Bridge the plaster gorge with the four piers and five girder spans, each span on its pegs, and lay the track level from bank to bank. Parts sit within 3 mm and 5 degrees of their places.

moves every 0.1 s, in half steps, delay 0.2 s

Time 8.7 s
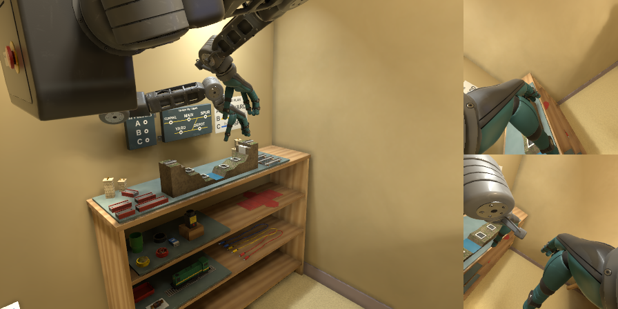C517 R506541504500600499575500566096t515488623i521606624m504606625r487607622e532460414 L506570551500600500424500435096t515512623i521394624m504394625r487393622e399533514

hold
Lm500502500
Li498500500m500519499r500511501
Li496500500m500544485r500542494
Li495500500m501555462r502564467
Lm502542456r503552448
Li498500500m502519468r503524455
Lm501504487r501503475
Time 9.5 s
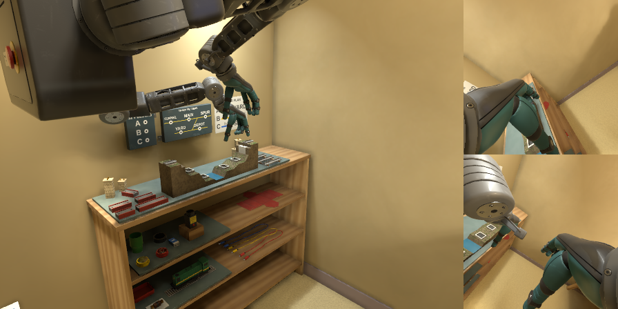C517 R506541504500600500575500566096t515488623i521606624m504606625r487607622e532460414 L506570551500600500424500435073t515512623i516395624m505452592r489457592e399533514

Lm501501494r500500492
Lm500500495r500500496
Rm500498500
Ri498500500m500481499r500489501 Lm500500498
Ri496500500m500456485r500458494
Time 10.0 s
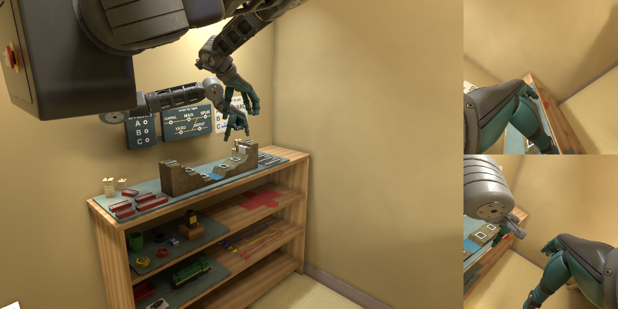C517 R506541504500600500575500566096t515488623i521606624m504606625r487607622e532460414 L506570551500600500424500435072t515512623i516395624m506456574r490460566e399533514

Ri495500500m502444462r502436467
Rm502458456r503448447
Ri498500500m502482468r502477457
Rr501496478
Rm500499494r500499493
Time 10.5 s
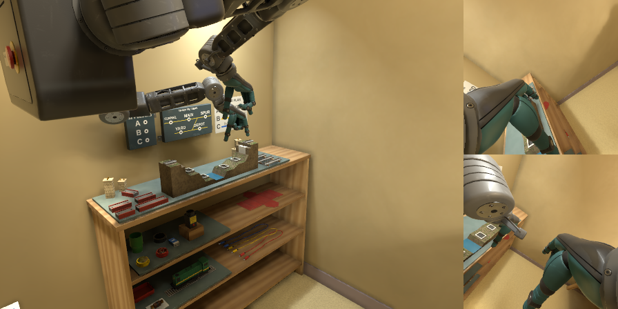C517 R506541504500600500575500566071t515488623i516604624m506544582r490540575e532460414 L506570551500600500424500435072t515512623i516395624m506456574r490460566e399533514

Rm500500496r500500495
R500494500r500501496 L500494500
R500480500m500500498e500482500 L500480500e500482500
R500466500e500464500 L500466500e500464500
R501460501e499458501 L501460501e500456500
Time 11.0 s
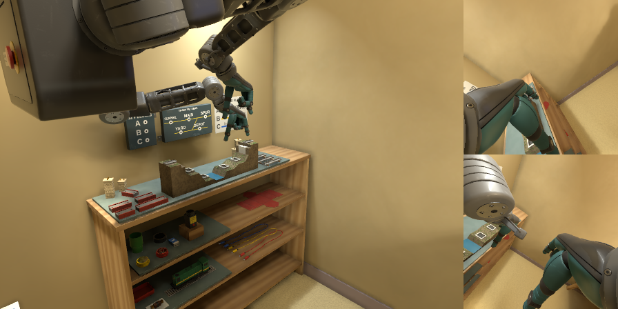C517 R506539504500600499575501566072t515488623i516605624m506544575r490540566e532459414 L506569551500600500424500435072t515512623i516395624m506456574r490460566e399532514

R500470500e500468500 L500470500e500466500
Re500484500 Le500482500
hold
R500500500
L500498500
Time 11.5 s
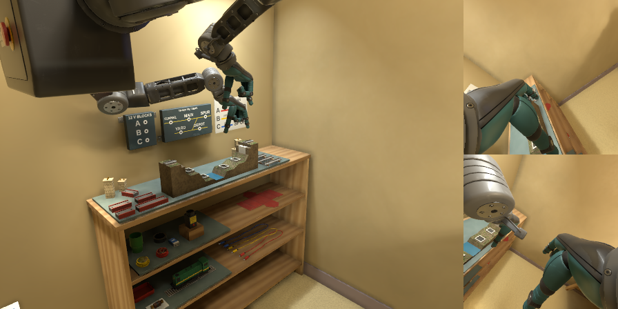C517 R506533504500600499575500566072t515488623i516605624m506544574r490540566e532452414 L506563551500600500424500435072t515512623i516395624m506456574r490460566e399525514

hold
hold
L492498491
L483496481
L469496466
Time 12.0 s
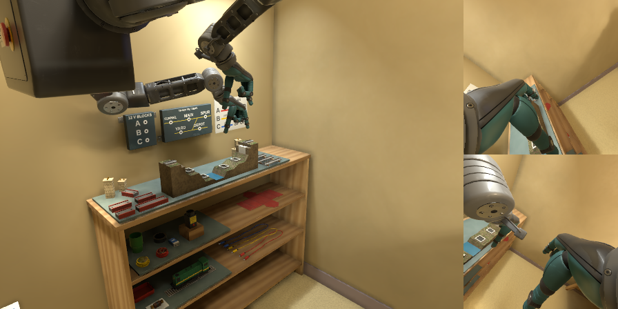C517 R506533504500600500575500566072t515488623i516605624m506544574r490540566e531452414 L506562550501600500424500435072t515512623i516395624m506456574r490460566e399525514

L459494451
L444492435
L433490423
L428490414
L428490414
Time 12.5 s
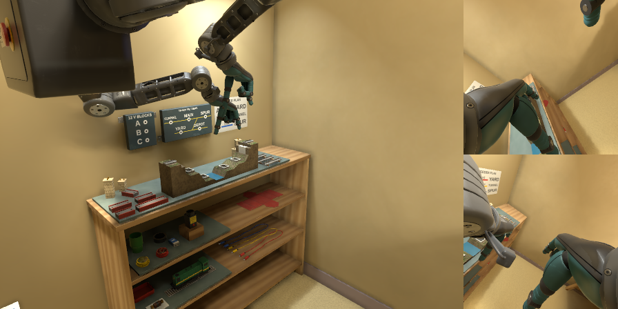C517 R506533504500600500575500566072t515488623i516605624m506544574r490540566e532452414 L494560536501600500424501435072t515512623i516394624m506456574r490460566e384527512

L437490425
L448492439
L464494457
L477496472
L488498487
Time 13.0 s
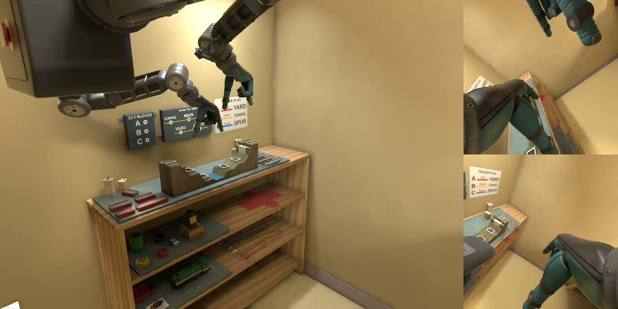C517 R506533504500600500575501566072t515488623i516605624m506544574r490540566e532452414 L478558518501600500424501435072t515512623i516394624m506456574r490460566e369525509

L495500494
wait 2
L500500500
R497500500
R493498498501502504500
R485498498502506511500
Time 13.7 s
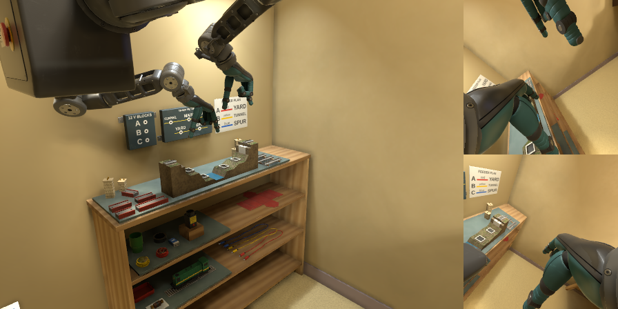C517 R506533504500600500575500566072t515488623i516605624m506544574r490540566e531452414 L477558516500600500424500435072t515512623i516394624m506456574r490460566e368525509

R477496499503508519500
R469494498503512524500
R462490497504516531500e516520488
R456486496505518538500e521526484
R452480498508524544500e522532483
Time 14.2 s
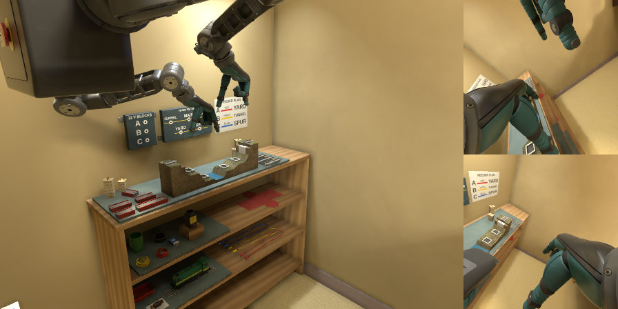C517 R500532504485599502579510560072t515488623i516605624m506544574r490540566e534455412 L477558516500600500424500435072t515512623i516394624m506456574r490460566e368525509

R448476499507530553500e522538483
R449474500507536558500e524542479
R455474503506540560500e522546477
R463474507506544560500e521554478 Le500496503
R471476507504548561500e518554478
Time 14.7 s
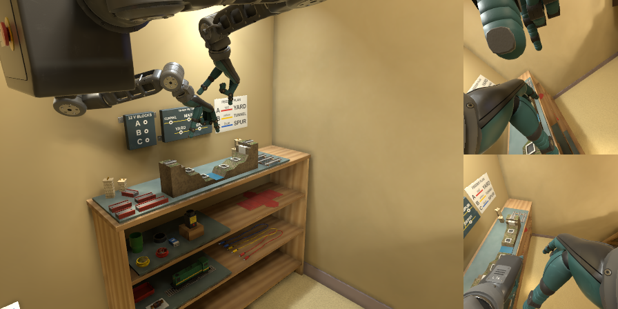C517 R485525504446582518580544540072t515488623i516605624m506544574r490540566e539465408 L477558516500600500424500435072t515512623i516394624m506456574r490460566e368525509

R481480509501550564500e518554473
R490484509498554564500e514562474
R498484510497556565500e513564469
R505488509494558568500e510566467
R511492506489558572500
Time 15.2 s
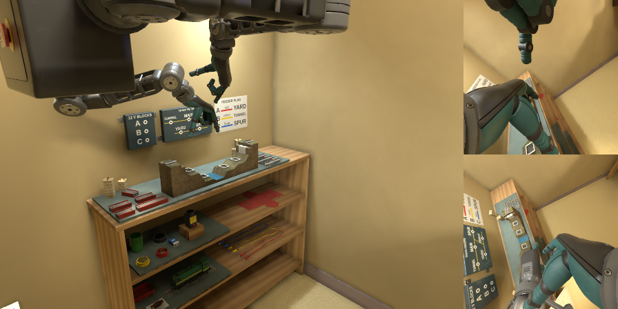C517 R479518508426543551554584507072t515488623i516605624m506544574r490540566e544480401 L477558516500600500424500435072t515512623i516394624m506456574r490460566e368524509

R515494505485558576500
R521494502482560581500e501570459
R526494498481560590500e497578452
R524490494481558601500e492582443
R525480491483554610500e485584438
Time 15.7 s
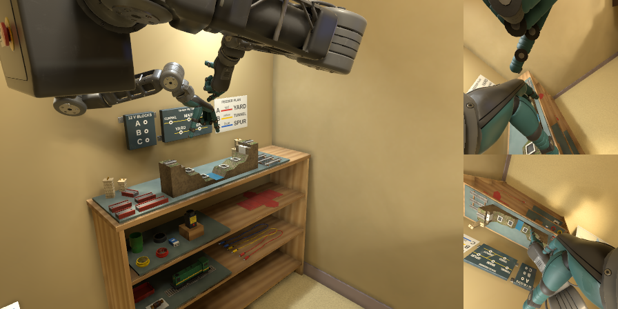C517 R483514511447507585484597483072t515488623i516605624m506544574r490540566e545498390 L477558516500600500424500435072t515512623i516394624m506456574r490460566e368525509

R526470487489548613500e478584437
R531460483499542612500e472580436
R546454480506538608500e465576435
R565456476509540605500e459572434
R584468470509544602500e455568433
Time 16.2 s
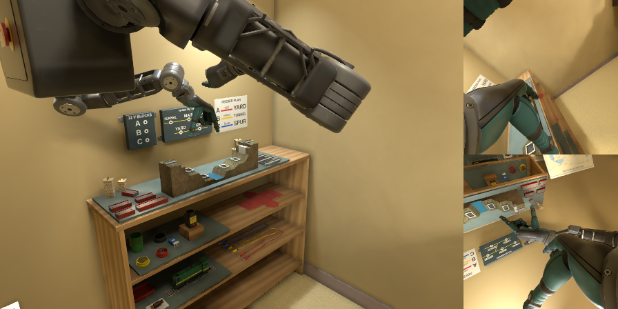C517 R493506508495487599406535500072t515488623i516606624m506544574r490540566e539518374 L477558516500600500424500435072t515512623i516394624m506456574r490460566e368524509

R600488461508546598500e452562432
R613512452504550594500
R618538442498552591500
R612562433494552586500e440546433
R604584424489550583500e440538433
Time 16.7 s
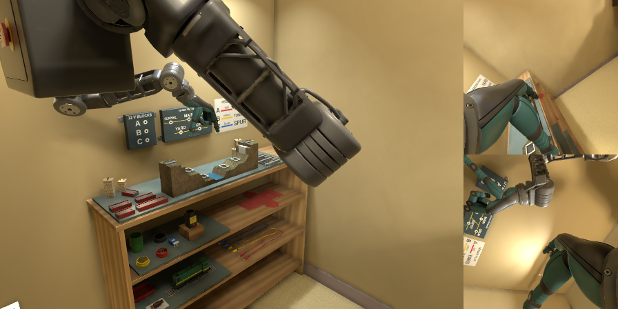C517 R520503498544503590423449539072t515488623i516606624m506544574r490540566e528532356 L477558516500600500424500435072t515512623i516394624m506456574r490460566e368524509

R590600418485548579500e444530435
R574610409482546573500e446522438
R554614402478544568500e451516439
R536616400474542564500e453510442
R519612399473538560500e456504448
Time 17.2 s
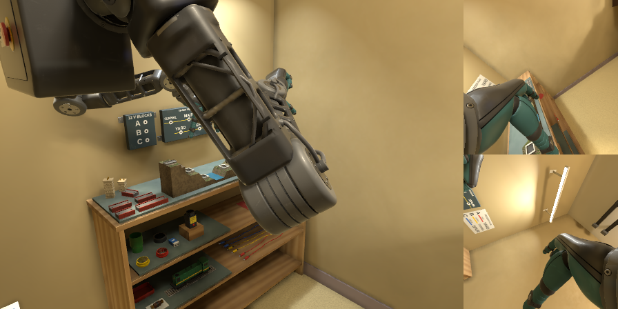C517 R545530475558553562496426567072t515488623i516606624m506544574r490540566e514539338 L477558516500600500424500435072t515512623i516394624m506456574r490460566e368524509

R504606400473534554500e459500451
R491596403475530550500e464498454
R482586408474528545500e468496459
R475574412475524541500e471494465
R470564419477520537500e473492468
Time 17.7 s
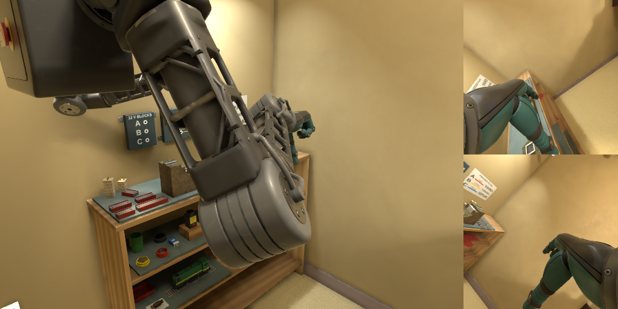C517 R546561445533591527554459573072t515488623i516606624m506544574r490540566e504539325 L477558516500600500424500435072t515512623i516394624m506456574r490460566e368524509

R470554428479518533500e477492472
R471544438480514529500e481492476
R471534448483512523500
R474526456486508518500
R480518466488506514500
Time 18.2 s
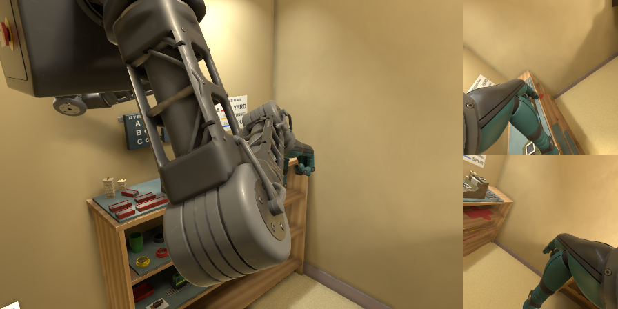C517 R538574427509599508572488569072t515488623i516606624m506544574r490540566e498536317 L477558516500600500424500435072t515512623i516394624m506456574r490460566e368524509

R487512477492504510500
R494506487497502506500
hold
hold
hold
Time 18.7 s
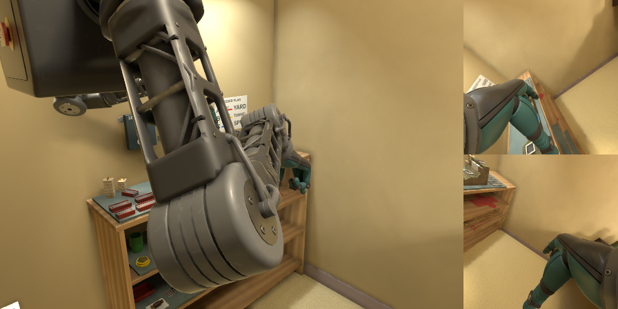C517 R533578420500600501575500566072t515488623i516606624m506544574r490540566e497535314 L477558516500600500424500435072t515512623i516394624m506456574r490460566e368524509

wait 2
B500500497
B501500493
B502500488
B502500483
B502500478
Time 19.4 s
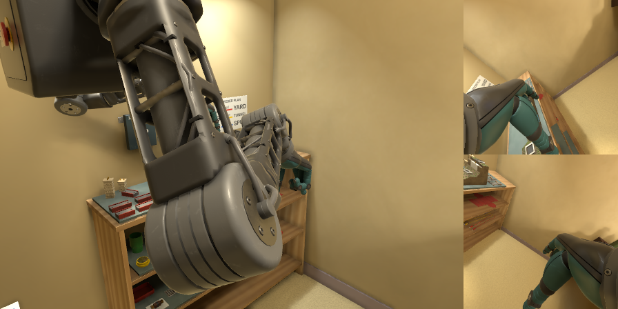C517 R534578419500600500576500565072t515488623i516606624m506544574r490540566e496535313 L478558516500600500423500436072t515512623i516394624m506456574r490460566e370524511

B503500473
B504500468
B505501464
B506501459
B507501455
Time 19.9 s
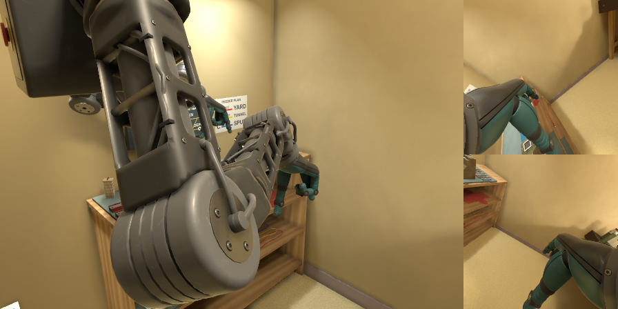C517 R537578410500600501582500557072t515488623i516606624m506544574r490540566e488535308 L491558511500600500418500443072t515512623i516394624m506456574r490460566e383524517

B508501451
B509502447
B509503443
B510503439
B512503435
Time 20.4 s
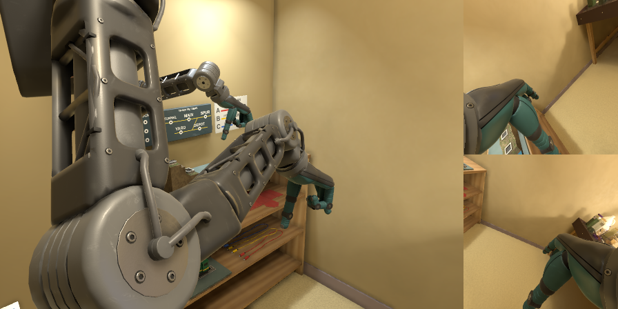C517 R540578393500600501591500542072t515488623i516606624m506544574r490540566e472535301 L512558501500600500409500459072t515512623i516394624m506456574r490460566e409524526

B513505432
B514507429
B515508426
B515509423
B516510421
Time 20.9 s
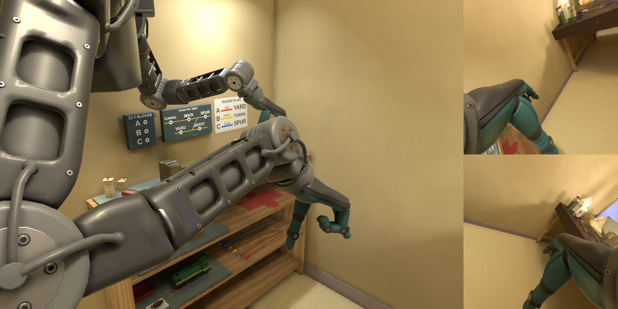C517 R539578371500600501598500518072t515488623i516606624m506544574r490540566e451535299 L539558483500600500402500482072t515512623i516394624m506456574r490460566e446524533

R499502501499502501500 B516511419
B516514417
B516516415
R499500501 B516517413
B515518412
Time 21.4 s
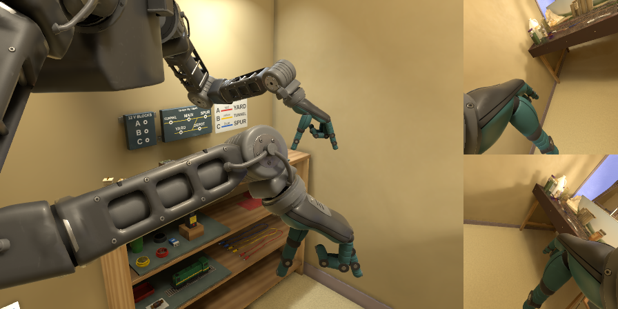C517 R531578350500600500599500488072t515488623i516606624m506544574r490540566e426535307 L564558456500600500401500512072t515512623i516394624m506456574r490460566e490524532

B514519412
B513521411
B512522410
B510523410
B508523411
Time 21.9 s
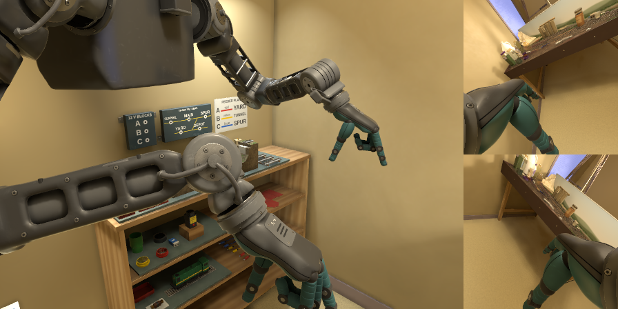C517 R515578333500600500590500457072t515488623i516606624m506544574r490540566e401535328 L580558424500600500410500543072t515512623i516394624m506456574r490460566e535524519

B507523412
B506523412
B504523413
B502522414
B500521416
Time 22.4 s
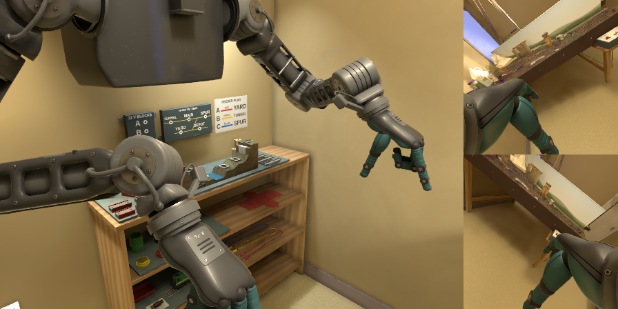C517 R492578327500600500571500430072t515488623i516606624m506544574r490540566e382535358 L583558391500600500429500570072t515512623i516394624m506456574r490460566e570524497

B499520418
B499519420
B498517422
B496516424
B496514427
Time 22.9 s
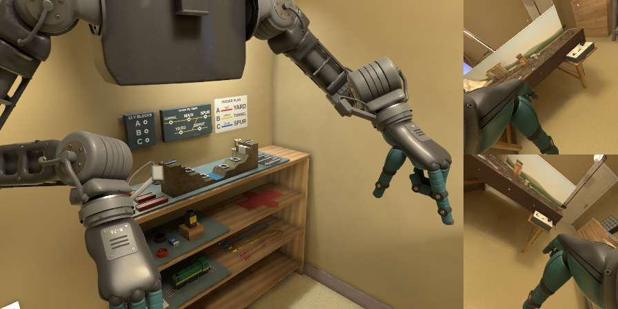C517 R465578331500600500544500410072t515488623i516606624m506544574r490540566e371535393 L572558362500600500456500590072t515512623i516394624m506456574r490460566e592524469

B496513431
B495511434
B495510437
B496509441
L501498499 B496508445
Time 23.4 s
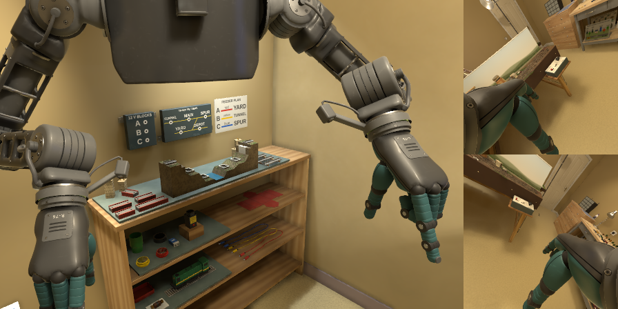C517 R444578340500600500523500403072t515488623i516606624m506544574r490540566e367535424 L555558345500600500477500597072t515512623i516394624m506456574r490460566e600524442

B496506449
B496505453
B496505457
B497504462
B497503466
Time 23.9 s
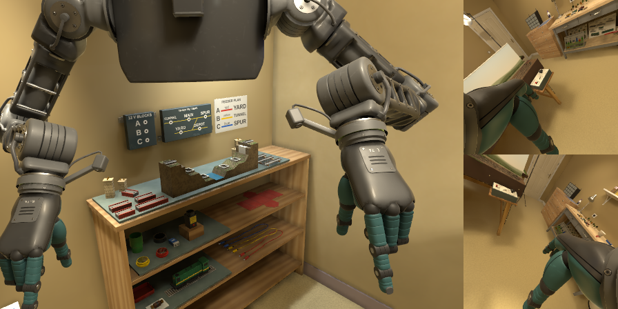C517 R428578350500600500504500400072t515488623i516606624m506544574r490540566e368535447 L538558335500600500496500600072t515512623i516394624m506456574r490460566e601524422

B498502471
B498502475
B499502481
B499501486
B499500490
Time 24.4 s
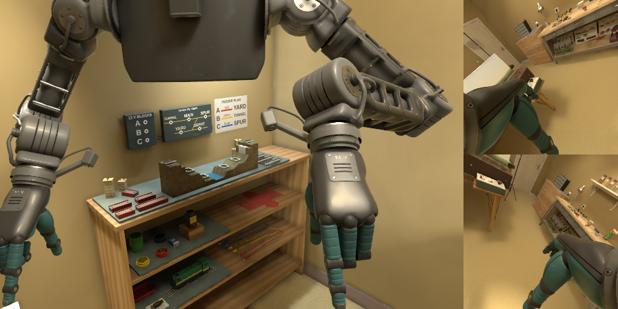C517 R419578358500600500492500400072t515488623i516606624m506544574r490540566e370536459 L526558330500600500508500600072t515512623i516394624m506456574r490460566e599524411

hold
B500501497
B500501495
B499501490
B498501485
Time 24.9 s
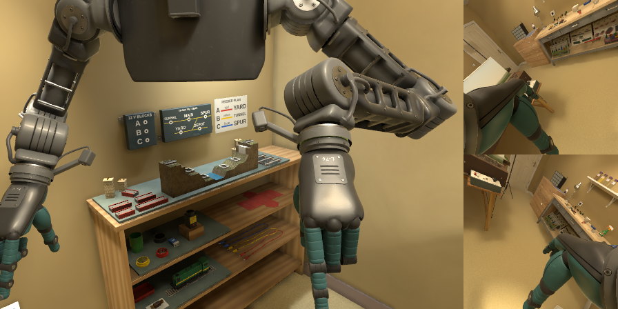C517 R416578360500600500489500401072t515488623i516606624m506544574r490540566e371536462 L523558329500600500511500599072t515512623i516394624m506456574r490460566e598524409

B498502479
B497502474
B497502470
B496503465
B495504460
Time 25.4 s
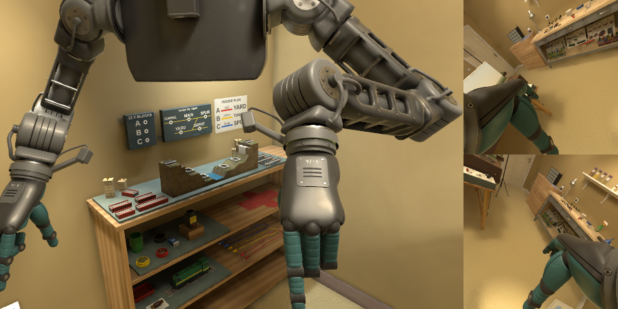C517 R411578366500600500483500402072t515488623i516606624m506544574r490540566e373536472 L516558327500600500517500598072t515512623i516394624m506456574r490460566e596524400

B494505456
B493505452
B492505448
B491505444
B490505440
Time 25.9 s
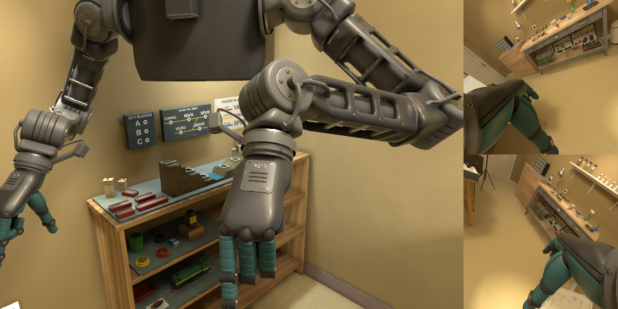C517 R402578380500600500467500405072t515488623i516606624m506544574r490540566e382535492 L499558326500600500533500595072t515512623i516394624m506456574r490460566e589524385

B488506436
B487506432
B485505429
B483505426
B482505424
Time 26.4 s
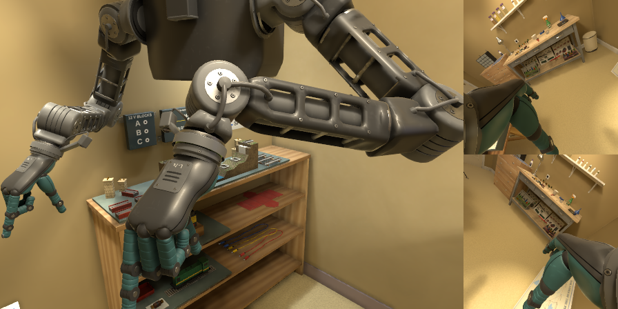C517 R392578406500600500446500416072t515488623i516606624m506544574r490540566e399535521 L474558330500600500554500584072t515512623i516394624m506456574r490460566e575524367

B481504421
B479502419
B478501417
B477501415
B476499413
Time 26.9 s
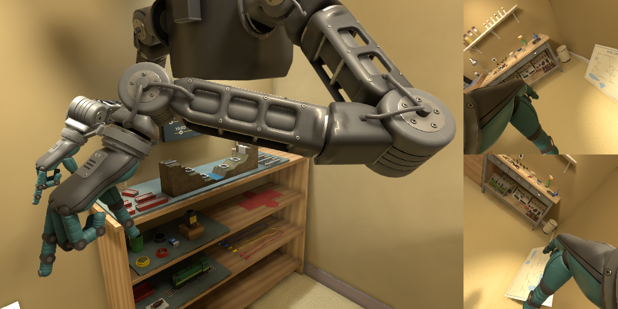C517 R389578447500600500423500437072t515488623i516606624m506544574r490540566e429535552 L443558350500600500578500563072t515512623i516394624m506456574r490460566e553524353

B475497412
B475496412
B475494411
B475492411
B476491411
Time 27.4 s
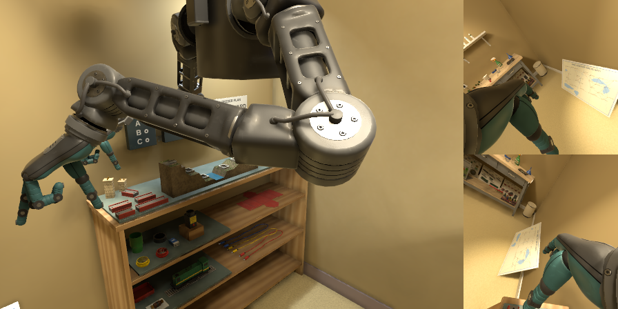C517 R398578487500600500408500462072t515488623i516606624m506544574r490540566e470535578 L422558378500600500592500538072t515512623i516394624m506456574r490460566e524524350

B477489411
B478488411
B479487412
B481486413
B483485415
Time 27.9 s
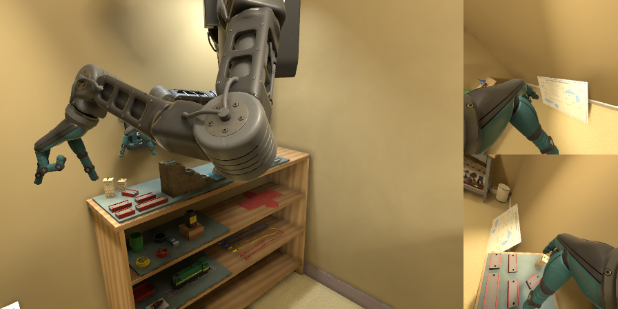C517 R418578530500600500400500494072t515488623i516606624m506544574r490540566e516535593 L406558420500600500600500506072t515512623i516394624m506456574r490460566e494524361

B485485416
B486485418
B487485420
B489485423
B492486426
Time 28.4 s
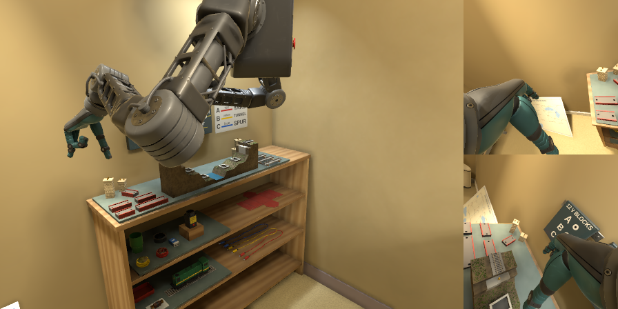C517 R447578566500600500403500525072t515488623i516606624m506544574r490540566e558535596 L400558464500600500597500475072t515512623i516394624m506456574r490460566e466524381

B493487429
B494488432
B495488435
B496489438
B497490442
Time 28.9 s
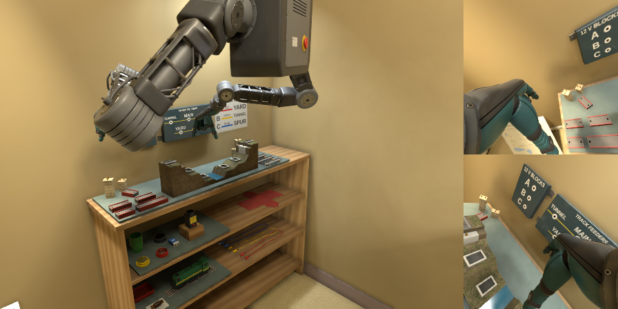C517 R476578589500600500413500549072t515488623i516606624m506544574r490540566e590535590 L404558504500600500587500451072t515512623i516394624m506456574r490460566e446524406

B498492446
B498493451
B499493455
B500494459
B499495464
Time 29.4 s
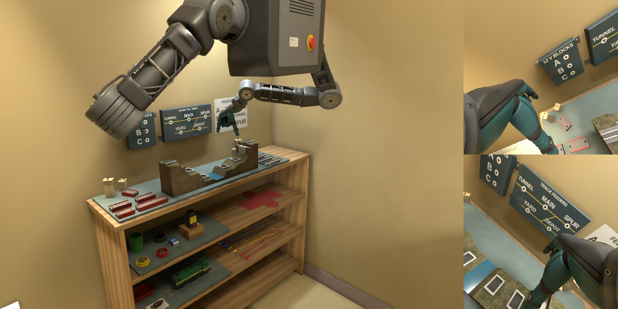C517 R499578602500600500425500566072t515488623i516606624m506544574r490540566e610535580 L412558532500600500575500434072t515512623i516394624m506456574r490460566e434524427

B499496469
B500497473
B500498478
B500498483
B500499488
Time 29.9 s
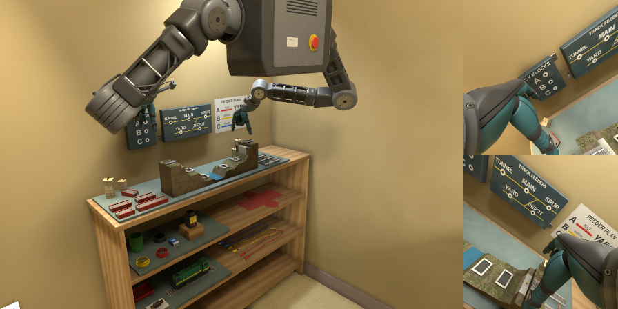C517 R514578607500600500433500574072t515488623i516606624m506544574r490540566e621535572 L419558548500600500567500426072t515512623i516394624m506456574r490460566e428524440

B500499493
hold
hold
hold
R500492503t500503501i500497501 L499496499499502501500t500497501i500503501
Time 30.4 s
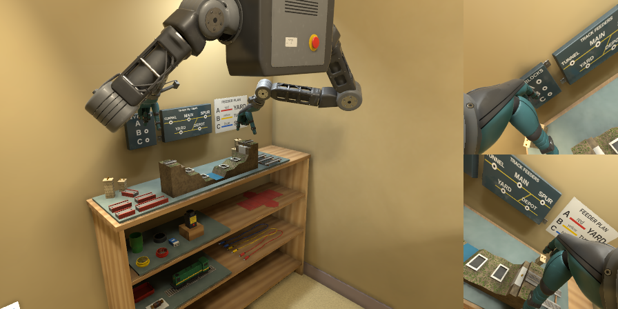C517 R517578608500600500435500576072t515488623i516606624m506544574r490540566e622536570 L421558552500600500565500424072t515512623i516394624m506456574r490460566e427524443

R497484508t500512501i500489501 L496494498500506503500t500488501i500511501
R490494528503496497500i500489501 L487506495500512506500i500511501
R483512550506494495500t500513500i500487500 L481524491497518508500t500487500i500513500
R477526570507492493500t500511500i500488500 L475538490495526513500t500489500i500513500
R472534582507492493500t500505501i500494501 L468546488495532515500t500487500i500513500
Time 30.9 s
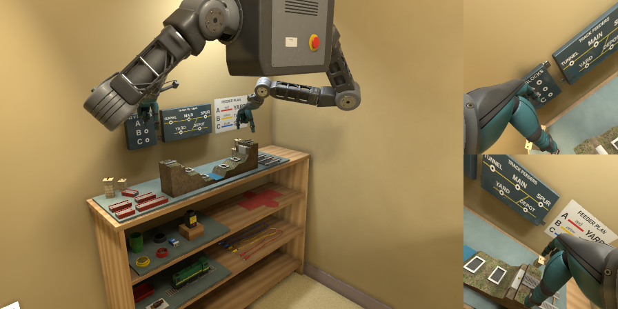C517 R516577612502600501434500575055t515499624i516594625m506544574r490540566e620536574 L419558551497600500560501420055t515501624i516406625m506456574r490460566e426522441

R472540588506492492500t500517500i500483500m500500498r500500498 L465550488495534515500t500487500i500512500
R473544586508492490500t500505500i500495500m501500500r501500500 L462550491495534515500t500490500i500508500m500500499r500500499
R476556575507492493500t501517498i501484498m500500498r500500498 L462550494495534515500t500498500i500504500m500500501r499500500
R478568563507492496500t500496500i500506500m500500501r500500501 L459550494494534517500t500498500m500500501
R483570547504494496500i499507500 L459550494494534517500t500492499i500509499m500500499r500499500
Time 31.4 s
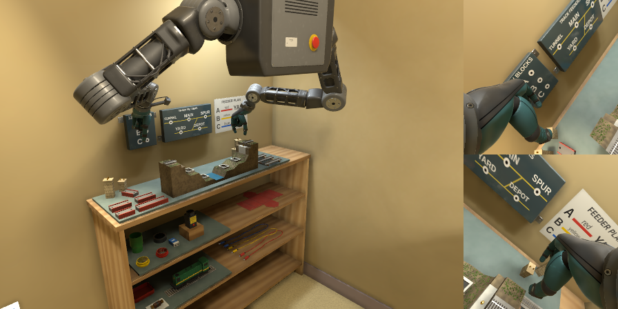C517 R509587634509599508429501570031t515514625i516578626m506544573r490540565e607538584 L410571549483599497534503406029t515484624i516423625m506456574r490460565e423516436

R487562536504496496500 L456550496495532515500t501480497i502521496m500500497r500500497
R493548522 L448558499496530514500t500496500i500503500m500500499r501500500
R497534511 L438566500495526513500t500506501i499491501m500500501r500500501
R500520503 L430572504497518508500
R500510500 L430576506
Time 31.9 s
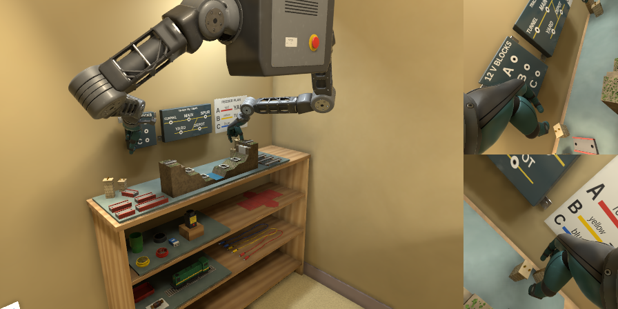C517 R506603644512599512426501567038t515511625i515583625m506544574r490540566e600540585 L397585548469595500505501400012t516473623i516435624m506456573r490460565e421515438

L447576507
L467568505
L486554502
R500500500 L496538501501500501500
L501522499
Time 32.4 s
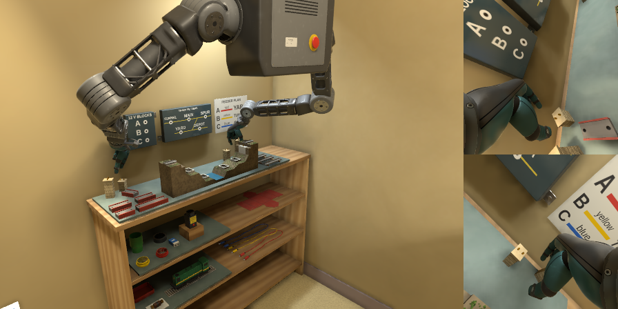C517 R506605644511599512426500567038t515511625i515583625m506544574r490540566e599540585 L383604550466594500499500400027t515482625i515424625m506456574r490460566e422521448

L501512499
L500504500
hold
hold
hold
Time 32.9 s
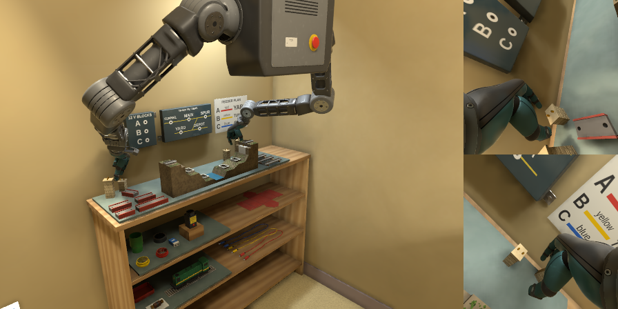C517 R506605644511599512426500567038t515511625i515583625m506544574r490540566e599540585 L383608550466594501499501400027t515482625i515424625m506456574r490460566e423522449

R496492498 L506512500
R492486497497502503500 L513526502
R479490492493506507500 L514536501
R468496488491510511500 L508536500
R458500484488512514500 L503528500
R461502484488512514500 L500518500
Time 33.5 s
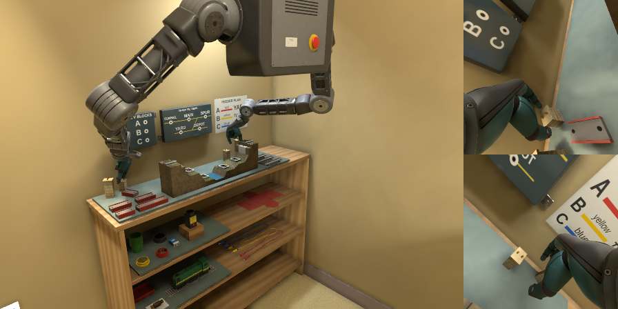C517 R503603643508599508428500569038t515511625i515583625m506544574r490540566e597542584 L385614550466594501499501400027t515482625i515424625m506456574r490460566e425525451

R469504487490510509500 L500508500
R479508492494506505500 L499504499
R489508497
R497506500
hold
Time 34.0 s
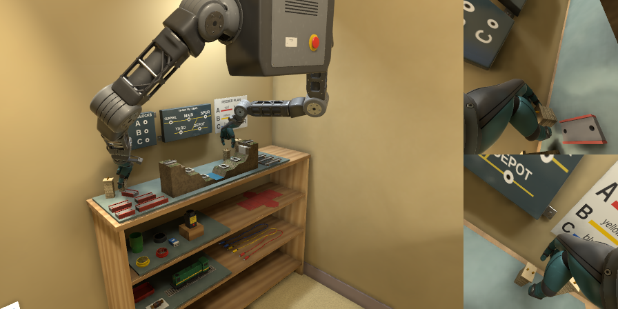C517 R494604639500600500434500575038t515511625i515583625m506544574r490540566e591544582 L385617550466594501499501400027t515482625i515424625m506456574r490460566e426526452

hold
hold
R496514496499500501500t500506500i500495500 Lt500494500i500504500
R493528493
R492538491i500495500 Lt500494500i500504500
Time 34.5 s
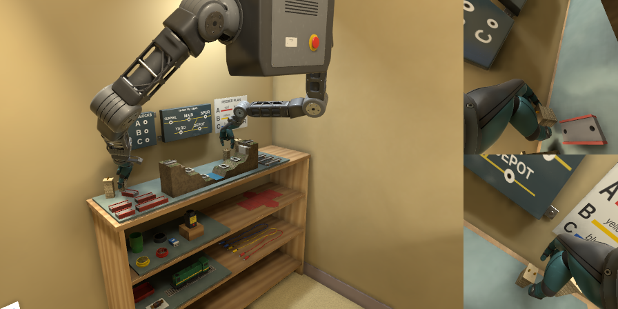C517 R494606639500600500434500575037t515512625i515583625m506544574r490540566e591544582 L385617550466594501499501400026t515481625i515424625m506456574r490460566e426526452

R495538494t500504499i500495500 Lt500495500i500504500
R499530499t500503500i500495500 Lt500496500i500504500
R500520500t500504500i500495500 Lt500496500i500504500
R499510501t500504500i500495500 Lt499500500i499500500
Rt500504500i500495500 Lt500493498i501506499m500500499r500500499
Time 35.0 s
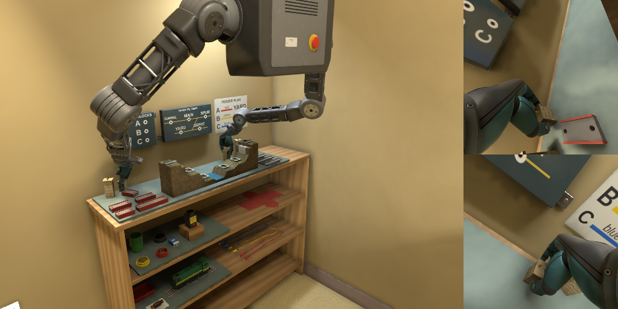C517 R493614638500600499434500575025t515519625i515574625m506544574r490540566e588545580 L385617550466594501499501400016t515474625i515429625m506456574r490460566e426526452

R500500500t500505500i500495500 Lt501487496i502512497m500500497r500500497
Rt500504500i500495500 Lt502483495i503517496
Rt500505500i500495500 Lm500500497r500500497
Rt500501500i500499500 Li501517496m500500497r500500497
Rt500507498i501493498m500500499r500500499 Lm500500497
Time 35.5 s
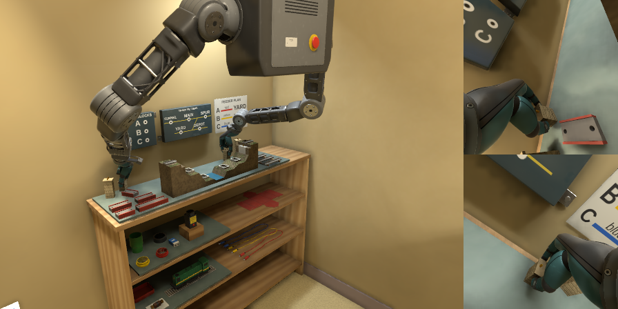C517 R492614638500600499434500575017t515524625i515569626m506544574r490540566e588545580 L385617550466594501499501400013t515472624i516430625m507456571r490459563e426526452

Rt501513496i502487496m500500497r500500497 Lm500500497r500500497
Rt501518495i502482495 L500498500m500500497r500499497
Ri502484495m500500497r500500497 L500492500
Rm500500497r500500497 L500484500m500500497r500499497
Rm500500497 L500470500
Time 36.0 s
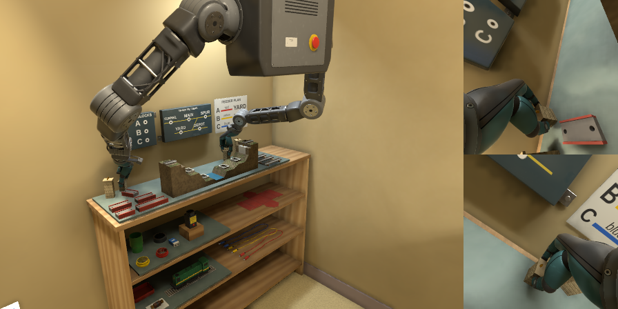C517 R493614638500600499434500575015t515526624i515567625m506544571r490540563e588545580 L385617550466594501499501400014t516472624i514431625m507456566r490459558e425526452

Rm500500497r500500497 L500458500500498497500
L510442499500496500500t501484496m500499498r500499499
Rm500500497r500501497 L523432498501494501500
L550432498500488503500
Rm500500497r500501498 L570436496501482504500
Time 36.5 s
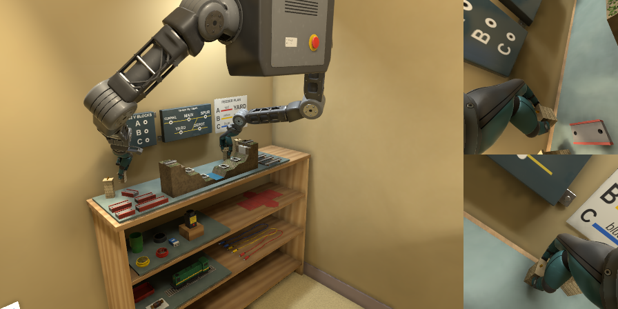C517 R493614638500600499434500575015t515526624i515567625m506544567r490541559e588545580 L388604550466594500502501400014t516472624i514431625m507455563r490457556e424523445

L585442496503476506500
Rm500501498r500501499 L588444499502474509500
L588444502502474509500e537530491
L588444502501476507500e537532499
L591450502501474507500e546542512
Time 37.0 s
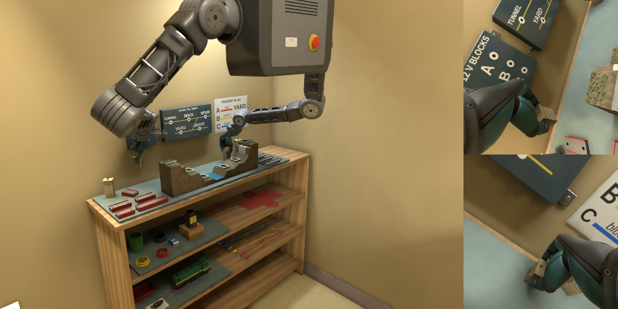C517 R493614638500600499434500575015t515526624i515567625m506545563r490542556e588545580 L408588549461592495522504403014t516472624i514431625m507455563r490457556e433528438

L595458506502472509500
L600470509502470509500
L601482511502470509500
L603496515502468509500
L601514516502468509500t500484495i503517495e583548559
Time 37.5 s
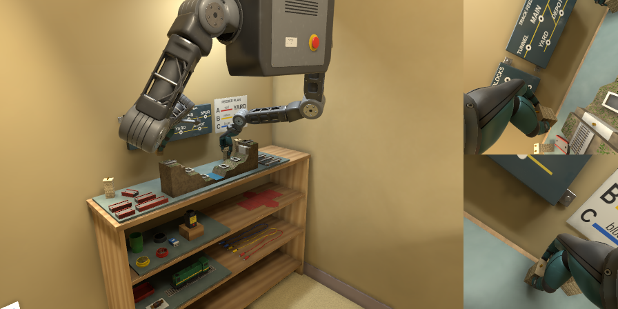C517 R493614638500600499434500575015t515526624i515567625m506545563r490542556e588545580 L433578549458590486546508412014t516472624i514431625m507455563r490457556e449541444

L593540516501470507500e577538555
L576560515501476507500
L552564512500484506500
L529558509500490503500
L511542503
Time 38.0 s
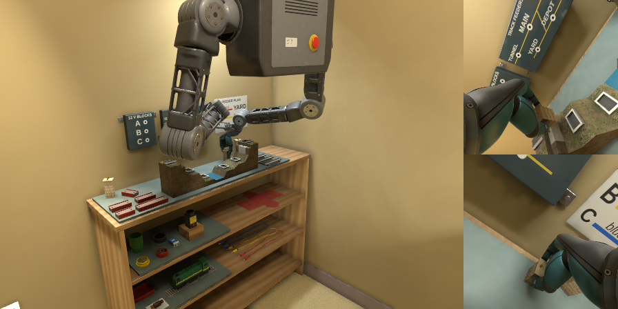C517 R493614638500600499434500575015t515526624i515567625m506545563r490542556e588546580 L455589553456587477565513425014t515473624i515431625m507455563r490457556e468551457

L503526500
L500514500
hold
hold
L500500500
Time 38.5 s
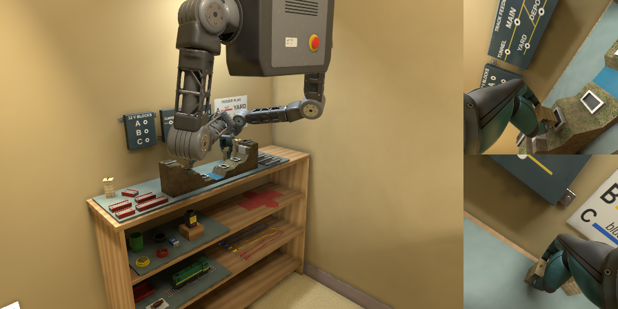C517 R493614638500600499434500575015t515526624i515567625m506545563r490542556e588546580 L456595554457587476567513427014t515473624i515431625m507455563r490457556e470551458

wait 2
L500502500503500500500
L500504500504502502500
L500506500
L501508501
L501508501
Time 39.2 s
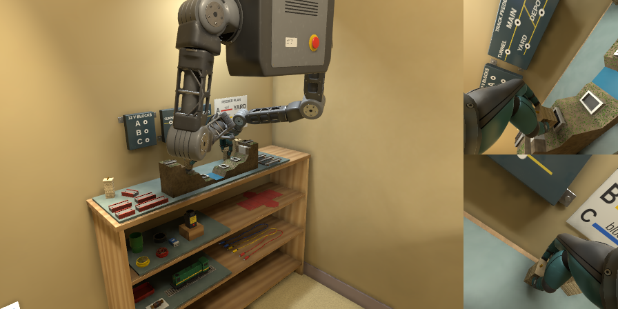C517 R493614638500600499434500575015t515526624i515567625m506545563r490542556e588546580 L456596554456587478566515426014t515473624i515431625m507455563r490457556e470551457

hold
L503502500
L503502500501500499500
L500502500502500490500
L493504498501500480500
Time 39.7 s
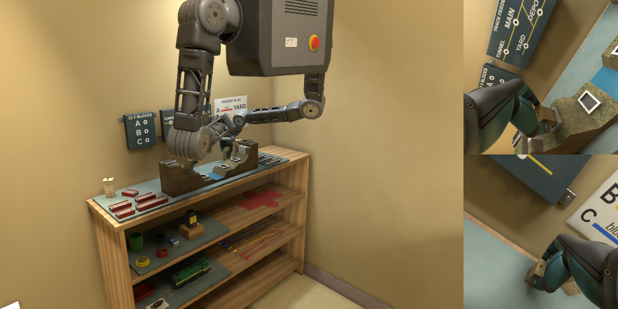C517 R493614638500600499434500575015t515526624i515567625m506545563r490542556e588546580 L457598554457588479566515427014t514473624i515431625m507455563r490457556e471551457

L489508499501502475500t502484496i502516496
L489508499503502476500
L492508500501500483500
L494506500500500492500
Rt502517496r500501499
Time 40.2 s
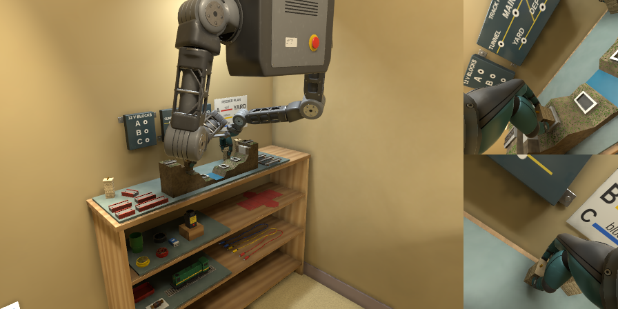C517 R492614638500600499434500575015t515526624i515567625m506545563r490542556e588546580 L455600554473594480567504426014t515473624i515431625m507455563r490457556e469550454

hold
hold
R500492500 Lt501492498i501508498
R500482500 Lt501500500i500501500
R502468496e515494508 L500500500t500502500i500498500
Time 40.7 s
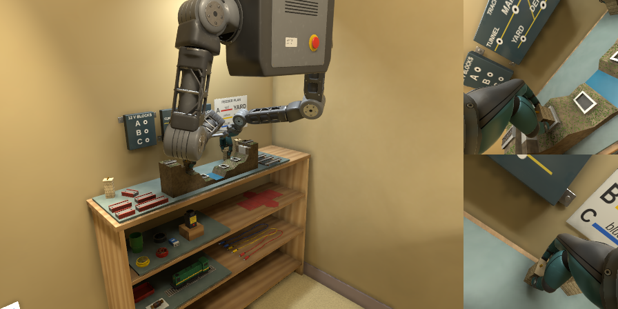C517 R493613638500600499434500575015t516526624i515567625m506545563r490543555e588545580 L455600554474594480567503426015t515473624i515431625m507455563r490457556e468550454

R502454487503498500500 L500498500t500504500i500496500
R507440472504500499500 L500492500t500512500i500490500m500501503r500501502
R511430458504500499500 L500484500t500516500i500485500m500501507r500501505
R513420445506500497500 L500472500t500512500i500490500m500501509r500501505
R516412440509500498500 L497462500501498499500r500501506e490498501
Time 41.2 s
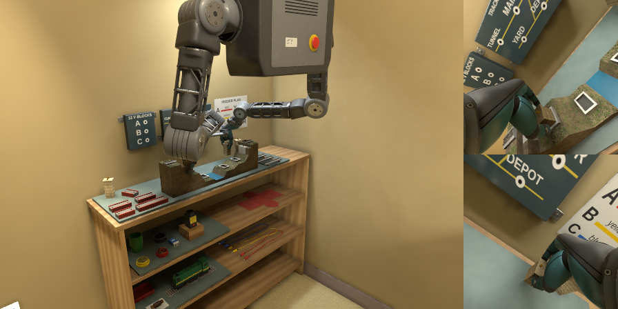C517 R494601633500600502434498575015t516526624i515567625m506545563r490543555e594545579 L455598554474594480567503426030t515484624i515421625m507456566r490458558e468550454

R518410433509500498500 L478452493503492497500m500500505r500501505
R518418427509500498500 L453448486506484497500i500501500r500501504
R521450413511500498500 L427454479507476496500r500501503
R523488401513502496500 L411464473509468495500
R525528396513502496500 L402476470510466493500r500500501
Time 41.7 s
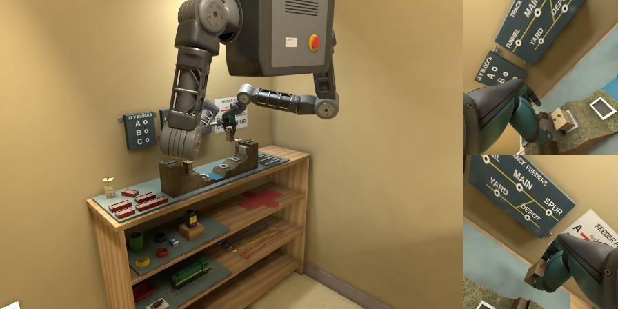C517 R499580615501599511434493574015t516526624i515567625m506545563r490543555e603545572 L446587551478596481575504434038t515490624i515417625m507457574r490460565e465549453

R520550409511500498500e531500445 L400488470512464495500
R514562438507500499500 L401502471512464495500
R509560471504500499500 L402514472510466496500e485494495
R502546490 L399522472510466496500e485494498
R500528497 L399528472512464495500e487496504
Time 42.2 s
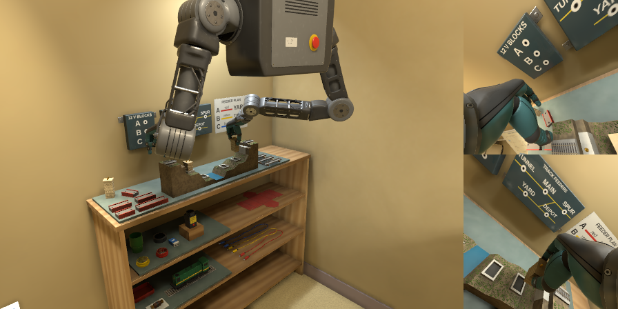C517 R504592596503598519434487574015t516526624i515567625m506545563r490543555e610545560 L421585543489598486592505461038t515490624i515417625m507457574r490460566e462548450

R501514501 L401532471513464496500
R501506501 L402532470513466496500
L402532470512466495500
L404532471512466495500
L415528475510470496500
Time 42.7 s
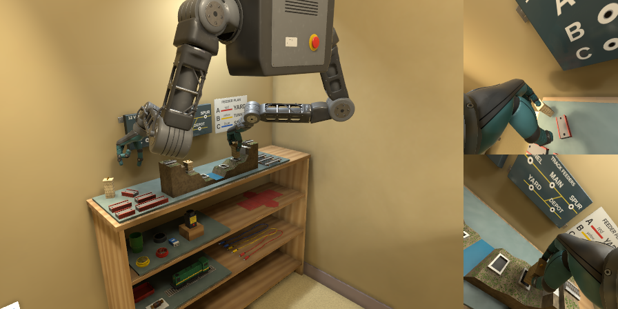C517 R504596595503598519434488574015t516526624i515567625m506545563r490543555e610545559 L394593536498600494600502493038t515490624i515417625m507457574r490460566e459547453

R500500500 L432524478507474496500
L451520485504482499500
L468516491503490500500
L485514495503496500500
L496508498501498501500
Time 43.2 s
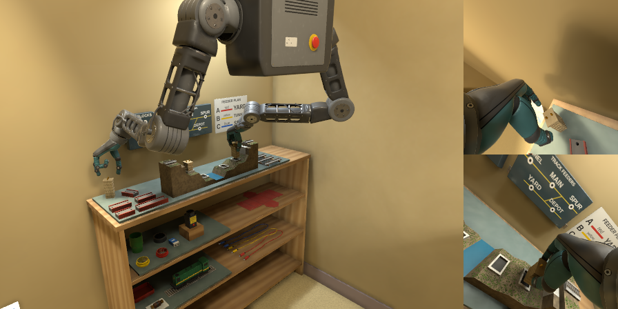C517 R504596596503598519434488574015t516526624i515567625m506545563r490543555e610545559 L378599531501600500599499513038t515490624i515417625m507457574r490460566e455547459

hold
hold
hold
R499504501 L500512506t500495500i500505500
R499506501500498497500 L498526510500502500500
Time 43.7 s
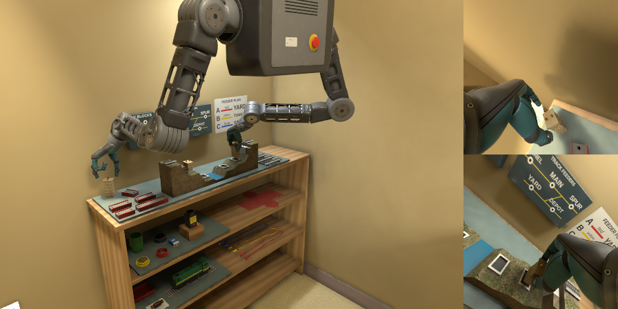C517 R504596595503598519434488574015t516526624i515567625m506545563r490543555e610545559 L378600531501600501599499514038t515490624i515417625m507457574r490460566e455547459

R499508501 L499536511i500505500e492500510
R499508499 L500536506t500496500i500505500
R500508497 L501530501i500505500
L501520501t500496500i500505500
R500502497 Lt500496500i500505500
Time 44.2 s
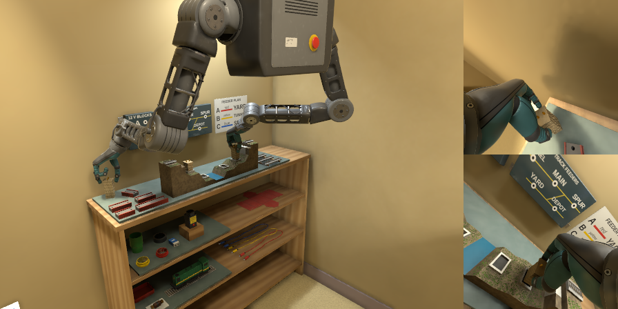C517 R504598595504598519433488574015t516526624i515567625m506545563r490543555e609546559 L377608533501600501599499513028t515484624i515425625m507457574r490460566e455547461

R499502496499500501500 Lt500496500i500505500
R500504503490500501500 Lt500496500i500506500
R502506511481498503500 Lt500496500i500506500
R503508516477498505500 Lt500496500i500506500
R502508514477498505500 Lt500496500i501506500
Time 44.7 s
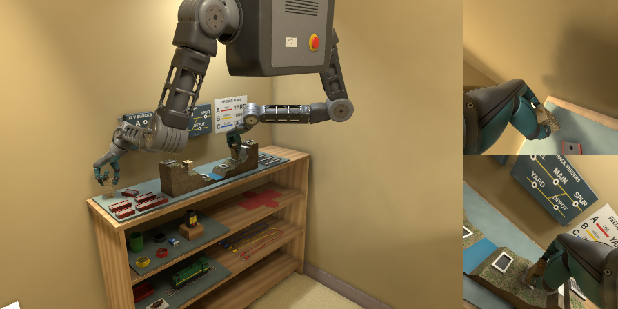C517 R504599596503599513433493574015t516526624i515567625m506545563r490543555e609545561 L377609533501600501599499513019t515478624i515432626m507457574r490460566e455547461

R501506510483500502500 Li501505499
R503506506490500501500 Lt501490498i502510497m500500498r500500498
Lt501484496i502516495m500500497r500500497
Lt501482495i502517494m500500497
Lt501481495i502518494m500500497r500500497
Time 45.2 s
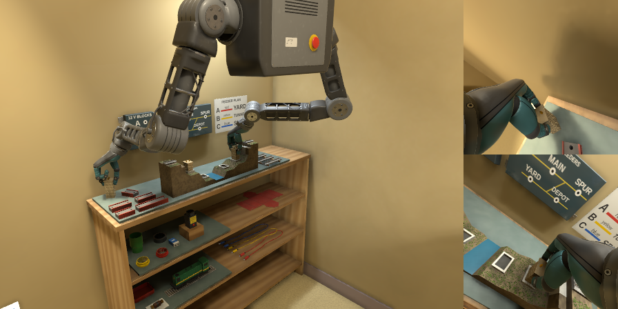C517 R504601598501600500433501574015t516526624i515567625m506545563r490543555e610544564 L378610533501600501599499513016t515477625i515435625m507456572r490460565e455547461

Lm500500497r500500497
Rt501513497i502488497 Lm500500497
Rt500504499i501496499 L500492500t502482496m500500497r500500497
R500500500499500501500t500499500i500501500 L500484500
Rt500497500i500503500 L507472502500502500500m500500497r500499497
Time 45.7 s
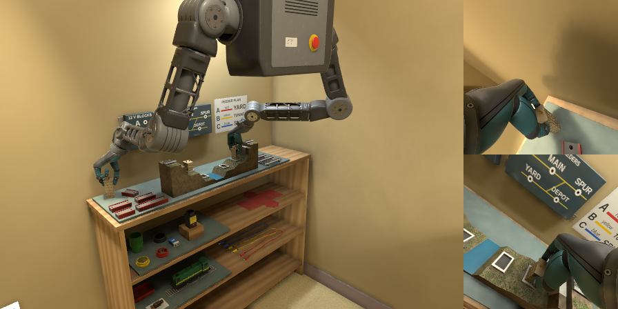C517 R504601597501600500433501574016t516526624i515568625m506545563r490543555e610544564 L378609533501600501599499513016t515477624i515435625m507456568r490460560e455547461

R500498500500500500500t500495500i500505500 L518462508500504500500
R500492500t500484500i500516500m500499505r500498504 L537456517501510499500t502481495m500500497r500499498
R499484501t500486500i500513500m500498507r500497506 L557454527503514500500
R501470501t500491500i500508500m500498508r500497507 L575452532503518500500
R501458504501498499500m500500506r500499506 L585450537504520502500m499499499r500499499
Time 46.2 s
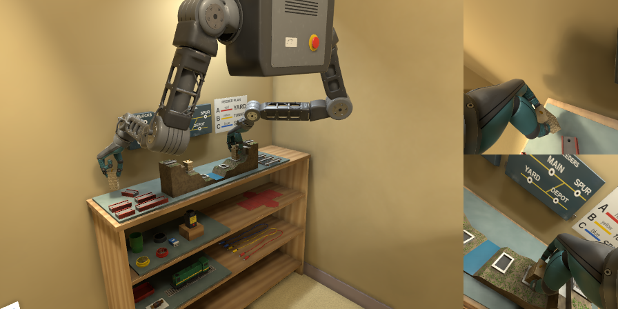C517 R504599597501600500433501574035t516513625i515582625m506543567r490541559e610544565 L385599536501600502600499507016t515476624i515435625m507456564r490459557e457548458

R502450517504490499500m500501504r500500505 L587448540504522502500e519502483
R501448537506480500500 L587448540503522500500
R503456557509472498500 L586448541504522499500
R505468565510466496500m500500501 L586448541506522500500
R505480568511462498500 L587450540504522502500
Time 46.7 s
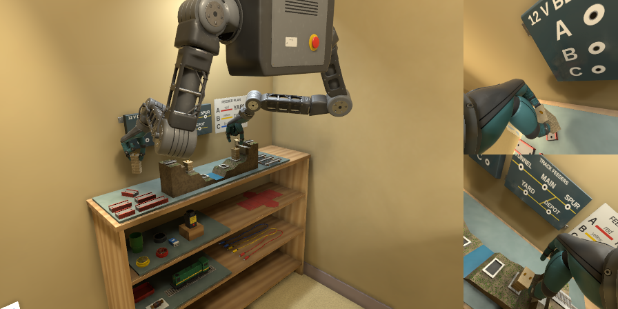C517 R504587605501600504424498565038t516510624i515583625m506544574r490540566e613540574 L408585547500600506599501487016t515476624i515435625m506455563r490458556e463549454

R505490571510462499500 L589452538503522500500e512504508
R505502571509464498500 L591460541504522499500e511504509
R504510570510464499500 L593470543506524500500
R505516568511462498500 L597490544506524500500
R508518568511462498500 L598506543506524500500
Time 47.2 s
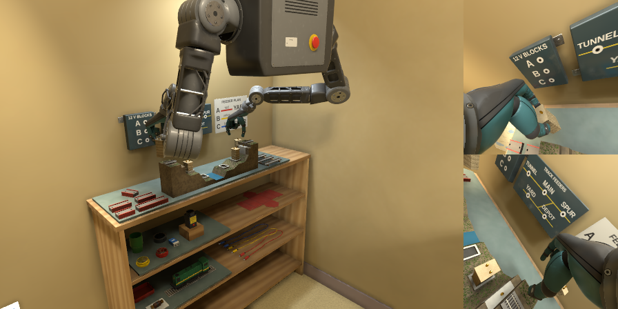C517 R505586623500599514406495535038t516510624i515583625m506544574r490540566e616528591 L431574557500600510594503467016t515476624i515435625m506455563r490458556e467550456

R506518570510462499500 L597516544504524502500
R506518570510462499500 L596522543504524502500e519504512
R506518573511462498500 L596530543506524500500e516504512
R505518571511462498500 L594536542506524500500e499502514
R506520570510462496500 L593538540504524499500e488500519
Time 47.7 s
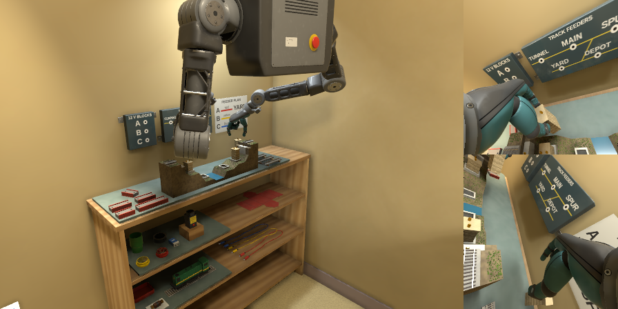C517 R507591642495597524400495500038t516510624i515583625m506544574r490540566e614518604 L457578569501599514585506448016t515476624i515435625m506455563r490458556e474552459

R505518568510464496500 L590536543506524500500e479498527
R504516558510468499500 L591538541506522500500e484500533
R505514547507472499500 L589538538506522500500e500502533
R502512536506480500500 L575534532503520500500e513502526
R500510524504486499500 L555530525503514500500e516500521
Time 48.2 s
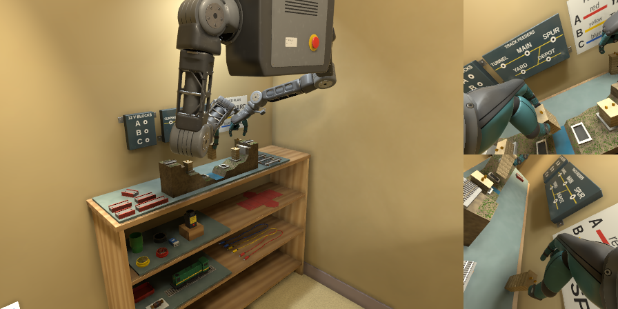C517 R508595659489595530405499470038t516510624i515583625m506544574r490540566e606517609 L482589580503598517572510431016t515476624i515435625m506455563r490458556e471552467

R501510510 L529526514501508499500
R500508503 L510520505
L500512500
R500502500
hold
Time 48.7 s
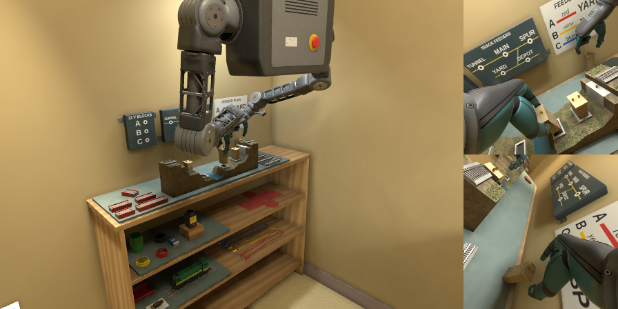C517 R508597662488594531407500464038t516510624i515583625m506544574r490540566e602518610 L489595584505598518567510427016t515476624i515435625m506455563r490458556e474552470

L500500500
hold
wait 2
R500512494501498501500t500505500i500495500 L500502500501500499500
R502526490 L500506500503502500500
R503536489500498500500i500495500 L499510499
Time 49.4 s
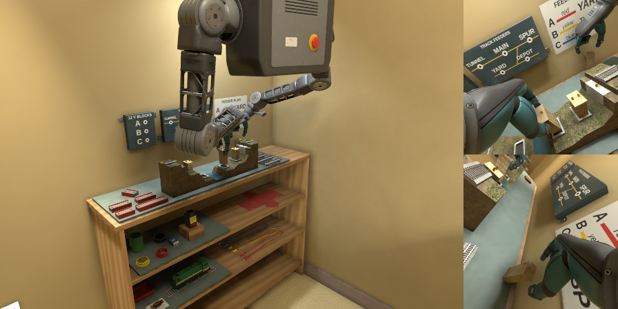C517 R508598662487594531407500464037t516511625i515582625m506544574r490540566e602519609 L490595584505598518567510427016t515476624i515435625m506455563r490458556e474552469

R502536496t499504500i500495500 L500510500
R499528499i500495500 L500508500
R500520500t500504500i500495500
Rt500504500i500495500 L500502497
R500502500t500504500i500495500
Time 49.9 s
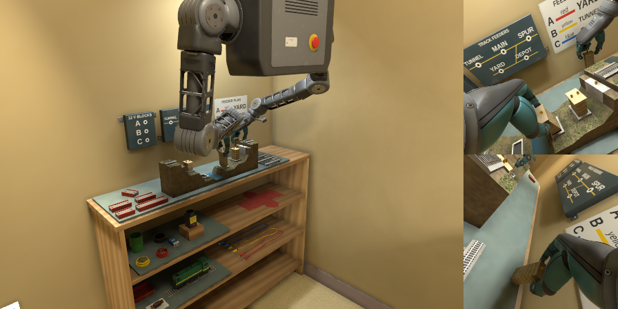C517 R509606661487594531407500463026t515518625i515573625m506544574r490540566e600522607 L489597584505598519567511426016t515476624i515435625m506455563r490458556e473552469

Rt500504500i500495500 L501504504490498501500
Rt500505500i500495500 L501506513481498503500
Rt500505500i500495500 L503506519477498505500
Rt500505500i500495500 L502508517477500505500
Rt500503499i500496499 L502506514483500502500
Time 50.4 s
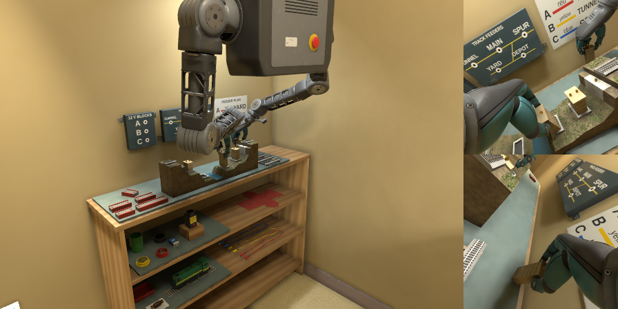C517 R509606661487594531407500463018t515523625i515568626m506544574r490540566e600523607 L490599585503600509567504426016t515476624i515435625m506455563r490458556e476552475

Rt500509497i501490497m500500498r500500498 L500504508490500501500
Rt501516496i502484495m500500497r500500497
Rt501518495i502484495m500500497 L500502500
Rm500500497r500500497
Ri503484495m500500497r500500497
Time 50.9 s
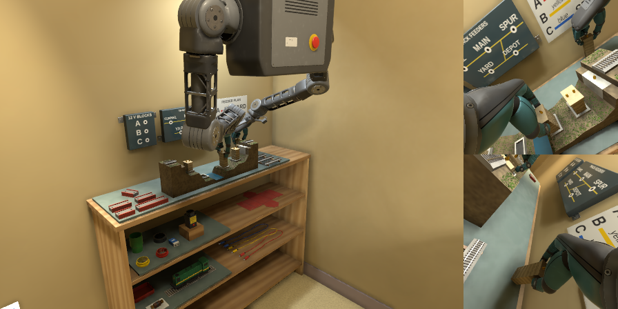C517 R509606661487594531407500463016t515524624i515566625m506544572r490540563e599523607 L490600587502600500567499426016t515476624i515435625m506455563r490458556e477551480

R500498500m500500497 Lt500486497i502513497r500499500
R500492500t501517496m500500497r500500497 Lt500495499i501505499r500499500
R500484500 L500500500499500501500t500501500i500499500r500501500
R496472493500502500500m500500497r500501497 Lt500503500i500497500r500501500
R492464483500506500500 L500498500500500500500t500505500i500495500
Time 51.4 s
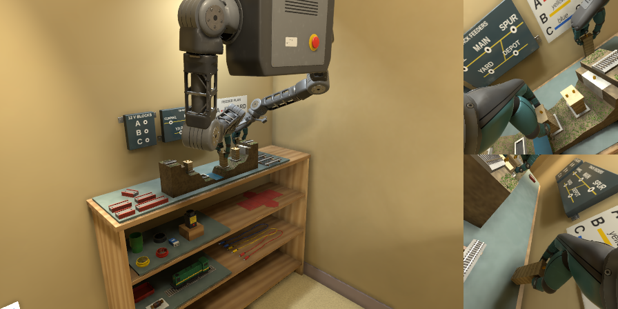C517 R509605660487594531407500463015t515525624i516566625m507544567r490540559e600522608 L490600587502600500567499426017t515477624i515434626m506455563r490457556e477551481

R485462462499514501500t502517496m500500497r500501498 L500492500t500515499i500483499m500501505r500501504
R476464441497522503500 L500484500t500511500i500485500m500502507r500502506
R469464421496528504500 L500470500t500506500i500490500m500502508r500502506
R463460412496532504500m500501498r500501499 L497458497i500498500m500500506r500501506
R461458406496532504500 L484450485m500499504r500500504e484502488
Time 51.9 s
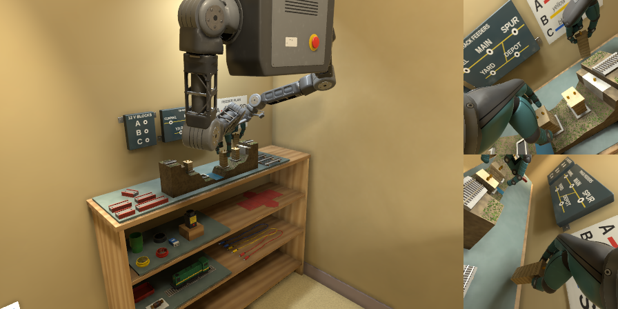C517 R504595649491594531403498477015t515525624i516566625m507544564r490542557e608518608 L490596587502600500567498426037t515490624i515417626m506457569r490460561e477551481

R459458407497532506500 L468450467m500499503e472502472
R461458409497534506500 L446462444e459502446
R462458410497534506500 L433480426r500500501e451498423
R462460410496534504500 L423490415e449492411
R462460410496534504500 L422490417500498500500e449484408
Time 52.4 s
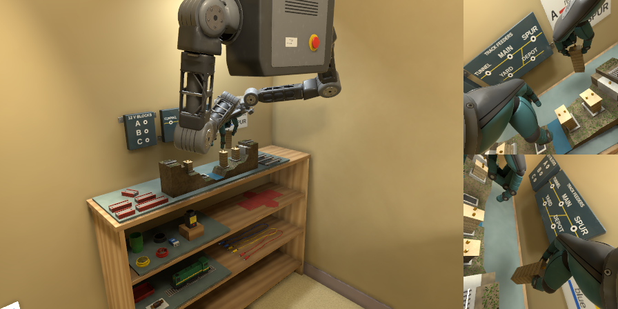C517 R494584624496595530400493507016t515525624i516566625m507545562r490543556e609528597 L480586576502600500567499426037t515489624i515418625m506457574r490460566e469551470

R462458410498534504500 L422492417e448478410
R462458410498534504500 L423492415e447470408
R462462407498534504500 L423492415e448460407
R461468406496532504500 L423490418e449450408
R461486403496532504500 L423492418e448442410
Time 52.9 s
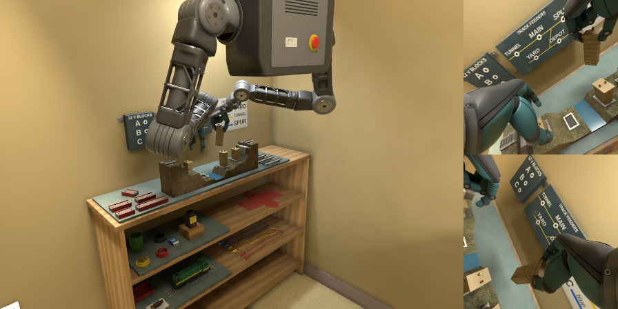C517 R484573600501596527408490537016t515525624i516566625m507545562r490543556e597544580 L459584553502600500567499426037t515489624i515418625m506457574r490460566e456544445

R461508406497534503500 L422494417e446430411
R465536410497532503500 L423500415500500503500e449420414
R466556418498528504500 L425508417
R471568424500526503500 L429526421
R474570429498524504500 L429542424
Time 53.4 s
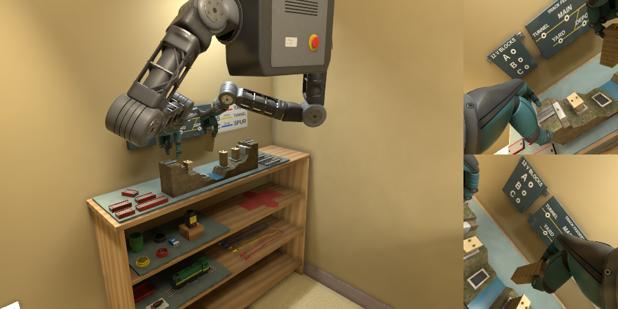C517 R475578576504597523423489563016t515525624i516566625m507545562r490543556e581552559 L439583531501600500567500426037t515489624i515418625m506457574r490460566e442525422

R481566452499518501500 L431552427
R491560475499510501500 L436558429
R498542491 L436560429
R502526496 L436560429
R500512500 L434560430e492470488
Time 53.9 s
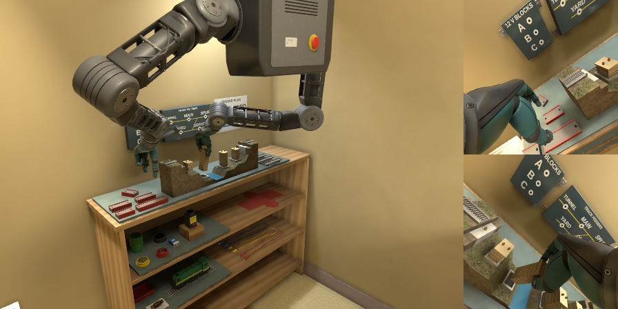C517 R471594565506598521433488573016t515525624i516566625m507545562r490543556e576553549 L420598510501600500568500426037t515489624i515418625m506457574r490460566e436507412

R499506501 L435558432e496480493
L444552438e500490494
R500500500 L456544448
L469534466
L481526479
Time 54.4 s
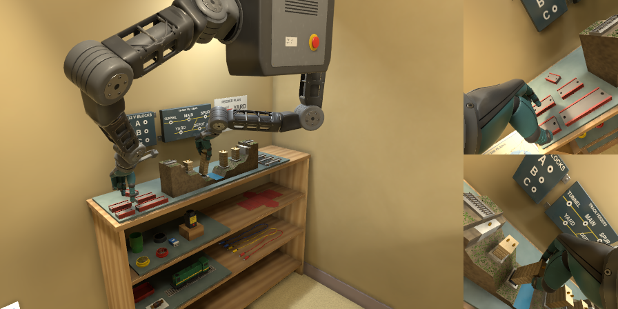C517 R471596565506598521432488573016t515525624i516566625m507545562r490543556e576553549 L406611495501600500568500426037t515489624i515418625m506457574r490460566e436503410

L492518491
L497510497
hold
L499500501
hold
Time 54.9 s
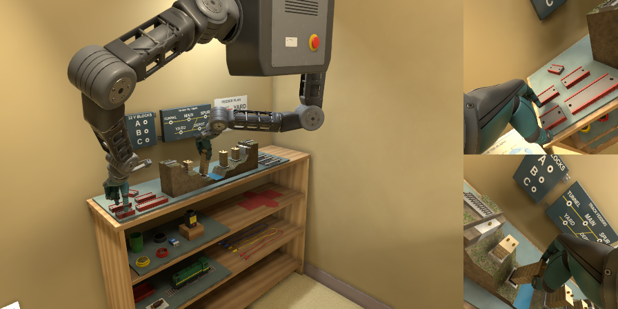C517 R471596565506598521432488573016t515525624i516566625m507545562r490543556e576553549 L403615492501600500568500426037t515489624i515418625m506457574r490460566e437505410

Rt503517496
L501502501t500495500i500505500
R500504500501500501500 L505510506
R499506501501502501500 L509520510i500505500
R501510501 L509528510501502501500t500496500i500505500
R499508501 L505530506t500496500i500505500
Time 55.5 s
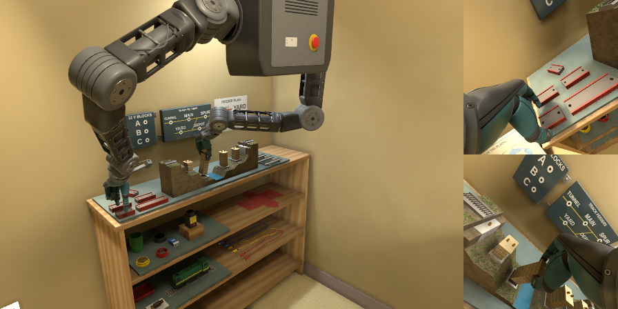C517 R471596565505597522433487573016t517525624i516566625m507545562r490543556e576553549 L404616493500600500568500426031t515485624i515422625m506457574r490460566e438508411

R500508500 L504524502i500505500
L501516501t500496500i500505500
R503502500 Lt500496500i500505500
Lt500496500i500505500
R496502498500500492500 Lt500496500i500505500
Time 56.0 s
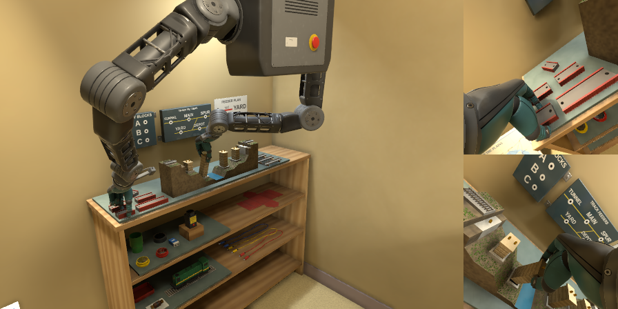C517 R471598565505597522433487573016t517525624i516566625m507545562r490543556e576552549 L405622495500600501567501426022t515480624i515429625m506457574r490460566e441513412

R485504498501502480500 Lt500496500i500506500
R476506497503502476500e441496500 Lt500495500i500506500
R479510498501502477500e441494513 Lt500499499i500503499
R486508499501500483500e458494519 Lt500492498i501508497m500500499r500500499
R493506501500500492500e475496517 Lt501486497i502514496m500500497r500500497
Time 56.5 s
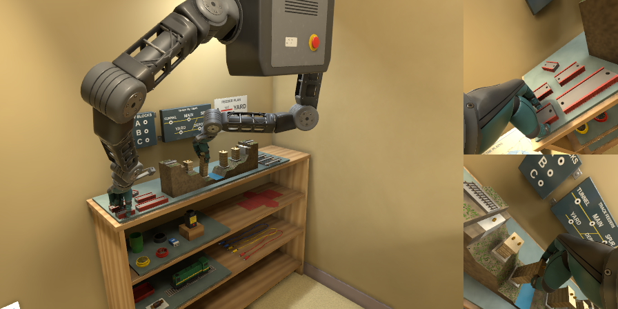C517 R468599565518596523433495574016t517525624i516566625m507545562r490543556e566552549 L405622495500600501567501426017t515477625i515433626m506457574r490460566e441513412

R497502500500500497500 L501502499t501482496i502517495
Lm500500497r500500497
R500500500 Lt502482495m500500497r500500497
Rt501517496 Li503516495m500500497
Rt500513497i501487496 L500500500t502482496m500500497r500500497
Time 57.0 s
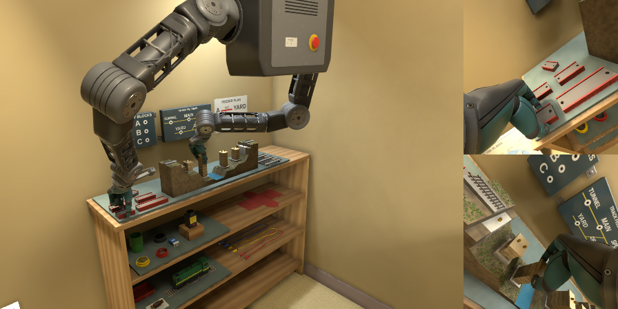C517 R467600565524594523433499574016t516525624i516566625m507545562r490543556e563551551 L405622494500600501567501426015t515476624i515434625m506456571r490460563e441513412

Rt500504499i500496499e498500510 L500494500
Rt500499500i500501500 L501486501m500500497r500499497
Rt501497500i501503500e496498520 L500470503
R500498500t501495500i501505500 L501456504m500500497r500499498
R499492501t500492500i500509500m500499505r500499504 L513446520
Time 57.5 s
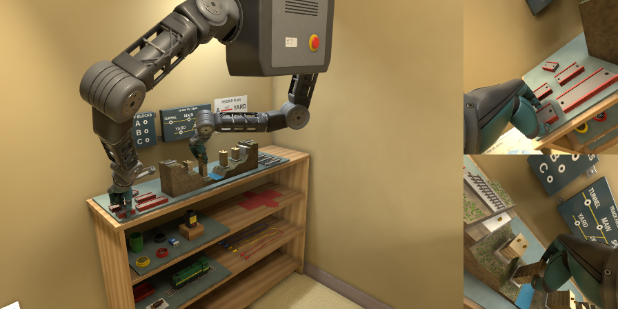C517 R467600565524594523433499574018t516523624i515568625m507545562r490543556e562551553 L405620494500600501567501426015t515476624i516434625m506456566r490459558e440510411

R500486500t499495500m500499506r500499505 L529442535499500499500m500499498r500499499
R501472501i499504500m500500506r500499505e497498508 L541438552
R503460503m500500506r500499506 L548434562e485492508
R512450513m500500506r500499505 L552434566m500499499r500499499e487502512
R526448528497500503500r500499504 L552434563
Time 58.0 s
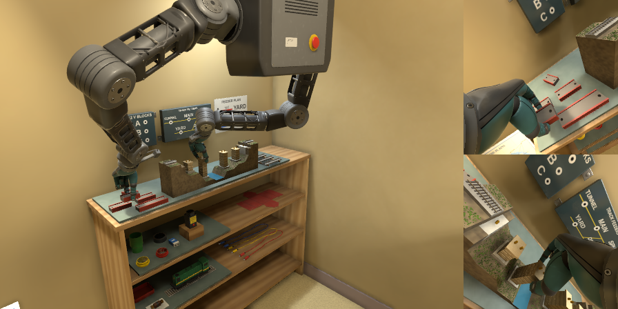C517 R467596565524594523433499574029t515517624i515577625m507544568r490541561e562551556 L412605503500600500567500426016t515476624i516434625m506455563r490458557e435504411

R544460555496500504500 L552434566
R563476575494500505500 L553436568
R571488584493500507500 L555442569
R572492583493500507500e586494530 L556450571
R571492584493500507500e585488528 L560468575499498499500
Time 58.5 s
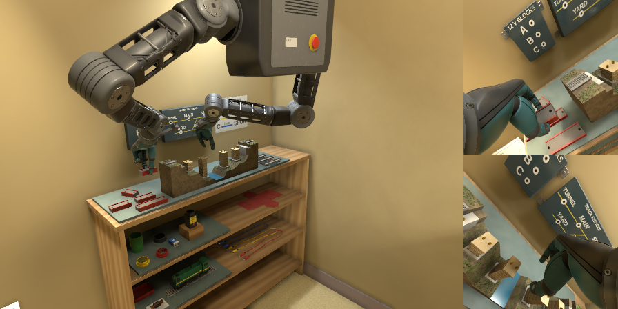C517 R478586578520596520433499574029t515516624i515576625m507544574r490540566e577551564 L426588520500600500567500426016t515476624i516434625m506455563r490457556e436512416

R571492584493500507500e583482535 L564484580
R572492586494502508500e582474539 L568494584
R571494584494502508500 L565500581
R570494583493500507500 L553508565
R570494583493500507500 L539512549
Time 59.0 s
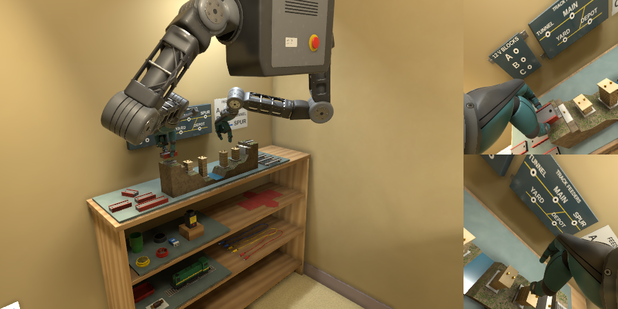C517 R496584600514598513433500574029t515516624i515576625m507544574r490540566e599546573 L442582541501600500568499426016t515476624i516434625m506455563r490457556e445535434

R570494583493500507500 L519516524
R571500584493500507500 L507518507
R568516581494500508500 L500514500
R566534575495500507500e556452523 L500508500
R558556567494500505500
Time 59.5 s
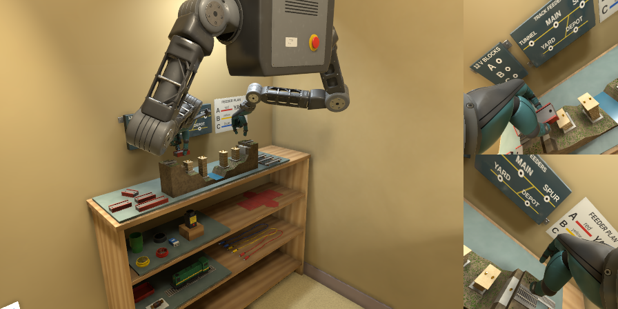C517 R516584624507600506433500574029t515516624i515576625m507544574r490540566e618534581 L449586549501600500568499426016t515476624i516434625m506455563r490457556e450540440

R549574561494500505500 L499500499499500501500
R544584552496500504500
R543582550497500506500
R539572546497500506500
R532560538
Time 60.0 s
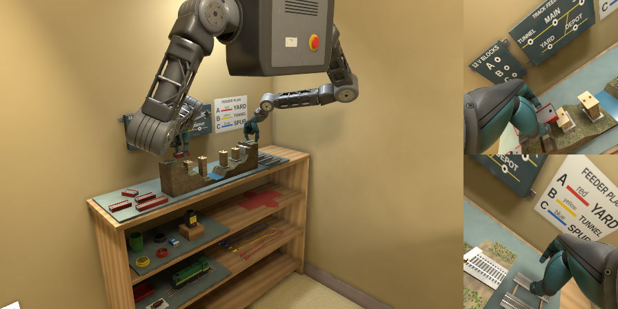C517 R528601638503600501433501574029t515516624i515576625m507544574r490540566e623529583 L449586549501600499568499426016t515476624i516434625m506455563r490457556e450540441

R521546524499502501500
R512532513
R505520506
R501510501
R499504499
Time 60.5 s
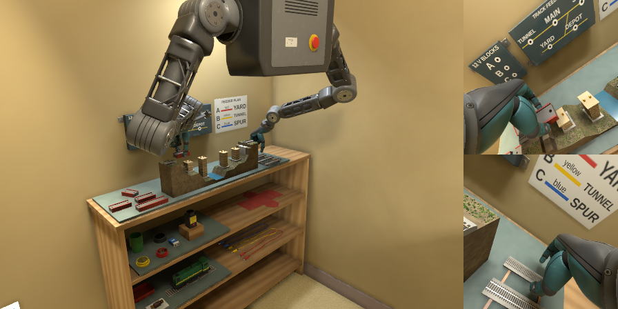C517 R534614645500600499433501574029t515516624i515576625m507544574r490540566e622530584 L449586549501600499568499426016t515476624i516434625m506455563r490457556e450540441

hold
hold
hold
L500508500t503482495e494496500
L500516500
L500520500
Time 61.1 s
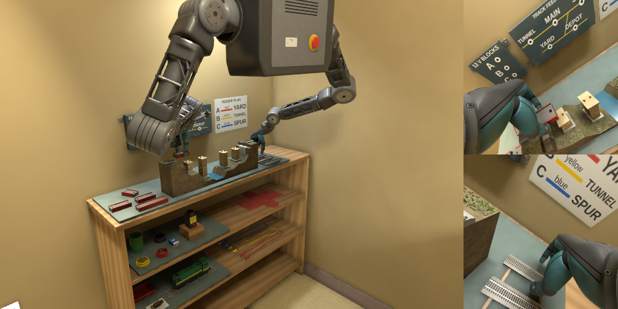C517 R534615645501600499433501574029t515516624i515576625m507544574r490540566e621530584 L449586549501600499568499426016t515476624i516434625m506455563r490457556e450540441

L501518499
L499514499
L496510498
L499510499
L499510499
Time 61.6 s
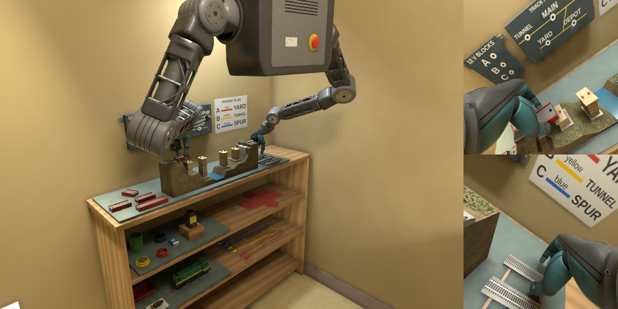C517 R534615645501600499433501574029t515516624i515576625m507544574r490540566e621530584 L449590549501600499568499426016t517475624i516434625m506455563r490457556e450540440

L500510500
L500510500
L500508500
L500506500
L500502500
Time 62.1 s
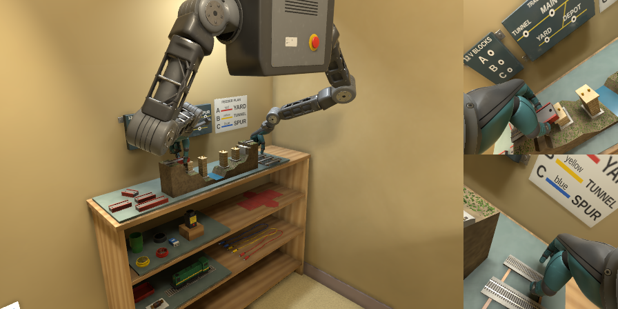C517 R534615645501600499433501574029t515516624i515576625m507544574r490540566e621530584 L449593549501600499568499426016t516475624i516434625m506455563r490457556e450540440

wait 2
Lt500487497i501513497
Lt500496499i500504499
Lt500501500i500499500
L500498500t501503500i501497500
L500494500t501505500i501495500
L500486500t499514500i500484500m500501505r500502504
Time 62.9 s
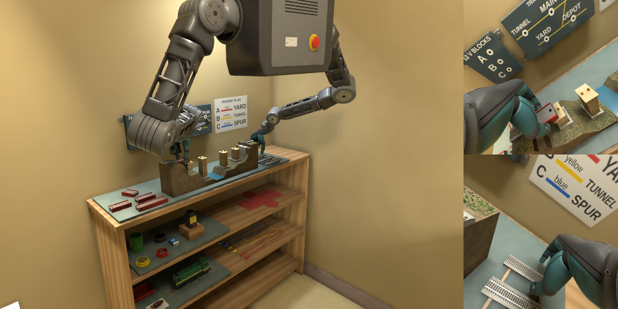C517 R534615645501600499433501574029t515516624i515576625m507544574r490540566e621530584 L449593549501600499568499426019t516477624i515432625m506455563r490457556e451540440

L497474500501502499500t499511500i500487500m500502507r500503506
L492464500501504499500i499491500m500502507r500502508
L475466496501512499500t499501500m500500506
L462472494500522497500m500500505r500500504
L450480489500530497500
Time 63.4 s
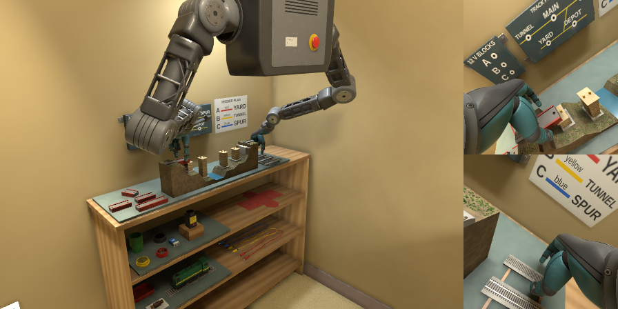C517 R534615645501600499433501574029t515516624i515576625m507544574r490540566e621530584 L447587549501600500566499425037t516489624i515418626m506457570r490460563e447538439

L444488489502534496500
L438496488500536494500r500500501
L440502490500536494500
L440510490503536494500
L441520489503536494500
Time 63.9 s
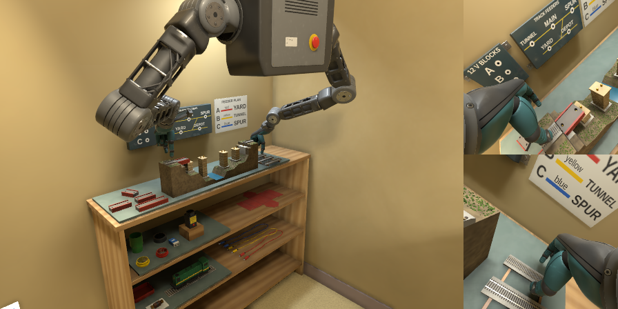C517 R534615645500600499433501574029t515516624i515576625m507544574r490540566e621530584 L434584546504600499541497409036t515489624i515417626m506457574r490460566e432524433

L440534487500534494500
L441546489500534494500
L443552487503536494500
L443552487503536494500
L441552489502536496500
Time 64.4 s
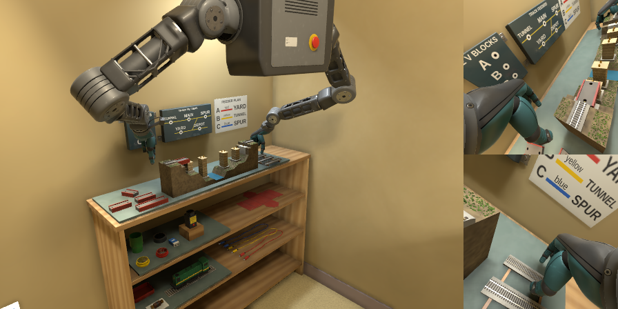C517 R534615645501600500433501574029t515516624i515576625m507544574r490540566e621530584 L418592543508600499510498401036t515488624i515417626m506457574r490460566e422514435

L442552490502536496500
L442552490502536496500
L445550490502534496500
L452544492502532496500
L459538491500528497500
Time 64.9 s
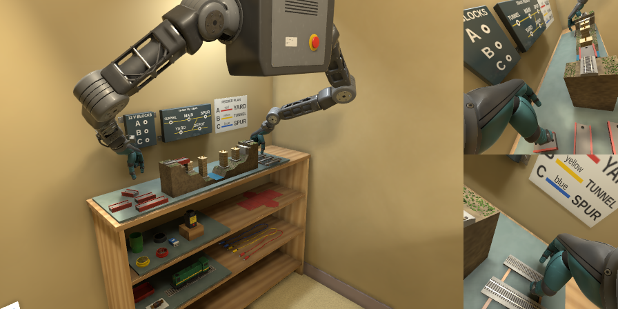C517 R534615645501600500433501574029t515516624i515576625m507544574r490540566e621530584 L403606540512599497478500402036t515488624i515417626m506457574r490460566e422520447

L469528493500520497500
L480520496500512500500
L492514497500506500500
L497510497
hold
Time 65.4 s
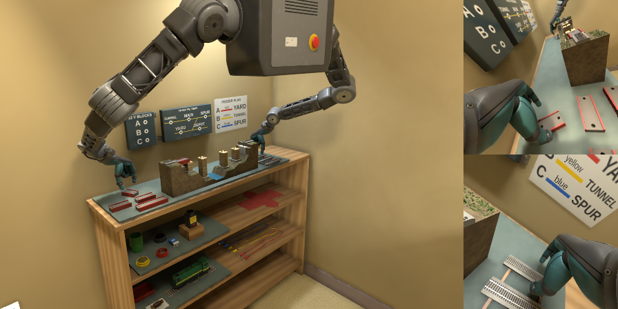C517 R534615645501600499433501574029t515516624i515576625m507544574r490540566e621530584 L394614539514599496460502408036t515488624i515417626m506457574r490460566e423525458

hold
hold
L506512497499498501500t500495500i500505500
L512522495
L512530495i500505500
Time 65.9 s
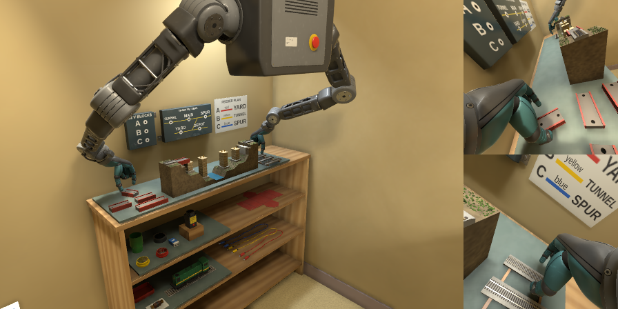C517 R534615645500600499433501574029t515516624i515576625m507544574r490540566e621530584 L394616538514599495460501408035t515488624i515418626m506457574r490460566e423525459

L504532496t500496500i500505500
L501526499t500496500i500506500
L501516499499500501500i500506500
Lt500496500i500506500
L501504499t499496500i500506500
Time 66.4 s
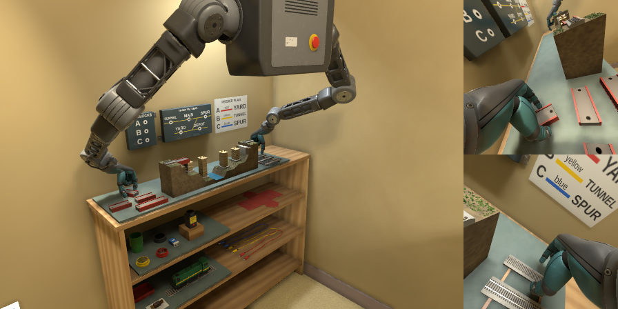C517 R534615645501600499433501574029t515516624i515576625m507544574r490540566e621530584 L396622537513599495460501408024t515481625i515427626m506457574r490460566e425528461

Lt500495500i500506500
Lt500495500i500507500
Lt500495500i500507500
Lt500495500i501508500
Lt500495499i501508498
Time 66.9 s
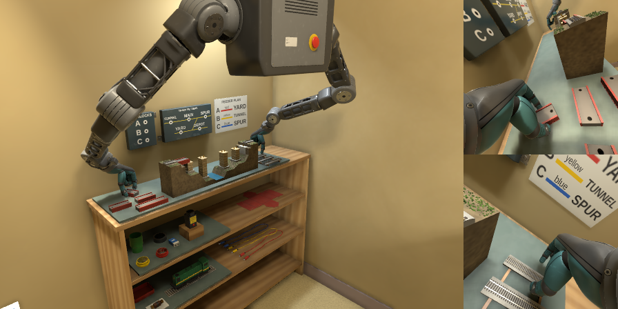C517 R534615645501600499433501574029t515516624i515576625m507544574r490540566e621530584 L396622538513599495460501408017t515476625i515432626m506457574r490460566e425528461

Lt501489497i502514496m500500498r500500497
L500504494t501482495i502519493m500500497
L500494497i503519494m500500497r500500497
L501482501t502480495i503519494m500500497r500500497
L503466506500498500500m500500497
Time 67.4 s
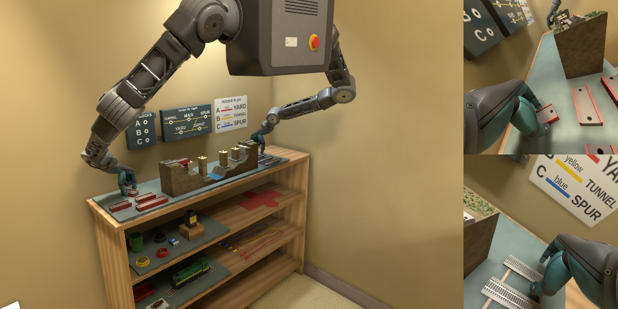C517 R534615645501600499433501574029t515516624i515576625m507544574r490540566e621530584 L396622538513599495460500408015t515476625i515435626m506456571r490460563e425527461

L510456508500496500500t501483496i502516495m500500497r500500497
L523444514500492500500t501489497i501511497m500500497r500499497
L537432523500490500500t501490498i501509498m500500497
L548422529500486500500t501489498i502510498m500500497r500499497e481462452
L554414532500484500500t501487497i502512497m500500497
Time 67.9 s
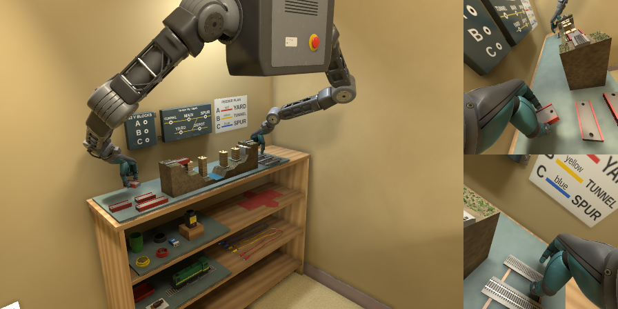C517 R534615645500600499433501574029t515516624i515576625m507544574r490540566e621530584 L401609541513599495465500406016t515476624i515434626m507456567r490459559e422523451

L556412533501484499500t501485497i502514496r500499498
L562416536501482499500t501484496i502516495m500499498
L570432542501478499500t501482496i502518495r500499499
L581450548499476499500t502480495i503519494r500499499
L589472551499474499500
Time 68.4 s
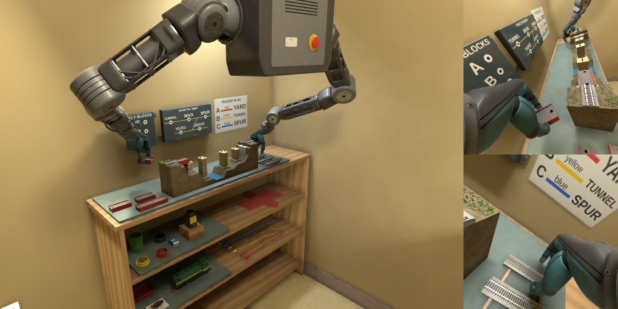C517 R534615645500600499433501574029t515516624i515576625m507544574r490540566e621530584 L417588550513599498481500402016t515476624i515434626m507455563r490458556e419514443

L595488554501474499500
L598498554501472499500t501481495
L596498556500472500500
L596496556500472500500
L595496554500472500500
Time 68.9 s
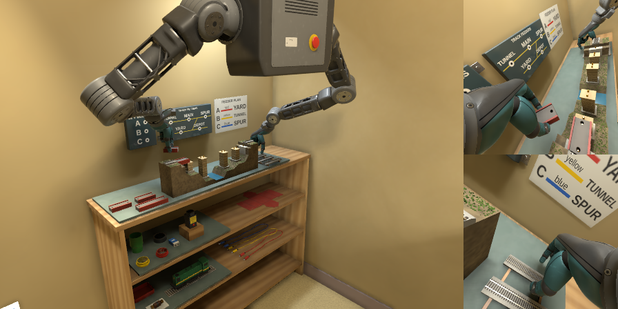C517 R534615645501600499433501574029t515516624i515576625m507544574r490540566e621530584 L441584564514599500505500400015t515475625i515434626m507455563r490457555e424524450

L595496554500472500500t502484496i503517495
L596496556500472500500t502486497i502515496
L596498556499472501500t501487497i501514496
L595498554500472503500t501491498i501510497
L595496554501472501500t501489498i502512497e580538571
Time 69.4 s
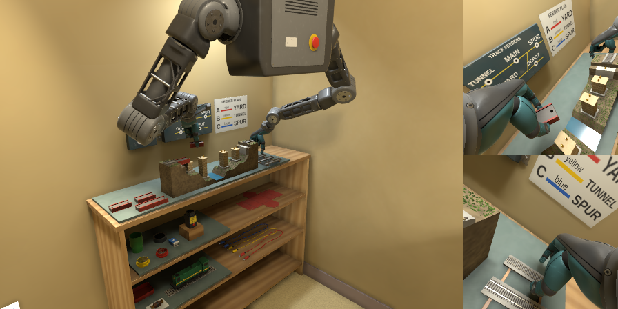C517 R534615645501600499433501574029t515516624i515576625m507544574r490540566e621530584 L467583579514599503530499405016t515476625i515434626m507455563r490457555e442541466

L596496553500472500500t501490498i502510498e581530575
L596496556499472501500t501488497i502512497e585522576
L598496554499474501500t500490498i501510498e593512575
L598498554501474501500r500500501e593502573
L594498553501474501500e577492576
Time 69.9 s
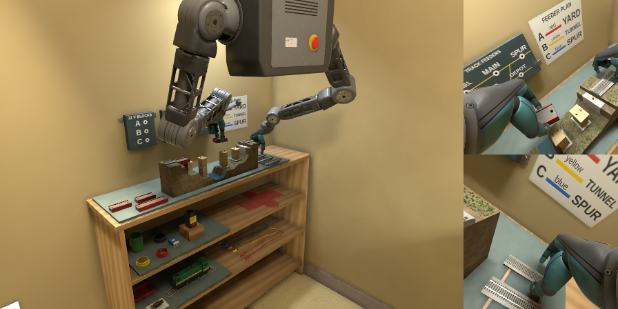C517 R534615645501600499433501574029t515516624i515576625m507544574r490540566e621530584 L492582593512599506553498415016t515476624i515434626m507455563r490457555e464548485

L577504543500478500500t501489498i502512497e547484570
L555508531500484500500t501487497i502514496e523480558
L528516516500492500500t501485496i502516495r500500499e504486534
L510518505t501483496i502517495e492492515
L500516500500500500500t501485497i502515496e485496508
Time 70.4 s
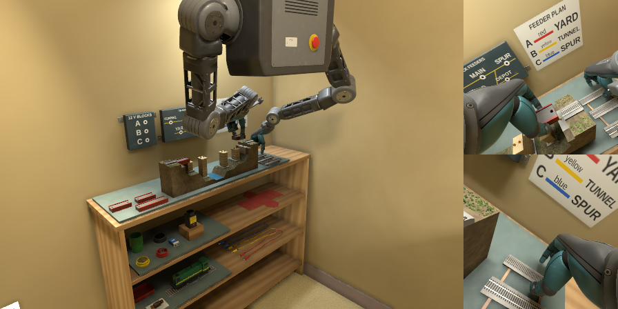C517 R534615645501600499433501574029t515516624i515576625m507544574r490540566e621530584 L510583603511599508567499426016t515476624i515434626m507455563r490457556e476545501

Lt501490498i501509498e485496508
L500502500
Lr500500501
Li502510497
hold
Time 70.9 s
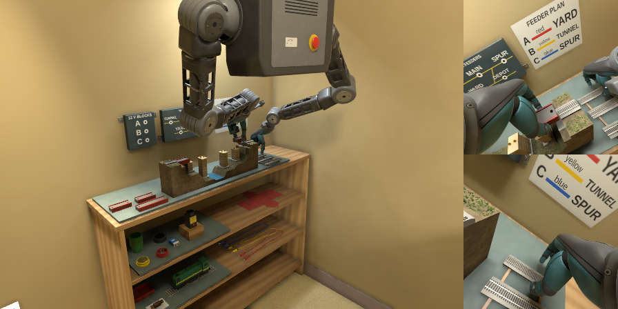C517 R534615645501600499433501574029t515516624i515576625m507544574r490540566e621530584 L510586603511599508567499426016t515476625i515434626m507455563r490457556e473544502

L500500500
L500508500503500500500e490498501
L497518500e484496501
L497520500503500500500e484496503
L499518501e486494505
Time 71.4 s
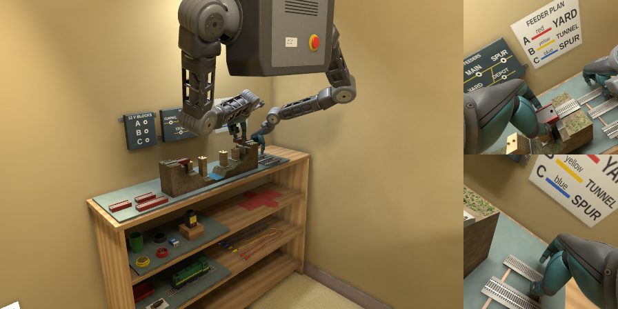C517 R534615645501600499433501574029t515516624i515576625m507544574r490540566e621530584 L509587603511599509567500426016t515476625i515434626m507455563r490457556e472544502

L501514501e488494508
L501510501e490492509
L501510501e490494509
L500510500e490494509
L500510500e490494509
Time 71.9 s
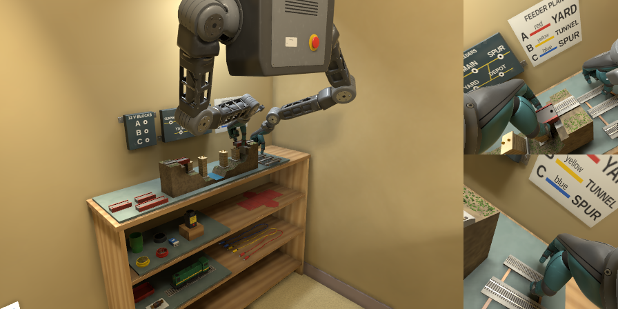C517 R534615645501600499433501574029t515516624i515576625m507544574r490540566e621530584 L510591604511599510567500426016t515476625i515434626m507455563r490457556e469542504

L500510500e490492509
L500508500e488492511
L500504500e490492509
Le494496505
hold
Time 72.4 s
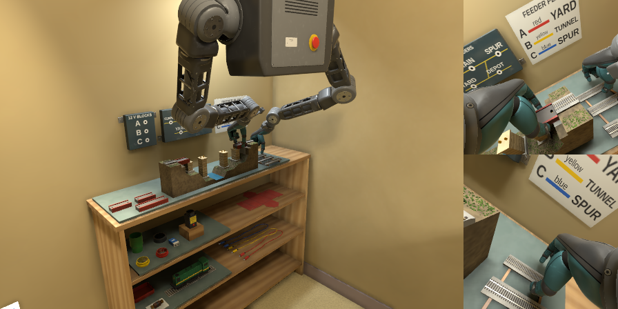C517 R534615645501600499433501574029t515516624i515576625m507544574r490540566e621530584 L510593604511599510567500426016t515476625i515434626m507455563r490457556e466540507

hold
Lt500495499i500505499e497496506
Lt500501500i500501500
Lt500502500i500498500e494494508
L500498500t500504500i500496500
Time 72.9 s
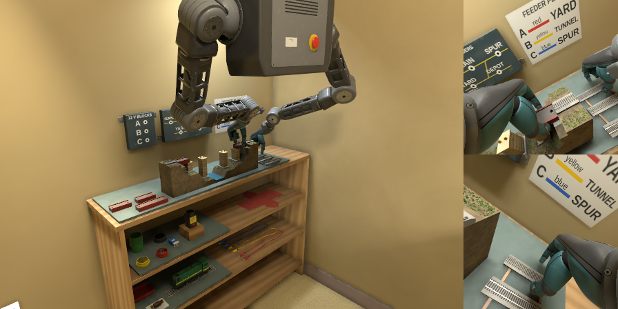C517 R534615645501600499433501574029t515516624i515576625m507544574r490540566e621530584 L510593604511599510567500426017t515477625i515433626m507455563r490457556e465540507

L500492500t500510500i500488500m500501503r500501502
L500486500t500513500i500485500m500500506r500501505
L500472500t500509500i500489500m500500506r500501505
L496462498t500503500m500500506r500501506
L478460485m500501505r500501505
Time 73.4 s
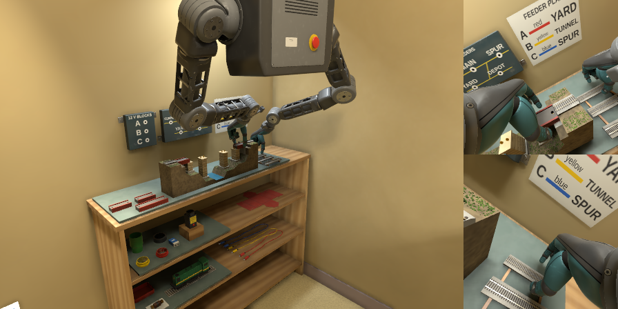C517 R534615645501600499433501574029t515516624i515576625m507544574r490540566e621530584 L510589604511599510567500426037t515489625i515418626m507456569r490458561e464539508

L458464465499500501500m500501504r500501504
L436478447497500503500r500501502e438500456
L424490437m500500502e429498443
L417496432497500503500e425496433
L418498431497500503500e433492429
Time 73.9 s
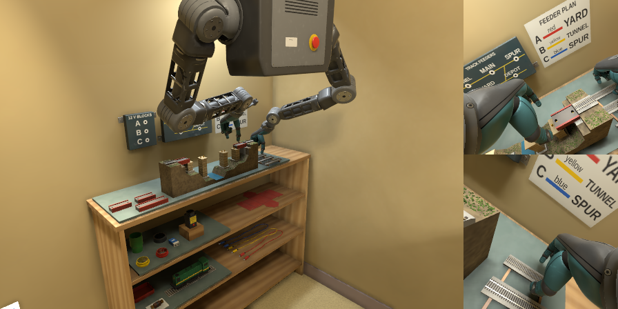C517 R534615645500600499433501574029t515516624i515576625m507544574r490540566e621530584 L497582594510599509567500426036t515489625i515417626m507457574r490460566e451539499

L420498432497500503500e436488426
L417498432497500503500e437482425
L417498432497500503500e440476422
L417498432497500503500e444468421
L418498431496500501500e449462420
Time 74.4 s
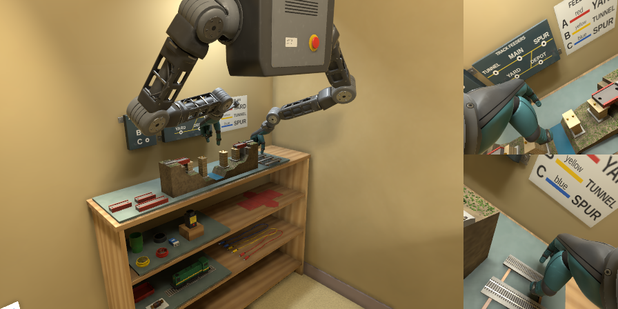C517 R534615645500600499433501574029t515516624i515576625m507544574r490540566e621530584 L475582575507599507567501426036t515489625i515417626m507457575r490460566e434535479

L418498431496500501500e450458418
L417498432497500503500e456452419
L417498432497500503500e460446417
L418498431497500503500e464440419
L417498432497500503500e470436422
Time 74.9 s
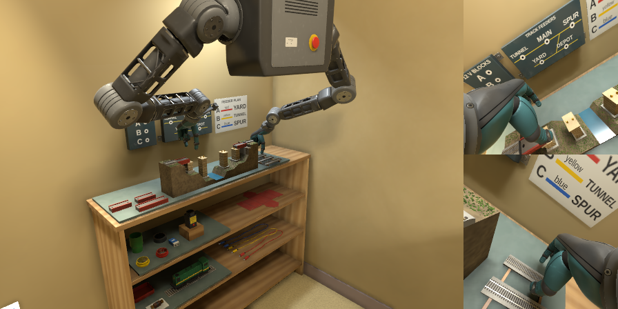C517 R534615645500600499433501574029t515516624i515576625m507544574r490540566e621530584 L454581557505600504567500426036t515489625i515417626m507457575r490460566e421523457

L417498432497500503500e477432424
L417502432497500503500e482430427
L421518434497500503500e489436437
L425534438
L439558447499500501500
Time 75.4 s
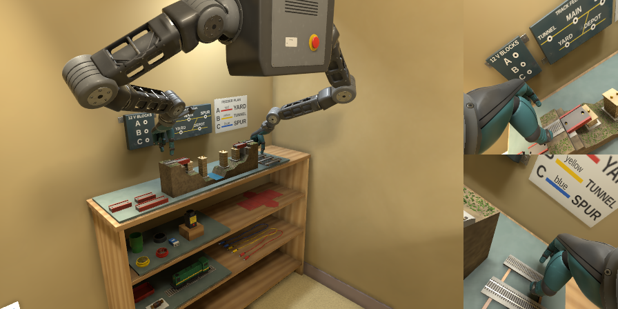C517 R534615645500600499433501574029t515516624i515576625m507544574r490540566e621530584 L432582539503600502567500426036t515489625i515417626m507457575r490460566e416505438

L448578455
L457590461499500501500
L459590464
L465580470499500501500
L473568476
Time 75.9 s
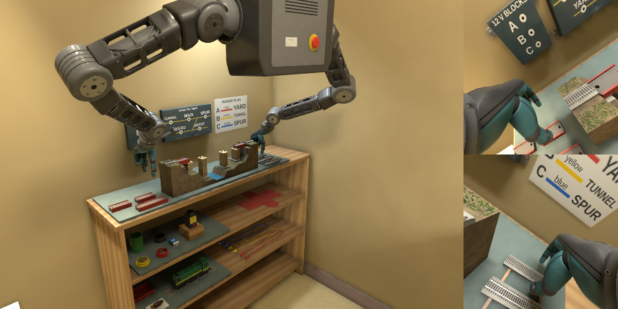C517 R534615645501600499433501574029t515516624i515576625m507544574r490540566e621530584 L417604526502600501567499426036t515489625i515417626m507457575r490460566e418504433

L482550484
L490534492
L496520498
L500510500
L501504501
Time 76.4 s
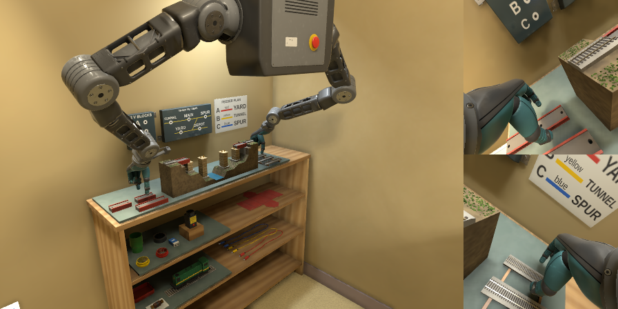C517 R534615645501600499433501574029t515516624i515576625m507544574r490540566e621530584 L413615523501600500567499426036t515489625i515417626m507457575r490460566e420509434

hold
hold
hold
L506510503500500503500t500496500i500503500
L508520506
L508528506t500496500i500504500e503518516
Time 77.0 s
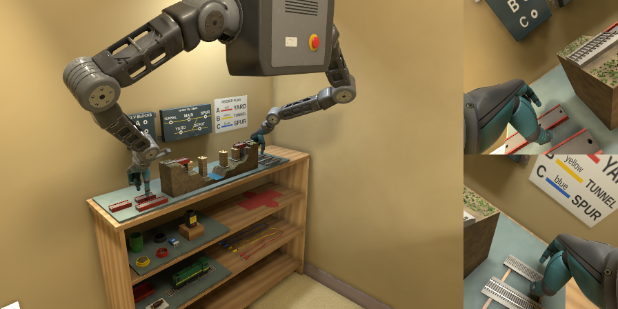C517 R534615645500600499433501574029t515516624i515576625m507544574r490540566e621530584 L414616524501600500567500426036t515488625i515418626m507457575r490460566e420510434

L504528504t500496500i500505500
L500522503t500496500i500506500
L503516500t500496500i500506500
Lt500496500i500508500
L500502500t500495500i500508500
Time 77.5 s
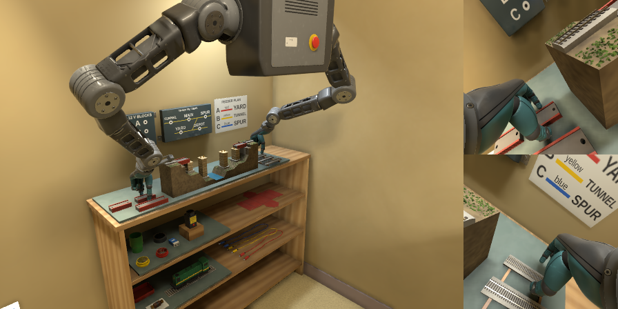C517 R534615645501600499433501574029t515516624i515576625m507544574r490540566e621530584 L415622525500600500567500426025t515482625i515426626m507457575r490460566e421514437

Li500508499
Lt500495499i501508499
Lt500495500i501508500
Lt500495499i501506499m499500499
Lt500489498i501511497m500500497r500500498
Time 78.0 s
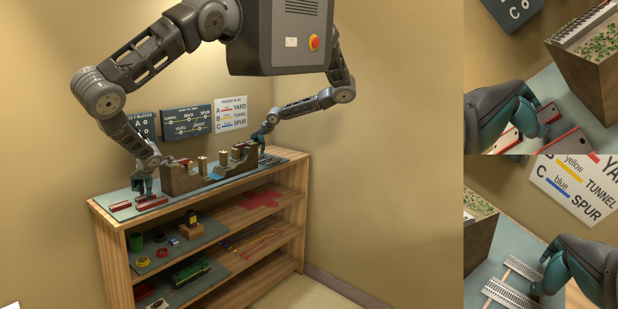C517 R534615645501600499433501574029t515516624i515576625m507544574r490540566e621530584 L415622525500600500567500426017t515477625i515434626m507457575r490460566e422515437

Lt501482495i502517494r500500497
L500500500t501481495m500500497
L500494500t502480495i503519494m500500497r500500497
L500484500m500500497r500500497
L500468500m500500497
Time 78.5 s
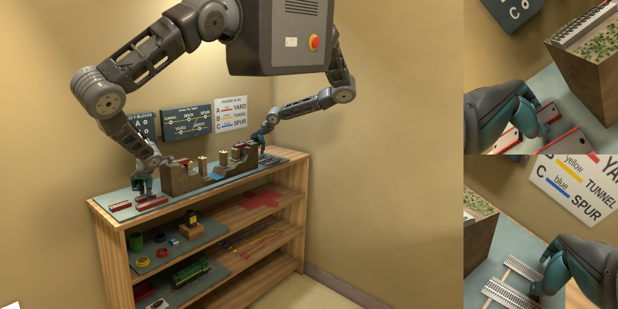C517 R534615645501600499433501574029t515516624i515576625m507544574r490540566e621530584 L415622525500600500567500426015t515476624i515435626m506456571r490460563e421514437

L499454501m500500497r500500497
L505436506
L509420510m500500497r500499497
L514406512
L518398514m500500497r500499498
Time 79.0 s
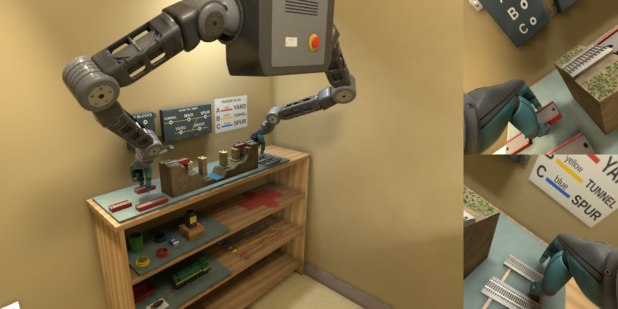C517 R534615645500600499433501574029t515516624i515576625m507544574r490540566e621530584 L416608526500600500567500426015t515476625i515435626m507456567r490460558e419507433

L522396518
L530402524
L550428541m500499499r500498499e491502519
L571456555e494536544
L584480567e501564561
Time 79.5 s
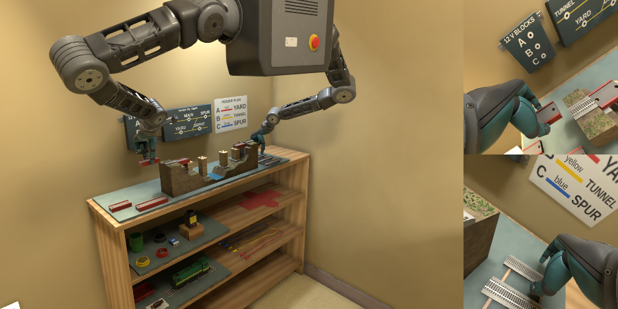C517 R534615645500600499433501574029t515516624i515576625m507544574r490540566e621530584 L424583532500600500567500426015t515476625i515435626m507456563r490458556e416499432

L587494567e511576571
L587500567e517578579
L587502567e524574583
L587506567e533572587
L583508565e538564584
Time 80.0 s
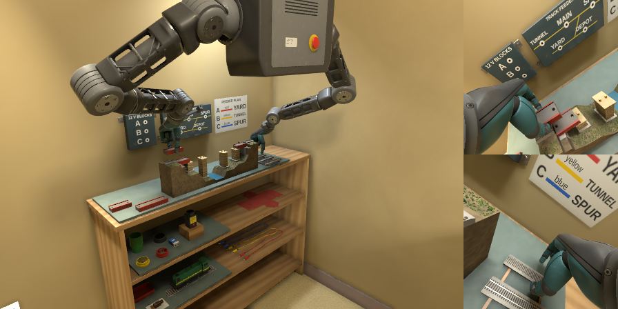C517 R534615645501600499433501574029t515516624i515576625m507544574r490540566e621530584 L446581549500600500567500426016t515476625i515435626m507455563r490457556e419518451

L567518550e535550568
L545524535
L522526515499500499500
L507522505
L500514500
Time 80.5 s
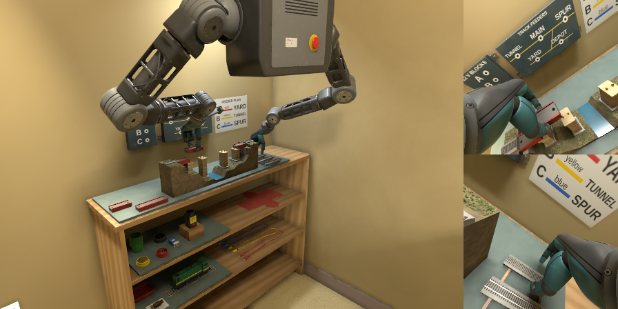C517 R534615645501600500433501574029t515516624i515576625m507544574r490540566e621530584 L461585561500600500567499426016t515476625i515435626m507455563r490457556e426530466

hold
hold
hold
L500504500501500501500
L501508501
L503512500
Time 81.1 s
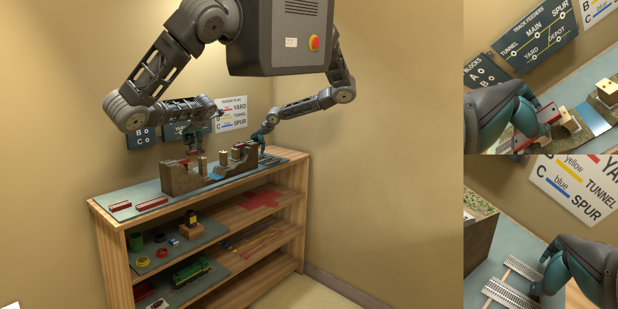C517 R534615645501600499433501574029t515516624i515576625m507544574r490540566e621530584 L461587561501600500567499426016t515476625i515435626m507455563r490457556e427530466

L500512500501500499500
L499512499
L497512497
L499512499
L499512499
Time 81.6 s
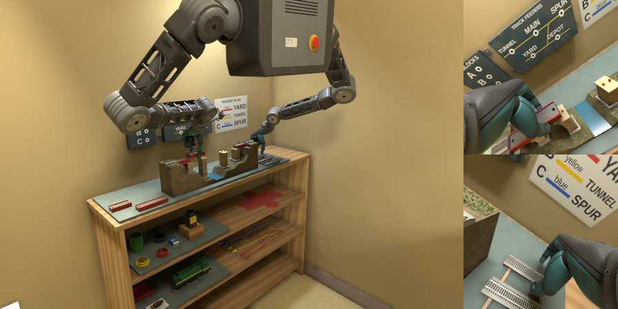C517 R534615645501600499433501574029t515516624i515576625m507544574r490540566e621530584 L462590561501600501567500426016t515476625i515435626m507455563r490457556e428531465

L500510500
L500508500
L500506500
L500506500
hold
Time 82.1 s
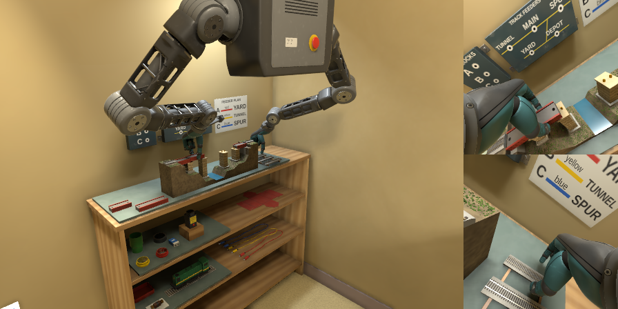C517 R534615645501600499433501574029t515516624i515576625m507544574r490540566e621530584 L461593560501600501567500426016t515476625i515435626m507455563r490457556e428531465

hold
L500500500499500501500t501486497i502514496
Lt501495499i501505499
Lt500501500i500499500
L500498500t500503500i500497500
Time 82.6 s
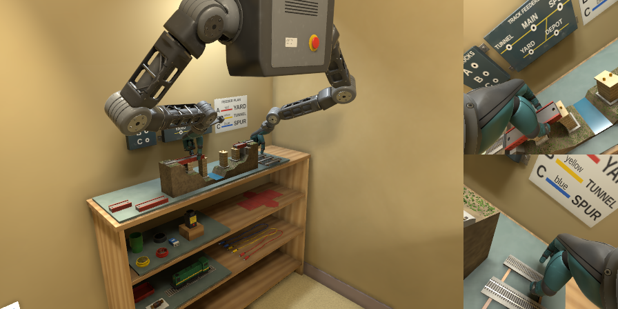C517 R534615645501600499433501574029t515516624i515576625m507544574r490540566e621530584 L461593560500600500567500426016t515477625i515435626m507455563r490457556e429531465

L500492500t500505500i500495500
L500486500t500516499i500482499m500501505r500502504
L499474501t500511500i500484500m500502507r500503506
L494464497501500499500t500506500i500490500m500502508r500502507
L475464482m499500506r500501506e476472479
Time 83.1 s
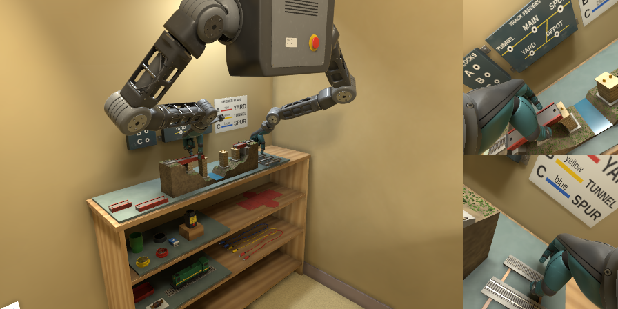C517 R534615645501600499433501574029t515516624i515576625m507544574r490540566e621530584 L461590560500600500567500426036t515489624i515419626m507457567r490459559e428531465

L455472462m499499504r500500504
L436482447r500500503
L425490438
L420494435m500500501
L420496435e471426426
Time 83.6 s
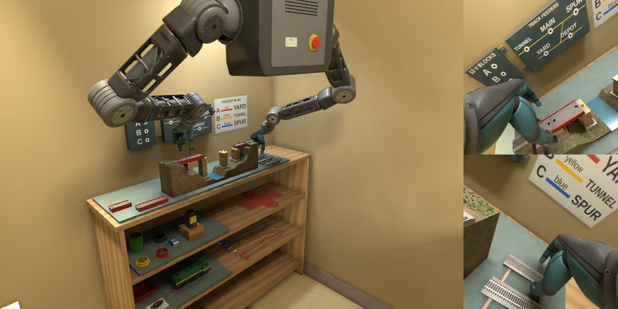C517 R534615645500600499433501574029t515516624i515576625m507544574r490540566e621530584 L449584550501600501567500426037t515489625i515417626m506456573r490460566e420520452

L420502435
L418512436
L425528438
L428542441
L431554444499500501500
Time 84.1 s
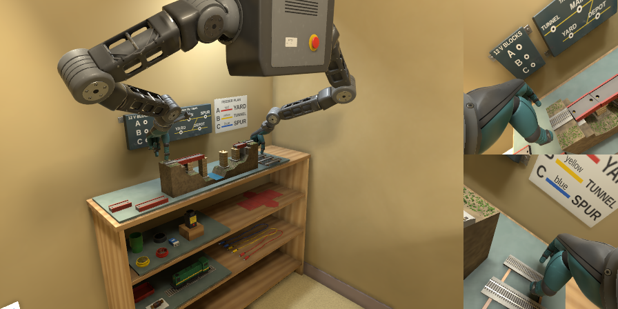C517 R534615645500600499433501574029t515516624i515576625m507544574r490540566e621530584 L428586533501600501567500425037t515489625i515417626m506457574r490459566e416503434

L431556444
L433558444
L433556444
L432556446
L435556446
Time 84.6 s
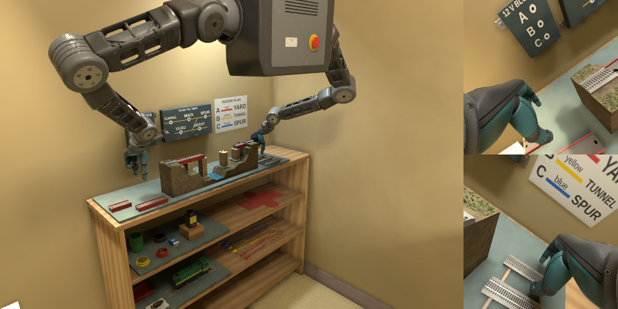C517 R534615645501600499433501574029t515516624i515576625m507544574r490540566e621530584 L410601519500600500567500426037t515489625i515417626m506457574r490459566e417497428

L443550452
L454542461
L467532476
L481524485
L492516494
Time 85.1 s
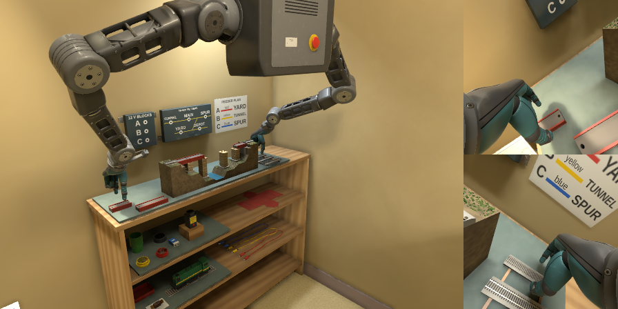C517 R534615645501600499433501574029t515516624i515576625m507544574r490540566e621530584 L396613507500600500567500426037t515489625i515417626m506457574r490459566e418499427

L499510499
L500504500
hold
hold
L505510506t499496500i500503500e495504510
L509520510e498514515
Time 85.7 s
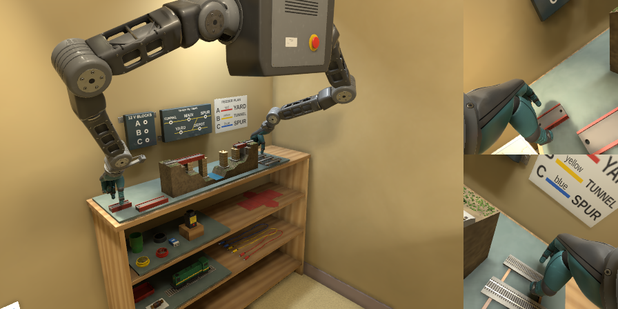C517 R534615645501600499433501574029t515516624i515576625m507544574r490540566e621530584 L395615507500600500567500426037t515489625i515417626m506457574r490459566e419500427

L508526512t500496500i500504500e504522513
L507530505500500497500t500496500i500505500
L503524503t500496500i500506500
L499514501500500500500t500496500i500506500
L500506500t500496500i500507500
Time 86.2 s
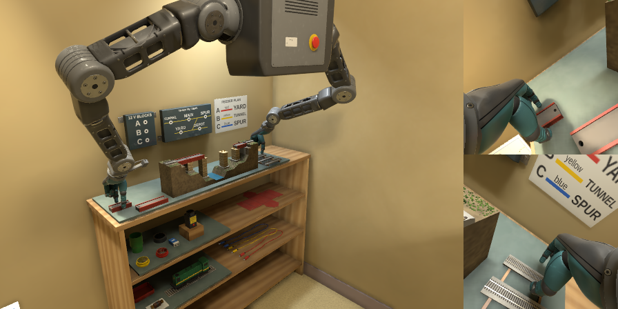C517 R534615645501600499433501574029t515516624i515576625m507544574r490540566e621530584 L397621508501600500567499426030t515484625i515422626m506457574r490459566e419505430

Lt500496500i500507500
Lt500496500i500508500
Lt500495500i500508499
Lt500495500i500509499
Lt500495500i501508500
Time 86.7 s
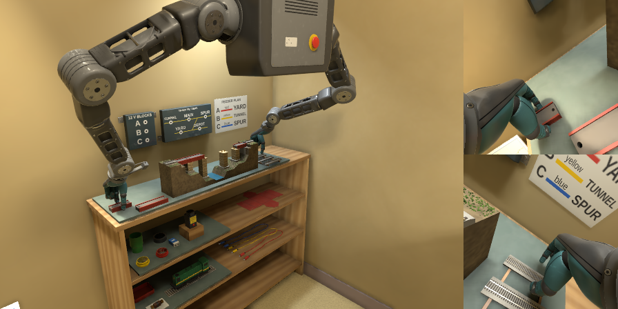C517 R534615645501600499433501574029t515516624i515576625m507544574r490540566e621530584 L396622509501600501567500426020t515478625i515430626m506457574r490459566e419506431

Lt501496499i501506499
Lt501490497i502512496m500500498r500500498
Lt501483495i502518493m500500497r500500497
L501494499t501482495i502518494
L500480500t501481495m500500497r500500497
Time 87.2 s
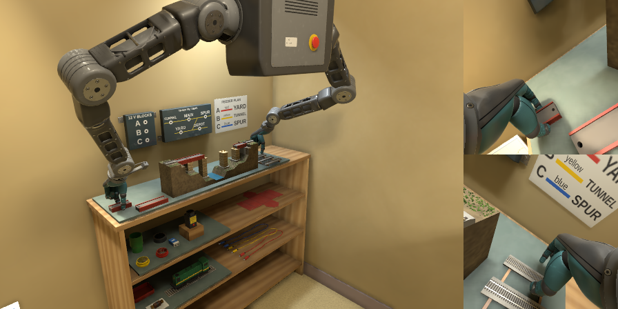C517 R534615645501600499433501574029t515516624i515576625m507544574r490540566e621530584 L396622509501600501567500426016t515477624i515434626m506456573r490459565e419506431

L503466506m500500497r500500497
L509456513m500500497
L523446522t502482496i503517495m500500497r500500497
L538440533
L550432544m500500497r500499497
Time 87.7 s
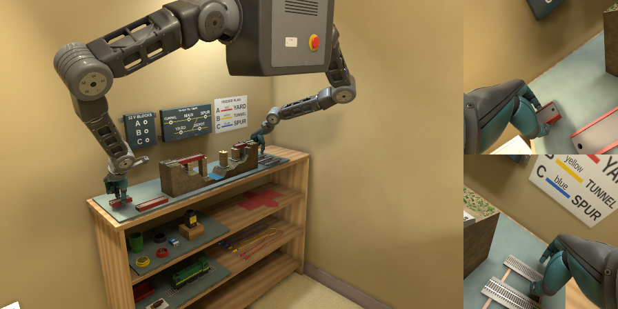C517 R534615645501600499433501574029t515516624i515576625m507544574r490540566e621530584 L398615510501600500567500426015t515476624i515435625m506456569r490459561e418500428

L556426549
L560424551m500500497r500499498
L561424550
L561426550
L562430554m500499498r500499499
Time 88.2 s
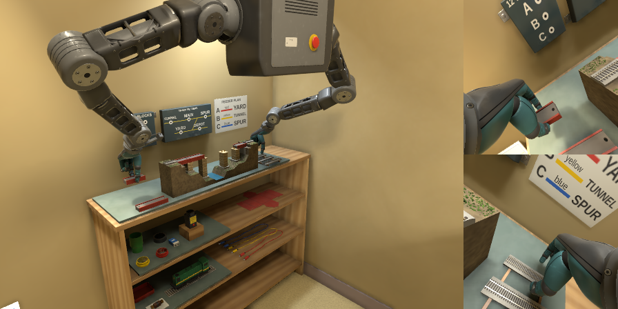C517 R534615645501600499433501574029t515516624i515576625m507544574r490540566e621530584 L412596522501600500567500426015t515476624i515434625m506456565r490458557e416496428

L571446560e492530539
L577466565499500499500
L582484569
L584496569
L586500571
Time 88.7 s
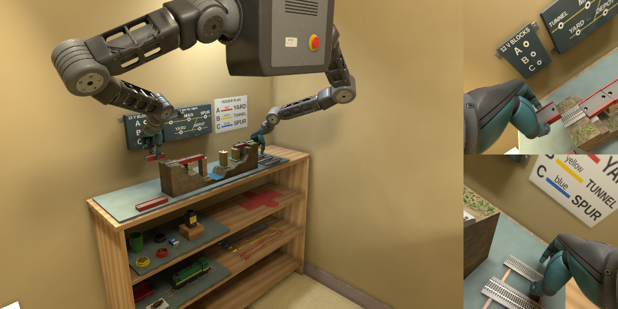C517 R534615645501600500433501574029t515516624i515576625m507544574r490540566e621530584 L430582537501600500567499426016t515476624i515434625m506455562r490457556e415506439

L586500571e523570587
L586500571e527564592
L583500571e535560592
L584502569e542556591
L584502569500500500500e548550592
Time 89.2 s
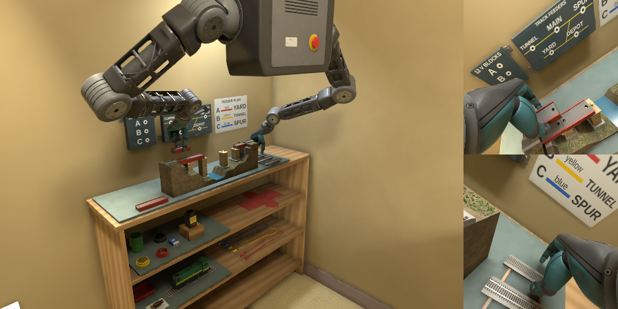C517 R534615645501600500433501574029t515516624i515576625m507544574r490540566e621530584 L453582556501600499567499425016t515476624i515434625m506455562r490457556e422524461

L584502569e553544592
L584502569e558536591
L584502569e562528589
L584502569499500499500e565520587
L584502569e568514584
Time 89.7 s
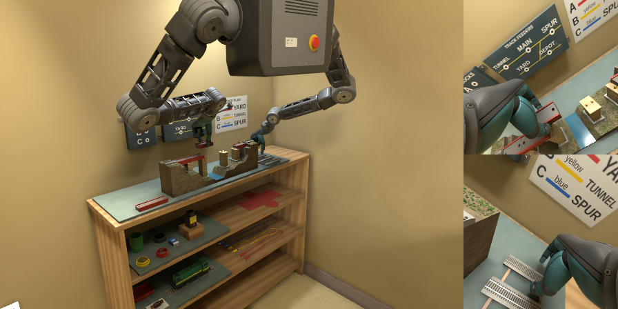C517 R534615645501600500433501574029t515516624i515576625m507544574r490540566e621530584 L475582574501600499567498426016t515476624i515434625m506455562r490457556e436535485

L583502568e570510577
L569506556e562506563
L550510541e547502543
L524516521e527500521
L510518508
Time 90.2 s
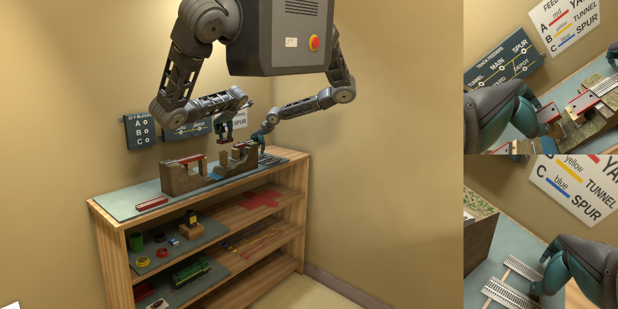C517 R534615645501600500433501574029t515516624i515576625m507544574r490540566e621530584 L495583591502600498567497426016t515476624i515434625m506455562r490457556e453537504

L501514499
hold
L500502500
hold
hold
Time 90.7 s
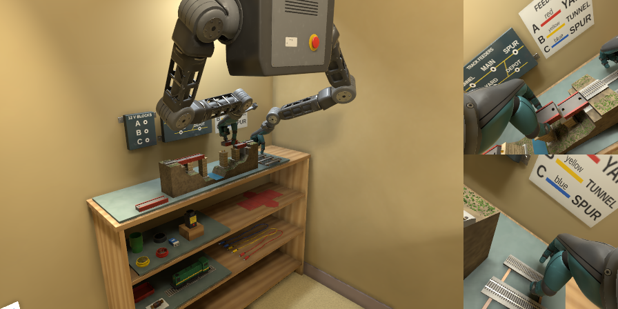C517 R534615645501600499433501574029t515516624i515576625m507544574r490540566e621530584 L498586592502600498567498426016t515476624i515434625m506455562r490457556e454538504

hold
L497500500503500500500
L494502500
L496506498503500500500
L499510501
L500514500
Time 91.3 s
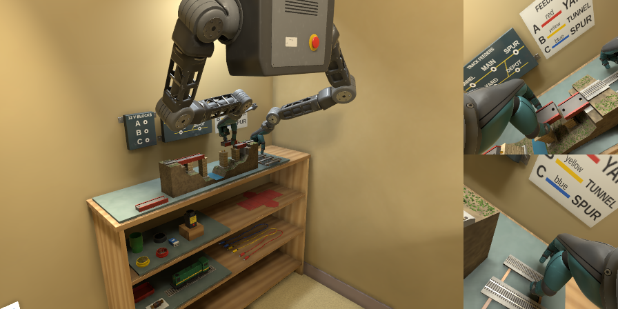C517 R534615645501600499433501574029t515516624i515576625m507544574r490540566e621530584 L497587593502600500567499426016t515476624i515434625m506455562r490457556e454538503

L500514500
L501514501
L503512503
L501510501
L500510500
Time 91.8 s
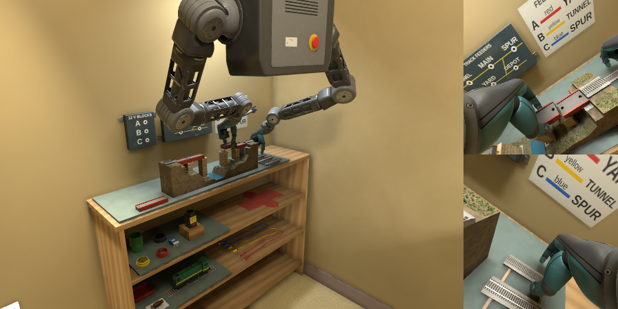C517 R534615645501600499433501574029t515516624i515576625m507544574r490540566e621530584 L497590593502600500567499426016t515476624i515434625m506455562r490457556e455539503

L500512500
L500510500
L500508500
hold
hold
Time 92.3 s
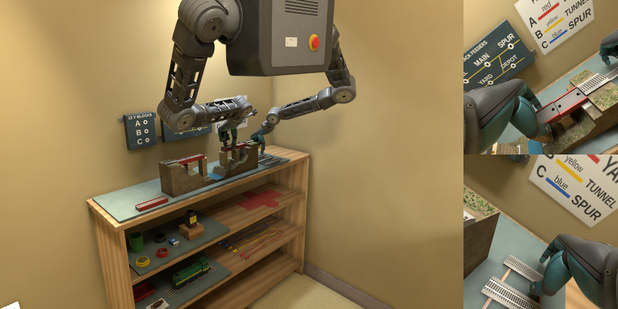C517 R534615645501600499433501574029t515516624i515576625m507544574r490540566e621530584 L497593593502600500567499426016t515476624i515434625m506455562r490457556e455539502

L500502500499500501500t502487497i502513496
Lt500495499i500505499
Lt500501500i500499500
L500498500t500503500i500497500
L501492499t500505500i500495500
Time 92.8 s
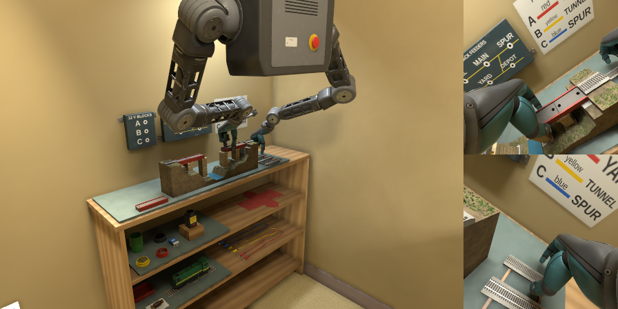C517 R534615645501600499433501574029t515516624i515576625m507544574r490540566e621530584 L497593593501600500567499426017t515477624i515434626m506455562r490457556e456539503

L500484500501500499500t500515500i500483500m500501505r500502504
L500470500t500511500i500486500m500501506r500503506
L496460496t500506500m500500506r500502508e484492503
L480460478m500500506
L457466455m500500506r500500504
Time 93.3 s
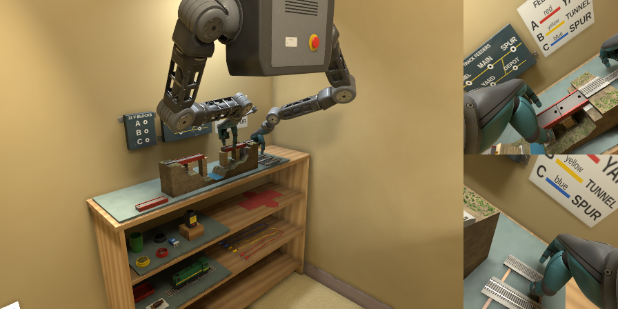C517 R534615645501600499433501574029t515516624i515576625m507544574r490540566e621530584 L497588593502600500567499426037t515489624i515418626m506456568r490460562e454538503

L440480433
L429490421e430490423
L423496415m500500501e428482414
L423498415499500501500e432478410
L425498414499500501500e440472406
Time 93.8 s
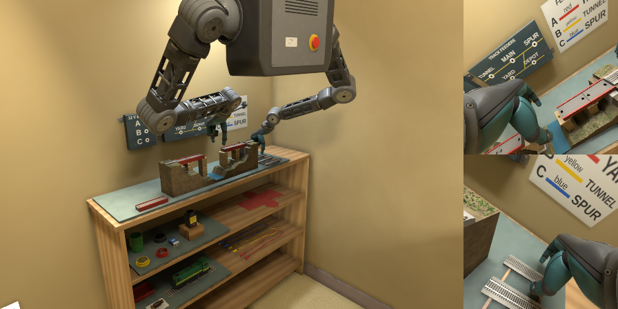C517 R534615645500600499433501574029t515516624i515576625m507544574r490540566e621530584 L482582576502600501567499425037t515489624i515417626m506456574r490460565e438536486

L425498414e442464404
L423496415e447454400
L423496415e453446400
L423496415e458436400
L423498415e464428401
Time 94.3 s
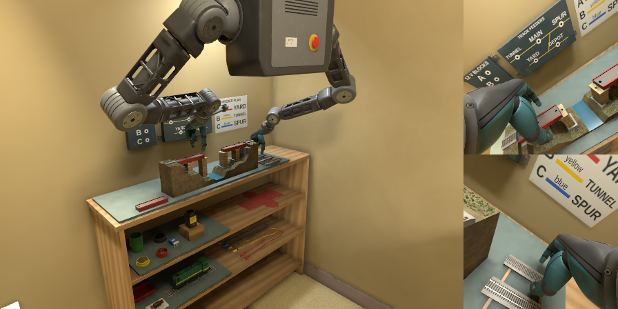C517 R534615645500600499433501574029t515516624i515576625m507544574r490540566e621530584 L462581553501600500567500425037t515489624i515417626m506456574r490460566e423525460

L423498415e472420404
L423502415e479414408
L425512417e489414416
L429528421e496424430
L438554432
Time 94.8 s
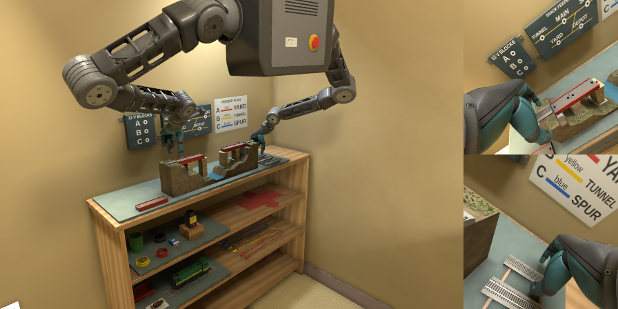C517 R534615645500600499433501574029t515516624i515576625m507544574r490540566e621530584 L441582531501600500567500426037t515489624i515417626m506456574r490460566e416504435

L450578442
L457592450500500503500
L461594454
L465584461
L472570469
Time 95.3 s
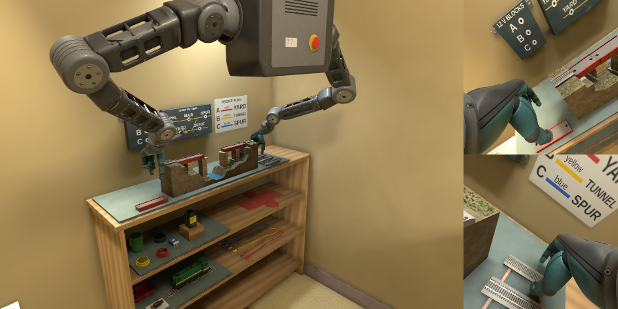C517 R534615645501600499433501574029t515516624i515576625m507544574r490540566e621530584 L428602515500600500567500426037t515489624i515417626m506456574r490460566e418500428

L481552479500500500500
L491536490
L496522496
L500510500
L501504501
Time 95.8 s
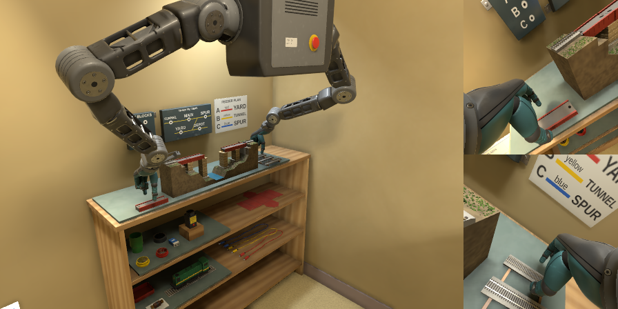C517 R534615645501600499433501574029t515516624i515576625m507544574r490540566e621530584 L423615510500600500567500426037t515489624i515417626m506456574r490460566e420504428

hold
hold
hold
R494508497t500505500i500495500 L504508504t500495500i500505500
R492518494499500501500 L507520507
R492526494t500505500i500495500 L507526507i500505500
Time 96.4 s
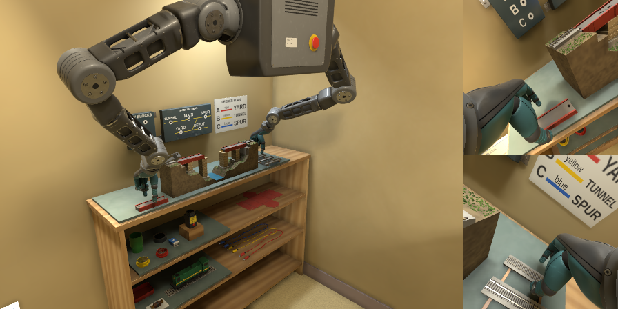C517 R534615645501600499433501574028t515517624i515575625m507544574r490540566e621530584 L424616511500600500567500426036t515488625i515418626m506456574r490460566e420505429

R496526496t500504500i500495500 L505528506t500496500i500505500
R497520497501500501500t500504500i500495500 L501522501499500499500t500496500i500505500
R499514499t500504500i500495500 L500514500i500505500
R500508500t500504500i500495500 L499506499t500496500i500505500
Rt500504500i500495500 Lt500496500i500506500
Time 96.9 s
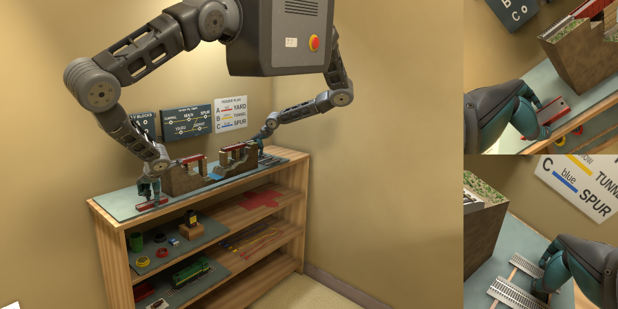C517 R533621644499600499433500574017t515524624i515567625m507544574r490540566e618533582 L425622512501600500567499426025t515481625i515426626m506456574r490460566e421510431

Rt499504500i500495500 Lt500496500i500506500
Rt499501500i500498500 Lt500495500i500506500
Rt500506498i501494498m500500499r500500499 Lt500495500i500506500
Rm500500497r500500497 Lt500499499i500503499
Rt501509498i501492498 L500502500t500495499i500507498m500500499r500500499
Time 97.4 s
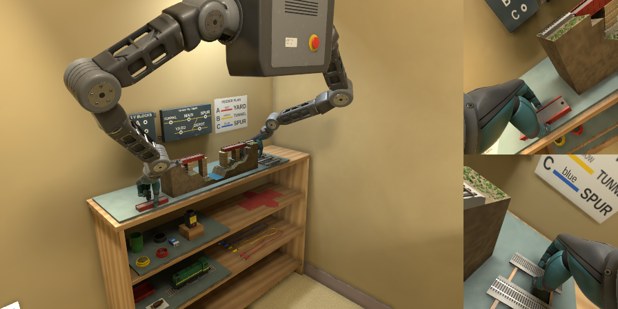C517 R533621644499600499433500574013t515526625i515564626m507544574r490540566e618533582 L425622512501600500567499426017t515477625i515432626m506456574r490460566e422510431

Rm500500497r500500497 Lt500493499i501507498m500500497r500500497
Rm500500497r500500497 L501500501t500492499
Rm500500497 L500494500i501507499m500500497r500500497
Rm500500497r500501497 L500484500m500500497r500500497e493486501
L500470500m500500497
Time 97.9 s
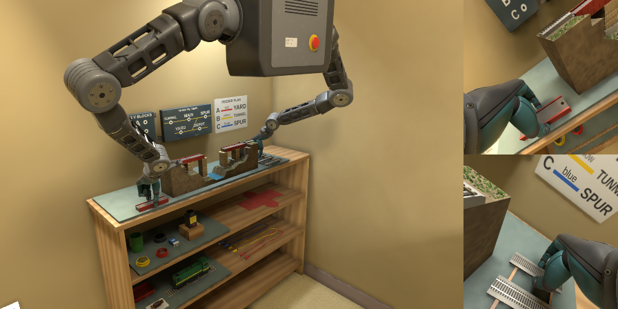C517 R533621644499600499433500574012t515527624i515564626m507544569r490540561e618533582 L425622512501600500567499426016t515476625i515433626m506456571r490460562e422510431

Rt501507499m500500497 L500456500
Rr500501499 L501438501m500500497r500499498
L501424504
L503410506
L507402507m500500499r500499499
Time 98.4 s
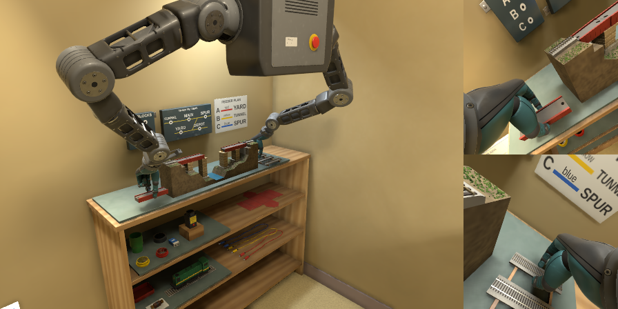C517 R533621644499600499433500574012t515527625i515564626m507544565r490542558e618533582 L425608512501600500567499426016t515476625i515434626m506456567r490459559e419501428

L509398510
L516402518
L533424540
L551450562499500501500
L564474577e490570555
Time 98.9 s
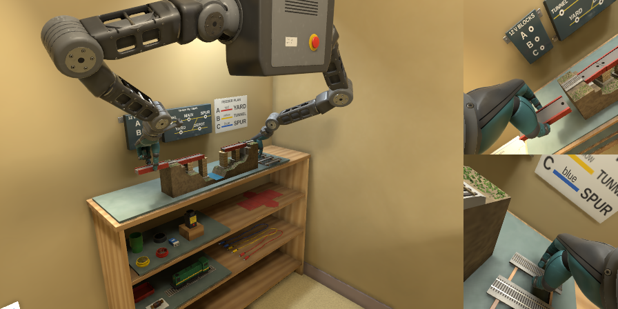C517 R532621644499600499433500574012t515527625i515564626m507544565r490542558e618533582 L429584517501600500567499426016t515476625i515434626m506456566r490458558e417490424

L565488578499500501500e495584572
L567496580499500501500e503590581
L568500581499500501500e511590587
L568500581499500501500e519584593
L567500580499500501500e525576596
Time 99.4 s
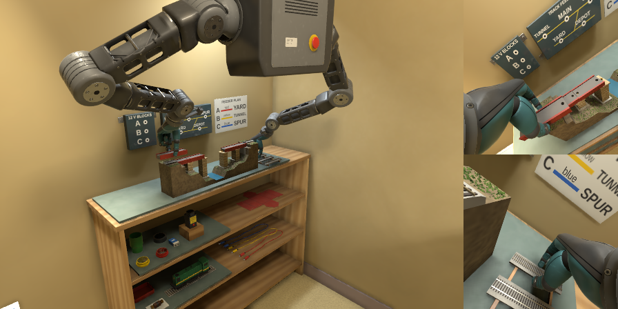C517 R533621644499600499433500574012t516527625i515564626m507544565r490542558e618533582 L447580537499600498567499425016t515476625i515434626m506456566r490458558e417511442

L567500580499500501500e532568598
L567502580499500501500e537560601
L570502580499500501500e545552600
L570500580e549544599
L567500580499500501500e552536596
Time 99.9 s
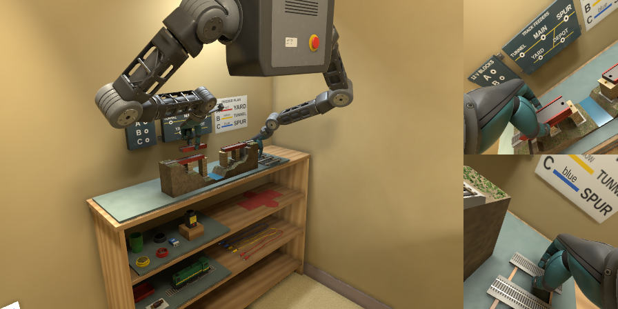C517 R533621644499600499433500574012t516527625i515564626m507544565r490542558e618533582 L464580558498600496567499426016t515476625i515434626m506456566r490458558e426529468

L563504575e552526590
L551514559
L535524539
L516526518499500501500
L505520506
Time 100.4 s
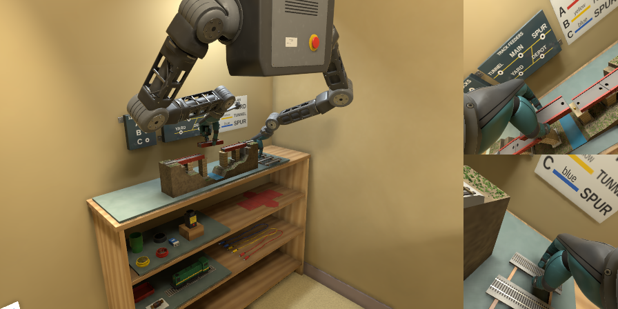C517 R533621644499600499433500574012t516527625i515564626m507544565r490542558e618533582 L479583575497600495567498426016t515476625i515434626m506456566r490458558e438535488

L500512500
L499506499
Lt502493498
hold
hold
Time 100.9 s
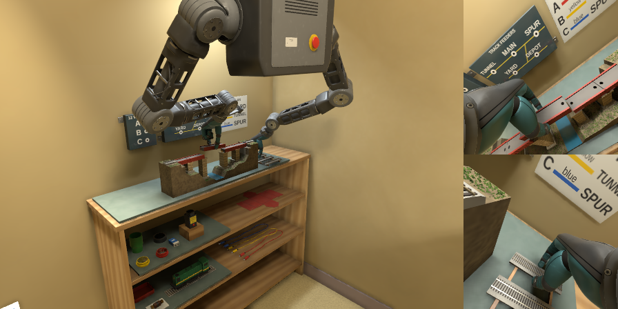C517 R533621644499600499433500574012t516527625i515564626m507544565r490542558e618533582 L479586576497600495567498426016t515476625i515433626m506456566r490458558e439536489

L497504500503500500500
L497508500503498500500
L500512500
L501512501t500494499
L501510501
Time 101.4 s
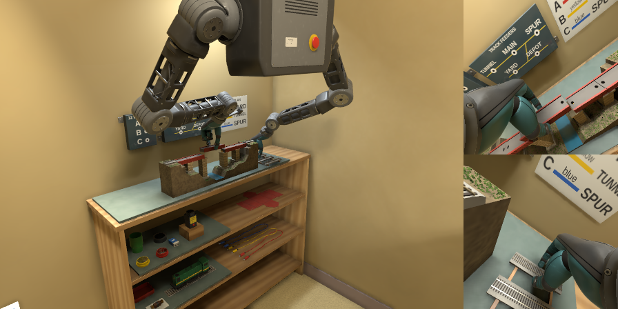C517 R533621644499600499433500574012t516527625i515564626m507544565r490542558e618533582 L479588576497600496568499426016t516476624i515433626m506456566r490458558e439537488

L501506501
L501504501503500497500
L500506500504500496500
L497510497505500493500
L499512499505500493500
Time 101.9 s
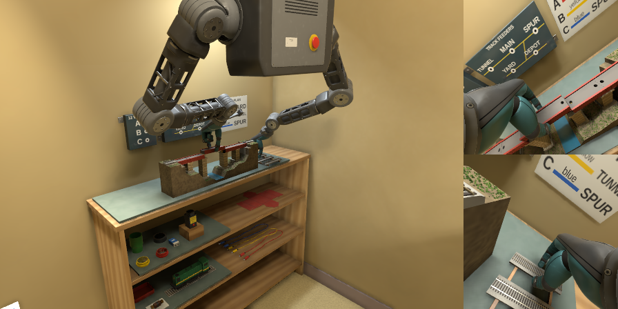C517 R533621644499600499433500574012t516527625i515564626m507544565r490542558e618533582 L479590577499600498568499426016t516476624i515434626m506456566r490458558e440537487

L499512499
L499512499
L500508500
L500506500
hold
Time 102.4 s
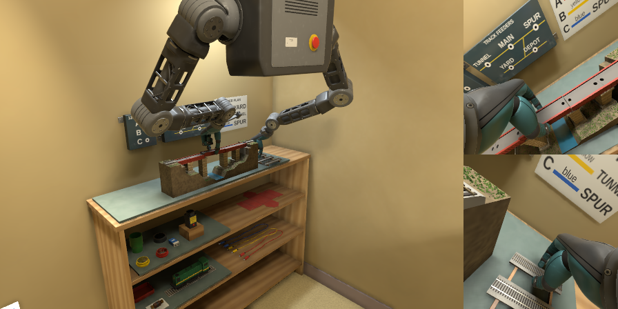C517 R533621644499600499433500574012t516527625i515564626m507544565r490542558e618533582 L479593576501600500568499426016t516476624i515434626m506456566r490458558e440537485

Lt500493499i501507498
hold
hold
R500492500 Lt500496499i500503499
R500482500 Lt501500500i500500501
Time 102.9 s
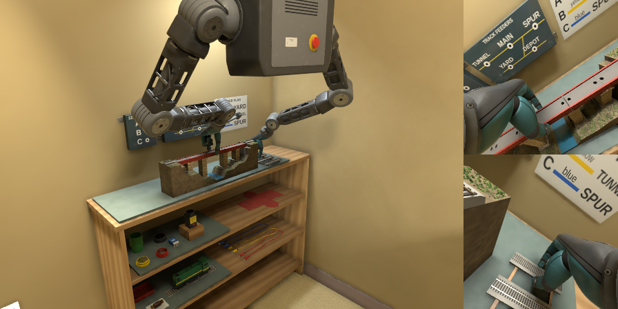C517 R533621644499600499433500574012t516527625i515564626m507544565r490542558e618533582 L479593576501600500568499426016t515477624i515434626m506456566r490458558e440538485

R500468500 Lt500502500i500498500
R499454499 L500498500t500504500i500496500
R497436497 L500492500t500511500i500487499m500500502r500501502
R496420496 L500484500t500520500i500478499m500500505r500501505
R493404495 L494474497t500515500i500482500m500500506r500501506e487490501
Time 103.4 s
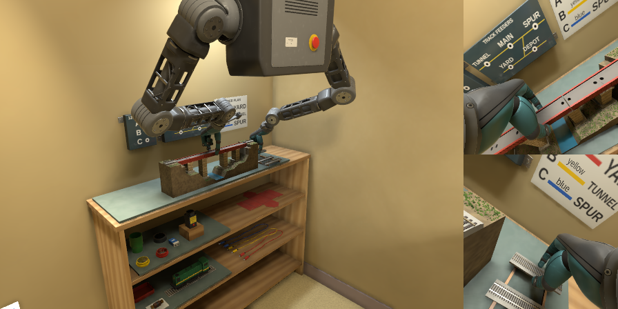C517 R532611644499600500433500574012t516527625i515564626m507544565r490542558e622530583 L479592576501600500568499426024t515481624i515428626m506456566r490458558e440538485

R488396489 L488468489i500490500m500500505r500501505e479486495
R477402475e522468518 L467470476i500498500m500500504
R464416457501500501500 L448478458r500500502
R445446436 L429484443500500500500
R433472423501500501500 L420486432
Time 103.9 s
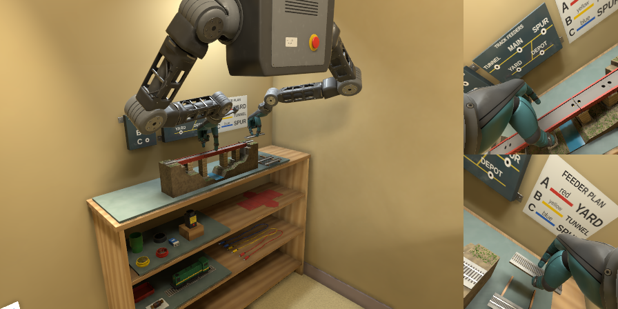C517 R526585637499600501433499574012t516527625i515564626m507544565r490542558e628522587 L471585570501600500568499426048t515496624i515411625m506456574r490460565e433534480

R426488416503500503500 L416486431e445450412
R426492416503500503500 L414486432e448442415
R426494416503500503500 L414484432e455436414
R428496414 L416484431
R428498414503500503500 L417486432
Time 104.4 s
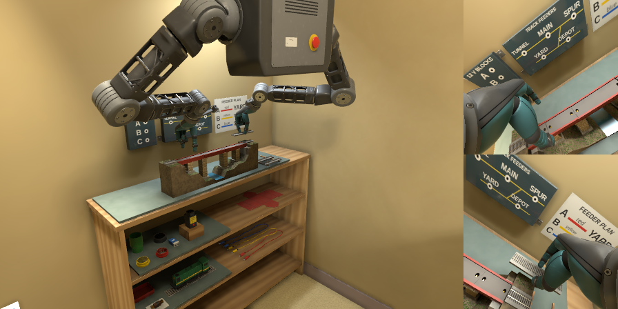C517 R509582617497600502433496574012t516527625i515564626m507544565r490542558e617535579 L451582554501600500568499426048t515496624i515411625m506456574r490460566e420521457

R428498417 L416486433500502500500
R428498417503498503500 L417486432
R426498416504500502500 L414486432
R428500414504500502500e431530460 L416486431
R428500414503500503500e433524461 L417484432
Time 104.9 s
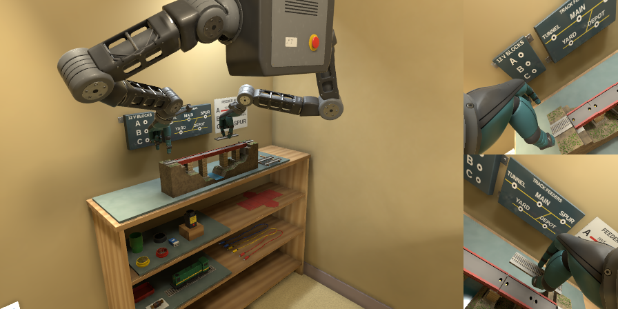C517 R490581595495600505433493574012t516527625i515564626m507544565r490542558e600547568 L429578536501600500567499426048t515496624i515411625m506456574r490460566e415501435

R429500416503500503500e433520458 L428486441
R428500414503500503500e430516461 L439490450
R426498416503500503500e427508485 L455494465501500501500
R428500417503500503500e426504486 L469498477
R429500419503500503500e426502469 L485502489
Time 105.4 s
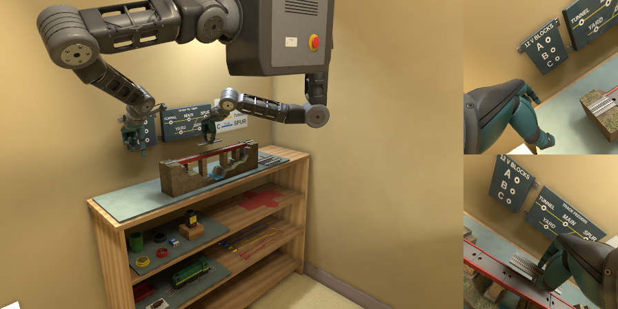C517 R471581572492599508434489574012t516527625i515564626m507544565r490542558e581552559 L411575521501600500567500426048t515496624i515411625m506456574r490460566e416483423

R432504419e430500458 L495506494
R448514437501500501500
R465524459
R484526479
R495522494
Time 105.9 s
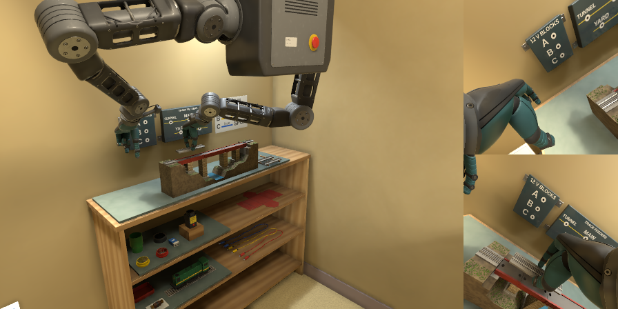C517 R456583554491599510434486574012t516527625i515564626m507544565r490542558e565552551 L409576520500600501567500426048t515496624i515411625m506456574r490460566e417482422

R500514500
R501508501
Rt499508498
hold
hold
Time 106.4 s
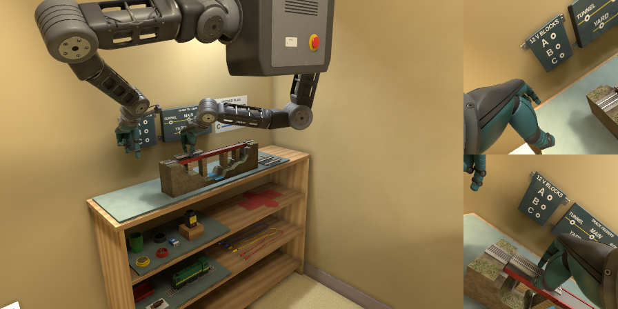C517 R455587554490599510434486574012t515527625i515564626m507544565r490542558e565552550 L409576520500600501567500426048t515496624i515411625m506456574r490460566e417482422

R500500500501498501500
R501504499
R501510499
R500514497t502508498
R499510499
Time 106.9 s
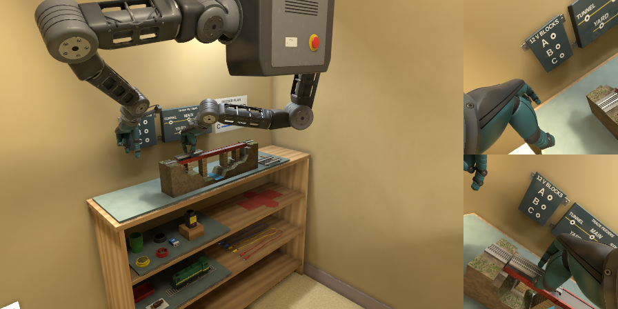C517 R455588553490599510434486573012t514527624i515564626m507544565r490542558e566552551 L409576520500600501567500426048t515496624i515411625m506456574r490460566e417482422

hold
R499500499
hold
R499500499496500496500
R499502501492500491500
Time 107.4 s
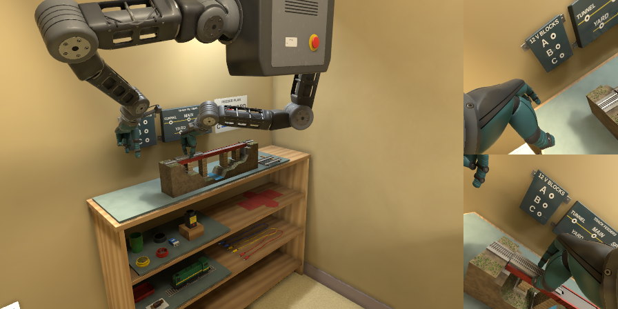C517 R455589553490599510434486573012t516527624i515564626m507544565r490542558e566552550 L409576520500600501567500426048t515496624i515411625m506456574r490460566e417482422

R496502504486500488500e479496519
R496502504485500487500e474494531
R497500506491500490500
hold
hold
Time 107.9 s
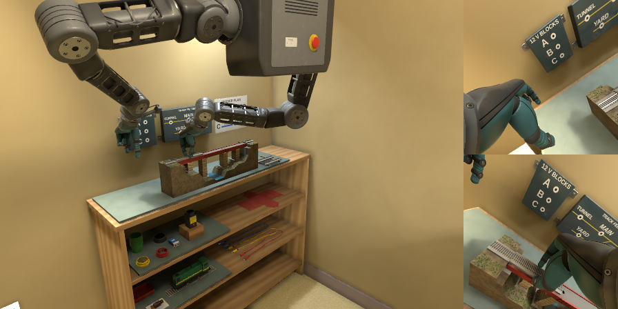C517 R454590553499600501433499574012t516527624i515564626m507544565r490542558e561551554 L409576520500600501567500426048t515496624i515411625m506456574r490460566e417482422

hold
hold
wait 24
R500500500499500501500t500506499i501493499
Rt500503499i500497499
Rt500499500i500501500
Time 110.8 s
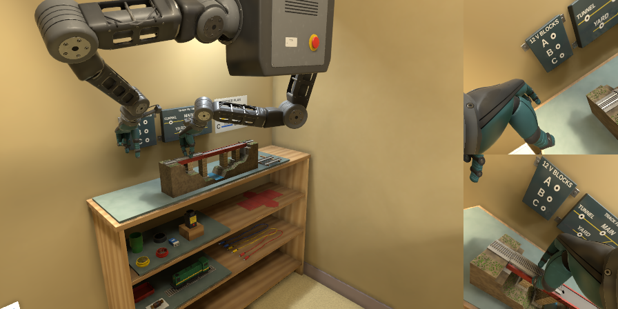C517 R454590553499600500433499574012t515527624i515564626m507544565r490542558e561551554 L409576520500600501567500426048t515496624i515411625m506456574r490460566e417482422

Rt500497500i500503500
Rt500495500i500505500
R500498500501500499500t500488500i500513500m500500502r500499503
R500492500t500492500i500510500r500499505
R500484500m499499507r500499505
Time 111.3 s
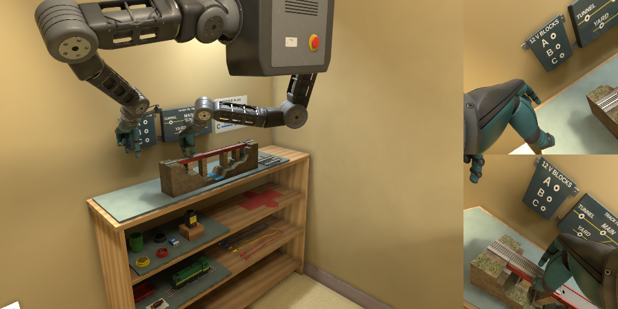C517 R454589553499600500433499574021t515521624i515570626m507544565r490542559e561551554 L409576520500600501567500426048t515496624i515411625m506456574r490460566e417482422

R503474503m499500506r500499504
R510466508m500500506r500499503
R528472525m500500503
R549484545e548504532
R568496563e569504543
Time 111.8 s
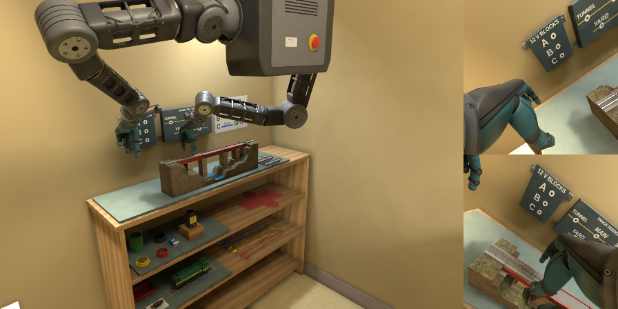C517 R457583556499600500433499574029t515516624i515577626m506544573r490540565e563551555 L409576520500600501567500426048t515496624i515411625m506456574r490460566e417482422

R577500570e580502544
R581502572e586496541
R580500573e584490540
R580502573e586484538
R579502572e586478538
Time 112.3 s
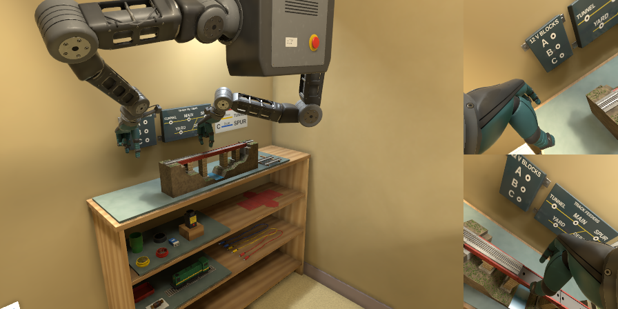C517 R477582574499600500433499574029t515516624i515577626m506543574r490540566e583550566 L409576520501600501567500426048t515496624i515411625m506456574r490460566e417482422

R579502572e586470538
R580502573e586464538
R580502573
R580502573
R579502572
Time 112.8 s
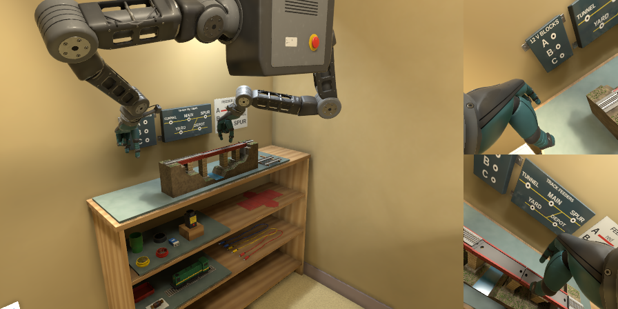C517 R498583593499600500433499574029t515516624i515577626m506543574r490540566e606542576 L409576520501600501567500426048t515496624i515411625m506456574r490460566e417482422

R580502573
R580502573497502500500
R580504573e569424537
R577516570500500500500
R572532567
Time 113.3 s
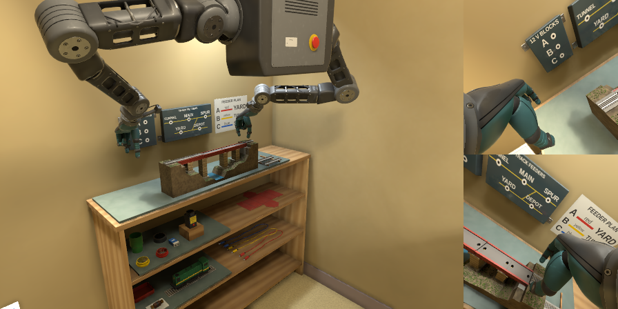C517 R519584612499600499433500574029t515516624i515577626m506543574r490540566e626525585 L409576520501600501567500426048t515496624i515411625m506456574r490460566e417482422

R564554558
R557572551
R553582547
R549580545
R542572540
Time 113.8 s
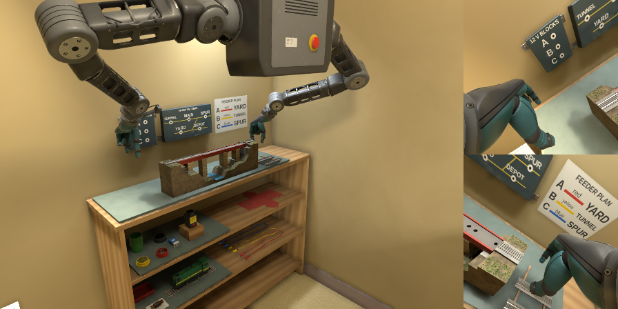C517 R535599627499600499433500574029t515516624i515577626m506543574r490540566e634516587 L409576520500600501567500426048t515496624i515411625m506456574r490460566e417482422

R535560533
R524546521
R514532512
R507520505
R501510501
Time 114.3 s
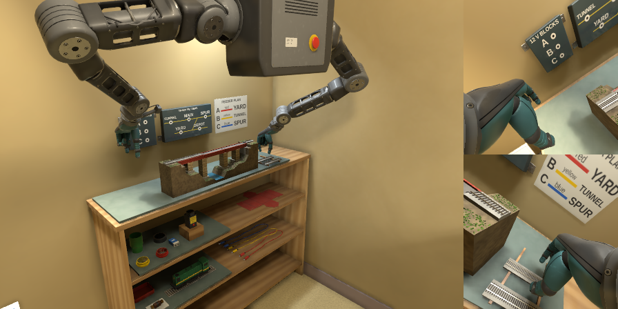C517 R543613635499600499433500574029t515516624i515577626m506543574r490540566e632519586 L409576520500600501567500426048t515496624i515411625m506456574r490460566e417482422

hold
hold
hold
R496508496t500505500i500493499
R492518494
R490526492499502499500t500505500
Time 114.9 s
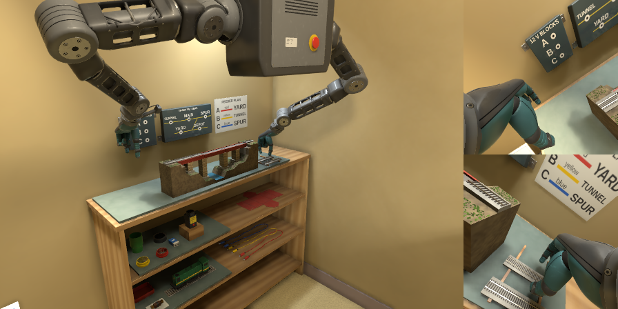C517 R543615635499600500433500574029t515516624i515577626m506543574r490540566e631520585 L409576520500600501567500426048t515496624i515411625m506456574r490460566e417482422

R494526497t500504500i500496500
R499522499t500504500i500496500
R500514500t500504500
Rt500504500i500496500
Rt500505500i500496500
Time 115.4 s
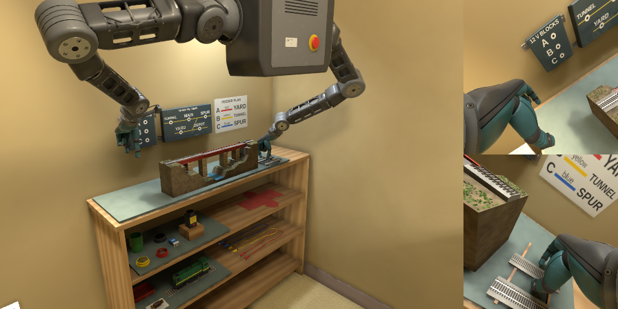C517 R542621634500600499434501575018t515523624i515568625m506543574r490540566e628525584 L409576520500600501567500426048t515496624i515411625m506456574r490460566e417482422

R500500500t500505500i500496500
Rt500502500i500496500
Rt500503499i500497499
Rt500506498i501494498m500500497r500501498
Rr500500497
R500492500t500508499i501493499m500500497
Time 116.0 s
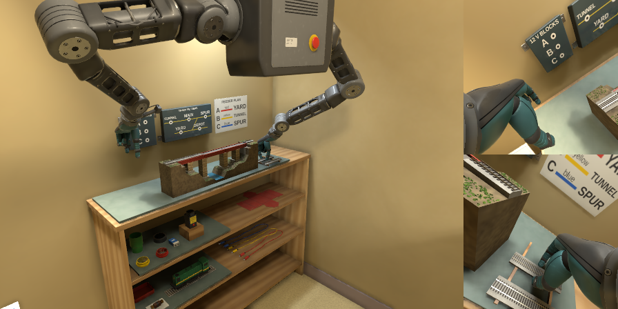C517 R542621634500600499434501575012t515527625i515565625m506543574r490540566e628525584 L409576520500600501567500426048t515496624i515411625m506456574r490460566e417482422

R500482500m500500497r500500497
R500466500m500500497r500500497
R499452499m500500497
R497434497t501507498m500500497r500501498e523456522
R494418497
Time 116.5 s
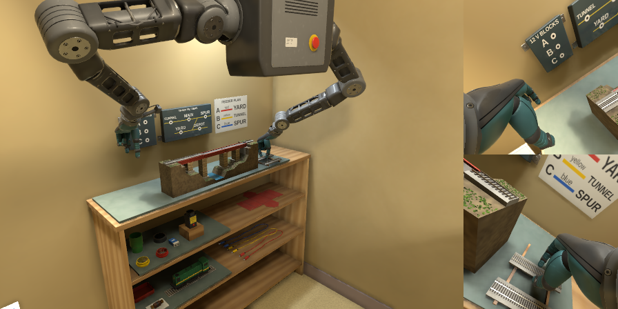C517 R542616634500600499434501575011t515528625i516565626m506543569r490540561e631521585 L409576520500600501567500426048t515496624i515411625m506456574r490460566e417482422

R493402495
R489392491m500501499r500501499
R478396479501498501500
R462410464
R441442443503500503500
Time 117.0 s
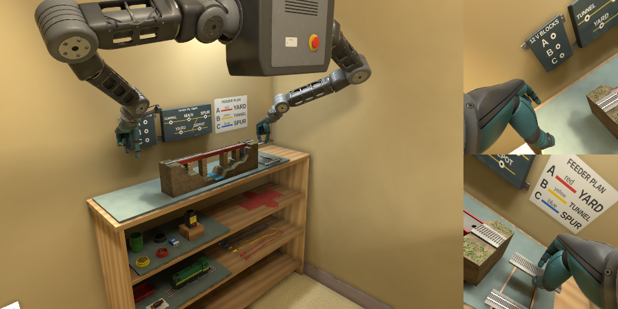C517 R539589631500600500433500575012t515528624i516565626m506544566r490542559e637506592 L409576520501600501567500426048t515496624i515411625m506456574r490460566e417482422

R424472431
R418494421503500503500
R416496422506500503500
R416498422504500504500e437588463
R415500421504500504500e431580463
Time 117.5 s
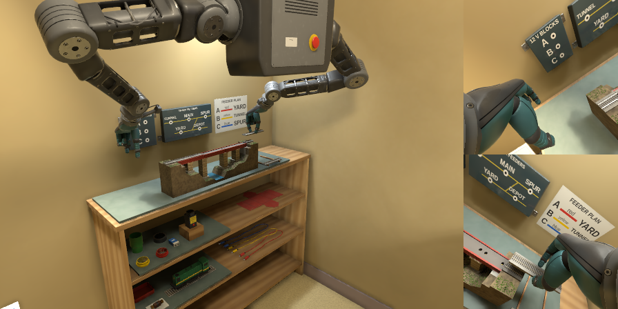C517 R520581614497600503433496575012t515528624i516565626m506544566r490542559e629523585 L409576520500600501567500426048t515496624i515411625m506456574r490460566e417482422

R416500422504500504500
R418500421504500504500
R418500421
R418500421504500502500
R416500422506500503500e416544458
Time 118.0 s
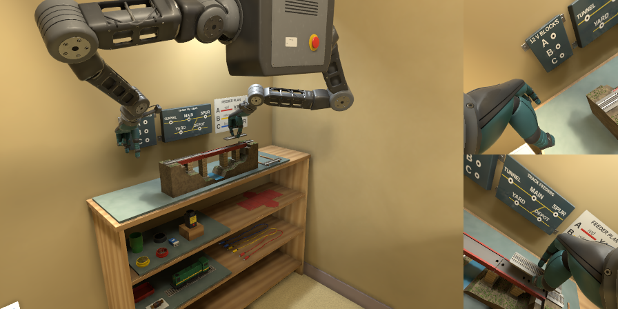C517 R500581595494600506434491574012t515528624i516565626m506544566r490542559e609542574 L409576520500600501567500426048t515496624i515411625m506456574r490460566e417482422

R420502424504500504500e421534461
R438512440
R458524460501500501500
R481528482501498501500
R495524494
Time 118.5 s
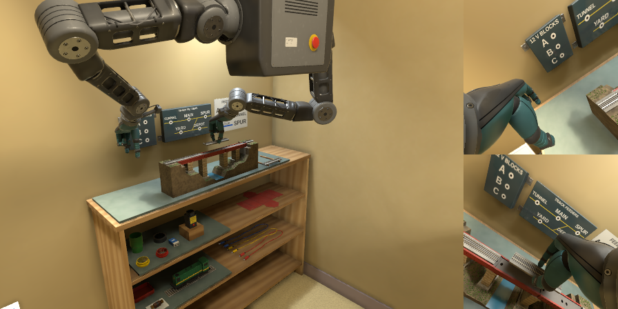C517 R480583576492599509434488574012t515528624i516565626m506544566r490542559e591550564 L409576520500600501567500426048t515496624i515411625m506456574r490460566e417482422

R500514500
R500506500
hold
hold
R501504499501500501500
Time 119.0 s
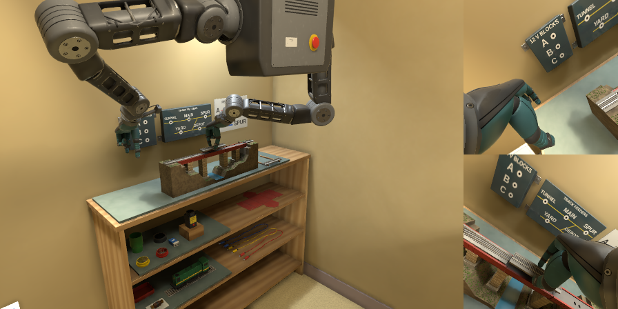C517 R479586575491599510434487574012t515528624i516565626m506544566r490542559e591550563 L409576520500600501567500426048t515496624i515411625m506456574r490460566e417482422

R501506499501500504500
R501512499501500504500
R500514500
R499512499
R499508499
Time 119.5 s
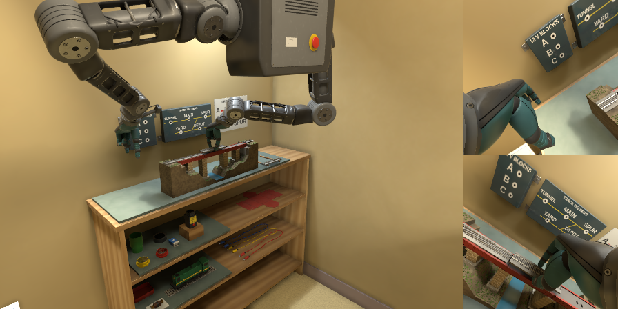C517 R479589575489599510434485574012t515528624i516565626m506544566r490542559e592550563 L409576520500600501567500426048t515496624i515411625m506456574r490460566e417482422

R501504499
R503502497
R501502499496500496500
R499502501492500491500
R496502504486500488500
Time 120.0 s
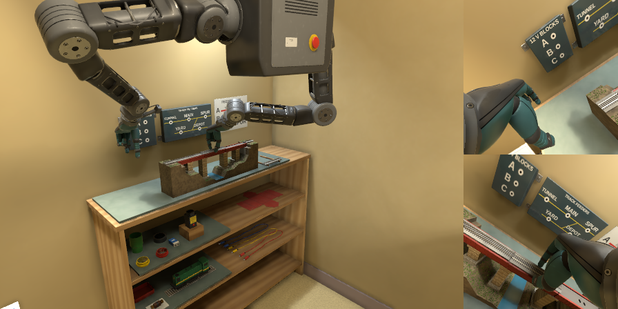C517 R480590575490599509434486574012t516528624i516565626m506544566r490542559e592550562 L409576520500600501567500426048t515496624i515411625m506456574r490460566e417482422

R494502503485500487500
R496502501489500491500
hold
hold
hold
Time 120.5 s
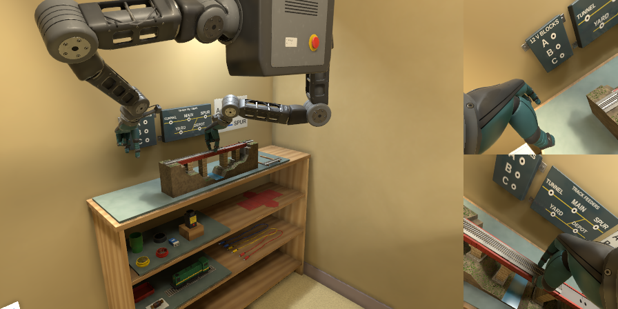C517 R479590575498600500433499575012t516528624i516565626m506544566r490542559e588551563 L409576520500600501567500426048t515496624i515411625m506456574r490460566e417482422

R500502500t501504499i501494498
R501502501t500502500i500498500
Rt500499500i500501500
Rt500497500i500504500
R500500500t500495500i500505500
R500498500t500487500i500513500m500500502r500499503
R500492500t500491500i500510500m500500506r500499505
R500484500i500506500m500499507r500499505
R503472503r500499504
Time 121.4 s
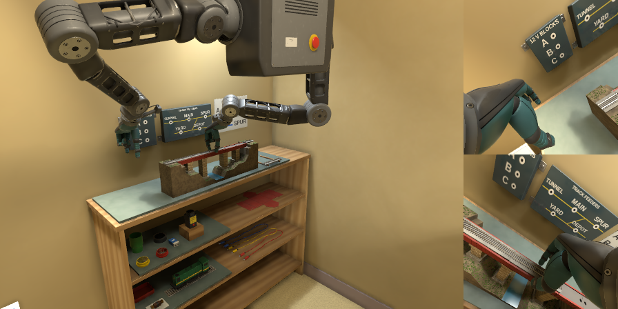C517 R479590575498600500433499575025t516519625i516574626m506544567r490541560e588551563 L409576520500600501567500426048t515496624i515411625m506456574r490460566e417482422

R510466508t500501500m500500503r500499503e505496514
R533472521
R557484540
R578494553m500500501
R586498560
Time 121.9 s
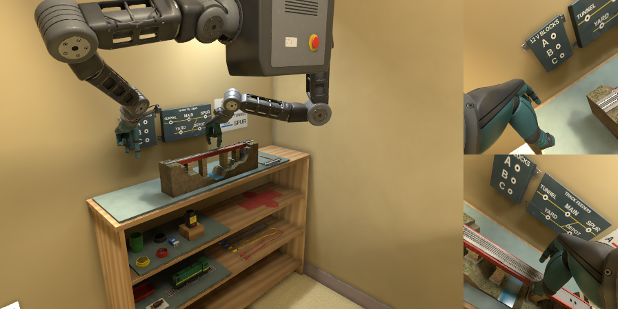C517 R484583578498600500433498575029t515517625i516578626m506544574r490540566e594549567 L409576520500600501567500426048t515496624i515411625m506456574r490460566e417482422

R590500561500500497500
R593500561i499499500e593446540
R592498563
R592498563
R590500561
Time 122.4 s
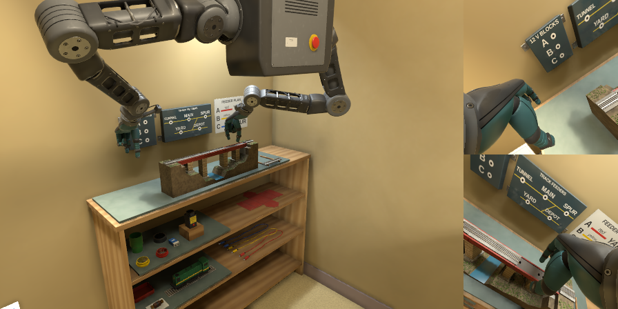C517 R507583594499600500433499574028t515517625i515577626m506544574r490540566e618536576 L409576520501600501567500426048t515496624i515411625m506456574r490460566e417482422

R590504561
R588514561499500499500
R585530558e554412530
R575554550e536436516
R566574546
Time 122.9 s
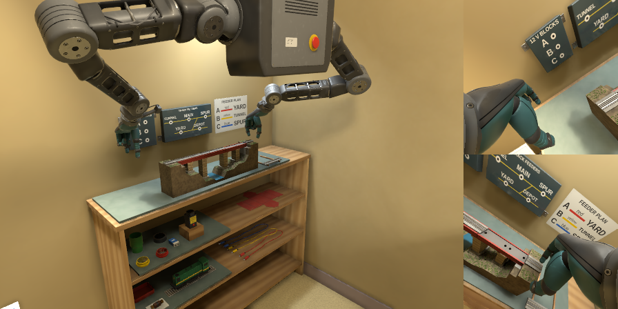C517 R531585610500600500433500574028t515517625i515577626m506544574r490540566e637513584 L409576520501600501567500426048t515496624i515411625m506456574r490460566e417482422

R559584541
R556584538
R551574532
R541562528
R527546518
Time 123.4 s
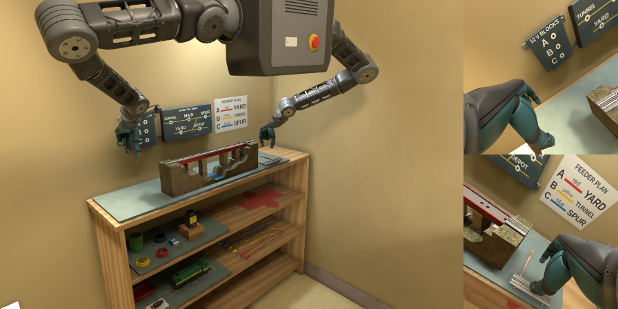C517 R547605621500600499433500575028t515517625i515577626m506544574r490540566e640511583 L409576520500600501567500426048t515496624i515411625m506456574r490460566e417482422

R515534511
R507520505
R501510501
R500504500
hold
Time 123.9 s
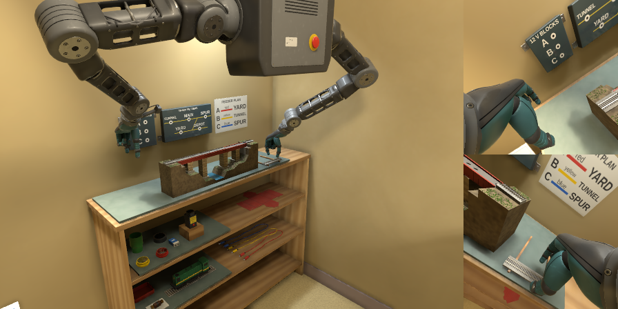C517 R553614625500600499433500574028t515517625i515577626m506544574r490540566e639514581 L409576520500600501567500426048t515496624i515411625m506456574r490460566e417482422

hold
hold
R494508497t499505500i500493500
R492518494
R492524494t500505500i501492500
R495524494t500505500i500492500
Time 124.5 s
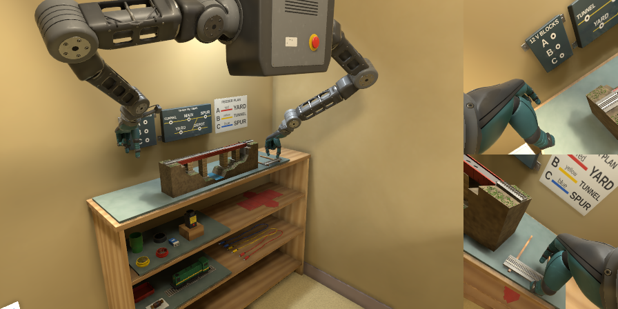C517 R552616625500600500433500575025t515519625i515574626m506544574r490540566e638516580 L409576520500600501567500426048t515496624i515411625m506456574r490460566e417482422

R497520497t500504500i500492500
R499514499t500505500i500492500
Rt500505500i501492500
Rt500502500i501496499
Rt500506498i501492497m500500498r500501499
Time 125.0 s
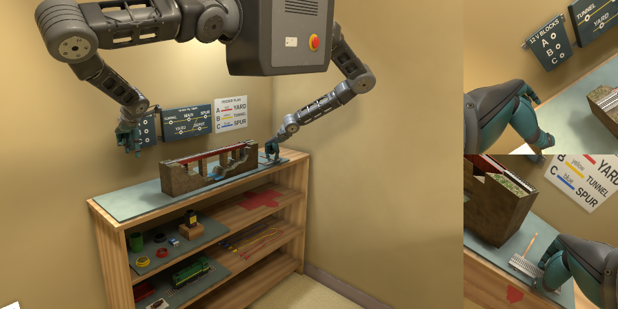C517 R551621624500600500433500575013t515525625i515563626m506544574r490540566e636520578 L409576520500600501567500426048t515496624i515411625m506456574r490460566e417482422

Rt500508498i501492497m500500497r500500497
Rt500510498i501490498
Rt501509498m500500497r500500497
Rm500500497r500500497
R500494500
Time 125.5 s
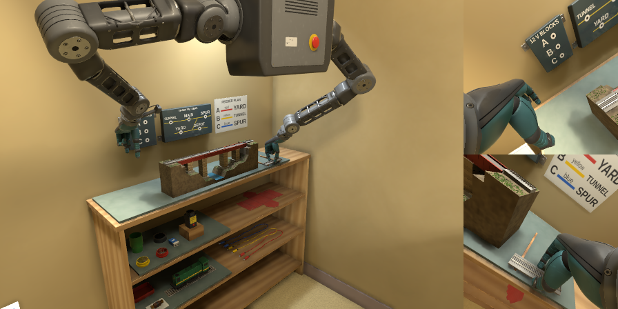C517 R551621624500600500433500575012t515526625i515562626m507544572r490540563e636519578 L409576520500600501567500426048t515496624i515411625m506456574r490460566e417482422

R500486500m500500497r500500497
R500470500
R497454500m500500497r500501498
R496438498e520454528
R496424498e521442535
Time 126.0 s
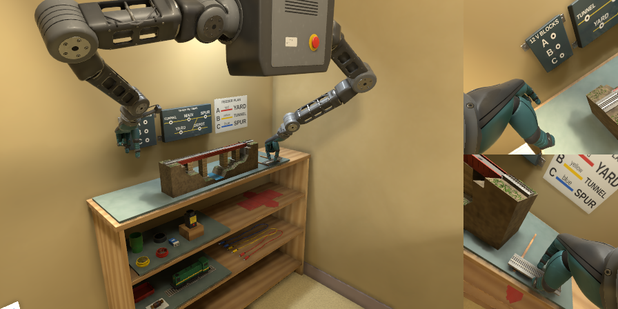C517 R551616624500600500433500575013t515525624i515561627m507544567r490540559e638516580 L409576520500600501567500426048t515496624i515411625m506456574r490460566e417482422

R494408500
R489400497
R475402487501500501500
R461410478
R441436464503500503500
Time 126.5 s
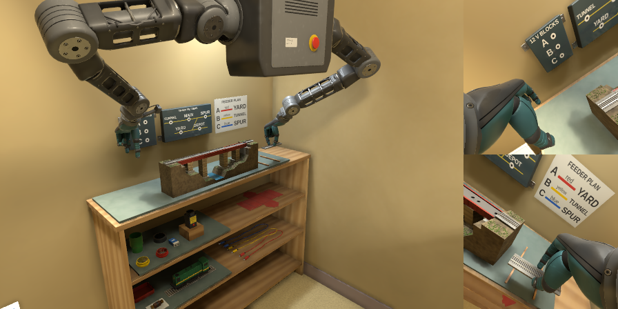C517 R549594623500600500433500575013t515525624i515561627m507544566r490541558e643499589 L409576520501600501567500426048t515496624i515411625m506456574r490460566e417482422

R424460458506500503500
R411482449507500505500
R408492449505500506500
R406496447505500506500
R406496447505500506500e428596465
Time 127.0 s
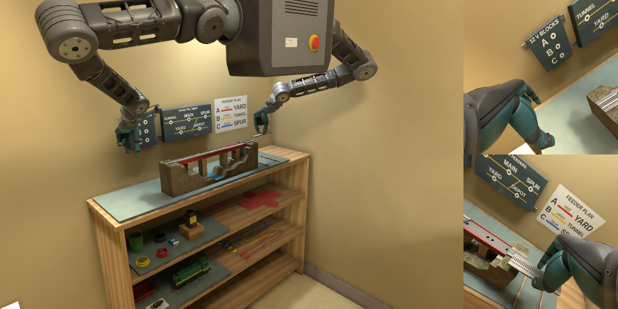C517 R530581613497600504434495575013t515525624i515561627m507544566r490541558e636516584 L409576520500600501567500426048t515496624i515411625m506456574r490460566e417482422

R406498447505500506500
R410502452507500505500
R433516461
R456526475503500503500
R482526489
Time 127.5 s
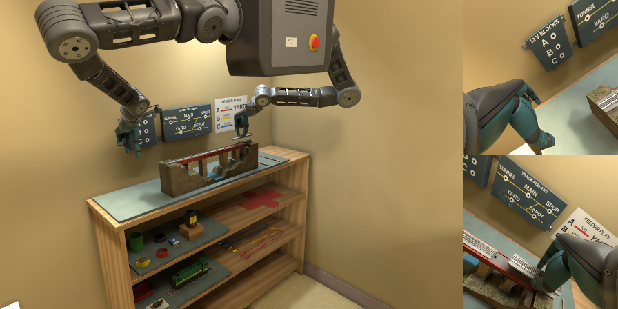C517 R506581599492599509434488574013t515525624i515561627m507544566r490541558e617538574 L409576520500600501567500426048t515496624i515411625m506456574r490460566e417482422

R494522497
R500514500
R500506500
hold
hold
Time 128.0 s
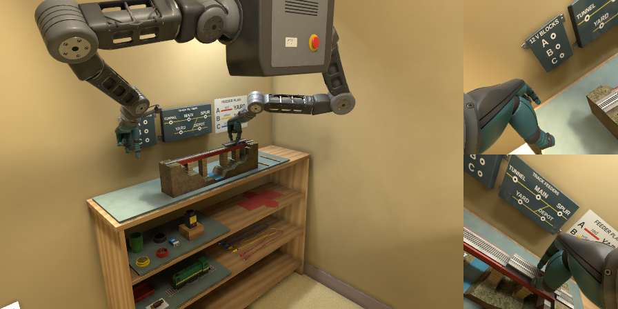C517 R502586597491599510434486574013t515525624i515561627m507544566r490541558e615540572 L409576520500600501567500426048t515496624i515411625m506456574r490460566e417482422

hold
R500500500501500499500
R501502501502498496500
R500506500502498496500t500503500i501498499m500500499r500501500
R500510500t499499502i500500502m500499508r500499508
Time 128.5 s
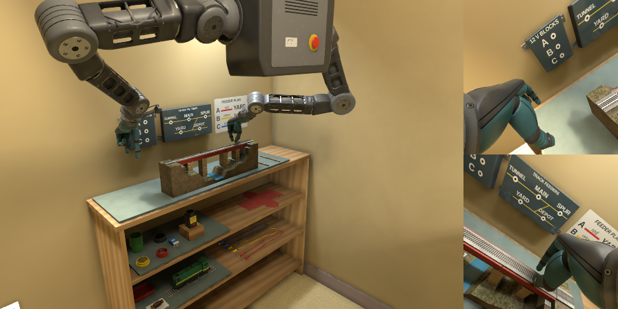C517 R502586597492599511434486574000t516533623i517553624m507544566r490541558e614540572 L409576520500600501567500426048t515496624i515411625m506456574r490460566e417482422

R499512499500500503500t499500502i500500502
R500510500498500504500t499502501i500498500
R504510499t500504500i500497499
R506510497t500505500
Rt500505500
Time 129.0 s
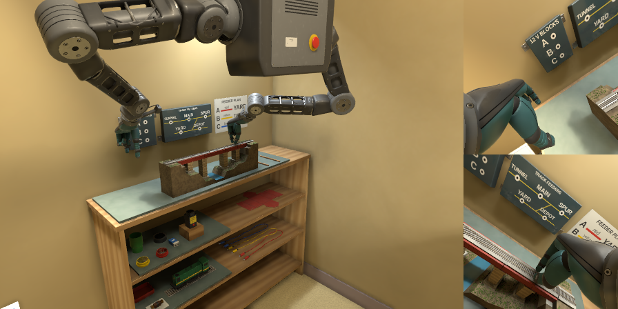C517 R502588597491599510434486574000t515535624i517551625m507543574r490540566e615540571 L409576520500600501567500426048t515496624i515411625m506456574r490460566e417482422

Rt500504500
R500500500500500500500t500505500
Rt500502500
Rt501505498i501494498m500500499r500500499
Rt501507497i501492497m500500497r500500497
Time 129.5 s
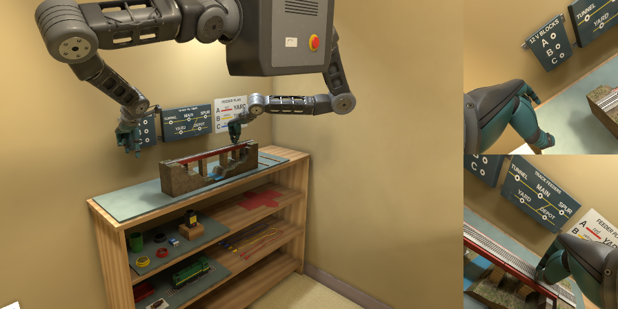C517 R503588597491599510434487574000t515539625i517552626m507543574r490540566e615540571 L409576520500600501567500426048t515496624i515411625m506456574r490460566e417482422

Rt501507498
Ri501493498m500500497r500500497
R500490500t500499500i500501500m500500499r500500499
R503480503499500499500t500481501i499520502m500500502r500500501
R508462509496500496500t500469500i497538501m500500504r500500503
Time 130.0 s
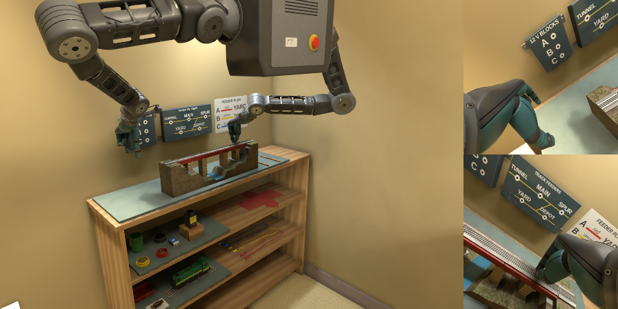C517 R503587597491599510434487574000t515540624i517551625m507543570r490540563e615540571 L409576520500600501567500426048t515496624i515411625m506456574r490460566e417482422

R513448515492500494500t500468499i498535500
R519438521489500491500t500479499i499522498
R519436521489500491500i501507498
R515448516490500492500t500497500
R511464512492500494500
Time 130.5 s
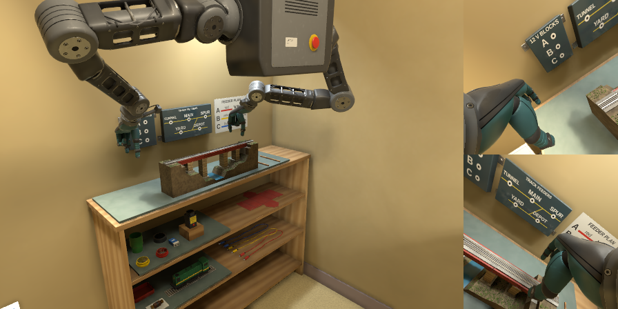C517 R507574600497600503433495574046t515505624i515589626m507543574r490540566e616537578 L409576520500600501567500426048t515496624i515411625m506456574r490460566e417482422

R507482507
R503496503
R503504500
hold
hold
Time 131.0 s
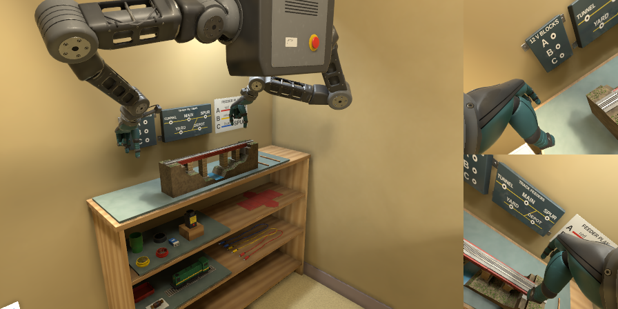C517 R508569602499600500433500574047t515504624i515589625m507543574r490540566e616536580 L409576520500600501567500426048t515496624i515411625m506456574r490460566e417482422

R499500501
hold
hold
hold
hold
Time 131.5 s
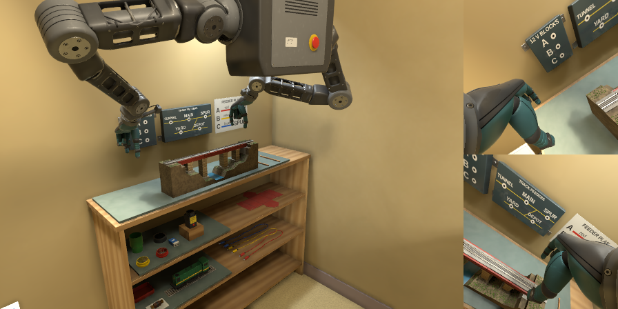C517 R508569602499600500433500574047t515504624i515589625m507543574r490540566e616536580 L409576520500600501567500426048t515496624i515411625m506456574r490460566e417482422

hold
hold
hold
hold
hold
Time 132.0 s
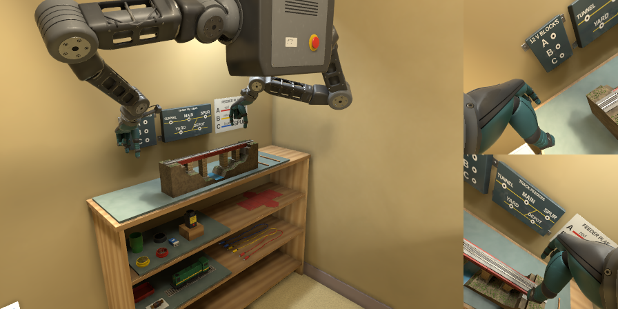C517 R508569602499600500433500574047t515504624i515589625m507543574r490540566e616536580 L409576520500600501567500426048t515496624i515411625m506456574r490460566e417482422

done
